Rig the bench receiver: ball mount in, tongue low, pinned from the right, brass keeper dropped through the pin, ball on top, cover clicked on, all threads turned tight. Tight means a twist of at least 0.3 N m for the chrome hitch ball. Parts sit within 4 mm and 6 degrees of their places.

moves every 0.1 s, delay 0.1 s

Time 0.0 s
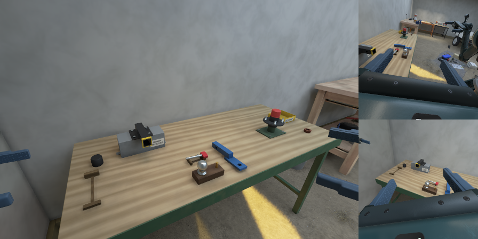C526 R567547312428511568563470571110e598609246 L427556309589508546546504411110e395603232 E487526

hold
B501499501
B505495502
B510490504
B516485507
B520481509
B525477511
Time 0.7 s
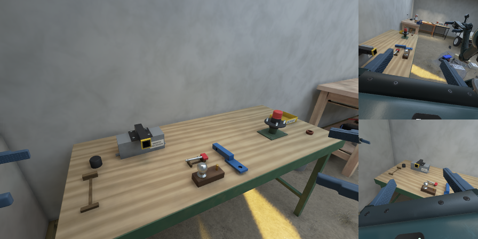C526 R566546315427511568562470572110e598608249 L425555310588508547547504412110e394602233 E487526

B528473513
B532469515
B535467515
B538465516
B539464517
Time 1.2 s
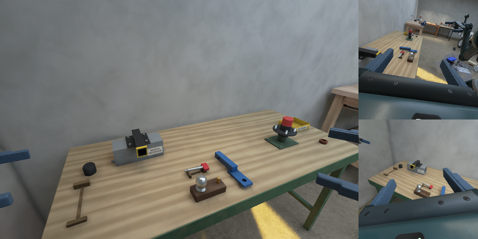C526 R567548313428511568563470572110e599611248 L427557310588508546546504411110e395605233 E487526

B540462518
B540462518
B539463518
B538464518
B537466517
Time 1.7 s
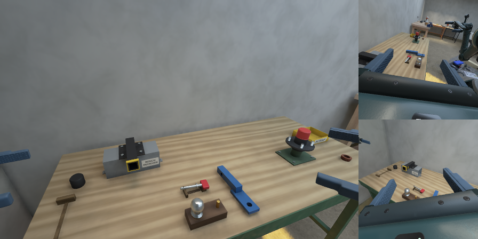C526 R568550318428511568563470572110e600612252 L428559314588508546546504411110e396607237 E487526

B535468515
B531471513
B527474512
B523478511
B519482509
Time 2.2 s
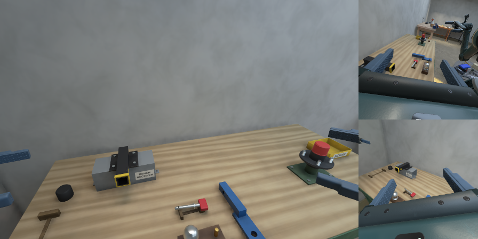C526 R566546317427511567562470573110e598608251 L425555311588508547547504412110e394603234 E487526

B514486506
B509491504
hold
hold
hold
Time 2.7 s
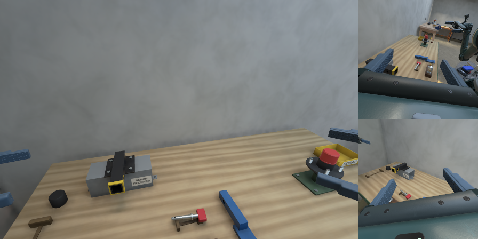C526 R568547314428511568563470571110e599609247 L427556310589508546546504411110e395604234 E487526

hold
hold
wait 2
E504507
E515528
E530556
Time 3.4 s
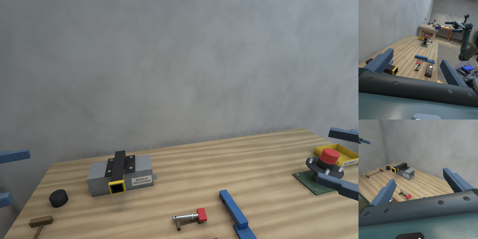C526 R568547314428511569563470571110e599609247 L427556310589508546545504411110e395604234 E487526

E539574
E538572
E526548
hold
hold
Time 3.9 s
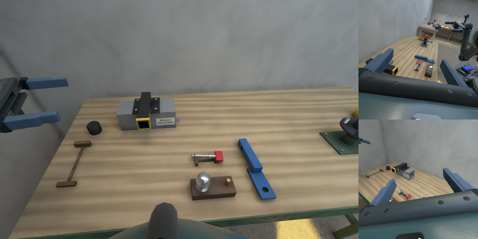C543 R579539303439511579573470561110e600601233 L440548321594508532531504405110e397596250 E496544

hold
hold
hold
hold
R501506505497502500460
R503514512494504499460
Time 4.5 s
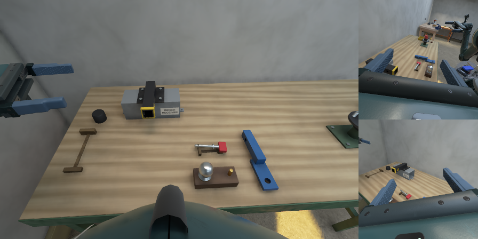C546 R582541301442511581575470558109e600603230 L443549323595508529528504404110e398597254 E497546

R505526521489507499460
R506536528484510499464
R506544531481513498500
R505547531480514497500
R503548529479514498500
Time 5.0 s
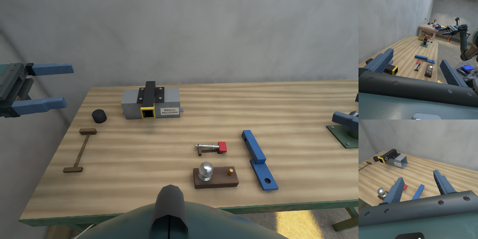C546 R584558314456534583584482552065e603601226 L443549323595508529528504404110e398597254 E497546

R500550527478515498500
R496552522477515497500
R492552517477515497500e517487518
R488551511477516498500e513490524
R485551507477516498500e509493530
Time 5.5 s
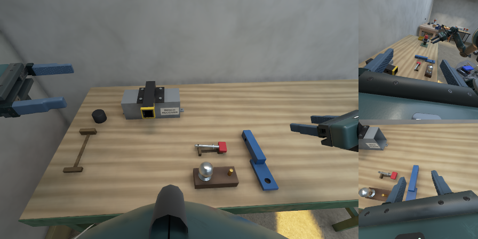C546 R582585326479568570594496533060e611594229 L443549323595508529529504404110e398597254 E497546

R482550502477515498500e503497533
R480549499478515498500e495504535
R481543499482512498500e492505529
R484536499486509499500e496500522
R490525500492505500500e500498512
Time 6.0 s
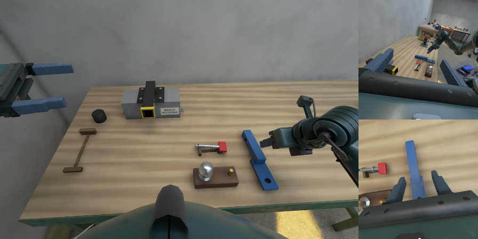C546 R572609327496590543600500508060e612593246 L443549323595508529529504404110e397597254 E497546

R496514501496502500500e499500505
R499506501
hold
hold
hold
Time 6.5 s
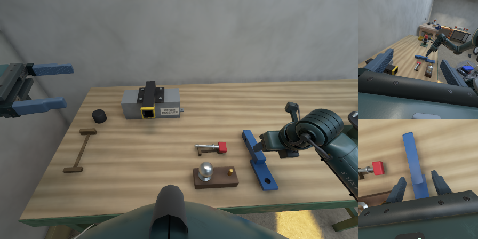C546 R571615327498593538600500505060e611593249 L443550323595508529528504404110e398597254 E497546

R499504502500499500487
R498510504
R496517507
R495522508500499500500
R497523509
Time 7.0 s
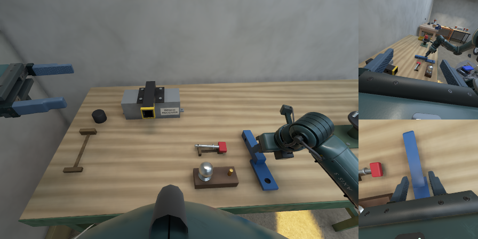C546 R569621329498593538600500506047e610594249 L443550323595508529528504404110e398597254 E497546

R498520508
R499515506
R500509503
R500504501
hold
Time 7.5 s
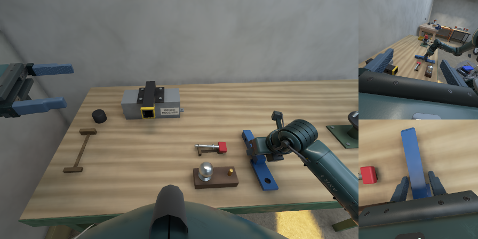C546 R568629332497593538600500507047e608596249 L443549323595508529528504404110e398597254 E497546

R500500500
hold
hold
R500501499
R500502499501501501474
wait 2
R499500500
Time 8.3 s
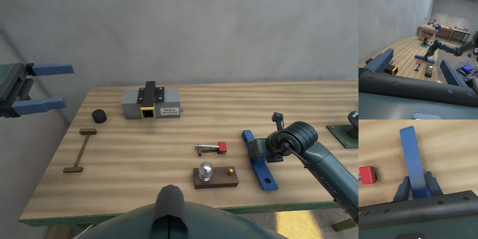C546 R568629332497592539600501506034e608597248 L443549323595508529528504404110e398597254 E497546

hold
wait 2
R500496500
R500492500
R499483499
R497472499
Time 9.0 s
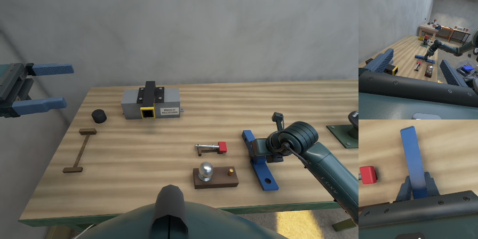C546 R568629331497592538600501506030e608597247 L443549323595508529528504404110e397597254 E497546

R488465500
R477460499e497497524
R464461497503500500500e497492532
R456464496e497488539
R451471495e493487543
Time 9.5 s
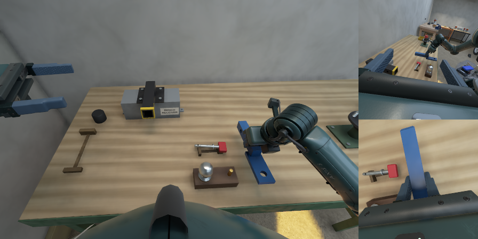C546 R557613330498592539600500505030e607595258 L443549323595508529528504404110e397597254 E497546

R449473495502500501500e487487546
R448476495503500501500e481486546
R447479495e477485546
R446482495503499501500e471482545
R446483496e467480543
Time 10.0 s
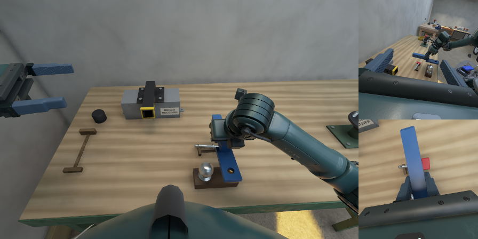C546 R530603328498591541600500505030e598588281 L443549323595508529528504404110e397597254 E497546

R446486495502500501500e463477541
R445488495502500501500e460474539
R444491494503500500500e458473535
R444493495e455470531
R445497495502499501500e455469525
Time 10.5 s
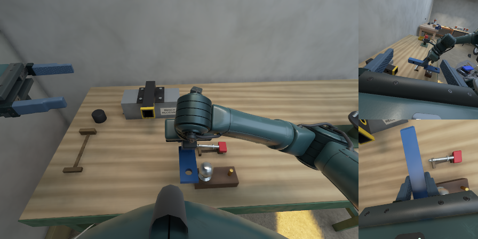C546 R502600325498590544600500505030e578576302 L443549323595508529529504404110e397597254 E497546

R447500495502499501500e455468520
R450503496502500501500e455468515
R456503499502500501500e460475509
R469501503e471487503
R482498507502500500500e484494501
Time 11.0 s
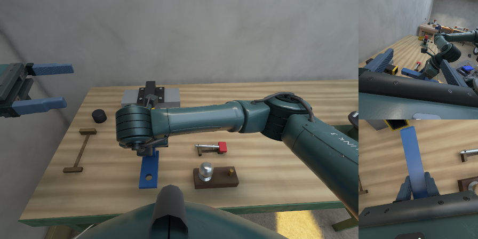C546 R477605324497589546600500506030e554562311 L443550323595508529529504404110e398597254 E497546

R493496508e492497500
R498494506e499497501
Re501497501
R500494501
hold
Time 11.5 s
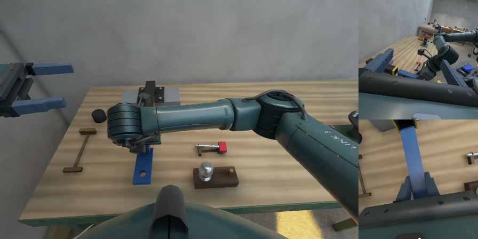C546 R473605326497588547600500505030e550560311 L443549323595508529528504404110e398597254 E497546

hold
hold
R500494498
R500494497
R500493497
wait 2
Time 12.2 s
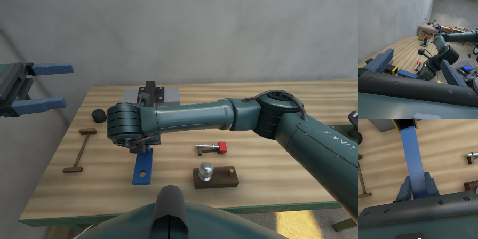C546 R473605326498588547600500505030e550560311 L443549323595508529528504404110e398597254 E497546

hold
R500495500
R500495503502499501500
R500495506
R500495509
R499495510
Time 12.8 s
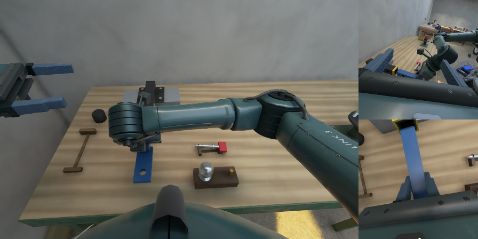C546 R473605328496588548600501506030e551560311 L443549323595508529528504404110e398597254 E497546

R499495511
R499494514
R500495519
R499494522
R499494523
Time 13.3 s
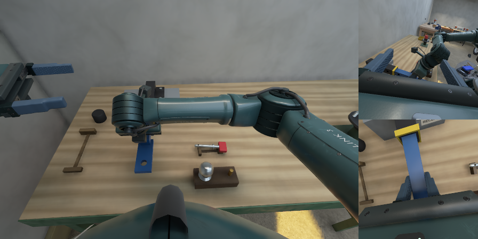C546 R473605336496588548600501506030e551559311 L443549323595508529528504404110e398597254 E497546

R499494524
R499494524
R499494520
R499494515
R500494509
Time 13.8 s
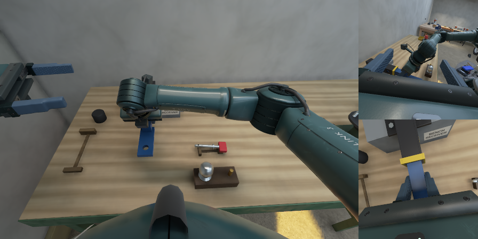C546 R472605349496588548600501506030e549557311 L443549323595508529529504404110e398597254 E497546

R500494504
hold
hold
hold
R500495498501500500500
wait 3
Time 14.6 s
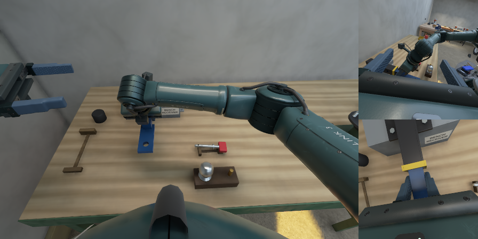C546 R472605351497588548600501506030e549557311 L443549323595508529528504404110e398597254 E497546

R500499500500500500517
hold
hold
hold
R501501499
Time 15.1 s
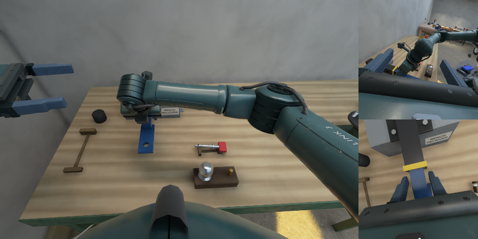C546 R471604352496588548600501506047e548557312 L443549323595508529528504404110e398597254 E497546

R501495498500500500500
R501488495501500500500
R501481491
R503477487500499500500
R508478486500496500500
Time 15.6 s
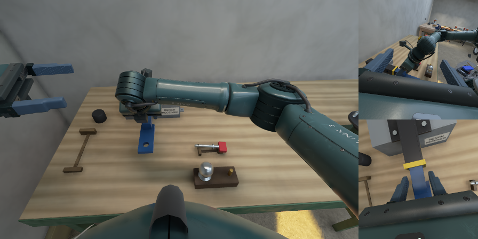C546 R472600349496587549600501506047e549555312 L443549323595508529528504404110e398597254 E497546

R516486488500491500500
R529497491499484499500
R540507493499477499523
R547513494499473499500
R549515494499471499500
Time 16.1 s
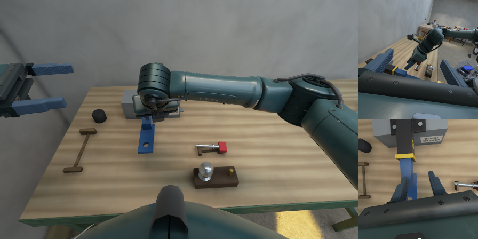C546 R484595344486588546596500529048e567553313 L443549323595508529528504404110e398597254 E497546

R550516494499471498500
R551516494499471498500
R551516494499471499500
R552516494499470499500
R552516494500470499500
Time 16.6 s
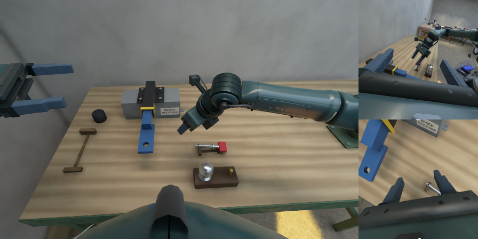C546 R510604341467589532568499573070e601555300 L443549323595508529528504404110e398597254 E497546

R552516494500470498500
R552516494500470498500
R548516494499472499500
R538516494499477499500
R526515496500483499500
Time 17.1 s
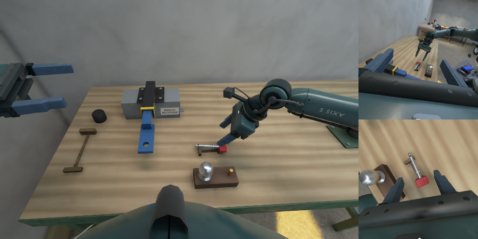C546 R537612338457590510522500598070e618553283 L443549323595508529528504404110e397597254 E497546

R512512498500491499500
R503508499500496499500e499499502
hold
hold
hold
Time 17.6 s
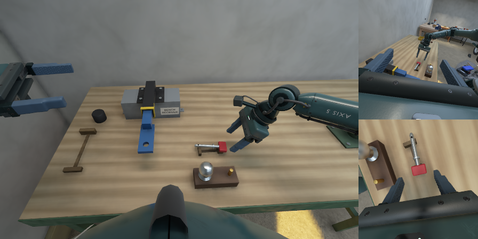C546 R544617336457590503506500600070e620553281 L443549323595508529528504404110e397597254 E497546

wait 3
R500501501
hold
R500501501
hold
hold
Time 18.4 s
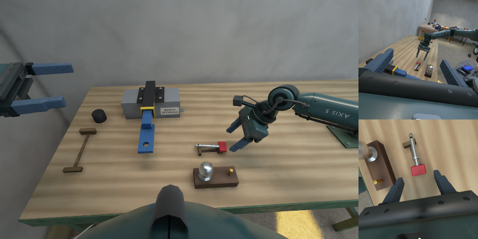C546 R544617337457590503506499600070e619553281 L443549323595508529528504404110e397597254 E497546

R498503500500500500486
R496508500
R494514501
R493517502500499500500
R492518501
R493516501
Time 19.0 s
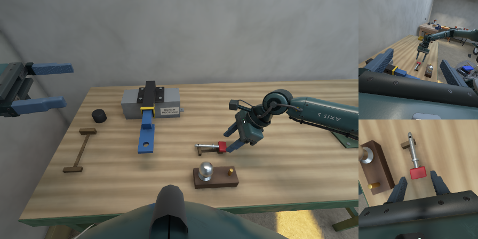C546 R541622337457590503505500600056e617556283 L443549323595508529528504404110e397597254 E497546

R495511500
R497507500
R498503500
hold
hold
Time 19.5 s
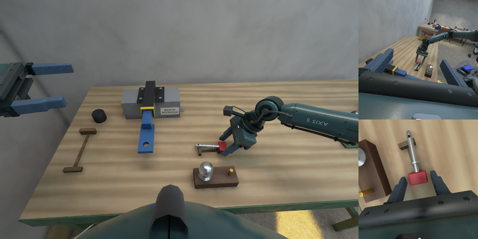C546 R539628337457590502505500600056e615558285 L443549323595508529528504404110e397597254 E497546

hold
R500500500500500500475
hold
hold
hold
hold
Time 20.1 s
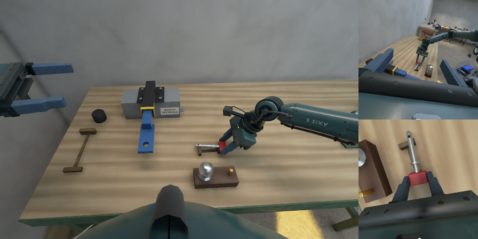C546 R539628337457590502505500600041e615558285 L443549323595508529528504404110e397597254 E497546

hold
R500498500
R500494500
R499487501
R497481503
R491478509500499500500
R482477518500498500500
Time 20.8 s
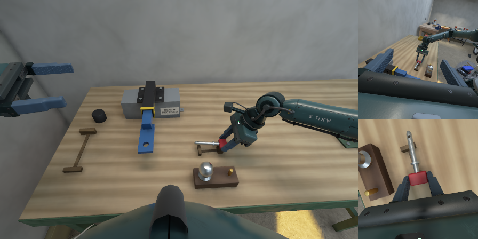C546 R538623338457590502505500600040e616557285 L443549323595508529528504404110e397597254 E497546

R473478528500497500500
R466480534500497500500
R463481537500497500500
R462481538500497500500
R463481537500497500500
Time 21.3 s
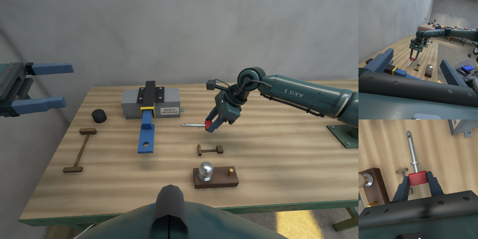C546 R524612352457590500500500600040e601555299 L443549323595508529529504404110e397597254 E497546

R465483534500497500500
R469486527501498500500
R475491518501499500500
R483496509
R489498504
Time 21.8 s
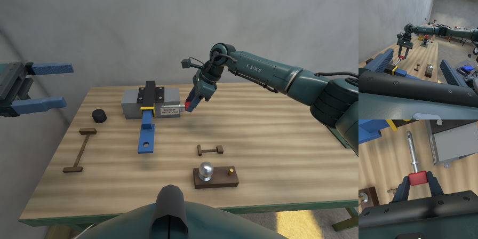C546 R507604368457590498495500600040e579552310 L443549323595508529529504404110e398597254 E497546

R495500501
hold
hold
hold
hold
Re501492501
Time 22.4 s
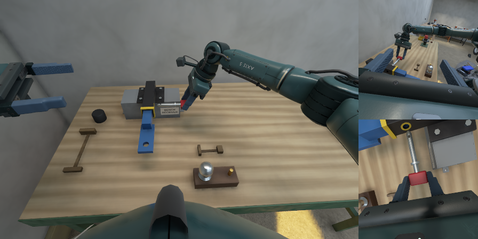C546 R504604369457590498495500600040e576552311 L443549323595508529528504404110e397597254 E497546

Re501485502
R500499500e500480503
Re500479502
Re497479503
R499499500e496479502
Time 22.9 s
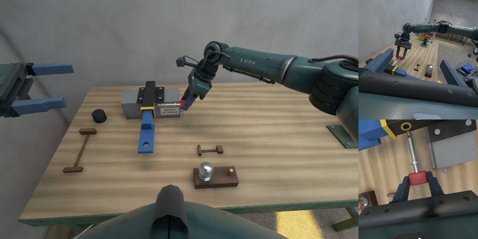C546 R504604368457590498495500600040e576544312 L443549323595508529528504404110e398597254 E497546

Re495480502 Le500500501
Re493481502
Re494480500
hold
hold
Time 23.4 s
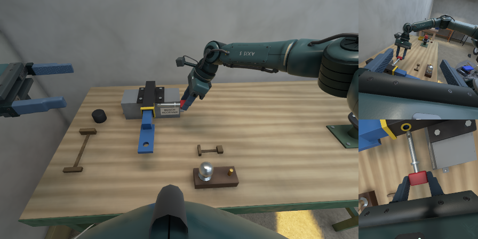C546 R504604369457590498495500600040e573534313 L443549323595508529528504404110e398597254 E497546

hold
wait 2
R499500499
R497501499499499500500
R494501499
R492500499500499501500
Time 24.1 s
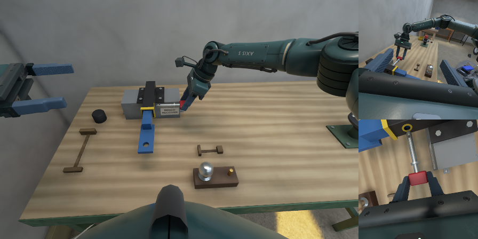C546 R503604368457590497494501600040e572533313 L443549323595508529528504404110e398597254 E497546

R491499500
R489500500500499500500
R486500500
R483500499
R481500499
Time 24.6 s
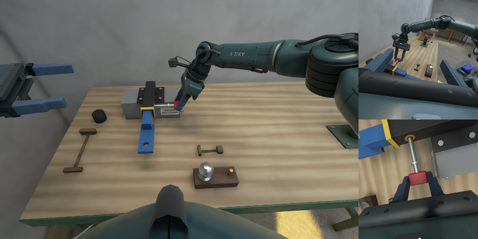C546 R497604368457590496493501600040e568534314 L443549323595508529528504404110e398597254 E497546

R479500499
R480500499501500501500
R482500498502500502500
R486501498504501502500e498495499
R490502497505501503500e503495500
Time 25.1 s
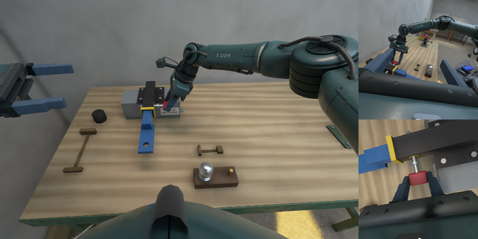C546 R487604367455590498493498600040e561535314 L443549323595508529528504404110e398597254 E497546

R494502497505500503500e507495499
R497502497503500502500
hold
hold
hold
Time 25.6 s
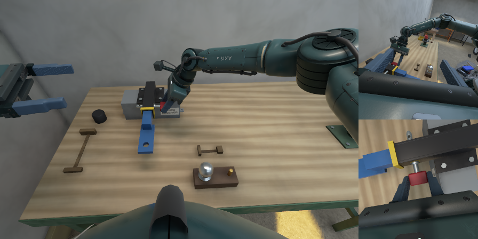C546 R484603367453588505495491600040e562531315 L443547323595508529529504404110e397595254 E497546

L506504500499499502460
L515509500498498504460
L527516500496497507460
L537522500494496510460
L543527499493495512460
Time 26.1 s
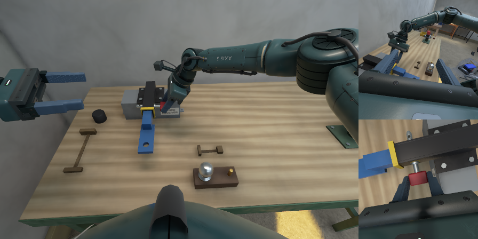C546 R484603367453588505495491600040e562531315 L451552324593517531531502405084e398595253 E497546

L545528498493495512460e503502503
L545528498493495512500e506502509
L545528497493495512500e508501514
L545528496493495512500e511501518
L545528495493495513500e517502522
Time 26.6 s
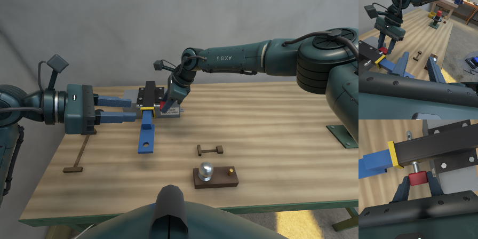C546 R484605367453588505495491600040e563533314 L475569322584541535540498408040e400598255 E497546

L544528494493494513500e523503525
L545528492493494513500e529504526
L544527491493495512500e534505525
L544527490492495512500e539504524
L543528489492495513500e542503522
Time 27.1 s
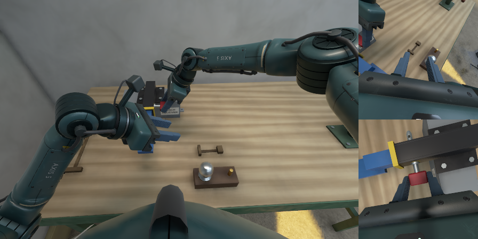C546 R484605367453588505495491600040e563533314 L499584318568564536549497413040e413600268 E497546

L543527488493495513500e545502519
L542526487493495512500e540496521
L543526485493495512500e533486528
L541526485493495512500e529478532
L540526485493495512500e531474531
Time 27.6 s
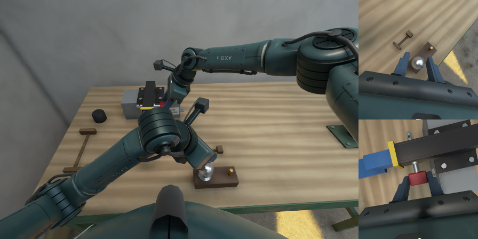C546 R484605367453588505495491600040e563533314 L522598311548582532558498418040e434598280 E497546

L535525488494496510500e529475525
L527522492495497507500e522480518
L517516496e513489510
L508510499499500501500
L503505500
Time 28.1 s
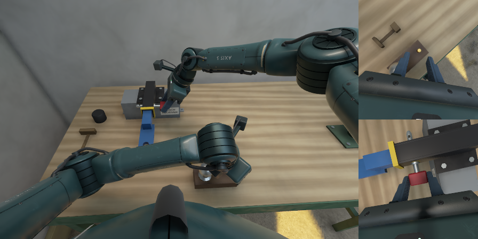C546 R484605367453588505495491600040e562533314 L536610307534590528563500422040e447587292 E497546

L501501500
hold
hold
L501503501499500500487
L502507502
L505512503
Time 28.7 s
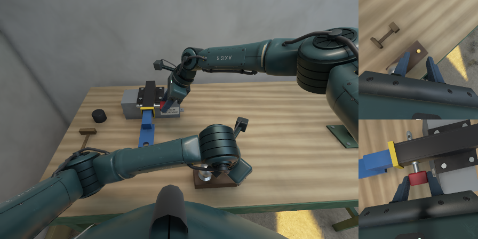C546 R484604367453588505495491600040e563533314 L537611307534590527562500422037e448587292 E497546

L506516503
L506516504
L505514504
L504510503
L502507502
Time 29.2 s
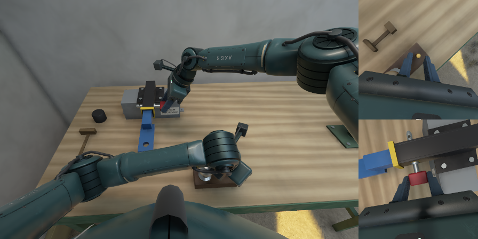C546 R484604367453588505495491600040e563533314 L540618309534590527562500422027e449589290 E497546

hold
hold
hold
L500501501
L501502501501499500480
hold
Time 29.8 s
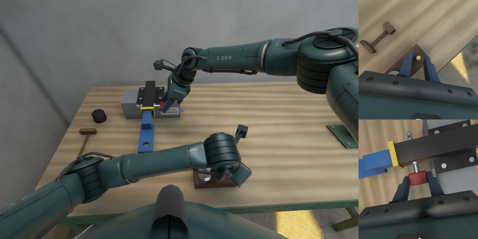C546 R484604367453588505495491600040e563533314 L540620310534590527562500422027e449589290 E497546

hold
hold
hold
hold
L500499500
L500496500
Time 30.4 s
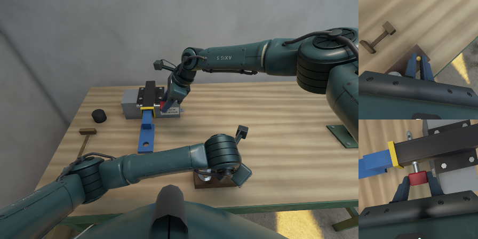C546 R484604367453588505495491600040e563533314 L540620310534590528563500422010e449590290 E497546

L500491500
L500484500
L499478500
L498475500
L495473502500499500500
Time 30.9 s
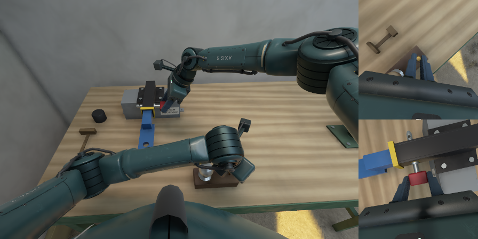C546 R484604367453588505495491600040e563533314 L540613310534590528563500422010e450587291 E497546

L485473507500496500500e491483513
L474473512500494500500e481481514
L464473517500492500500e474483512
L458474521499490500500e467479513
L455476523500488500500e464479510
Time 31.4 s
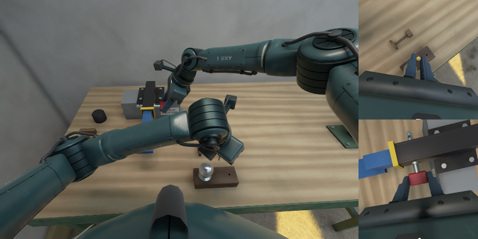C546 R484605367453588505495491600040e563533314 L528599315531590531570500429010e443580297 E497546

L455478524500488500500
L455480526500489501500
L455481528500489501500
L455483530500488500500
L456485531500487500500
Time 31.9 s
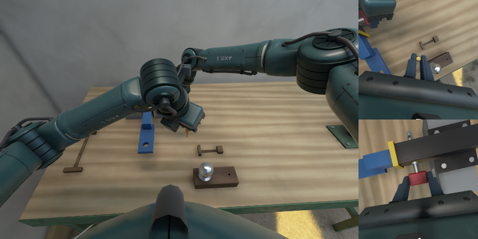C546 R484605367453588505495491600040e563533314 L504588329524590537584500445010e426572300 E497546

L456487533500487500500
L458489535500488500500
L459492537500488500500
L459494538501488500500
L460497539501488500500
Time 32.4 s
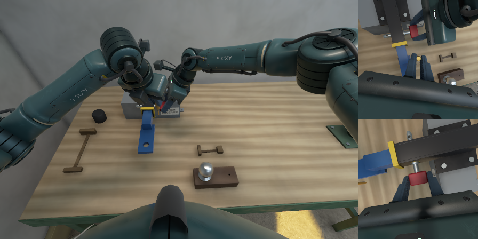C546 R484605367453588505495491600040e563533314 L481582348515590541594500466010e413566298 E497546

L461499539501488500500
L468503534500489501500
L475506526500491501500
L486510516
L493512507501498500500
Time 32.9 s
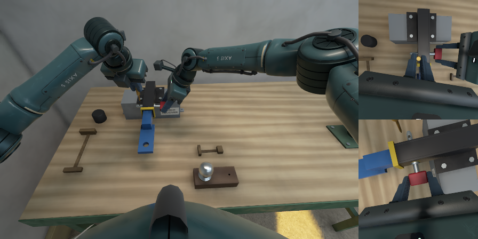C546 R484605367453588505495491600040e563533314 L464583365507590543599500484010e408563297 E497546

L498510501
L500506500
L500503500
hold
hold
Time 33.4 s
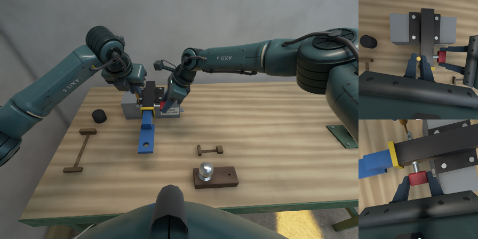C546 R484605367453588505495491600040e563533314 L463587366506590544599501485010e408565295 E497546

hold
L501501499
L501502500501500500500
L501503500502500501500
L500504500502500502500
L500505500502500502500
L500505500
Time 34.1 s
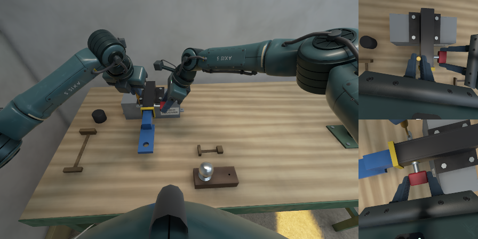C546 R484605367453588505495491600040e563533314 L464588366505589546599502485010e408566295 E497546

L500506500
L500506500
L499506500
L500505500
L500505500
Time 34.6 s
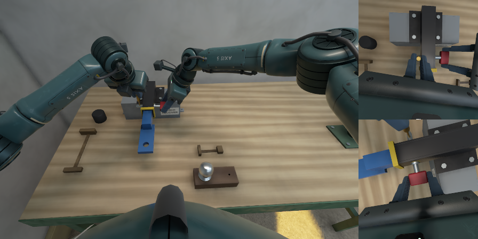C546 R484605367453588505495491600040e563533314 L464591366504588547599503485010e407567294 E497546

L500505500
L500506500
L500506500499500500500
L500506501497500499500
L500505501495500499500
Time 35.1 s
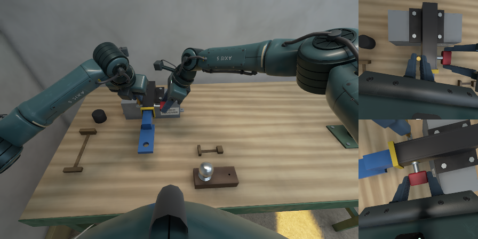C546 R484605367453588505495491600040e563533314 L464594366504588546599503485010e407568294 E497546

L500504501495500500500
L501503501496500500500
L500503500497500500500
hold
hold
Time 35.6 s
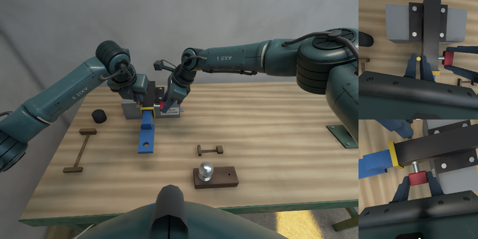C546 R484605367453588505495491600040e563533314 L464597367504592540599502485010e409568295 E497546

hold
L500500500499500500520
hold
hold
L500500500
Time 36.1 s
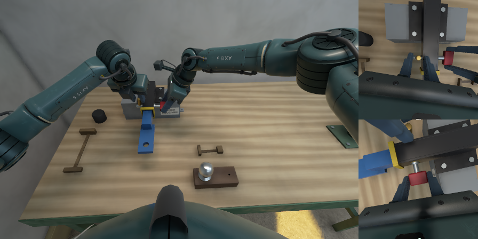C546 R484605367453588505495491600040e563533314 L464597367504592539599502485029e410568295 E497546

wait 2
L500498499
L499495498
L499489495
L499484493
L501482487500499500500
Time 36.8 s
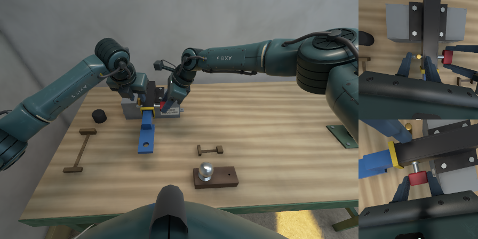C546 R484605367453588505495491600040e563533314 L463595366504592539599502485030e409567295 E497546

L504486480498497500500e499501499
L510493469496495499540
L516501459494493499540e501504499
L521507453493491499539e498495501
L525510450492490498500e497487504
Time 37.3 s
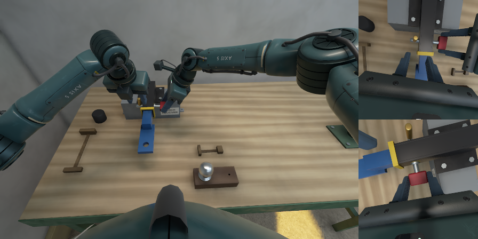C546 R484605367453588505495491600040e563533314 L467589353503594535600500492041e408567295 E497546

L529511451491489498500e503482509
L532511453491489498500e511482512
L537510457491489499500e520481516
L541510460491489498500e528479518
L545511465491489498500e534479518
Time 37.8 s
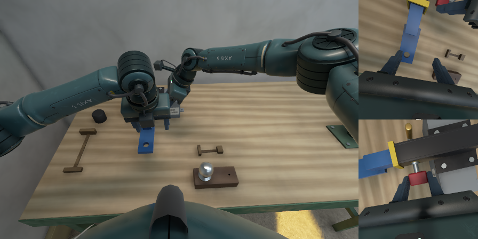C546 R484605367453588505495491600040e563533314 L483594328500598522599498511071e412559300 E497546

L547511470491489498500e541484516
L550510474491489498500
L551509477491489498500
L547510482493490499500
L539512487494492499500
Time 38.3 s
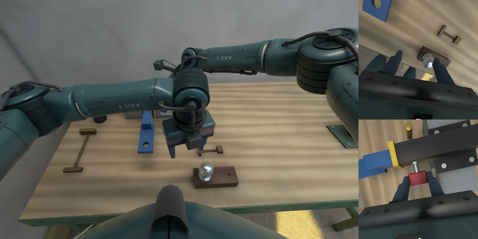C546 R484605367453588505495491600040e563533314 L508599313499600506595499531071e434554307 E497546

L526512492496495499500
L513510496
L504507498
L501503500500500499500
hold
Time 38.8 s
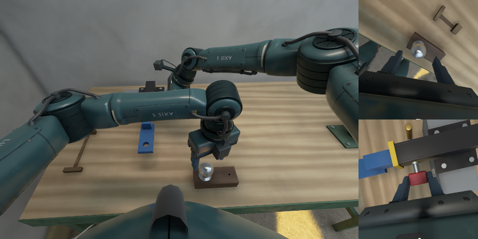C546 R484605367453588505495491600040e563533314 L520605308500600500592500539071e446558307 E497546

hold
hold
L500504500500500500487
L500510500
L499518500
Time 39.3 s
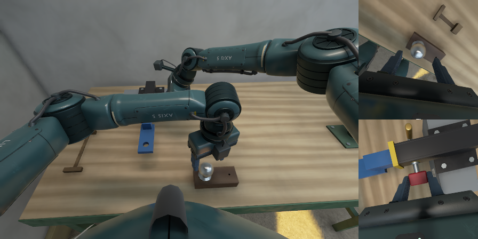C546 R484605367453588505495491600040e563533314 L520606309500600500592500539067e446558307 E497546

L499523501
L500523501
L500520500501500500500
L500514500
L500509500
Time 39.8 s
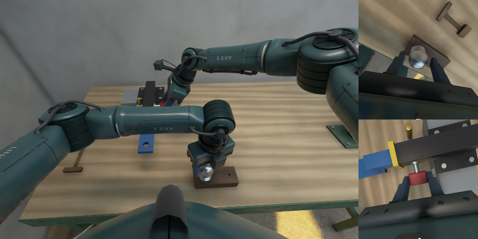C546 R484605367453588505495491600040e563533314 L520617309500600500592500539058e445563305 E497546

hold
hold
L500500500
hold
L500500500500500500478
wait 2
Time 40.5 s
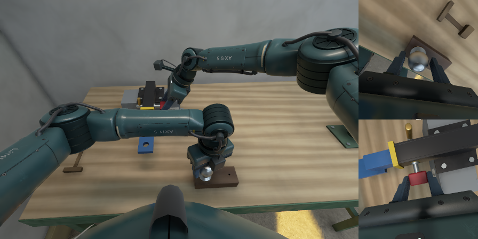C546 R484605367453588505495491600040e563533314 L520619309500600500592500539053e445564305 E497546

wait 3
L500499500
L500496500500500500490
L500491500
L500482500
L499475500
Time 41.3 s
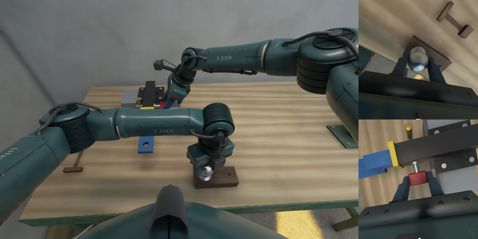C546 R484605367453588505495491600040e563533314 L520617309500600500592500539044e445564305 E497546

L494471502500497500500
L487473505500493500500
L476478509500488500500
L467481513500484500500
L461482515500481500500
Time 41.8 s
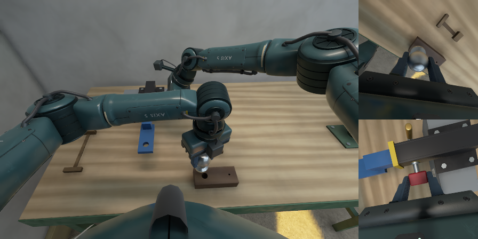C546 R484605367453588505495491600040e563533314 L515605311500600500588500548043e440558307 E497546

L460483515500481500500
L459484515500481500500e462483496
L459483515500480500500e461481494
L459483515500480500500e466485492
L460483515500481500500
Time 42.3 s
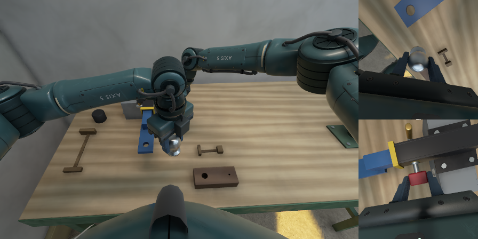C546 R484605367453588505495491600040e563533314 L494597319500600500566500575043e420552305 E497546

L462486514500482500500
L466488513500483500500
L476495509500488500500
L485501506500493500500
L494505502
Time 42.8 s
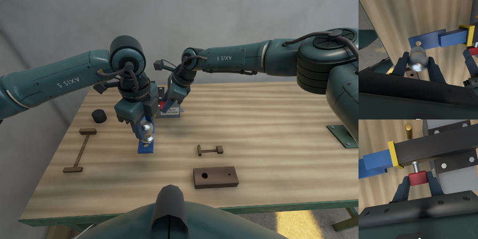C546 R484605367453588505495491600040e563533314 L475591326500600500540499592043e406549299 E497546

L498504500500499501500
L500502500
hold
hold
hold
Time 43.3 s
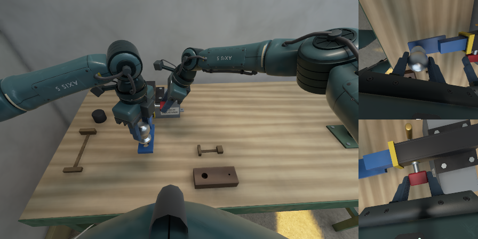C546 R484605367453588505495491600040e563533314 L474594326499600500537500593043e405550298 E497546

L501499499
L500500499501500500500
L500503499502500500500
L500505499
L500506499501500500500
L500507500
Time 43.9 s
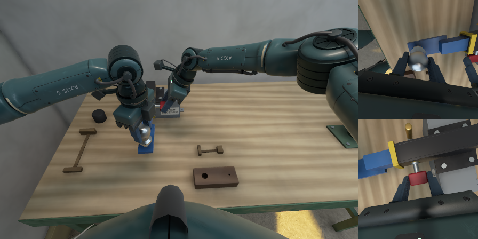C546 R484605367453588505495491600040e563533314 L474596326499600502537498593043e405551298 E497546

L500507500
L500506500
L500503500
L500502500501502499500
L500501500501514500500
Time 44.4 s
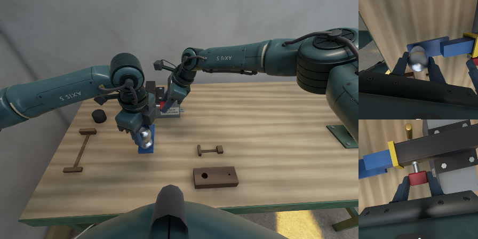C546 R484605367453588505495491600040e563533314 L474599326499600502537498593044e405553298 E497546

L500501500501528500500
L500501500501542501500
L500501500501551501500
L500501500501556501500
L500501500501557501500
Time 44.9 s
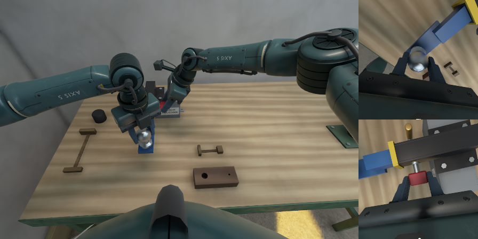C546 R484605367453588505495491600040e563533314 L474599326500600502587499550043e404552298 E497546

L500501500502557502500
L500501500502558502500
L500501499501558502500
L500501499501557502500
L500501499501556502500e500493501
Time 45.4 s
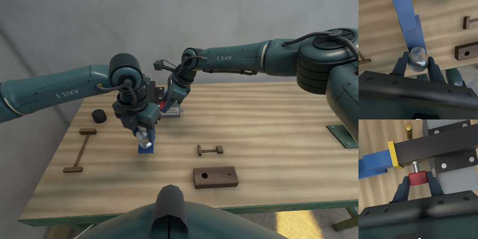C546 R484605367453588505495491600040e563533314 L474599326501600503587500450043e404550298 E497546

L500501499501554502500
L499501499501542502500
L499501500502528502500
L499501500502520502500
R500500500500500500500 L500498500500498500500
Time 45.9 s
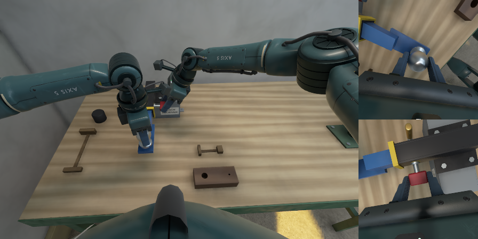C546 R484604367452588505495491600040e563533314 L474599326502600501529500404043e403547298 E497546

hold
hold
hold
hold
L500498500500486499510
L500500500500471499507
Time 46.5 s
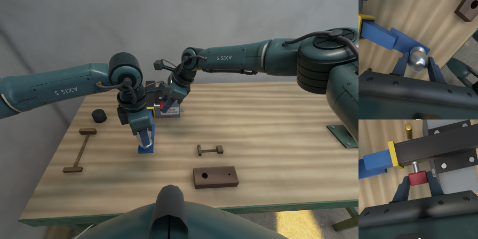C546 R484604367453588505495491600040e563533314 L474599326502600501536500407044e403547298 E497546

L499501500500456499500
L500501500500448499500
L500500500500443498500
L500501500500442498500
L500501500499442498500
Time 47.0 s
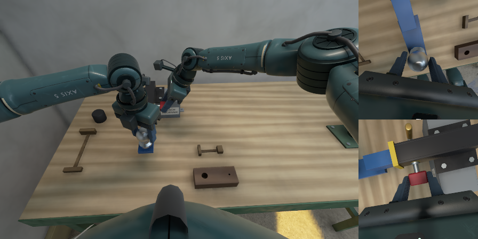C546 R484604367453588505495491600040e563533314 L474599326502600504595499467050e403549297 E497546

L500500500499442498500
L499500500500442499500e502501501
L500500500500442499500
L500500500500442498500
L499500500500443498500
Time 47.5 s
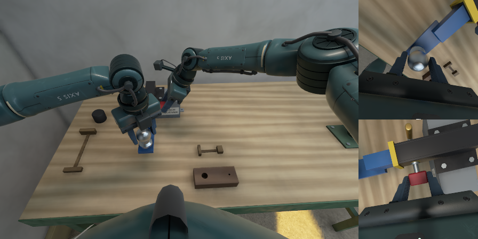C546 R484605367453588505495491600040e563533314 L474599326500600505575497566050e404551298 E497546

L499500500500451499500
L500500500500465499485
L501500500500493500500
L501500500500521500500
L501500501500543501500
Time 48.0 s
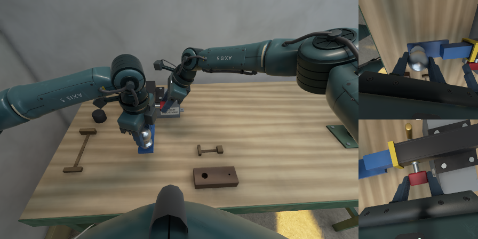C546 R484605367453588505495491600040e563533314 L474599326498600505531496595043e405554298 E497546

L501500501500555502500
L500500501500559502500
L500500500500560502490
L500500500500559502500
L500500500501559502500
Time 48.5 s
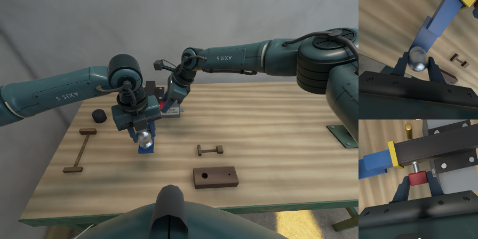C546 R484605367453588505495491600040e563533314 L474599326502600504597497526043e404551297 E497546

L500500500501560502500
L500500500501560503500
L500500500501559503500e501492502
L500500500502559502500
L500500500502559502500
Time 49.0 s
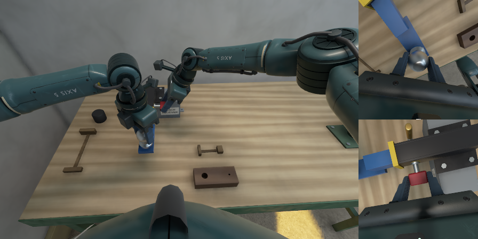C546 R484605367453588505495491600040e563533314 L474599326503600501569498427043e403549297 E497546

L500500500502560502500
L500500500502560502500
L500500500503560502500
L500500500503560502500
L500500500503560501500
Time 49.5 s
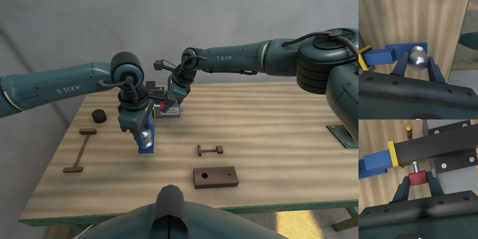C546 R484605367453588505495491600040e563533314 L474600326501600498468498405043e404547298 E497546

L500500500502560500500
L500500500502559500500
L500500500502559500500
L500500500501560500500
L500500501501560500500
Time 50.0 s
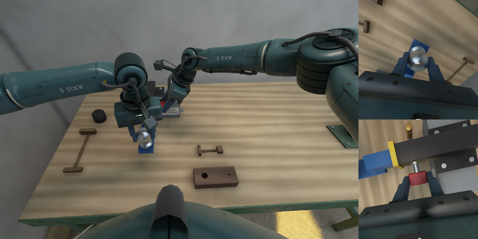C546 R484605367453588505495491600040e563533314 L474600326497600500401497483043e405545299 E497546

L500500501500558500500
L500500501500549500500
L500500501500539500500
L500500500500522500500e497494499
hold
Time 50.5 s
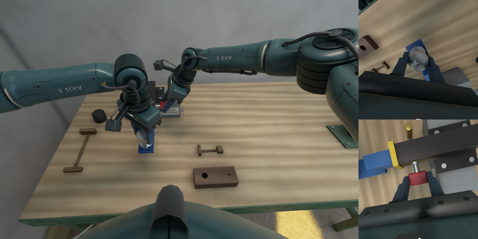C546 R484605367453588505495491600040e563533314 L474600326497600502424496565043e405544299 E497546

hold
hold
L500500500500486499510
L500500500500470499508
L500500500500455498500
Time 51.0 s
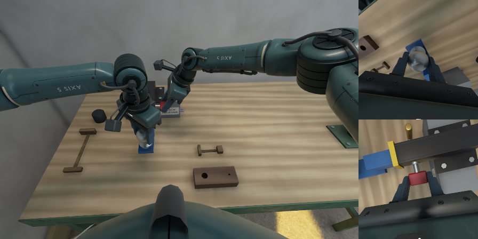C546 R484605367453588505495491600040e563533314 L474600326497600502418496557048e405542299 E497546

L500500500500447498500
L500500500500442498500
L501500500499441498500
L500500499499441498500
L500500499500441499500
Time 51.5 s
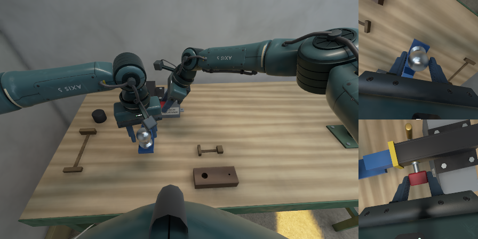C546 R484605367453588505495491600040e563533314 L474600326499600499407499463051e405544299 E497546

L500500500500441499500
L501500500500441498500
L500500500500440498500
L500500500500441498500
L500500501500442499500
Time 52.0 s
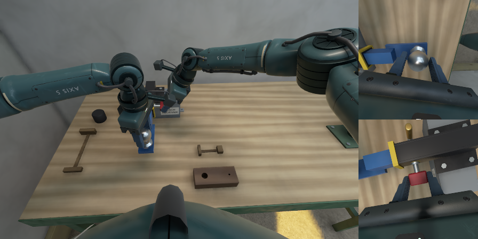C546 R484605367453588505495491600040e563533314 L474600326502600500489500401051e404547298 E497546

L500500501500441499500e498500499
L501500500500441498500
L500500500500441498500
L500501500499441498500
L500500501499441498500
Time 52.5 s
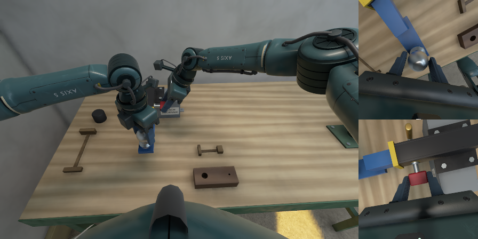C546 R484604367453588505495491600040e563533314 L474600326503600502582499443051e403548297 E497546

L500500501500441499500
L500500500500442499500
L500500500500441498500
L499500500500442498500
L500500500499441499500e502502501
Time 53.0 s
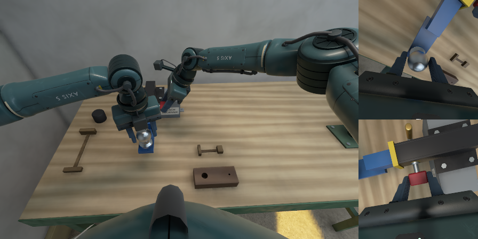C546 R484604367453588505495491600040e563533314 L474600326501600505589497545051e403551297 E497546

L500500500499443499500
L500500500500450499500
L500500500500464499485
L500500500500493500500
L500500500500521500500
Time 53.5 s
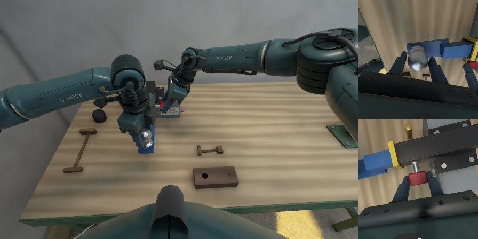C546 R484605367453588505495491600040e563533314 L474600326499600504527496596047e405553298 E497546

L500500501501543501500
L500500501501554501500
L500500501501559501500
L500500501501559501490
L500500501501560501500
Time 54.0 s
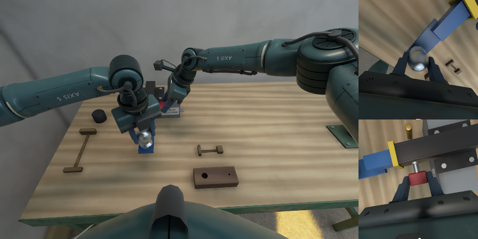C546 R484605367453588505495491600040e563533314 L474600326501600504590497543043e404551297 E497546

L500500501501559501500
L500500500501559501500
L501500500501559501500
L501500500501559501500
L501500500501560501500
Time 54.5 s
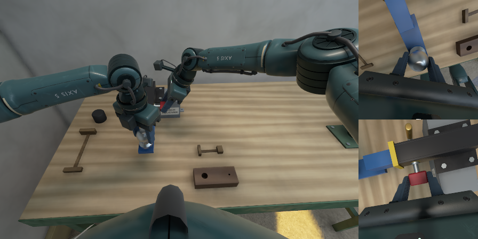C546 R484605367453588505495491600040e563533314 L474600326503600501581498441043e403549297 E497546

L500500500501560501500e502493502
L500500500501560501500
L500500500502560501500
L500500500502560501500
L500500500502560501500
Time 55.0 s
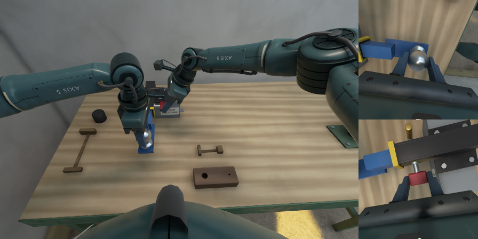C546 R484605367453588505495491600040e563533314 L474600326501600498486498401043e404547298 E497546

L500500500502560501500
L500500500502560501500
L500500500501559500500
L500500500501559500500
L500500500501560500500
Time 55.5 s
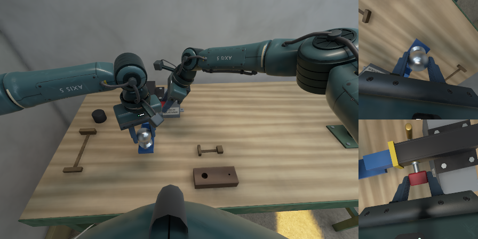C546 R484605367453588505495491600040e563533314 L474600326498600499406497466043e405545299 E497546

L500500500501560500500
L500500500500558500500
L500500500500550500500
L500500500500539500500
L500500500500522500500
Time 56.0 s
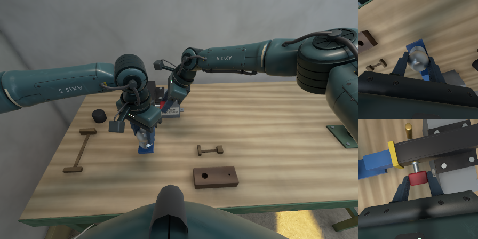C546 R484605367453588505495491600040e563533314 L474600326497600502420496560043e405544299 E497546

hold
hold
hold
L499500500500486499510
L499500500500470499508e500499500
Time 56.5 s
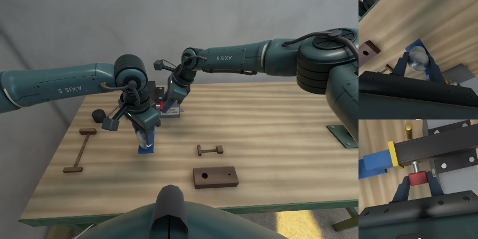C546 R484605367453588505495491600040e563533314 L474600326497600502427496568044e405544299 E497546

L500500500500455498500
L501500500500446498500
L500500499499441498500
L500500499499441498500
L500501500500440499500
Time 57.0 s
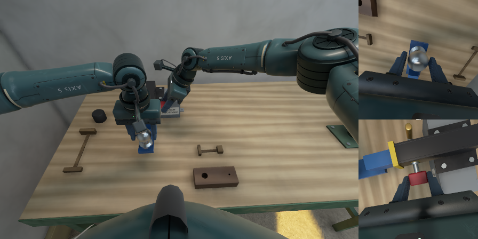C546 R484604367453588505495491600040e563533314 L474600326498600500401498485051e405544299 E497546

L501500500500441499500
L501500500500441498500e499502499
L500500500500441498500
L500500500499440498500
L500500500499441498500
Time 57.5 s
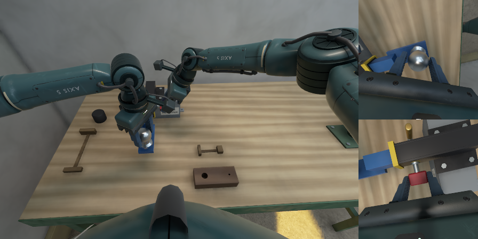C546 R484605367453588505495491600040e563533314 L474600326501600500466500406051e404546298 E497546

L500500500500440499500
L500500500500441499500
L500500500500441499500
L500500501500440498500e499502499
L500500501500440498500
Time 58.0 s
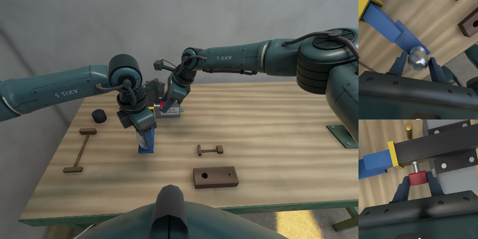C546 R484605367453588505495491600040e563533314 L474600326502600501567499426051e403549298 E497546

L500500501500441498500
L500500500499441499500
L500500500499441499500
L500500500500441498500
L500500500500440498500e500501500
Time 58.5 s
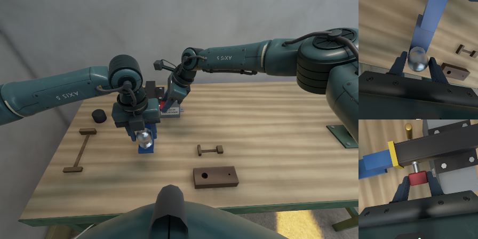C546 R484605367453588505495491600040e563533314 L474600326502600504597498524051e403551297 E497546

L499500500500441499500
L500500500500442499500
L500500500500450498500
L500500500500464499485
L500500500499493500500
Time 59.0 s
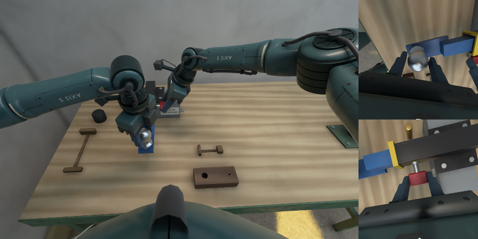C546 R484604367453588505495491600040e563533314 L474600326499600505533496594051e404552298 E497546

L500500500500521501500
L500500501500542501500
L500500501500554501500
L500500501501559501500
L500500501501560501490
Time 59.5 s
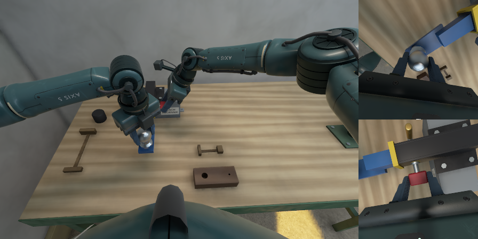C546 R484604367453588505495491600040e563533314 L474600326501600504579497562043e404552298 E497546

L500500501501560501500
L500500501501559501500
L500500500501559501500
L500500500501559501500
L500500500501559501500
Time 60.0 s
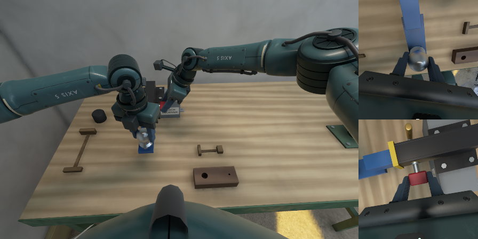C546 R484604367453588505495491600040e563533314 L474600326503600501591498460043e403550297 E497546

L500500500501560501500
L500500500502560501500e500493501
L500500500502560501500
L500500500502560501500
L500500500502560501500
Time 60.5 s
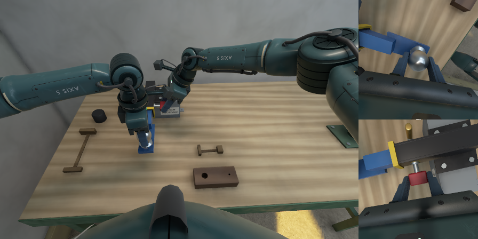C546 R484604367453588505495491600040e563533314 L474600326501600499508498400043e404547298 E497546

L500500500502560501500
L500500500502560500500
L500500500502559500500
L500500500501559500500
L500500500501560500500
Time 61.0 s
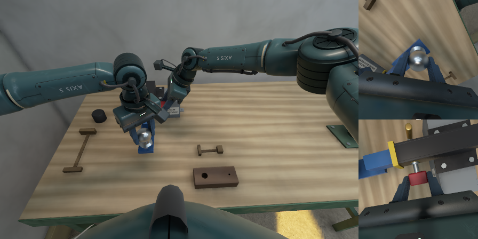C546 R484604367453588505495491600040e563533314 L474600326498600498416497447043e405545299 E497546

L500500500501559500500
L500500500501559500500
L500500500501558500500
L500500500501550500500
L500500500500539500500
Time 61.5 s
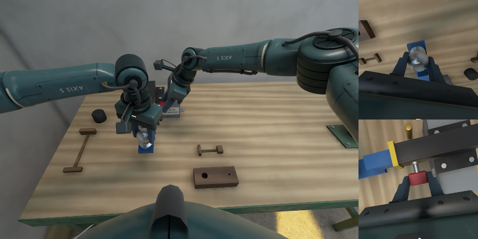C546 R484604367453588505495491600040e563533314 L474600326496600501412496547043e405544299 E497546

L500500500500523500500
hold
hold
hold
L500500500500485499510e500498500
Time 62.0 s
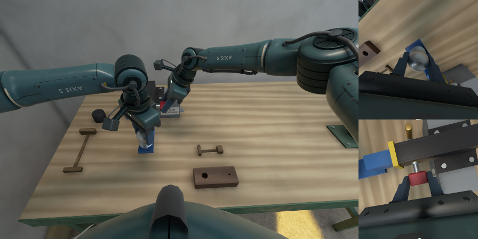C546 R484604367453588505495491600040e563533314 L474600326497600502428496570043e405543299 E497546

L500500500500469498508
L500500500500455498500
L499500500500446498500
L500500500500442498500
L500500499500441498500
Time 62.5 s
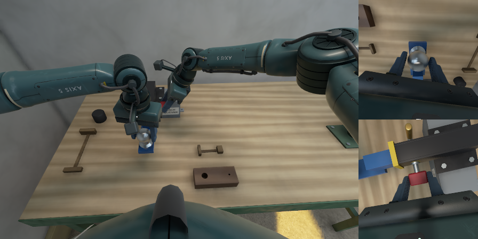C546 R484605367453588505495491600040e563533314 L474600326498600501400498507051e405544299 E497546

L501501499499441498500
L501500500499441499500
L500500500500441499500e498500499
L500500500500441499500
L500500500500441498500
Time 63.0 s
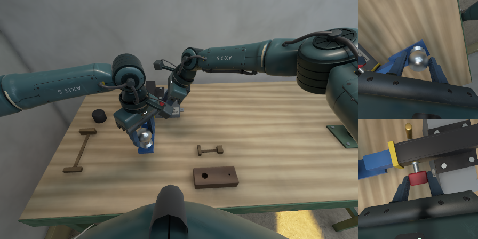C546 R484605367453588505495491600040e563533314 L474600326500600499447499415051e404546299 E497546

L501500500500440498500
L500500500500441498500
L500500501500441498500
L500500501500441498500
L500500500499440499500
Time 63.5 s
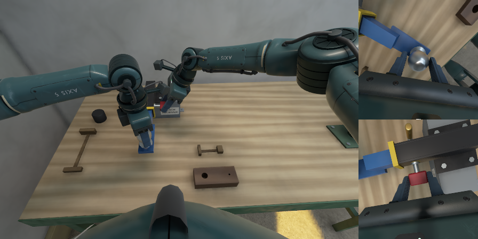C546 R484604367453588505495491600040e563533314 L474600326503600501550500413051e403548298 E497546

L500500500499440499500
L500500501500440499500
L500500500500441498500e501501500
L500500500500441498500
L500500500500441499500
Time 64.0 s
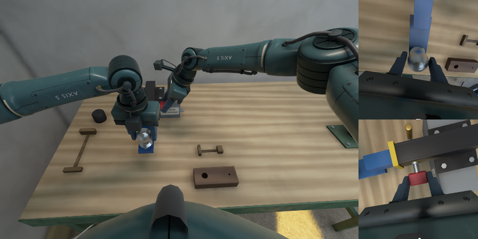C546 R484604367453588505495491600040e563533314 L474600326502600504600498503051e403550297 E497546

L500500500500440499500
L500500500500440498500
L499500500500442498500
L499500500499450498500
L500500500499464499485
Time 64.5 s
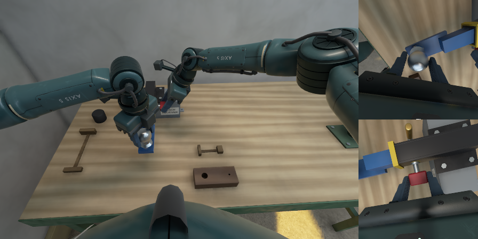C546 R484605367453588505495491600040e563533314 L474600326500600505546496589051e404553297 E497546

L500500500500492500500
L500500500500521501500
L500500501501543501500
L501500501501554501500
L501500501501559502500
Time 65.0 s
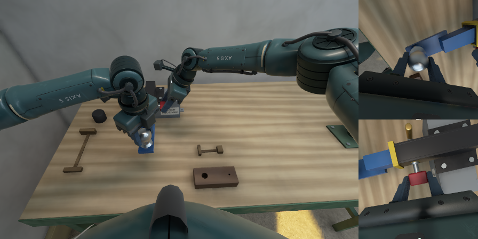C546 R484605367453588505495491600040e563533314 L474600326500600504563497577043e404553297 E497546

L501500500501560502490e496490500
L501500500501560501500
L501500500501559501500
L500500500501560501500
L500500500501560501500
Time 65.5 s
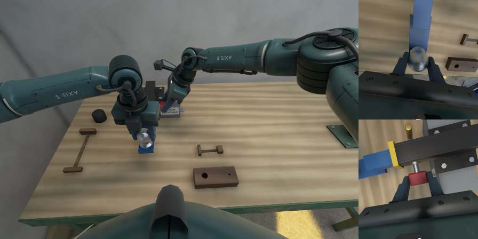C546 R484604367453588505495491600040e563533314 L474600326502600502598498480043e403549297 E497546

L500500500501559501500
L500500500501559501500
L500500500501559501500
L500500500501559501500
L500500500501560501500
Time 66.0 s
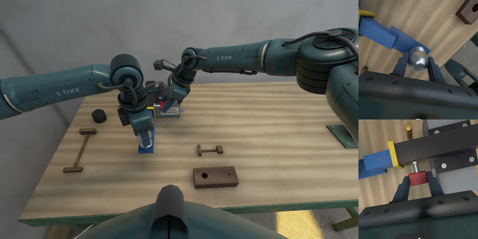C546 R484604367453588505495491600040e563533314 L474600326502600499529499404043e404548298 E497546

L500500500501559501500
L499500500501559501500
L499500500501559500500
L499500500501559500500
L499500500501560500500
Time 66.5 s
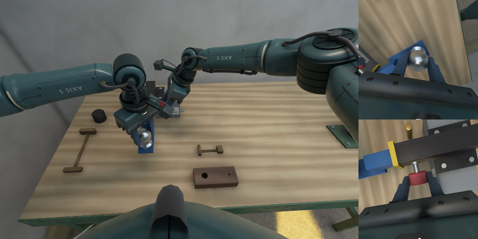C546 R484604367453588505495491600040e563533314 L474600326499600498429498429043e405546299 E497546

L500500500501559500500e499494500
L500500501501559500500
L500500501501560500500
L500500501501558500500
L500500501501550500500
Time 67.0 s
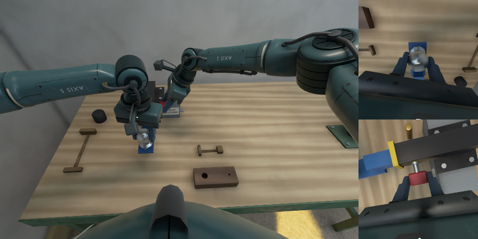C546 R484605367453588505495491600040e563533314 L474601326497600500404497529043e405544299 E497546

L500500501501539500500
L500500501501522500500
hold
hold
L500500501500500499500
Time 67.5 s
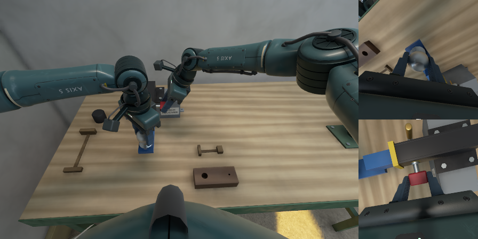C546 R484605367453588505495491600040e563533314 L474601326496600502428496569043e405543299 E497546

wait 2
L500500501500486499510
L500500500500470498508
L500500500500455498500
L500501499500446498500
L501501499500442498500
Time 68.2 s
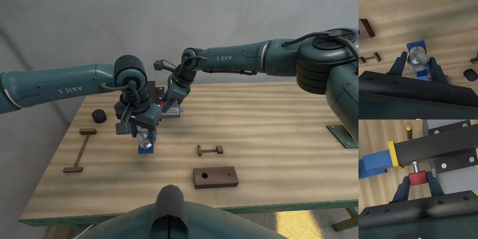C546 R484605367453588505495491600040e563533314 L474601326497600501404497527051e405544299 E497546

L501500499500441498500e498501499
L500500500500440499500
L500500500499440499500
L501500500499441498500
L501500500500441498500
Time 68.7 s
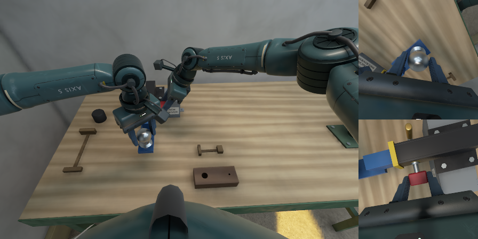C546 R484604367453588505495491600040e563533314 L474600326499600499431499428051e405545299 E497546

L500500500500441498500
L500500500500441499500
L500500500500440499500
L501500500500441498500
L500500501500441498500
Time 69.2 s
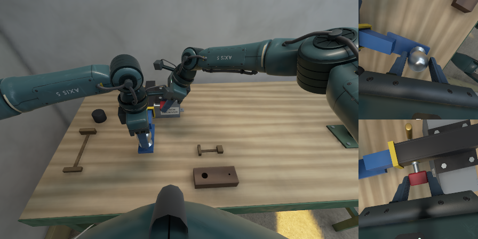C546 R484604367453588505495491600040e563533314 L474600326502600501531500405051e404548298 E497546

L500500501499441499500e498500499
L500500500500441499500
L500500500500440499500
L500500500500440498500
L500500501500441498500
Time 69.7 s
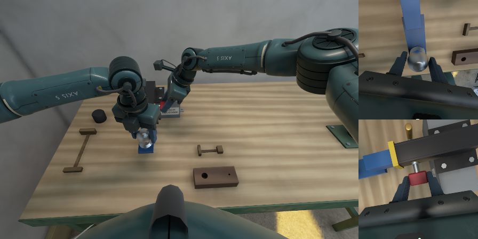C546 R484605367453588505495491600040e563533314 L474601326502600503598498482051e403549297 E497546

L499500500500441498500
L500500500499441498500
L500500500499441499500
L499500500500442499500
L499500500500450499500
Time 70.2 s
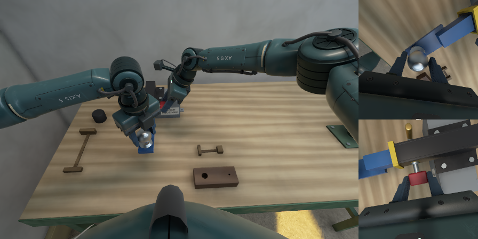C546 R484605367453588505495491600040e563533314 L474601326500600504562497578051e404552297 E497546

L500500500500464499485
L501500500500492500500
L500500500500521500500e498494500
L500500501500543501500
L500500501500554501500
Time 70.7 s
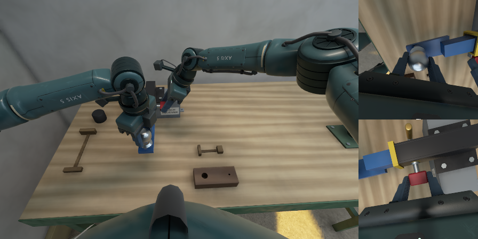C546 R484605367453588505495491600040e563533314 L474601326500600504547496588043e404553297 E497546

L501500501501559501500
L501500501501560502490
L501500501501560502500
L501500500501559502500
L501500500501559502500
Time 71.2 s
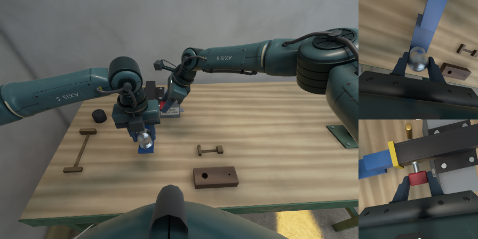C546 R485605367453588505495491600040e563533314 L474601326502600503600498502043e403551297 E497546

L500500500501560502500
L500500500501560502500
L500500500501560502500
L500500500501559502500
L500500500501560502500
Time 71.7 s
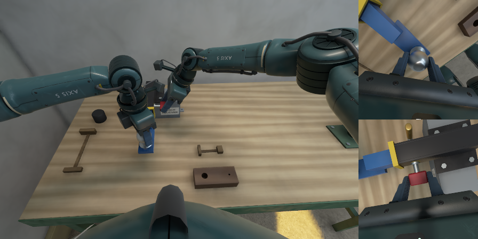C546 R484605367453588505495491600040e563533314 L474601326503600500549498413043e403549297 E497546

L500500500502560502500
L500500500502559501500
L500500500502559501500
L500500500502559501500
L500500500502559501500e500493501
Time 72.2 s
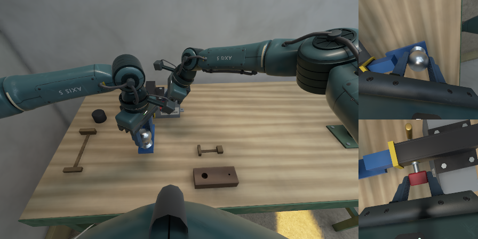C546 R484605367453588505495491600040e563533314 L474601326500600498446498416043e404547298 E497546

L500500500502559501500
L500500500502559500500
L500500500502559500500
L500500500501560500500
L500500501501558500500
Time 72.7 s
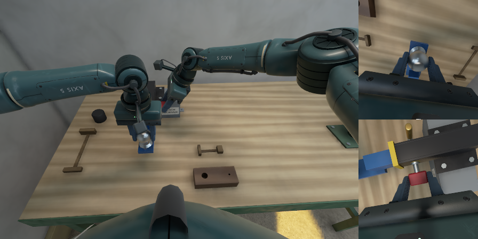C546 R484604367453588505495491600040e563533314 L474601326496600500400496508043e405544299 E497546

L500500501500550500500
L500500500500538500500
L500500500500522499500
hold
L500500500500501499500
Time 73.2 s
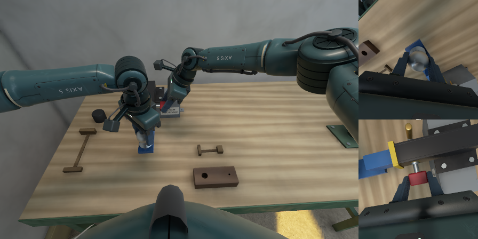C546 R484604367453588505495491600040e563533314 L474601326496600502428496569043e405543299 E497546

hold
L500500500500498499510
L500500500500486499508
L500500500500472498500
L500500500500458498500
L500500500500448498500
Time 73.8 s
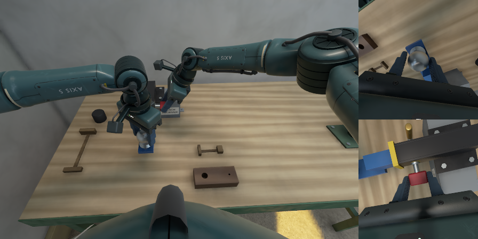C546 R484604367453588505495491600040e563533314 L474601326497600502416497554051e405544299 E497546

L500500500500444499500e500500500
L500500500499443499500
L501500499500443498500
L501501499500444498500
L500500500500452499500
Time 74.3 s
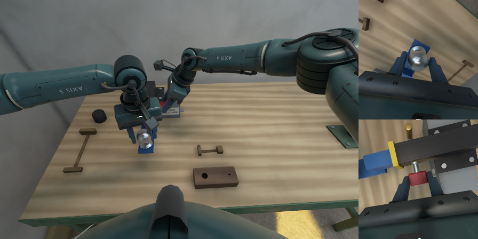C546 R484605367453588505495491600040e563533314 L474601326498600500409498459051e405545299 E497546

L500500500500466499485
L500500500500493499500
L500500500500520500500
L500500500500541501500
L500500500500552502500
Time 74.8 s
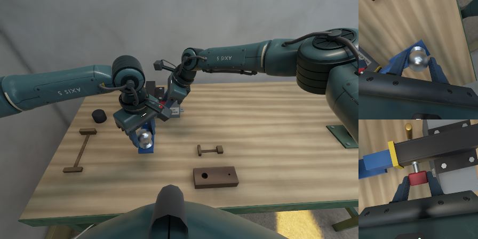C546 R484605367453588505495491600040e563533314 L474601326500600499429499430051e404546299 E497546

L500500500500556502500
L500500501500557502500
L499500501500557501500
L500500501501555501500
L500500501501547501500
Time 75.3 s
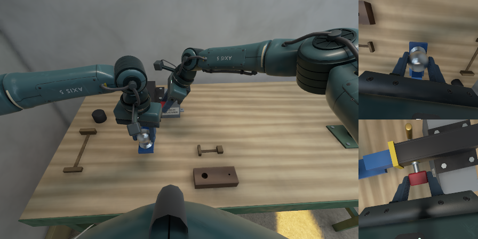C546 R484605367453588505495491600040e563533314 L474601326498600500402498522043e405545299 E497546

L500500501501537501490
L500500501501522501500
L500500500500491500500
hold
hold
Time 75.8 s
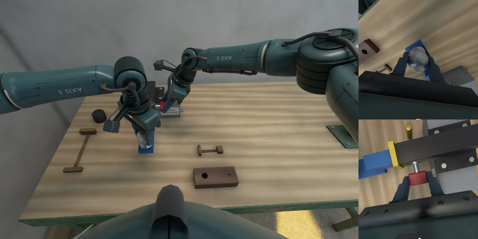C546 R484605367453588505495491600040e563533314 L474601326498600501422497563043e405544299 E497546

hold
hold
L499500500500505500500
L499500500500510500500
L500500500500514500500
L501500500500514500500
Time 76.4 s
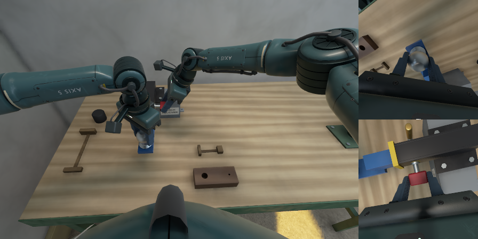C546 R484605367453588505495491600040e563533314 L474601326498600501422497562043e405544299 E497546

L501500500500513500500
L501500500500511500500
L501500500500509500500
L501500500500506500500
L502500500500505500500
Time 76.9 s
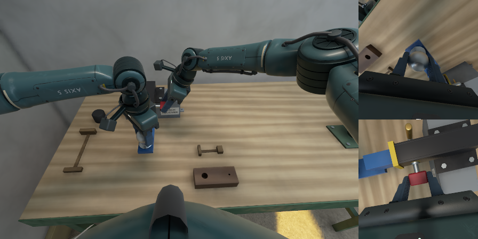C546 R484605367453588505495491600040e563533314 L474601326498600502434497575043e404544299 E497546

L502500500500506500500
R500500500 L500500500500500500500
hold
hold
hold
hold
L500500500500500500516
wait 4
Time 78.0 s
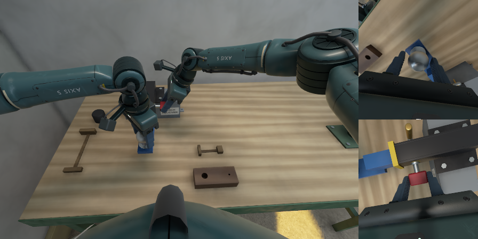C546 R484605367453588505495491600040e563533314 L474601326498600502434497575059e404544299 E497546

L500496500
L500491500
L501482500
L501474499
L500471500500499500500
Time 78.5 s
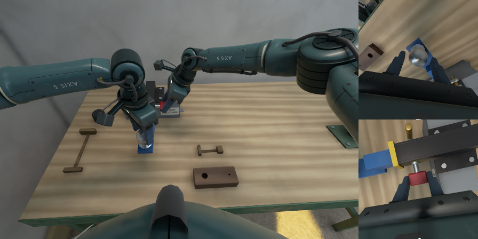C546 R484605367453588505495491600040e563533314 L474596326498600502434497575059e404542299 E497546

L499473501500496499500
L496482504499489497500
L493491507499480494500
L489500510499472491500
L487506512499467490518
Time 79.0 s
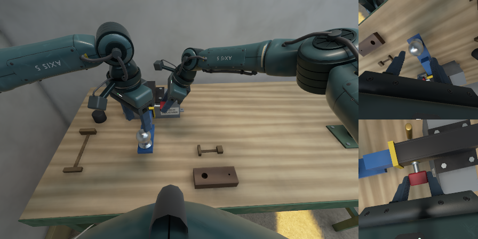C546 R484605367453588505495491600040e563533314 L472586328504600501420502559059e402538298 E497546

L486508513499465490500
L486509514499465490500
L486509514499464489500
L486508514499464489500
L486508514499465489500
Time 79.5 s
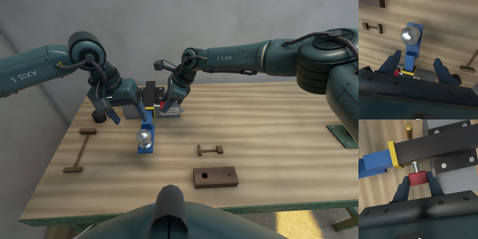C546 R484605367453588505495491600040e563533314 L464590335520598507402520499077e392543290 E497546

L485508515500465490500e485506484
L485508515499464490500e486503485
L485508515499464489500
L484509515499464489500
L484508515499464489500
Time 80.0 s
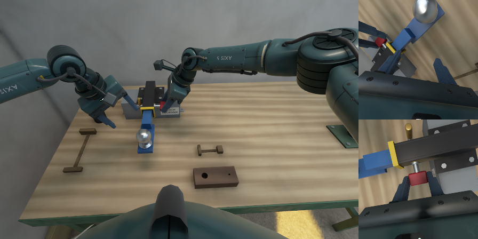C546 R484605367453588505495491600040e563533314 L456595343529593522428537440077e384546282 E497546

L484508515499464489500
L483508515499464489500
L483508515499464490500
L483508515499464490500
L482508515499464490500
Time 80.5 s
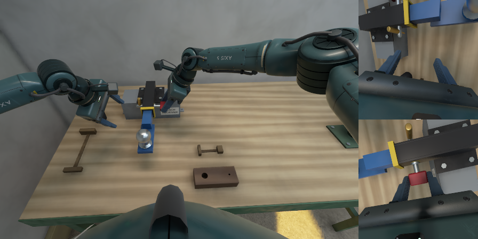C546 R484605367453588505495491600040e563533314 L448599351526588539488543411077e381550276 E497546

L481509515500464489500
L482508514500464489500
L482509514499464489500
L482509514499464489500e504504504
L481509514499464489500
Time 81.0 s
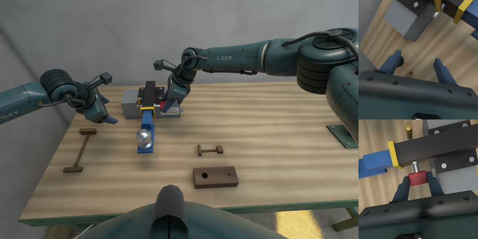C546 R484605367453588505495491600040e563533314 L438604359512585551552538424077e381554275 E497546

L481508513499464489500
L482509512499464489500
L481509512499464490500
L482509512499465490500
L481509512499464489500
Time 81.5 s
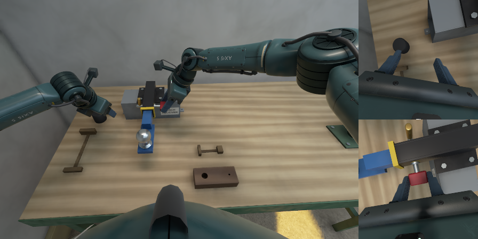C546 R484605367453588505495491600040e563533314 L428609365494586551594523473077e384558278 E497546

L481510511499464489500
L482510511499464489500
L483510511499465490500
L485511510499470492500
L487512509500477493500
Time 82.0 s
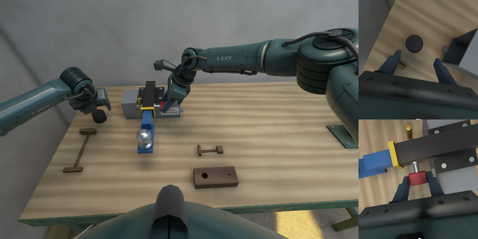C546 R484605367453588505495491600040e563533314 L418614371480589541593505536077e391563283 E497546

L491511507500486496500
L495508504500494498500
L499504502
hold
hold
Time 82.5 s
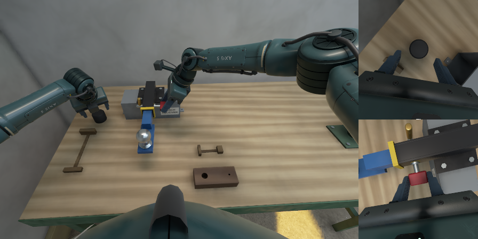C546 R484605367453588505495491600040e563533314 L415618374478590537585500552077e394565286 E497546

L500500500
L500500500500500500488
L499504501
L498508503
L496515506
L495519508500500501500
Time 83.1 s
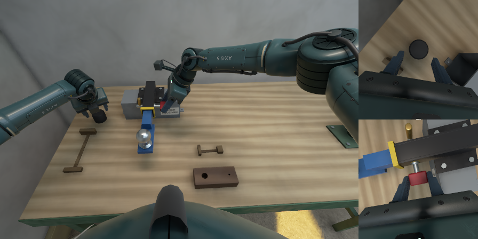C546 R484605367453588505495491600040e563533314 L415620374478590537585500552065e395565286 E497546

L495520508
L496518507
L496514505
L498509503
L499504502
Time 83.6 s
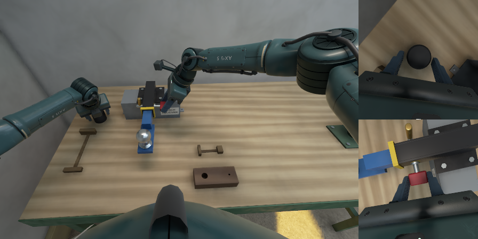C546 R484605367453588505495491600040e563533314 L412629378477590537585501552065e399568288 E497546

hold
hold
hold
L500499500500500500477
hold
hold
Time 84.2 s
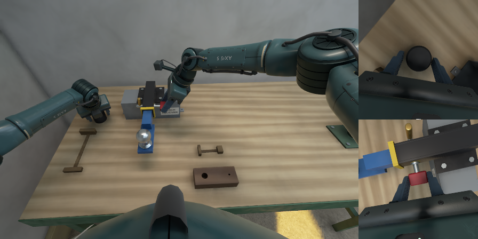C546 R484605367453588505495491600040e563533314 L412630379477590537585500552061e400569289 E497546

hold
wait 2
L500499500
L500495500
L500489500
L501482499500501500500
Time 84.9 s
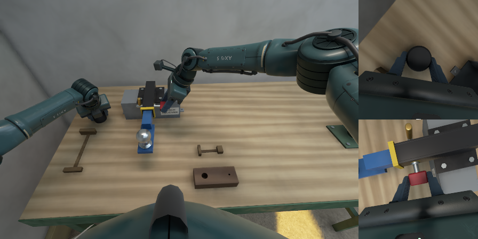C546 R484605367453588505495491600040e563533314 L412629379477590537585501552051e399568289 E497546

L505477495500502500500
L513473489500505500500
L520471483500508500500
L528471477500511500500
L533472472499513500500e485489491
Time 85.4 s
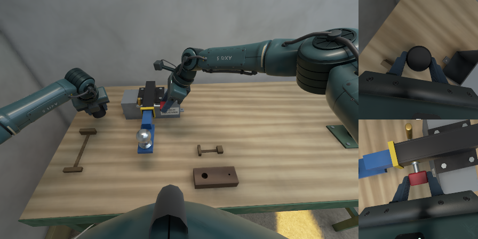C546 R484605367453588505495491600040e563533314 L417617374480590539589500546051e394564286 E497546

L535472470499515500500
L535473469499515500500
L536475469500515500500
L537475469500515500500
L537476469500515500500
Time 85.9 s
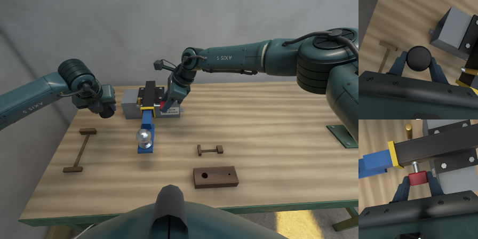C546 R484604367453588505495491600040e563533314 L435602359490590543598501521051e388560282 E497546

L538478468499515500500
L539479467499516500500
L539480467499516500500
L539481466500516499500
L539484467500516499500
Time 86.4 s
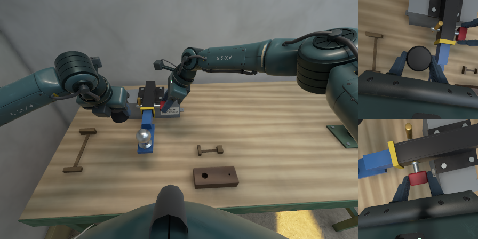C546 R484604367453588505495491600040e563533314 L455590342502590543600501493051e389557284 E497546

L537487469500515500500
L531491473499513500500
L521498481499509500500
L512503489500505500500
L506506496
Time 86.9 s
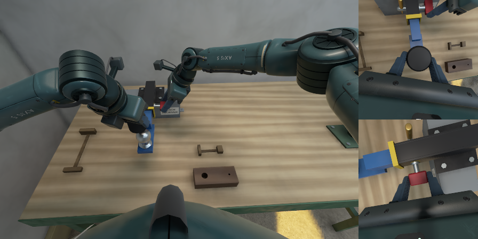C546 R484604367453588505495491600040e563533314 L472584327513590541595500470051e394556290 E497546

L502505499
hold
hold
hold
L500502501
L500505501
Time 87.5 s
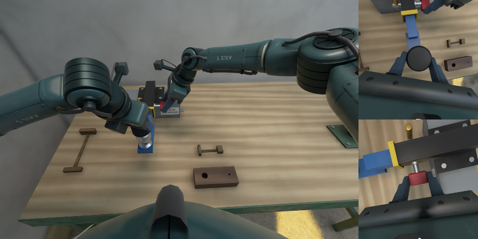C546 R484604367453588505495491600040e563533314 L474586326514590541595500468051e395557290 E497546

L500509500501500500500
L500513500
L501517500501500500500
L500520501
L500519501e497506495
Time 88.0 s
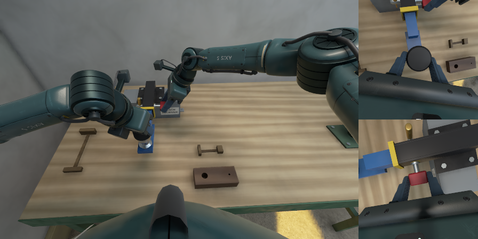C546 R484604367453588505495491600040e563533314 L474592326513590542595501468051e395560288 E497546

L500517500e498504496
L500514500
L500514500
L500517501
L499520501
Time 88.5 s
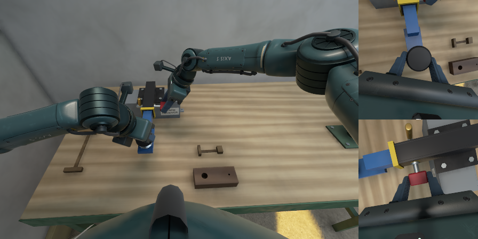C546 R484602368453588506496491599040e562531315 L473596327514589543595501468051e394560287 E497546

L499519501
L499517501
L499511502
L499505503
L499501503
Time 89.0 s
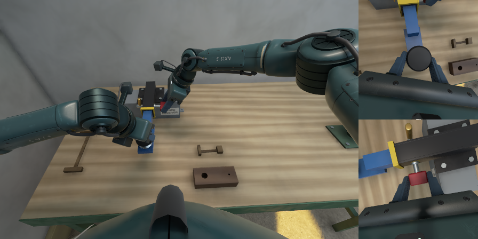C546 R484602368453588506496491599040e562531315 L473596327514589544595501468051e393561287 E497546

L499499503
L499498503
hold
hold
hold
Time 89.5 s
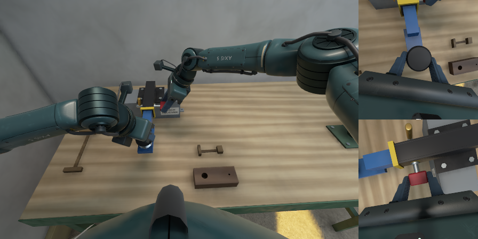C546 R484605367453588506495491600040e563533314 L474598326514589543595501468051e394563287 E497546

L500500500500500500500
hold
hold
hold
L500500500500500500500
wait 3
L500500500500500500515
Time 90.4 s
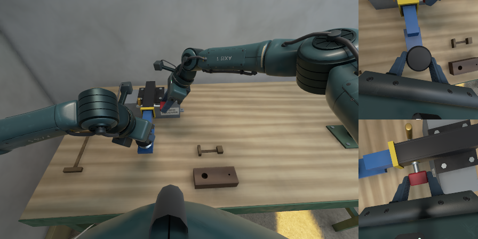C546 R484605367453588505495491600040e563533314 L474598326514589544595501468051e394563286 E497546

hold
hold
hold
L500499500
L499495499499500500500
L498490498
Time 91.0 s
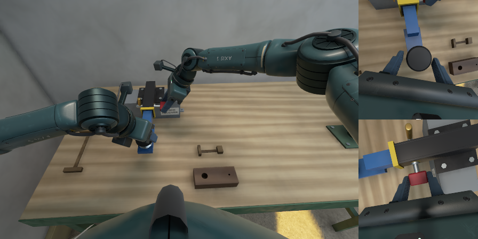C546 R484605367453588505495491600040e563533314 L474598326514589544595501468066e394563287 E497546

L497483494499500501500
L496478491
L494476491500501500500
L490478495500503500500
L481482504500507499500
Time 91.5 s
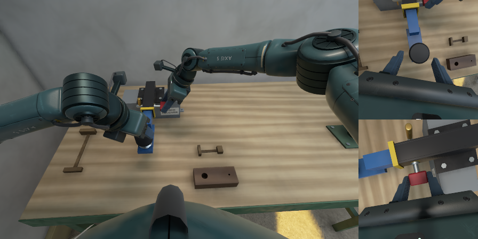C546 R484605367453588505495491600040e563533314 L472588323514589543595501467066e393558287 E497546

L473486515501511499500
L466490524502514499500
L462493529502516499500
L460494531502517499500
L460494530502518499500
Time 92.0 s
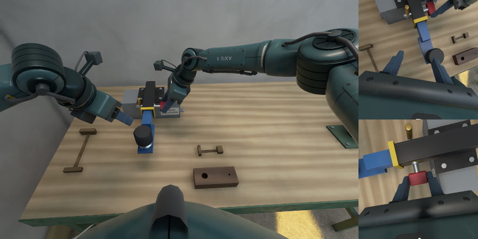C546 R484605367453588505495491600040e563533314 L457581331524588540586500449066e380553275 E497546

L462494529502517499500
L465495526501516499500
L474496520501512500500
L483497513501507500500
L492499506501503500500
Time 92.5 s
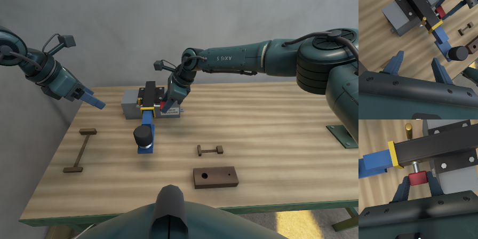C546 R484605367453588505495491600040e563533314 L439579345537587533568499427066e376551269 E497546

hold
hold
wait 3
R500501499
R500501499500499500500
hold
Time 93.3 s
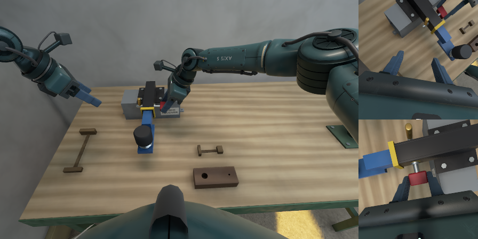C546 R484605367452588506495491600040e563533314 L437578347538587533566500425066e376551268 E497546

hold
hold
R500502498499499500514
hold
R500500500500500500500
R500499501
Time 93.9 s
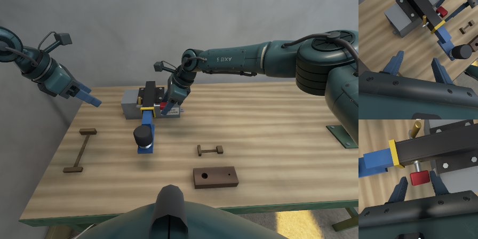C546 R484605366452588504494492600054e563534314 L437579347538587533566500425066e376551268 E497546

R501498500
R503495500
R506489500
R508483499
R513480498
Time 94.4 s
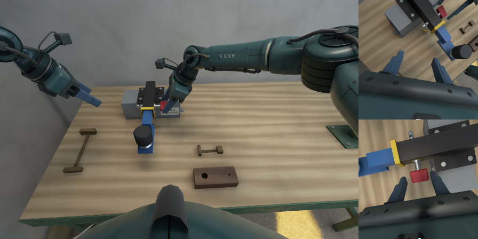C546 R486602366453588505494492599054e564532314 L437578347538587533566500425066e376551268 E497546

R518479496
R525481494
R533483491
R538485490
R539486489
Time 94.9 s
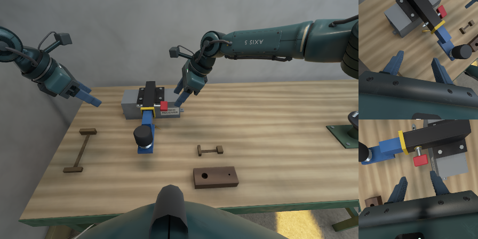C546 R499592363453588505495491599054e576524311 L437579347538587533566500425066e376551268 E497546

R533489490
R524492493e519491490
R513495496e509495495 L500500500
Re504497497
R501500500
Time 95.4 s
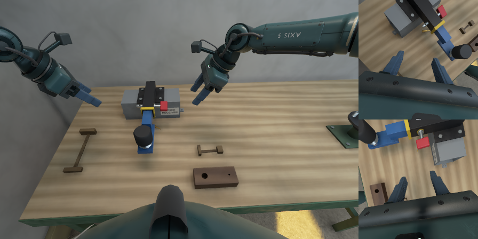C546 R512587360452588505495492599054e590520305 L437578347538587533566500425066e376551269 E497546

hold
hold
R497505500500502502473
R493511499500504504500
R488521499501507508500
R483527499501510511500
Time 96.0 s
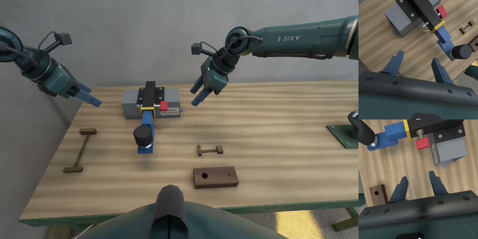C546 R511590360450587506498492600045e590521305 L437578347538587533566500425066e376551269 E497546

R481532498501512512500
R480533498501513513500
R480534499501514514500
R480534499501514514500
R480533499501513513500
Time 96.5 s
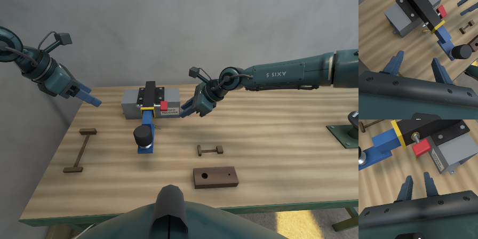C546 R501606359435574520521492597027e591532307 L437578347538587533566500425066e376551269 E497546

R480533499501513513500
R480532500501513513500
R480530501501511512500
R481523504501508508500
R482515507501505505500
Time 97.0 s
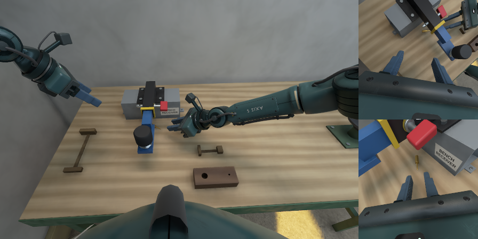C546 R490623358426557536544499590027e583546310 L437578347538587533566500425066e376551269 E497546

R486508507501503502500
R491505505
R495501503
hold
hold
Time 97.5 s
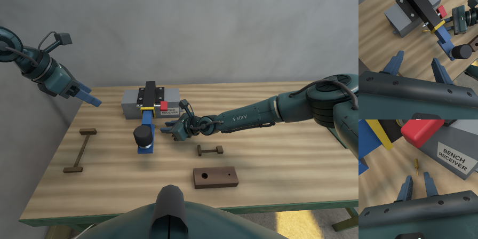C546 R483628361426553541548500588027e577551311 L437578347538587533566500425066e376551269 E497546

hold
R497500502500500500497
R493501504
R486503507
R482504510
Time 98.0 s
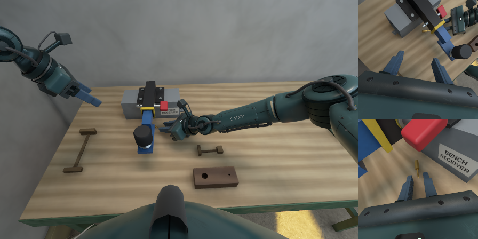C546 R481628362426553541548500588024e575552311 L437578347538587533566500425066e376551269 E497546

R481505510
R482505510500501501500
R485504509
R487503507
R492502505
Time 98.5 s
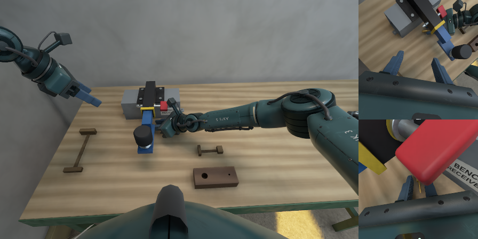C546 R472630367426553541549500587024e567559311 L437578347538587533566500425066e376551269 E497546

R495502503
hold
hold
hold
R499500500
R498501500500500499482
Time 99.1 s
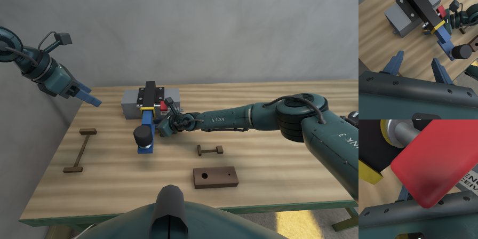C546 R470631368426553541549500587024e565562311 L437578347538587533566500425066e376551269 E497546

R498501500
hold
hold
hold
R502499500
R504498498
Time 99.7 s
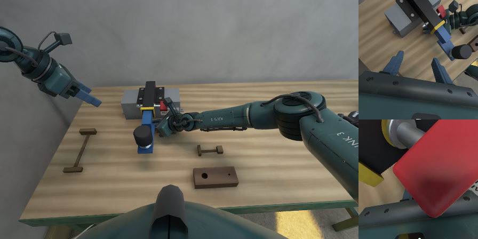C546 R469631368426553541549500587011e564561311 L437578347538587533566500425066e376551269 E497546

R509496495
R515494491
R521493488
R525492485
R526492483500499500500
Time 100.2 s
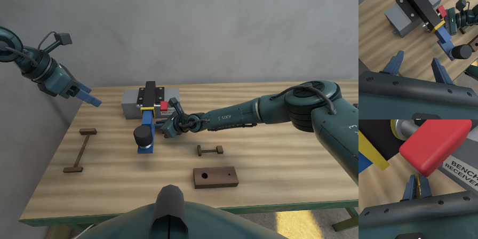C546 R476629365426553542549500587011e569554312 L437578347538587533566500425066e376551269 E497546

R526491481500498500500
R522490474499495500500
R518488467500491500500
R512486458500487501500
R509485452500484500500
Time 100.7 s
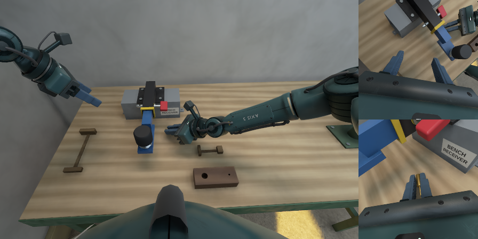C546 R488624353424554536543500590011e584546310 L437578347538587533566500425066e376551268 E497546

R505487449500483500500
R501489448500482500500
R496495448500482500500
R491499448500481500500
R486503449499481500500
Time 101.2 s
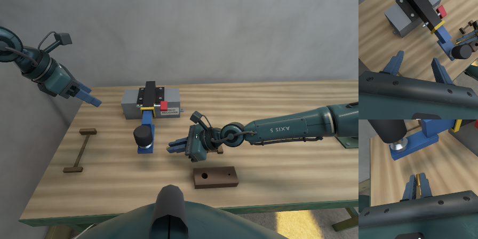C546 R491618326416553512514500599011e601552300 L437578347538587533566500425066e376551269 E497546

R484505451499482500500
R480508457500484500500
R477511463500487500500
R475514472500490500500
R475515481500493500500
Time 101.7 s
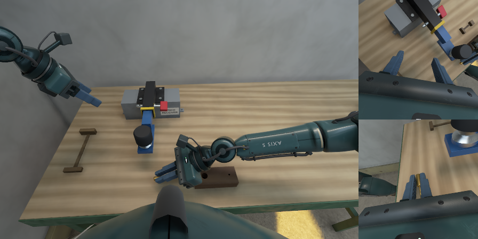C546 R482621302417553486483500599011e596561300 L437578347538587533566500425066e376551269 E497546

R480516487499495500500
R487516493
R494512497
R497508500
hold
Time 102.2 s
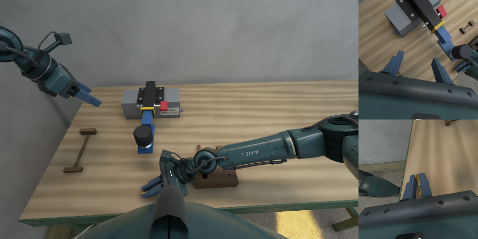C546 R473629295418553479476501597011e587569302 L437578347538587533566500425066e376551269 E497546

hold
hold
hold
R500500503
R499500506
R498500511
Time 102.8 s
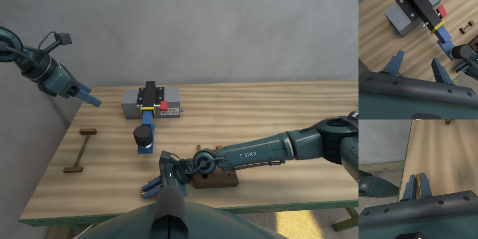C546 R472630296418553479476501597011e587570302 L437578347538587533566500425066e376551269 E497546

R498500514
R498500515
R499501513
R499503509
R499504506501500500500
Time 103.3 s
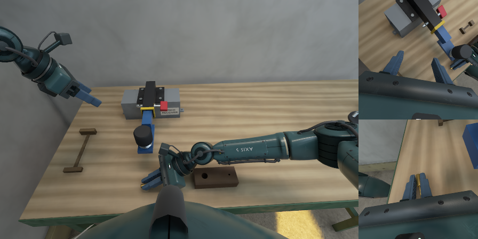C546 R472630303418553479476501597011e586572301 L437578347538587533566500425066e376551269 E497546

R499503503
R500502501500500500515
hold
hold
hold
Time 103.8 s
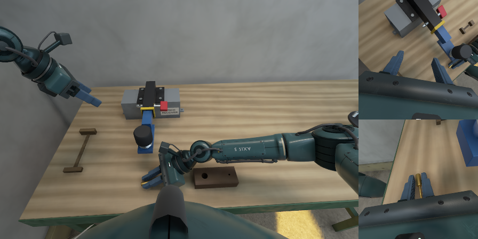C546 R471631304418553479476500597021e585574300 L437578347538587533566500425066e376551269 E497546

hold
hold
R502496501
R506490502
R511483504499500500500
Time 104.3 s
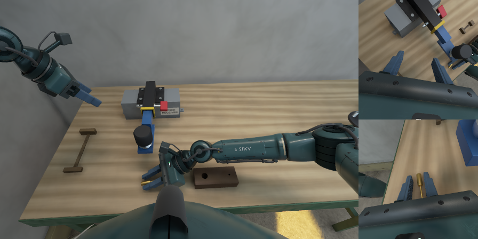C546 R472631304418553479476500597026e586573300 L437578347538587533566500425066e376551269 E497546

R517477506498501501508
R522474512492503502500
R527474518486505503500 L501501499500501500464
R531473525480507504500 L503505495501502499500
R533474529477508505500e519498488 L507511489501503499500
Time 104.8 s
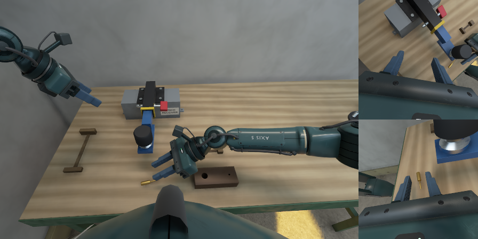C546 R481619310416549477480511597034e596569297 L437579347538587533566500425061e376551269 E497546

R529477532475509506500e512500491 L512520480501506497500
R523481534474510507500e504503495 L518529472502509496500
R516485535474510506500 L520533467503510495500
R511488537475509506500 L522535465503511494500
R507491537475509506500 L522535465503511494500
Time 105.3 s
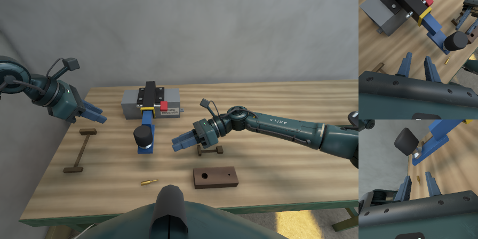C546 R495605327408529474492552585034e600567294 L444588336547583531556499417030e372552260 E497546

R506492538475510506500 L522535465502511495500
R505493539475510506500 L522536464502511495500
R503494541475510506500 L522536464503511494500
R498498543475509505500 L522535465503511494500
R494501546475509505500 L522534465503510495500
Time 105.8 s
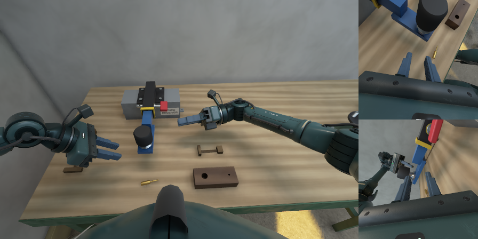C546 R498601348402508482497584554034e591571298 L455607317560576524538499408030e370555250 E497546

R491503543478509505500 L520531472502508496500
R489504536482508504500 L517526480501507497500e504511502
R490503523489505502500 L513518489501504498500
R492502511495503501500 L508510496
R496501504498501500500 L504504499
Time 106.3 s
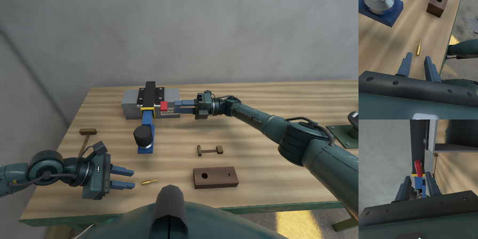C546 R493602367400496494495598521034e569573304 L465621304568571518525500403030e371561249 E497546

hold
hold
L499500501500501500500
hold
L500500500
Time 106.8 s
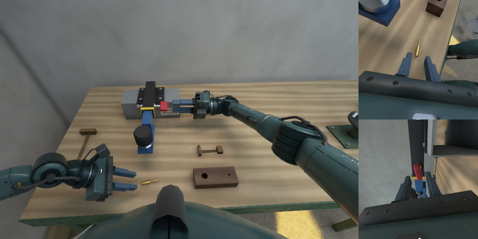C546 R492602368400496495495598519034e566573305 L466623303568571518525500403030e372562249 E497546

R500500500500500500491 L501500500500500500495
R498500500 L503502501
R494500500 L505505502
R488499500501501500500 L509510503499501500500
R485499500 L511513504
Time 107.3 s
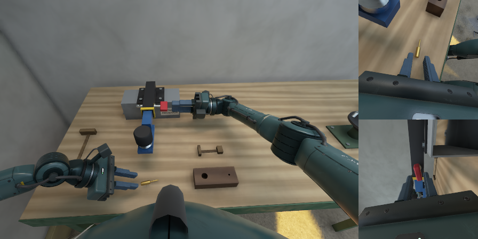C546 R491602368400496495495598519025e565573305 L467623304569571517524500403025e373563250 E497546

R483500500 L512513504500501500500
R483500500 L510511502
R486499500501500500500 L508508502
R492500500 L505505501
R496500500
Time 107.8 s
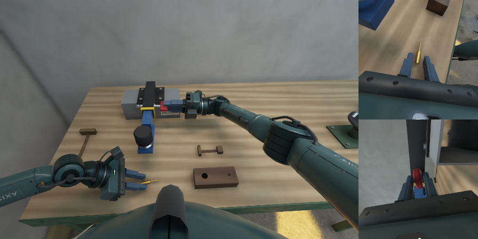C546 R483602368400496496495598521025e561573305 L473629306569571516523500403025e377570254 E497546

L500501500
hold
hold
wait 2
R500500500500500500483 L500500500500500500481
hold
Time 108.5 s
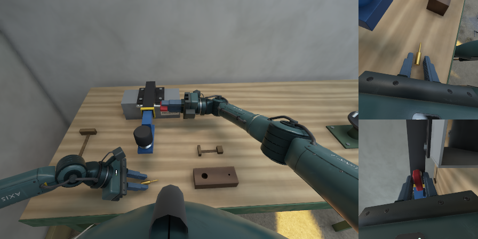C546 R482602368400496496495598521025e560573305 L473630306569571516523500403025e377570254 E497546

hold
hold
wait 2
R500501500497500500500 L499498500
R500500500492500499500 L498494500
R500499500484499497500 L495487499
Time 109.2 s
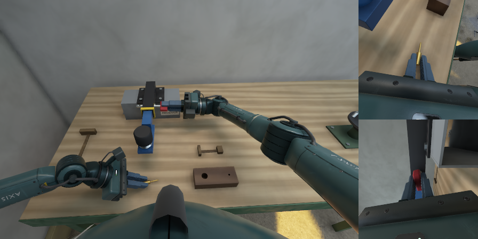C546 R482602368400495496494598520014e560573305 L473630306569571516523500403011e377570254 E497546

R500499500475499497500 L492481499499499500500
R500499500468499497500 L487478500495495499500
R500499500461499497500 L482477502490490497500
R500499500457499497500 L477477504484484496500
R500500500456499498500 L473479506480480495500
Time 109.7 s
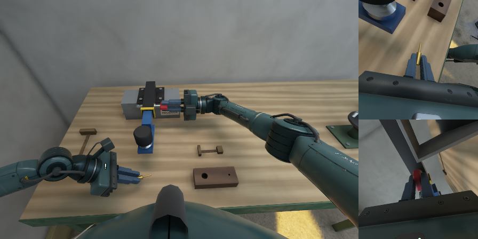C546 R482601368400499495500596471014e562572306 L467620306569571516530492405011e373563251 E497546

R500499500455500499500 L473479508478477494500
R500499500455500499500 L475480511477476494500
R500499500455500498500e502495503 L480480515476476495500
R500499500455500499500 L486481519476476495500
R500499501455500499500 L491481523477476494500
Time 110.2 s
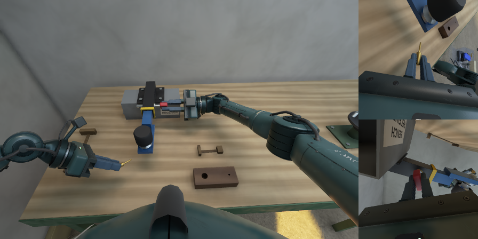C546 R482602368400500495505545411014e562570307 L454609311569571516562455436011e369554247 E497546

R500499501455500499500 L493481524477476494500
R500499501455501499500 L493481525476476494500
R500499501455501499500 L493482525477476495500
R500499501455501499500 L495482525477476495500
R500499502455501499500 L497483526477476494500e506499519
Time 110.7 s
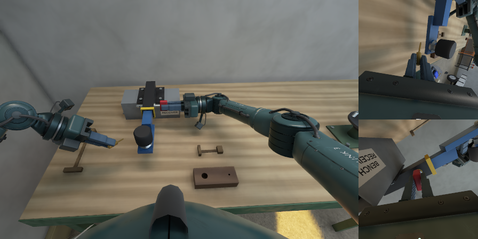C546 R482604367400500494506465406014e562571307 L451601323569571516572431491011e371556252 E497546

R500499502455501499500 L500484527476476494500e508499523
R500499502456501498500 L503485528477476494500
R500499502458502498500 L505485528477476494500
R500500502463502499500 L506486528476476495500
R500500503471501499500 L506486529476476495500
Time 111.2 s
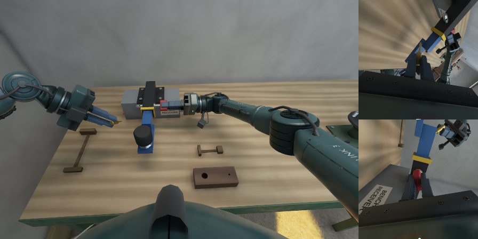C546 R482603367400500494503408460014e563570308 L451593337569570516556434550011e375557264 E497546

R500500503479501499500 L506487529477475494500
R500501503488502500500 L507489528477475494500
R500501503495502501500 L510491527477477495500
L514494527478477495500
R500502503500502502500 L516497527478477495500
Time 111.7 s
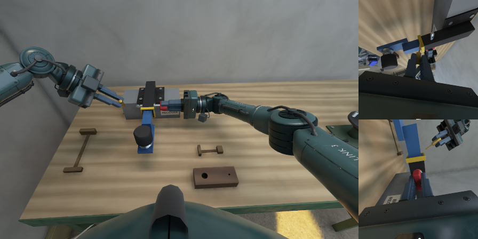C546 R482603367400499493502400493014e562570308 L455586352569571516519461590011e383555277 E497546

L516499525479478495500
R500502503500502502500 L516501523481480495500
L512504518486485496500
L507508511491490498500
R500500503501502500500 L503509505496495499500
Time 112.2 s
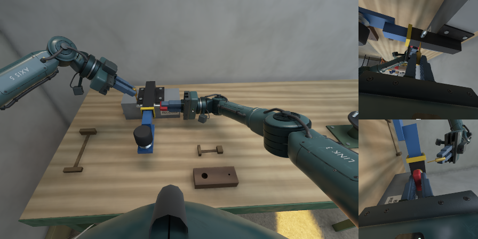C546 R482604367400496493504400494014e559571307 L463586365569571516482496598011e393554289 E497546

L501508502
L500505501
L500502500500500500500
hold
hold
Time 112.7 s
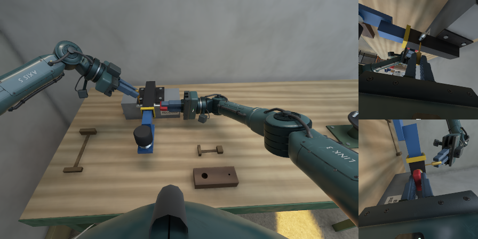C546 R482604367400496493504400493014e560571307 L464590366569571516477499597011e394556289 E497546

hold
L500501501
L499502501
L499504500501500501500
L499505500
L499506501501500501500
L499506501501500501500
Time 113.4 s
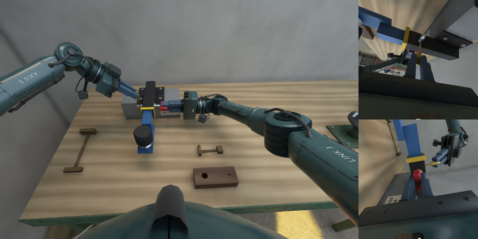C546 R482604367400497493504400493014e560571307 L463591366568571517477498597011e394556289 E497546

L500506500
L500505500
L500505501
L500506501
L500506500
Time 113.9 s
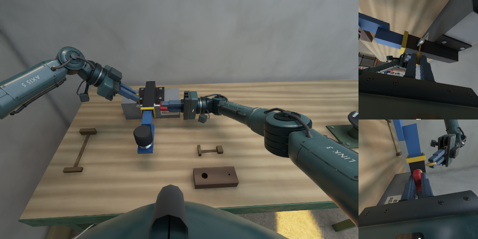C546 R482604367400497493504400493014e560571307 L463594366568572518477497597011e394557289 E497546

L500506500
L500506500
L500506501499500500500
L500505501497500500500
L500505501495500500500
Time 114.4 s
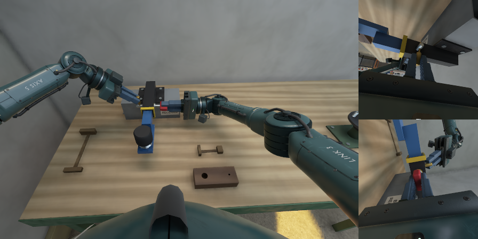C546 R482604367400497493504400493014e560571307 L463597367568572518477498597011e394558289 E497546

L500504501494500500500
L500504501495500500500
L500503501497500500500
hold
hold
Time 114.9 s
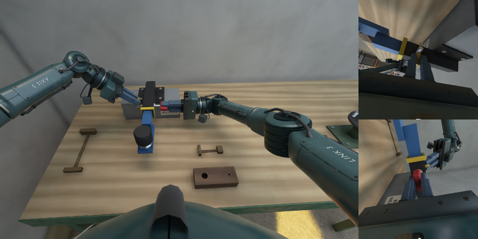C546 R482604367400496493504400493014e560571307 L463599367568573512477506597011e397558291 E497546

L500500500500500500510
L500500500500500500507
hold
hold
hold
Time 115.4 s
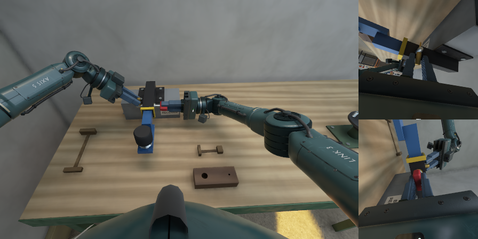C546 R482604367400497493504400493014e560571307 L463599367568573511477506597018e397558291 E497546

hold
R500501503
hold
R500501503500501501500
R500501503500500501500
hold
R499501502501501501500
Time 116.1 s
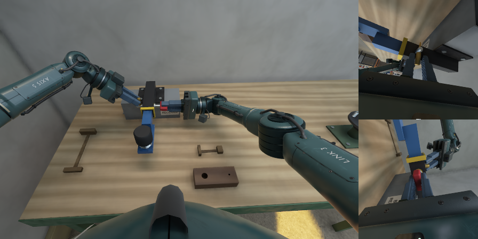C546 R482604367400496492505400494014e556572307 L463599367568573511477506597018e397558291 E497546

hold
hold
hold
R500500500500500500500
hold
hold
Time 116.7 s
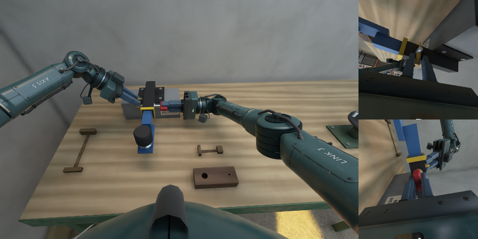C546 R482604367400495491505400494014e555572307 L463599367568573511477506597018e397558291 E497546

L500500500
R500500500500500500510
R500500500500500500505
hold
hold
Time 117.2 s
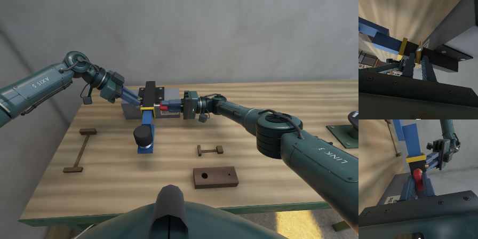C546 R482604367400495492505400493019e555572307 L463599367568573511477506597018e397558291 E497546

R500501500
hold
hold
hold
R500500500500500500513
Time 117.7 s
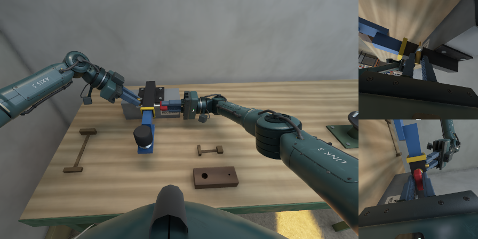C546 R482604367400495492505400493019e555572307 L463599367568573511477506597018e397558291 E497546

hold
hold
hold
hold
hold
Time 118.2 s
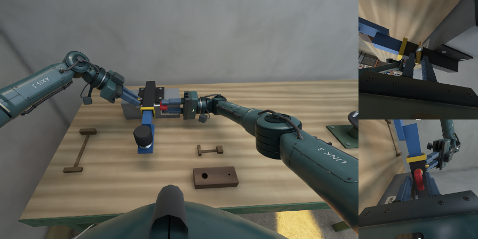C546 R482604367400495492505400493032e555572307 L463599367568573511477506597018e397558291 E497546

R499500501500501500490
R499500502501501499500
R500500502501501498500
R501500501501500497500
hold
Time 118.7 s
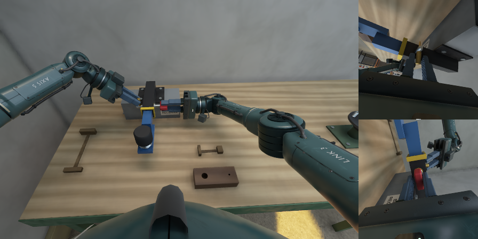C546 R482604367400497493503400492022e556572307 L463599367568573511477506597018e397558291 E497546

R500499499500500498500
hold
R500499500500500500486
hold
hold
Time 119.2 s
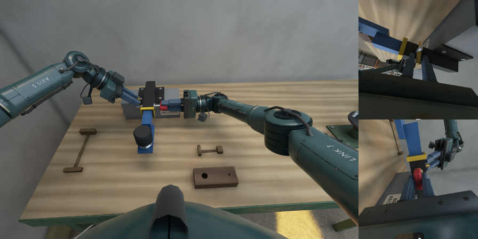C546 R482604367400499493501400492015e559570308 L463599367568573511477506597018e397558291 E497546

R500501500
hold
hold
R500501501500501499500
hold
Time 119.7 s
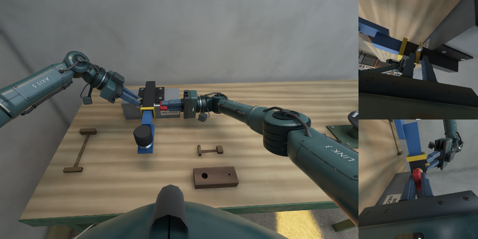C546 R482604367400499493502400492014e559570308 L463599367568573511477506597018e397558291 E497546

hold
R500501501500501500500
hold
hold
L500500501
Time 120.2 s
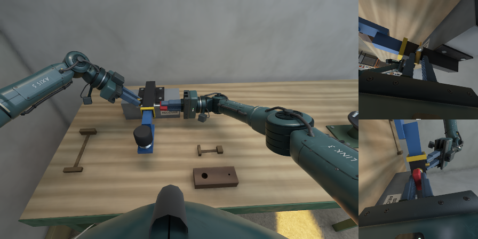C546 R482604367400499494502400492014e560570308 L463599367568573511477506597018e397558291 E497546

R500500502500500499500 L500500502
hold
R499500502500501498500 L499501502
R499501502500501499500
R500501502
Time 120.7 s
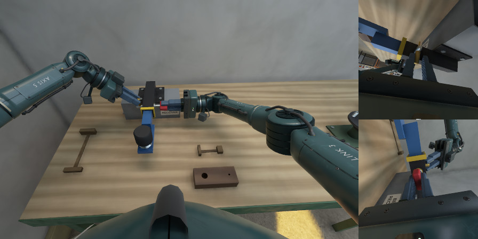C546 R482604367400501493500400492014e560570308 L463599368568573511477506597018e398558292 E497546

L500500500
hold
L500500499
hold
L500501500
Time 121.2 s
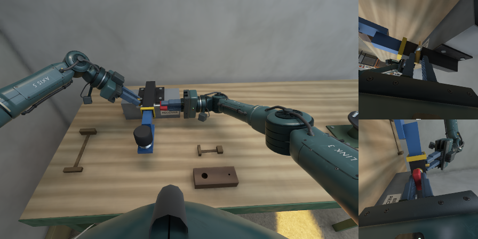C546 R482604367400500493501400492014e560570308 L463599367568573511477506597018e398558292 E497546

hold
hold
hold
hold
R500501502499501499500
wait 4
R500501502499501500500
hold
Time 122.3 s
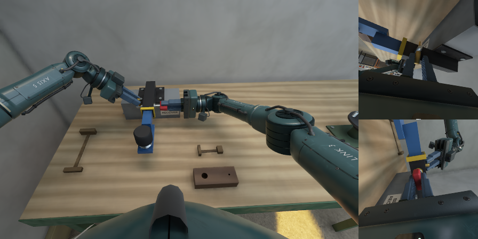C546 R482604367400500493500400493014e560570308 L463599367568573511477506597018e398558292 E497546

hold
hold
R500501502500501499518
hold
hold
R499500500
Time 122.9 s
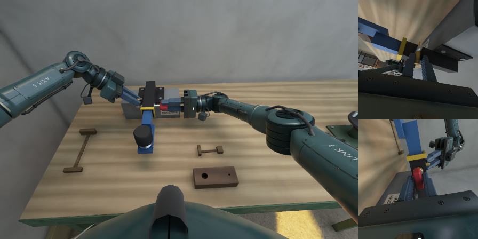C546 R482604368400501494500400494028e560570308 L463599367568573511477506597018e398558291 E497546

hold
hold
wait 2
R500500500500500500508 L500500500500500500510
hold
hold
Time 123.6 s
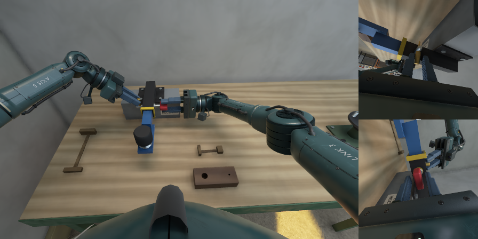C546 R482604368400501494499400494037e561570308 L463599367568573511477506597024e398558291 E497546

hold
R502500500 L499499500
R507500500 L497496499
R515499500 L493492499
R522498500 L489489498
R527495497 L486486497500500500517
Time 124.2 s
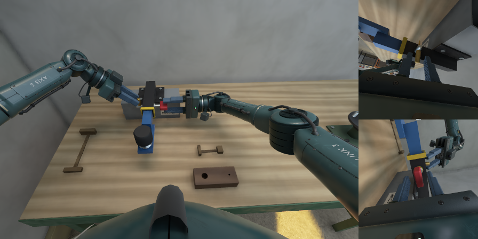C546 R485604368400501494499400494040e563569308 L462598367568573511477506597028e397558291 E497546

R529488491 L482485496
R528481484 L479485495
R527475478 L477487493
R521476478 L480490493
R514482483 L485493495
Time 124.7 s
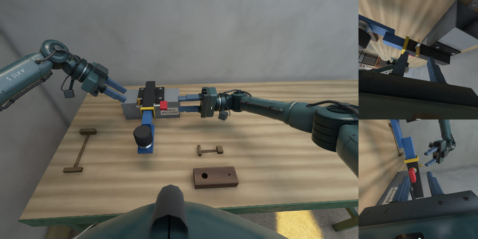C546 R499597362400501494499400494040e586563305 L452590365568573512477506597045e391554287 E497546

R508490490 L491496498
hold
hold
hold
hold
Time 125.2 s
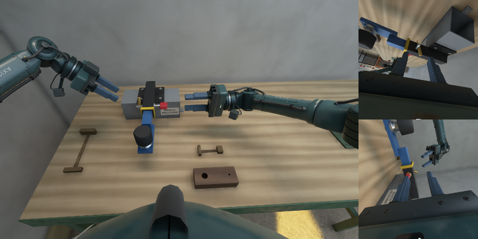C546 R504592357400501494499400494040e595559302 L447588363568573511477506597045e389553285 E497546

hold
hold
hold
hold
hold
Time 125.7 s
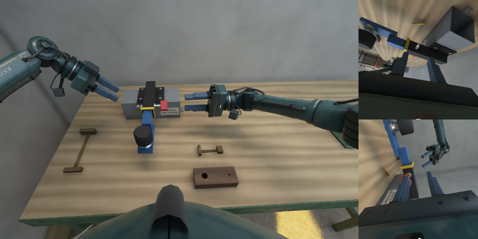C546 R504592357400501494499400494040e595559302 L447588363568573511477506597045e389553285 E497546

hold
L499501499503503500535
L497501497508507501500
L495503496514512501500
L494504495520516502500
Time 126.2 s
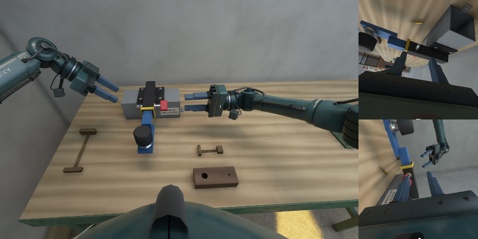C546 R504592357400501494499400494040e595559302 L447589363568572512482501598056e388554284 E497546

L493506494523519503500
L492506493525521503500
L492508492525521504500
L493509491525521504500
L493510490525520504500
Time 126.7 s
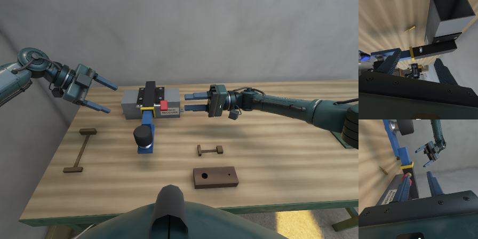C546 R504592357400501494499400494040e595559302 L443592359570570518516461591080e384557278 E497546

L493511490526520505500
L494513490526520505500
L495513490526520506500
L495513489526520506500
L496512490526520506500
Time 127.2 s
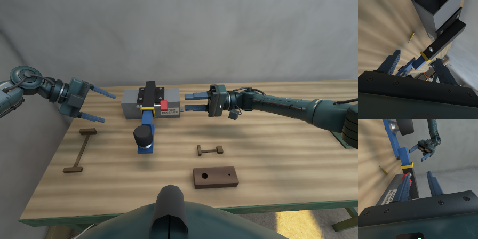C546 R504592357400501494499400494040e595559302 L440598354571566524548429552080e379562269 E497546

L497513491526519506500
L499513492526519507500
L501513493527518508500
L502513494527518508500
L504513495527518508500
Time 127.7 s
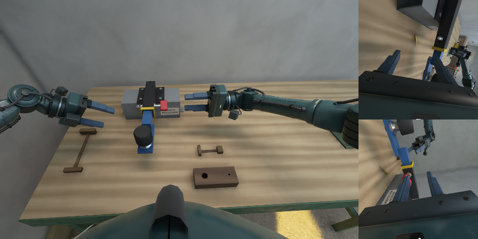C546 R504592357400501494499400494040e595559302 L439604349573562529566425495080e377565262 E497546

L505513497526518508500
L507513498526517509500
L509513499526517509500
L511512501527517510500
L512512503527517510500
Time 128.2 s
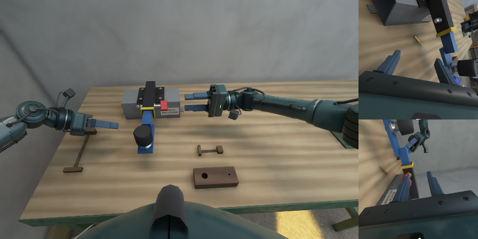C546 R504592357400501494499400494040e595559302 L442611348574558535565451442080e378571258 E497546

L513511504526516510500
L514511505524514509500
L517512506519511507500
L518512508512507505500
L520513510506503503500
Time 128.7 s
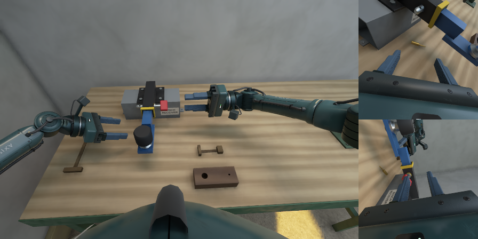C546 R504592357400501494499400494040e595559302 L450617350575554539550494414080e382578259 E497546

L521513511
L521514510500500500500
L519513509
L514510507
L509506505
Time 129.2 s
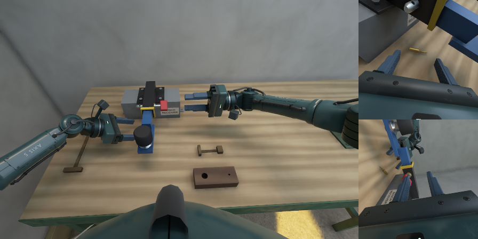C546 R504592357400501494499400494040e595559302 L460625355575553540547500412080e390584265 E497546

L504503503
hold
hold
hold
L503502501500500500494
L507504503
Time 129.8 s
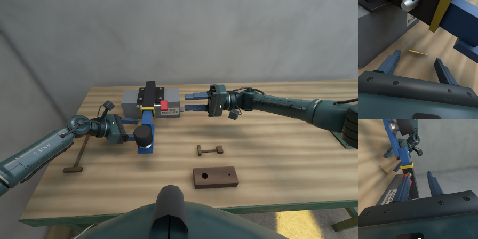C546 R504592357400501494499400494040e595559302 L463626357575553540547500412080e392585267 E497546

L512508506
L515510507501499500500
L514510507
L512507506
L508505504
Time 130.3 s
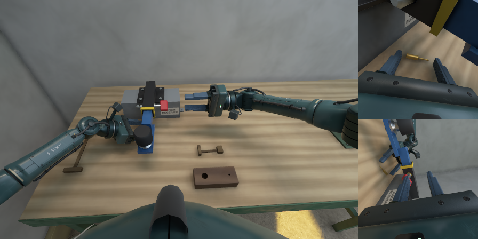C546 R504592357400501494499400494040e595559302 L469630359574553541548500412074e397587270 E497546

L505504502
hold
L501500501
hold
hold
L500500500500500500496
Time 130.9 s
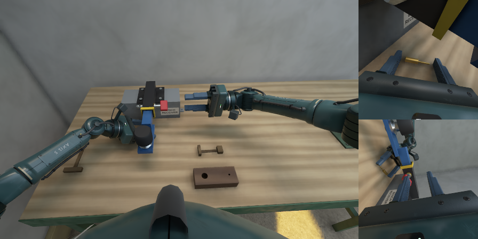C546 R504592357400501494499400494040e595559302 L471632361574553541548500412074e399588272 E497546

hold
L500500500500500500496
hold
L500500500500500500496
hold
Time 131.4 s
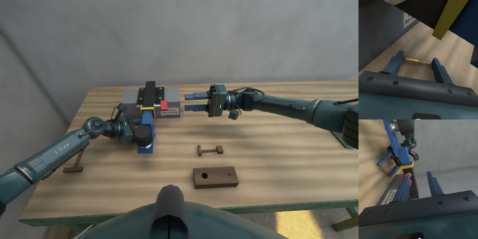C546 R504592357400501494499400494040e595559302 L471632361574553541548500412066e399588272 E497546

L500500500500500500496
hold
L500500500500500500496
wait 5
L499499500
L497498499
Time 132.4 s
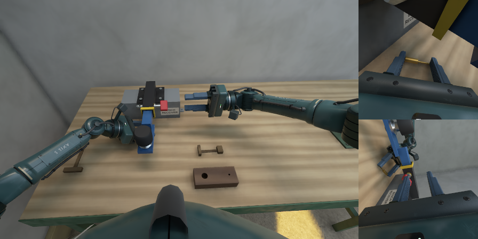C546 R504592357400501494499400494040e595559302 L471632361574553541548500412057e399588272 E497546

L495496497
L491493495
L486490493
L480488490
L475488487499499500500
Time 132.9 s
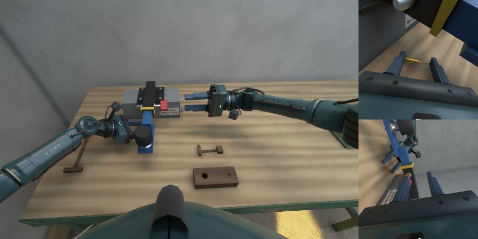C546 R504592357400501494499400494040e595559302 L466628358574553541548500412057e395587269 E497546

L474489486498495501500
L474490485497491503500
L476492483495486506500
L479494483494483507500
L482496483493481507500
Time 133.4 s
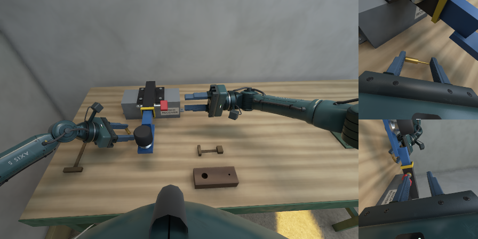C546 R504592357400501494499400494040e595559302 L453623350563560549562499421057e383578260 E497546

L484499482493480506500
L487502481492479505500
L489504481492479504500
L491506481492479504500
L492507481492479504500
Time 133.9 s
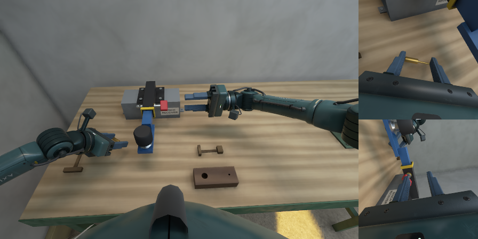C546 R504592357400501494499400494040e595559302 L445624340536573558586498449057e377574252 E497546

L493507481493480504500
L494509483493481503500
L496511486494484502500
L498513490496489502500
L499511494498493501500
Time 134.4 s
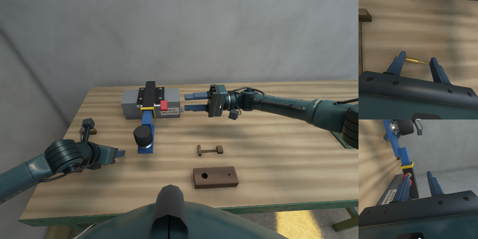C546 R504592357400501494499400494040e595559302 L442628331513581557598499479057e380580249 E497546

L500508497499496500500
hold
hold
hold
L500501500
L500503500
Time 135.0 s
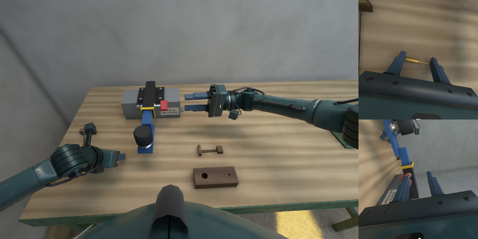C546 R504592357400501494499400494040e595559302 L442631330509582557599499484057e381582249 E497546

L500504500
L500503500
L500503500
hold
L500500500
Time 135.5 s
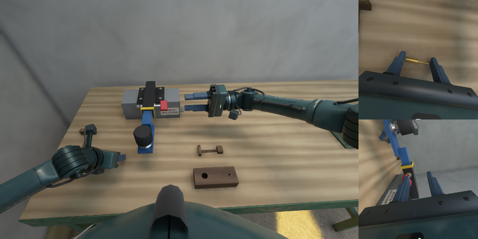C546 R504592357400501494499400494040e595559302 L442632330509582557599500484057e382583249 E497546

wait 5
R499502502501500500500 L500500500500500500512
R497505504503500500500
R495509508506500501500 L500497499
R493512511509500501500 L500493497
R492514513510500501500 L499488496500502500500
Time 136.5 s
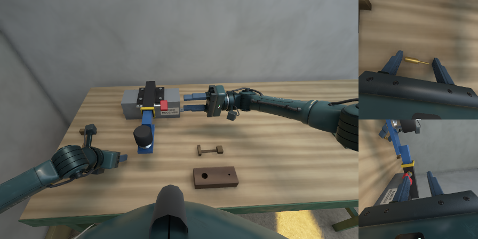C546 R503594359400501494500401489040e592561303 L442632330509582557599499484069e382583249 E497546

R492515513510500500500 L498485496500504500463
R492515514510501500500 L497487498501510499500
R492514514510501501500 L497491500501517498500
R490513512509500501500 L496494502501523498500
R489511510508500500500 L496496503502525498500
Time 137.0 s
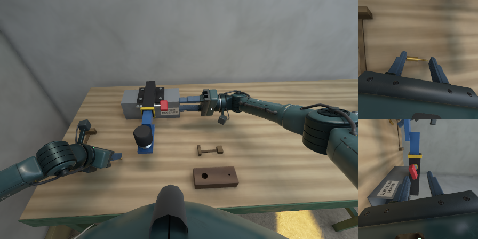C546 R498601366400500494502404471040e578568306 L441626329519581555595498470049e377575247 E497546

R488508506505501500500 L495498502502526498500
R488504503503501500500 L494498501502526498500
R489501501501500500500 L494497502502526497500
R493500501 L494497502502526497500
R496500500 L495497501502526498500
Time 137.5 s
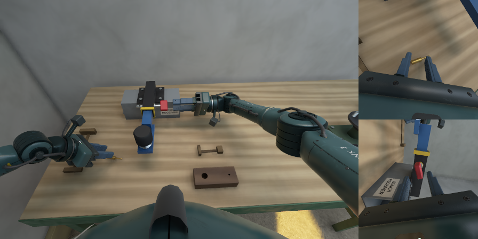C546 R492604369400500495502407463040e566571307 L438624330545578542572496430032e372565246 E497546

L495497500502527498500
L495497500502527497500
L494497500502527497500
L494497499502526498500
L493497499502526498500
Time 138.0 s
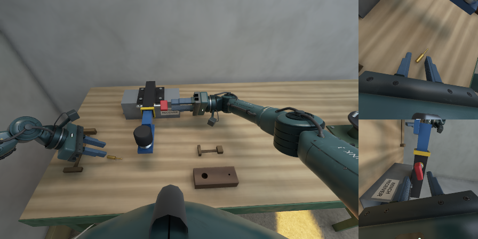C546 R491604369400500494502407463040e565571307 L435623330564574518531496405032e374567251 E497546

L493498500502525498500
L494499500502523498500
L497504499502518498500
L500508499501512499500
L501510499500506500500
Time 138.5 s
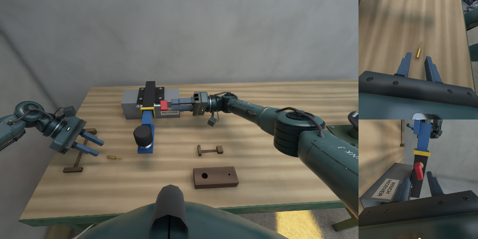C546 R491604369400500494502407463040e565571307 L432622330570571492490500401032e379571261 E497546

L502508500
hold
hold
hold
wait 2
R500499500e508502501 L500499500e498503499
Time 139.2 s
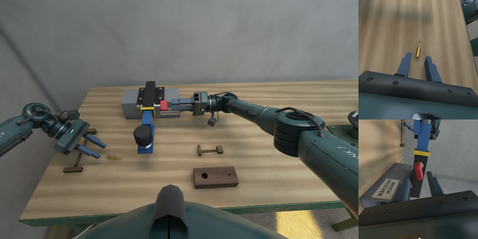C546 R491604369400500494502407463040e565571307 L433625330570571489484500401032e381573263 E497546

Re514504502 Le496506499
Re516506502 Le496509499
Re515506502 Le496511499
Re515507502 Le496512499
Re514508501 Le496512499
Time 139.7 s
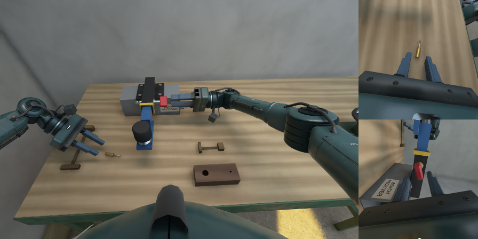C547 R491599369400500496501407463040e570568306 L431620330569571488483500401032e377572265 E497546

Re512509501 Le497513499
Re510508501 L500500499e497512499
R500500500e508507501 Le497510500
Re506505501 Le498508500
R500501500 L500501500
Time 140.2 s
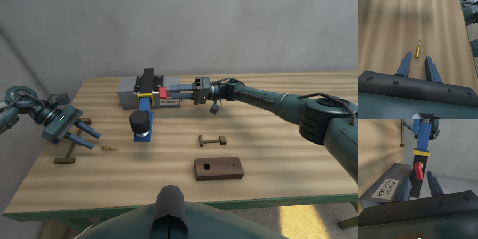C546 R492593371400500495502407463040e577566310 L433614332569571489484500401032e378572265 E497546

hold
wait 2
R500500500
hold
R500500500500500500488 L501500500500500500495
R498500500500500501500 L503502500
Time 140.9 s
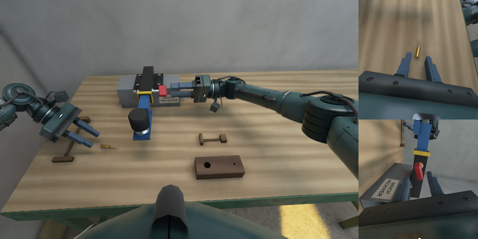C547 R493590368400500496501407463040e579563307 L434611330569571488483500401032e378569264 E497546

R496500499500499502500 L505505500
R492500498500498503500 L508509499500501500500
R490500498501498503500 L511512498
R488500498 L511511498
R488500499500499502500 L509509499
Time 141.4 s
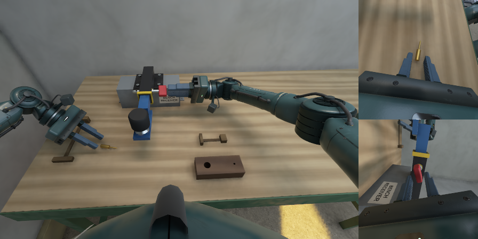C547 R490590368400497493506407463028e575565307 L437614329569571487482500402027e379571264 E497546

R488499499 L506506500501500499500
R489500499 L504504500
R492499499
R495500500
hold
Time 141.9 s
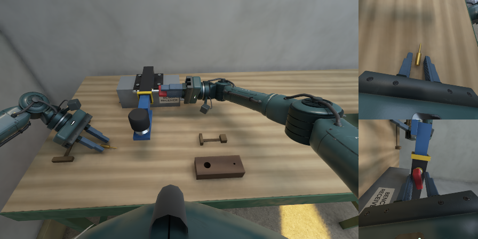C547 R484590367400495492508407463028e571566308 L440617329570570488482501402027e380573264 E497546

R499500500
hold
hold
R500500500500500500480 L500500500500500500479
hold
hold
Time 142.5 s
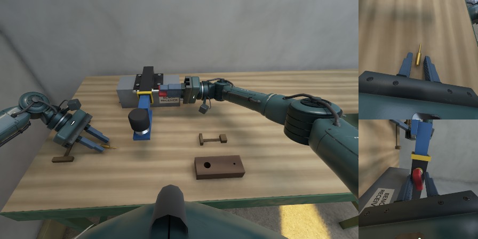C547 R484590367400495493508407463023e571566308 L440617329570570488482501402027e380573264 E497546

hold
hold
hold
hold
hold
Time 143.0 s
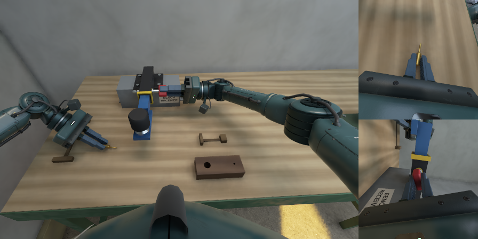C547 R484590367400495493508407463014e571566308 L440617329570570488482501402011e380573264 E497546

R500500500502501500500
R500500500511502499500 L500497500
R501499500522502499500 L500493500498499501500
R501499499534502499500 L501487501495494501500
R500499499543503500500 L502484501491489501500
R500499499547502501500 L503481502485482502500
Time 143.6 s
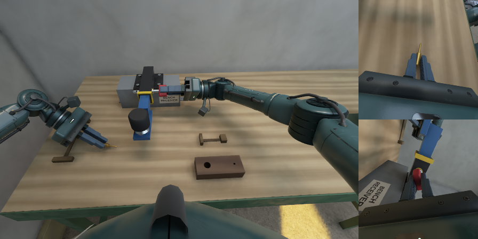C547 R484589367400498494505422437014e573566307 L440614329570571488486497401011e380572264 E497546

R500500500548501501500 L504481504480477503500
R500501501548500501500 L504482505478475503500
R500501500548500502500 L504482507479475502500
R500501500548500502500 L504480509478474502500
R500501500548501501500 L503479511478473502500
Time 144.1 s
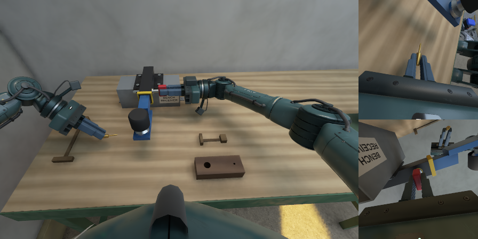C547 R484589367400499495505498400014e575569306 L442605331570571492525465410011e378568265 E497546

R500501501548501501500 L503477513478473502500
R500501501548501501500 L503478514478474502500
R500501502548501501500 L504478516477473501500
R500501502548501502500 L505478516478473500500
R500501502548501502500 L506478516478473500500
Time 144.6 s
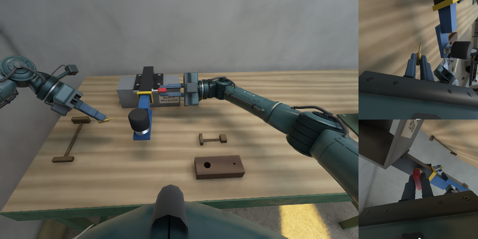C547 R484589366400500495503576435014e575573304 L444593338570572497562438452011e379563270 E497546

R500501502547501502500e501504498 L507479517478473500500
R501501502539502501500 L508480517478474500500
R501500502530502501500 L508480518478473499500
R501500503517501500500 L509481518478473499500
L510483518478473499500
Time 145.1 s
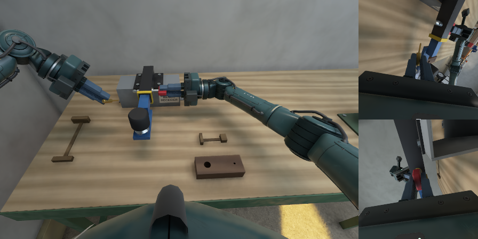C546 R481586368400500494500600505014e572572306 L445579349569572503571431514011e381556278 E497546

L510484518478473498500
L510485517478473498500
L511487516478473498500
L513489516479473497500
L514491516479473496500
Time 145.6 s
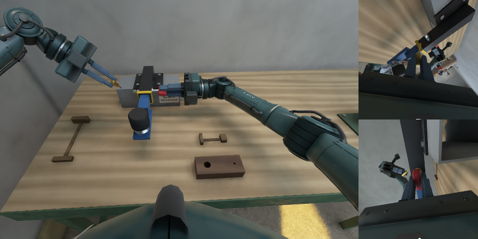C546 R481586368400500493500599510014e571572307 L450570358568572508548447570011e386550286 E497546

L513493515478473496500
L514497513478474496500
L514501511479474496500
L513503509480475496500
L512504508482478496500
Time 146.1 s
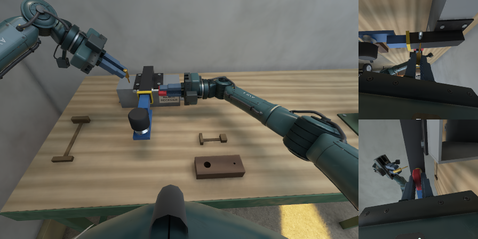C546 R481586368400500493500599510014e571572307 L458568365568572513503479598011e391547291 E497546

L509507506487484497500
L505510504492491499500
L503510501497496499500
L501507500
L499504500500500500500
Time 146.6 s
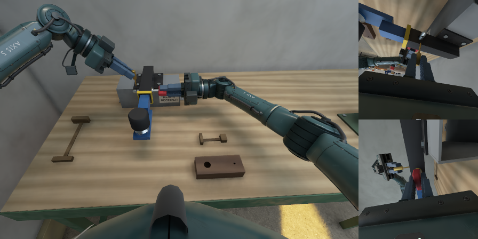C546 R481586368400500493500599510014e571572307 L462571368567572515478500598011e393548293 E497546

hold
hold
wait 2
L500501500501500500500
L499503500502500499500
L498504500503500499500
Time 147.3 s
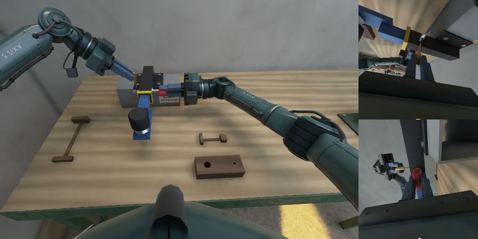C546 R481586368400500493500599510014e571572307 L462573367567572516478499598011e393549293 E497546

L498505500503500499500
L498505500502500499500
L498505500
L500505500
L500505501
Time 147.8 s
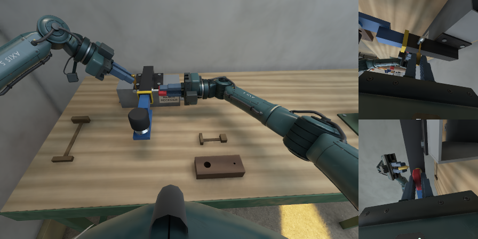C546 R481586368400500493500599510014e571572307 L461575367569570519478496597011e391551291 E497546

L500506501
L500506501
L500506500
L500505501
L500505501
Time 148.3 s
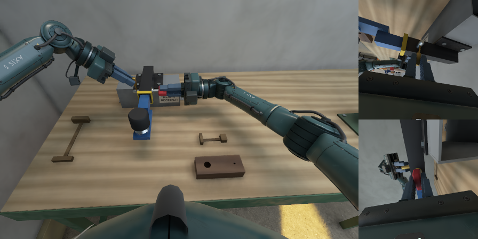C546 R481586368400500493500599510014e571572307 L461578367569570518478496597011e391552291 E497546

L500505501
L500505500
L500505501498500500500
L500505501496500500500
L500505501496500500500
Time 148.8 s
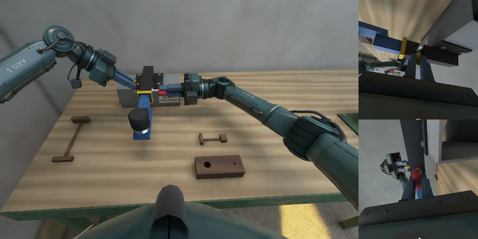C546 R481586368400500493500599510014e571572307 L461580368569571518478497597011e392553291 E497546

L500504501497500500500
L500503501497500500500
hold
hold
hold
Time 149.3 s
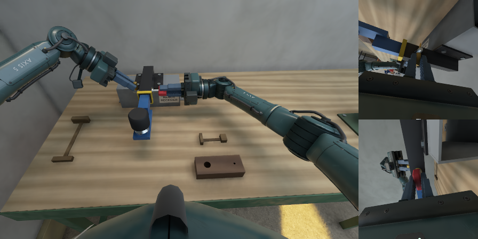C546 R481586368400500493500599510014e571572307 L461582368569571514478503597011e394553292 E497546

L500500500500500500510
L500500500500500500508
hold
hold
hold
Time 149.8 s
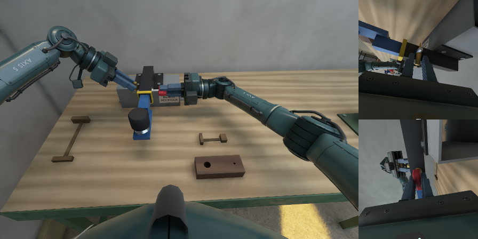C546 R481586368400500493500599510014e571572307 L461582368569571514478503597019e394553292 E497546

hold
R500500502499501500500
hold
R500500502499500500500
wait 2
R500500502499501500500 L500500499
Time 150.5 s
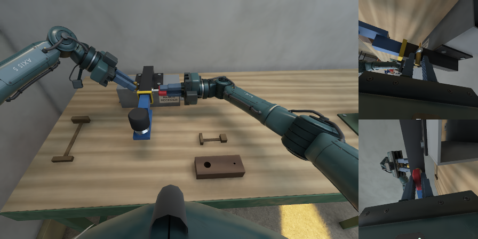C546 R481586368400500492499600510014e570572307 L461582368569571514478503597019e394553292 E497546

hold
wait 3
R500499502499501500500
R500499502499500500500
hold
hold
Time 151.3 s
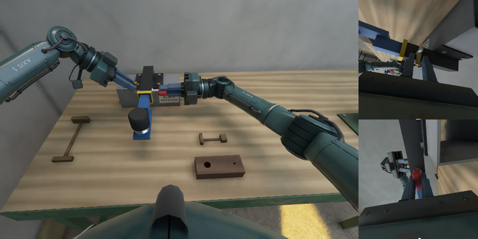C546 R481586368400500492499600509014e570572307 L461582368569571514478503597019e393553292 E497546

R500499501499500501500
hold
hold
hold
R499499500
hold
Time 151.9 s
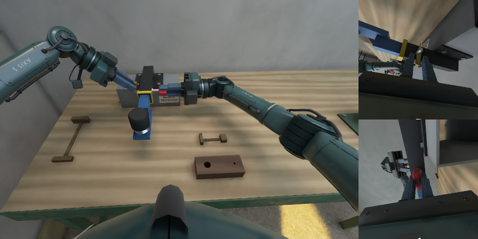C546 R481586368400499491499600508014e569572307 L461582368569571514478503597019e393553292 E497546

hold
R500500499
hold
hold
hold
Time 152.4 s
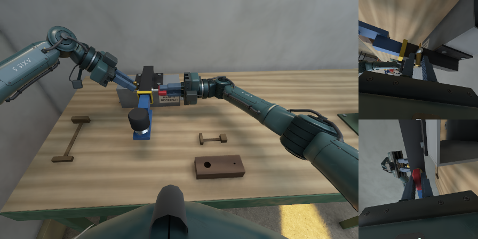C546 R481586368400499492499600508014e570572307 L461582368569571514478503597019e393553292 E497546

hold
R500500499 L500500499
hold
R500500499501500500500
R500500499
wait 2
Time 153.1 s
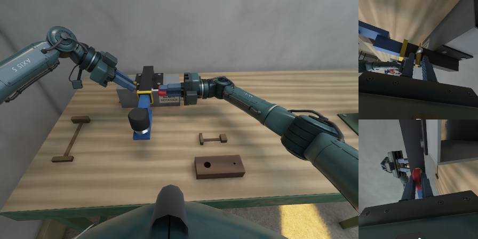C546 R481586368400499492499600509014e570572307 L461582367569571514478503597019e393553292 E497546

hold
hold
hold
hold
R500501499
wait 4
R500500499500500499500
hold
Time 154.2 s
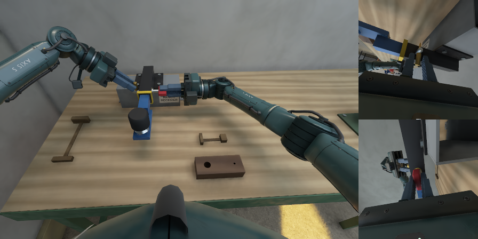C546 R481586368400499492498600509014e570572307 L461582367569571514478503597019e393553292 E497546

hold
R500501499500499500510
R500501499500499500506
R500500500
hold
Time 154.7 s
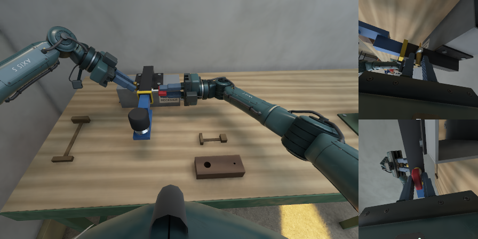C546 R481586368400500492499600509020e570572307 L461582367569571514478503597019e393553292 E497546

hold
hold
hold
hold
hold
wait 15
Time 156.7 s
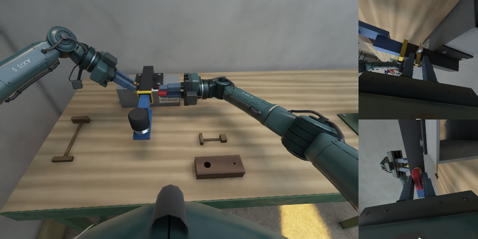C546 R481586368400500492499600509020e570572307 L461582367569571514478503597019e393553292 E497546

hold
hold
hold
hold
hold
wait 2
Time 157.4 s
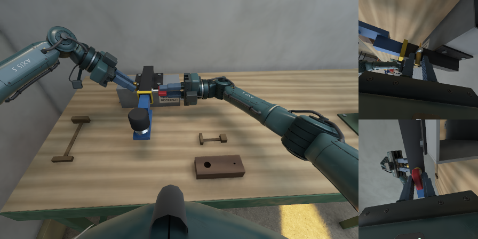C546 R481586368400500492499600509020e570572307 L461582367569571514478503597019e393553292 E497546

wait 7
R500500500500500500488
hold
hold
hold
hold
hold
L501500500
R501501500499500501500
R501501500499500502500 L502499500
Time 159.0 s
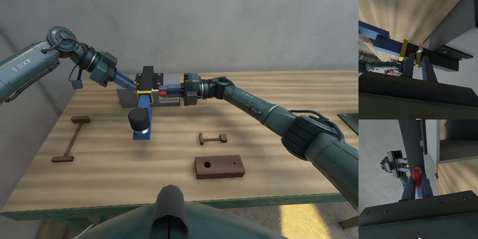C546 R481586368400500492499600509014e570572307 L461582367569571514478503597019e393553292 E497546

R501501500499500502500
R501501500499500502500 L501499500
L501499500
hold
hold
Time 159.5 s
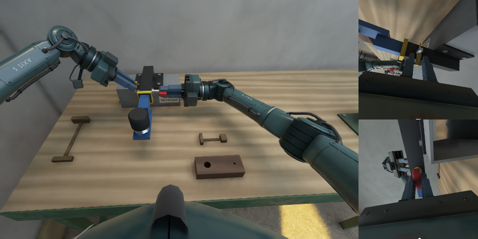C546 R481586368400496492495600507014e569573306 L462582367569571514478503597019e393553292 E497546

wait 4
R501501500
hold
hold
R500501500500500500510
R500501500500500500506
hold
hold
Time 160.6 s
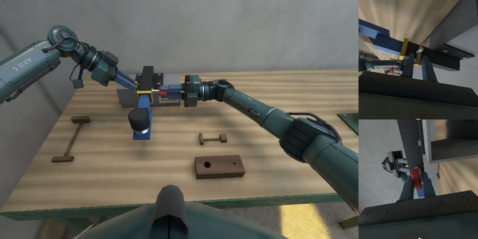C546 R481587368400496492495600507020e569574306 L462582367569571514478503597019e393553292 E497546

hold
hold
hold
hold
R500499500
hold
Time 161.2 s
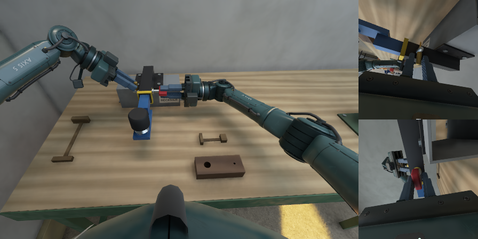C546 R481587368400496492495600507020e569574306 L462582367569571514478503597019e393553292 E497546

hold
hold
hold
hold
hold
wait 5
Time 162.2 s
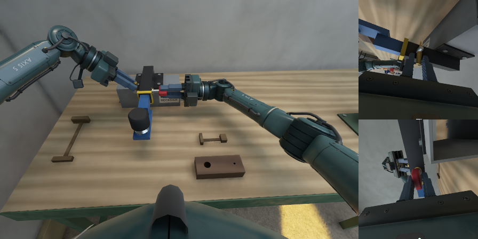C546 R481587368400496492495600507020e570573306 L462582367569571514478503597019e393553292 E497546

hold
hold
R500500500500500500510
hold
hold
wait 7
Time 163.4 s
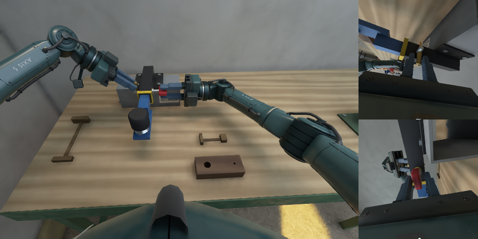C546 R481587368400496492495600507030e570574306 L462582367569571514478503597019e393553292 E497546

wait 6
R500500500500500499494
R500499500500500497492
R500499500500500497500
R500499500500500498500
hold
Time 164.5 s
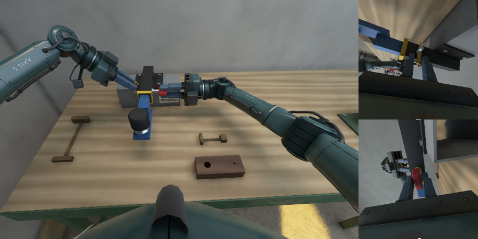C546 R481586368400499492498600507022e571573307 L462582367569571514478503597019e393553292 E497546

R500500500501500499500
hold
R500500500500500500486
hold
hold
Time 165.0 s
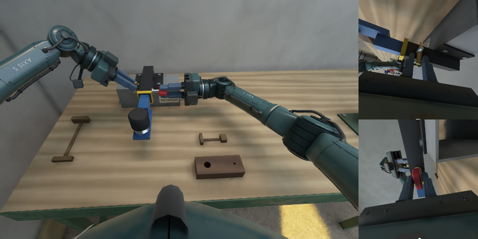C546 R481586368400500492499600508022e571572307 L462582367569571514478503597019e393553292 E497546

hold
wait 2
L500500501
L499501501
R499500500 L499501501
L499501501
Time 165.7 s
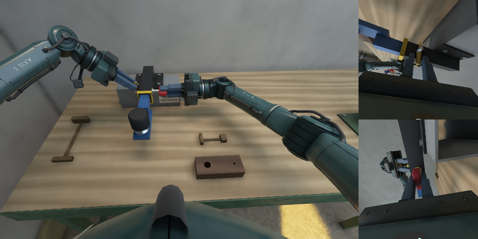C546 R481586368400500492499600507014e571572307 L462582368569571514478503597019e394553292 E497546

R499500500
hold
hold
L500500500500500500509
hold
hold
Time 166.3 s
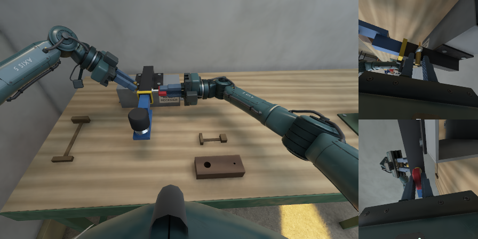C546 R481586368400500492499600507014e571572307 L462582368569571514478503597025e394553292 E497546

hold
L498499500
L497497500
L494494499502501501522
L493492497504504503500
L493492495506508506500
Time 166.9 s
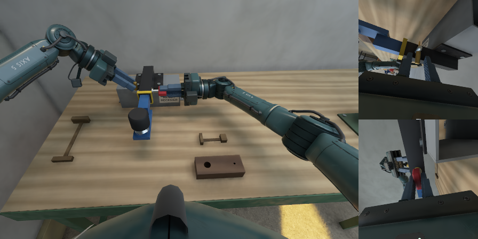C546 R481586368400500492499600507014e571572307 L460581368568572514478502598030e393552292 E497546

L495493493510513510500
L496494493513517512500
L497494493514519514500
L498495493514519514500
L500495492514519514500
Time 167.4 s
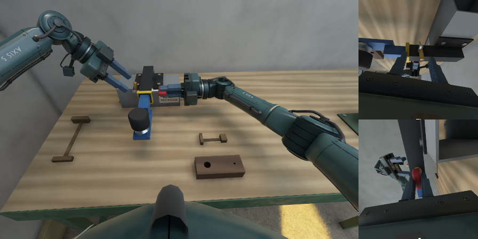C546 R481586368400500492499600507014e571572307 L458577365558581513504481598050e392548292 E497546

L501496491513520514500
L504497491511520514500
L507497490509521515500
L508497490509521515500
L509498490508522515500
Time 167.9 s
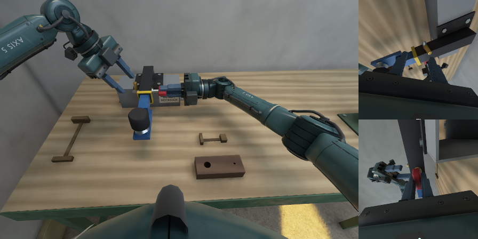C546 R481586368400500492499600507014e571572307 L459575360541590513546467583050e394543294 E497546

L508499490508522514500
L510500491507522514500e509489508
L510502491506522514500e511489508
L512504492504523514500
L512506493503523514500
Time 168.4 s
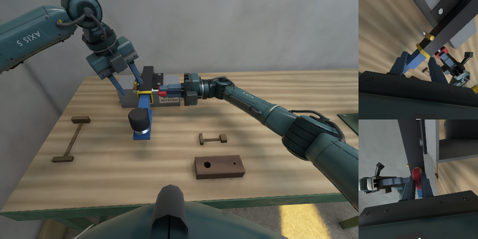C547 R484589366400500493499600507014e573575304 L467577353521597513582475551050e401540297 E497546

L512507494502523514500
L512507494502523513500
L510509496502520512500
L508511498502514508500
L504511500501508505500
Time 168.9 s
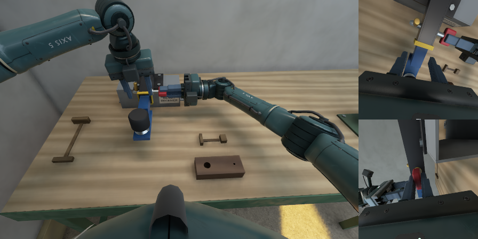C547 R484589366400500493499600508014e573575303 L473582350503599513599496512050e409538302 E497546

L501509500
L500506501
hold
hold
hold
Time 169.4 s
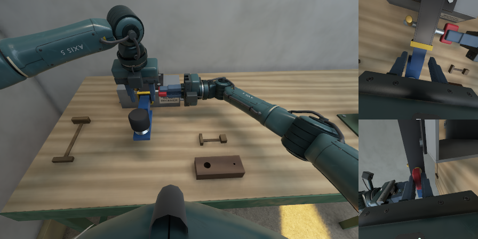C547 R484589366400500493499600507014e573575304 L474585350499599514600500504050e411539303 E497546

L500503500500500500490
L500507501
L500512502
L501514503
L501512502500501500500
L501509501
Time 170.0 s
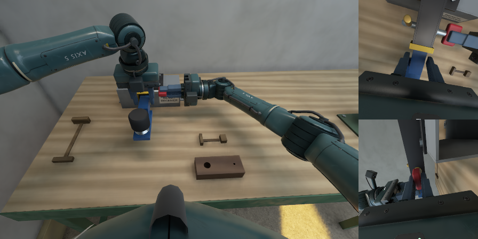C547 R484589366400500493499600507014e573575304 L474590351499599514600500505040e411541303 E497546

hold
hold
hold
L500500500500500500481
hold
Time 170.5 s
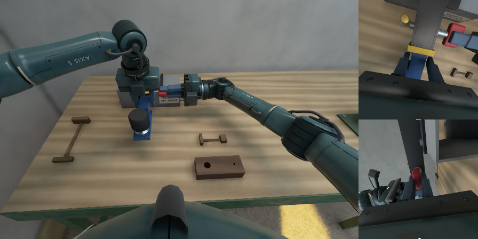C547 R484589366400500493499600507014e573575304 L474592351499599514600500504040e412543303 E497546

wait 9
L501500499
L501500498
hold
L501500497
hold
L501500496
hold
hold
hold
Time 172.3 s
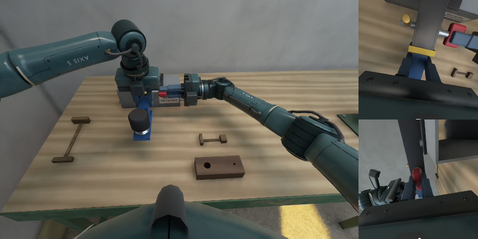C547 R484589366400499493499600507014e573575303 L474592351499599514600500504030e411542302 E497546

hold
L501500495
L501500494
hold
L502500493
hold
L501500494
hold
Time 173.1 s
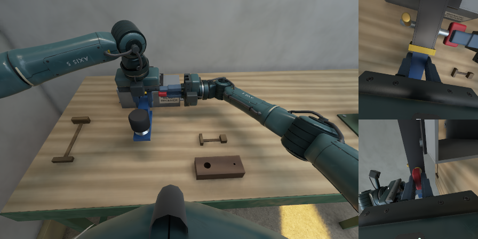C547 R484589365400499492499600507014e573575303 L474592350499599515600501504030e411542302 E497546

hold
hold
L501500493
hold
L501500492
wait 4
L501500493
L501500494
L501500495
L501500497
L501500498
hold
L501500499499500499516
hold
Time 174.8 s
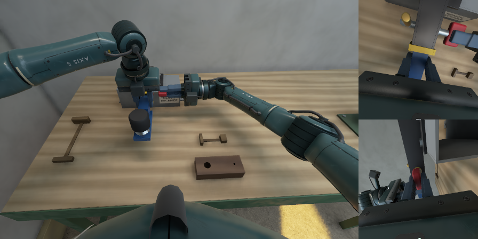C547 R484589366400500493499600507014e573575303 L474592351499599515600501504030e411543302 E497546

hold
hold
hold
hold
R500500500500500500510
R500500500500500500508
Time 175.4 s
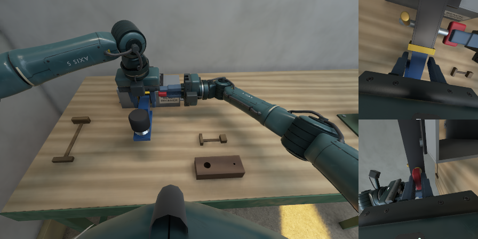C547 R484589366400500493499600507014e573575304 L474592350500599514600500504046e411543302 E497546

hold
hold
hold
hold
hold
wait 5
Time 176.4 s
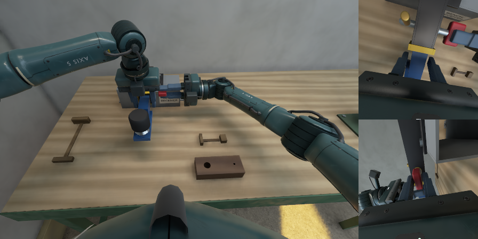C547 R484589366400500493499600507022e573575304 L474592350500599514600500504046e411543302 E497546

hold
hold
hold
hold
hold
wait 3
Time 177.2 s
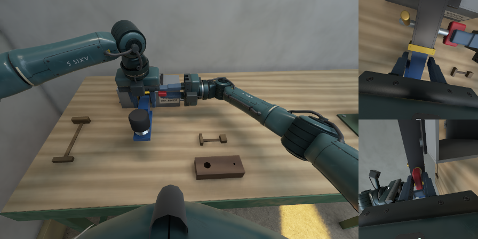C547 R484589366400500493499600507022e573575304 L474592350500599514600500504046e411543302 E497546

hold
hold
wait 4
R500500500500500500486 L500500500500500500475
hold
hold
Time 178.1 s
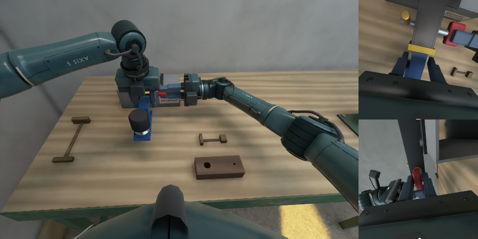C547 R484589366400500493499600507021e573575304 L474592350500599514600500504041e411543302 E497546

hold
L501500500500500500500
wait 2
R500500500501500500500
R500500500502500500500 L500500500
R500500500503500500500
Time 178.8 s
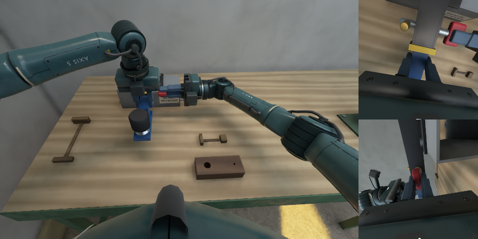C547 R484589366400500493499600508014e573575304 L474592350500599514600500504030e411543302 E497546

R500500500504500500500
R500500500504500500500
R500500500503500500500 L499500500
R500500500502500500500
hold
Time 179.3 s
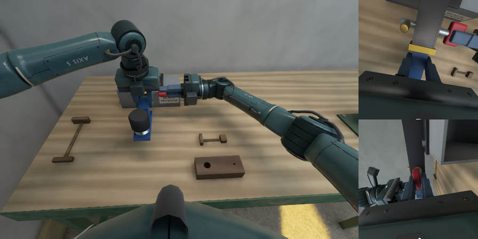C547 R484589366400500493499599514014e572575304 L474592350500599514600500504030e411543302 E497546

hold
hold
R500500500498500500500
R500500500496500500500
R500499500495500500500
R500499500494500499500
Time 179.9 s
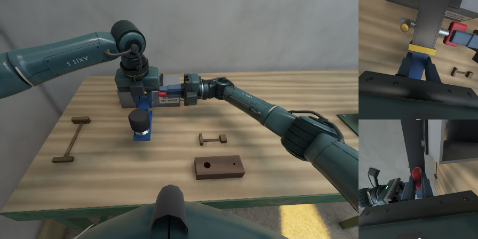C547 R484589366400500493499599511014e572575303 L474592350500599514600500504030e411543302 E497546

R500499500494500499500
R500499500494500500500
R500500500494500500500
R500500500494500500500
R499500500494500500500
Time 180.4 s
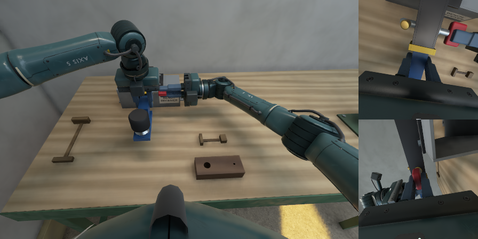C547 R484589366400500493500600500014e573575304 L474592350500599514600500504030e411543302 E497546

R499499500495500500500
R500499500496500500500
R500499500496500500500
R500500500497500500500
R500500500497500500500
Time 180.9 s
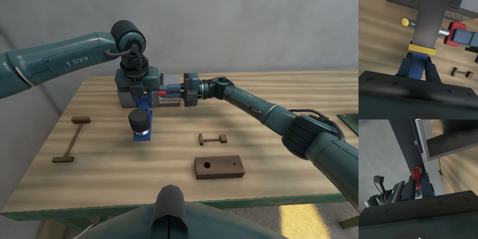C547 R484589366400500493500600492014e573574304 L474592350500599514600500504030e411543302 E497546

hold
R500499500498501500500
hold
hold
hold
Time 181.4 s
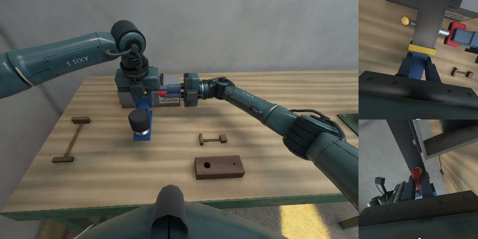C547 R484589366400500493500599488014e573574304 L474592350500599514600500504030e411543302 E497546

hold
R500500501499499500500
R500500501498499500500
hold
R500500500498500501500
hold
R499500500499500500500
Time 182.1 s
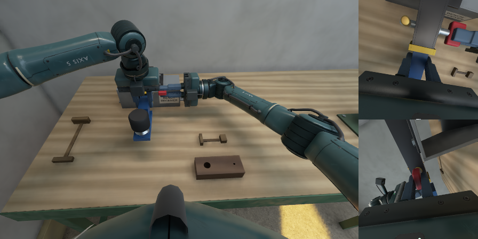C547 R484589366400499492500599486014e572574304 L474592350500599514600500504030e411543302 E497546

R499500500
hold
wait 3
R500500500501500500500
R500500500502500500500
hold
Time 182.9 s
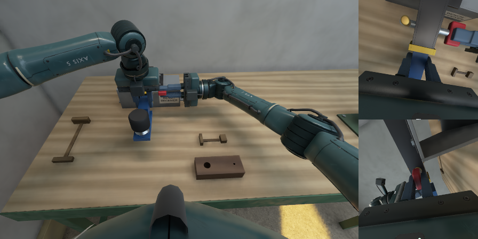C547 R484589366400499492501599486014e572574304 L474592350499599514600500504030e411543302 E497546

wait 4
L499500499
hold
L499500498
L499500497
hold
L499500496
hold
L499500495
hold
R500499500501500500500 L499500494
hold
L499500493
hold
hold
hold
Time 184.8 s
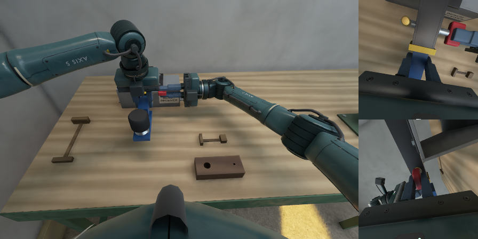C547 R484589365400499492500599487014e572574303 L474592350499599514600500504030e411543302 E497546

L499500492
R500499500501500500500
L500500491
R500499500502501500500
R500499499502501500500 L501500491
R500499499502501500500
R499499499502501500500
hold
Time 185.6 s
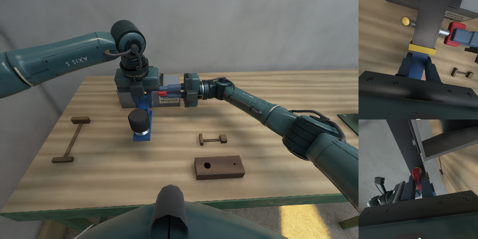C547 R484589365400499493500599489014e573575303 L474592350499599514600500504030e411543302 E497546

hold
R499499499501500500500
hold
R500499499502500500500
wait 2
R500499499501500499500
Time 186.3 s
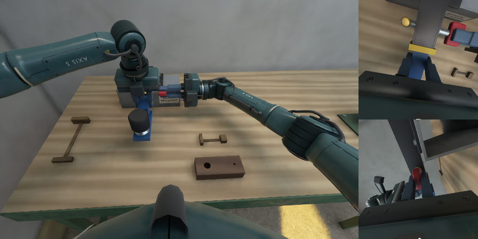C547 R484589365400499493500600492014e573575303 L474592350499599514600500504030e411542302 E497546

hold
hold
R500500499501500500510
R500500499501500500508
R500499499500500500500
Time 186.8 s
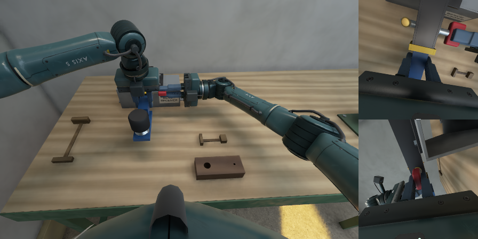C547 R484589365400499493500600493017e573575303 L474592350499599514600500504030e411543302 E497546

hold
L501500491
hold
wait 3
R499498497
hold
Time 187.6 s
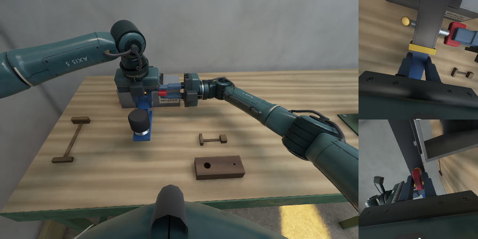C547 R484589365400499493500600492022e573575303 L474592350499599514600500504030e411542302 E497546

R500498497
hold
hold
R500499499 L501500494
L501500496
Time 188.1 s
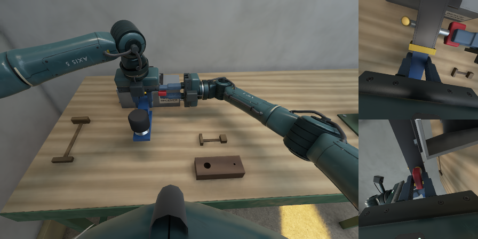C547 R484589365400499493500600492022e574575303 L474592350499599514600500504030e411542302 E497546

L502500498
L501500499499500500510
hold
hold
hold
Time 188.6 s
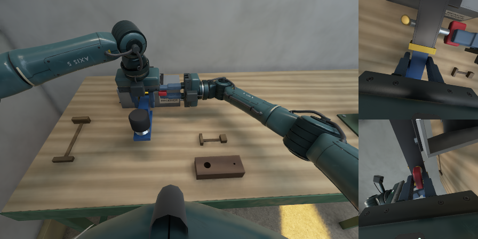C547 R484589365400499493500600493022e574575303 L474592350499599514600501504040e411543303 E497546

hold
hold
hold
hold
hold
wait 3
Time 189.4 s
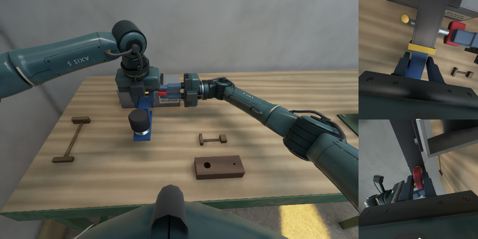C547 R484589365400499493500600493022e574575303 L474592350499599513600500504040e411543303 E497546

hold
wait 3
R500500500500500500497
hold
R500500500500500500497
hold
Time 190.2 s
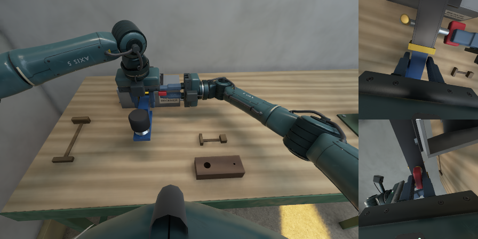C547 R484589365400499493500600493019e574575303 L474592350499599513600500504040e411543303 E497546

R500500500500500500497
hold
hold
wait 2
R500500500500500500497
hold
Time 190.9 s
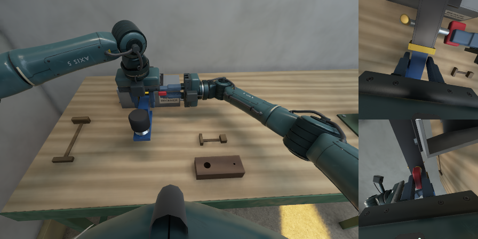C547 R484589365400500493500600492016e574575303 L474592350499599513600500504040e411543303 E497546

hold
hold
hold
R500500501
hold
hold
hold
R501500501
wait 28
R500500501500500500507
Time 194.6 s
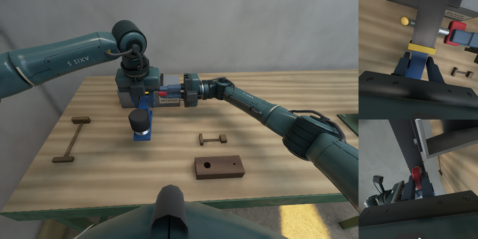C547 R484589365400500493500600493015e573575304 L474592350499599513600500504040e411543303 E497546

hold
hold
R500500500
hold
hold
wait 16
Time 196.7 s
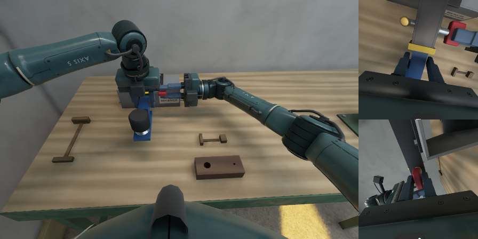C547 R484589365400500493500600493022e573575304 L474592350499599513600500504040e411543303 E497546

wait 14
L500500500500500500481
hold
hold
L501500500
hold
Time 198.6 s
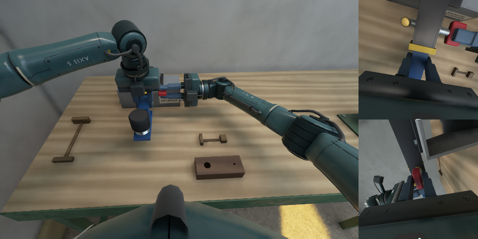C547 R484589365400500493500600493022e573575304 L474592350499599513600501504030e411543303 E497546

hold
hold
L501500499
L501500498
L502500497
L502500496
hold
L502500495
hold
hold
L502500494
L501500492
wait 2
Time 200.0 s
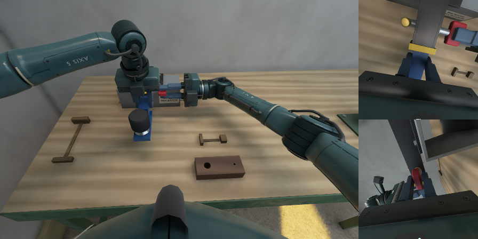C547 R484589365400500493500600492022e573575303 L474592350499599513600501504030e411543302 E497546

hold
hold
hold
hold
L501500495
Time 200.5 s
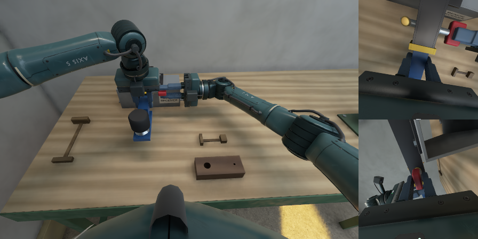C547 R484589365400500493500600492022e573575303 L474592349499599513600501504030e411542302 E497546

L501500497
L501500499
L501500499500500499510
hold
hold
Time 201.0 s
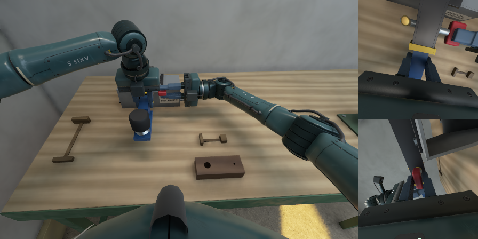C547 R484589365400500493500600492022e573575304 L474592350499599513600500504031e411543302 E497546

hold
hold
hold
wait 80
R500500500500500500522 L500500500500500500516
hold
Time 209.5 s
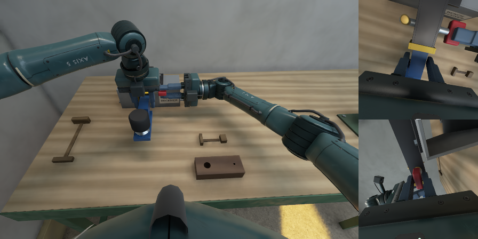C547 R484589365400500493500600493022e573575304 L474592350500599513600500504040e411543302 E497546

hold
hold
hold
hold
L500497500
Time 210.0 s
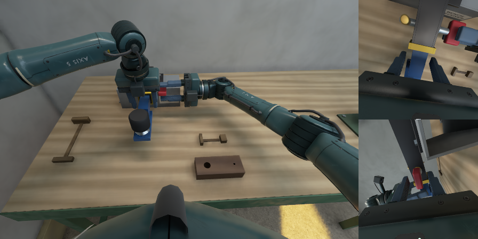C547 R484589365400500493500600493044e573575304 L474592350500599513600500504056e411543302 E497546

L500493499
R502500500 L500485498
R506500500 L500477497
R513500501 L499472496
R521500502 L498470495
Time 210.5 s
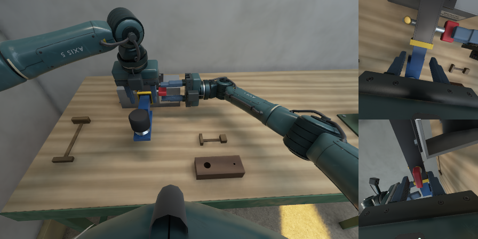C547 R486589365400500493500600493044e574575303 L474585349500599514600500504056e411540302 E497546

R526499501500500500526 L491472495500500501514
R529496499 L482476495
R531491496 L471480494
R533483491 L462484494
R534478487 L459486494
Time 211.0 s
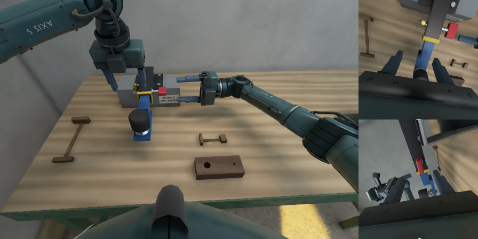C547 R500587365400500493500600492070e583574301 L465572346499599514600500504070e405534299 E497546

R534475485 L460487494
R528478487 L467489495
R520483491 L476493496
R511490495 L486497498500500500500
R505496497 L494499500
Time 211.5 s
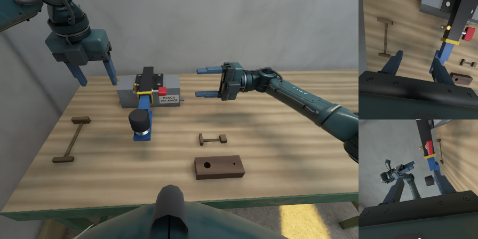C547 R515576359400500493500600492070e600570294 L448566344499599514600500504070e393533291 E497546

hold
R500501500
hold
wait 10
R500501500
hold
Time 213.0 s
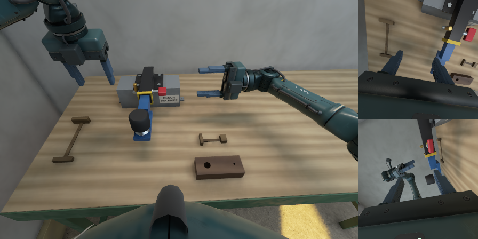C547 R515576358400500493500600492070e601569293 L447566344499599514600500504070e392533290 E497546

hold
hold
hold
hold
hold
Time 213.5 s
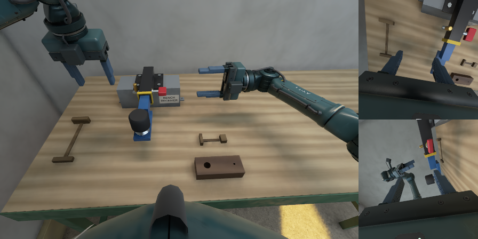C547 R515576358400500493500600492070e601570293 L447566344499599514600500504070e392533290 E497546

done
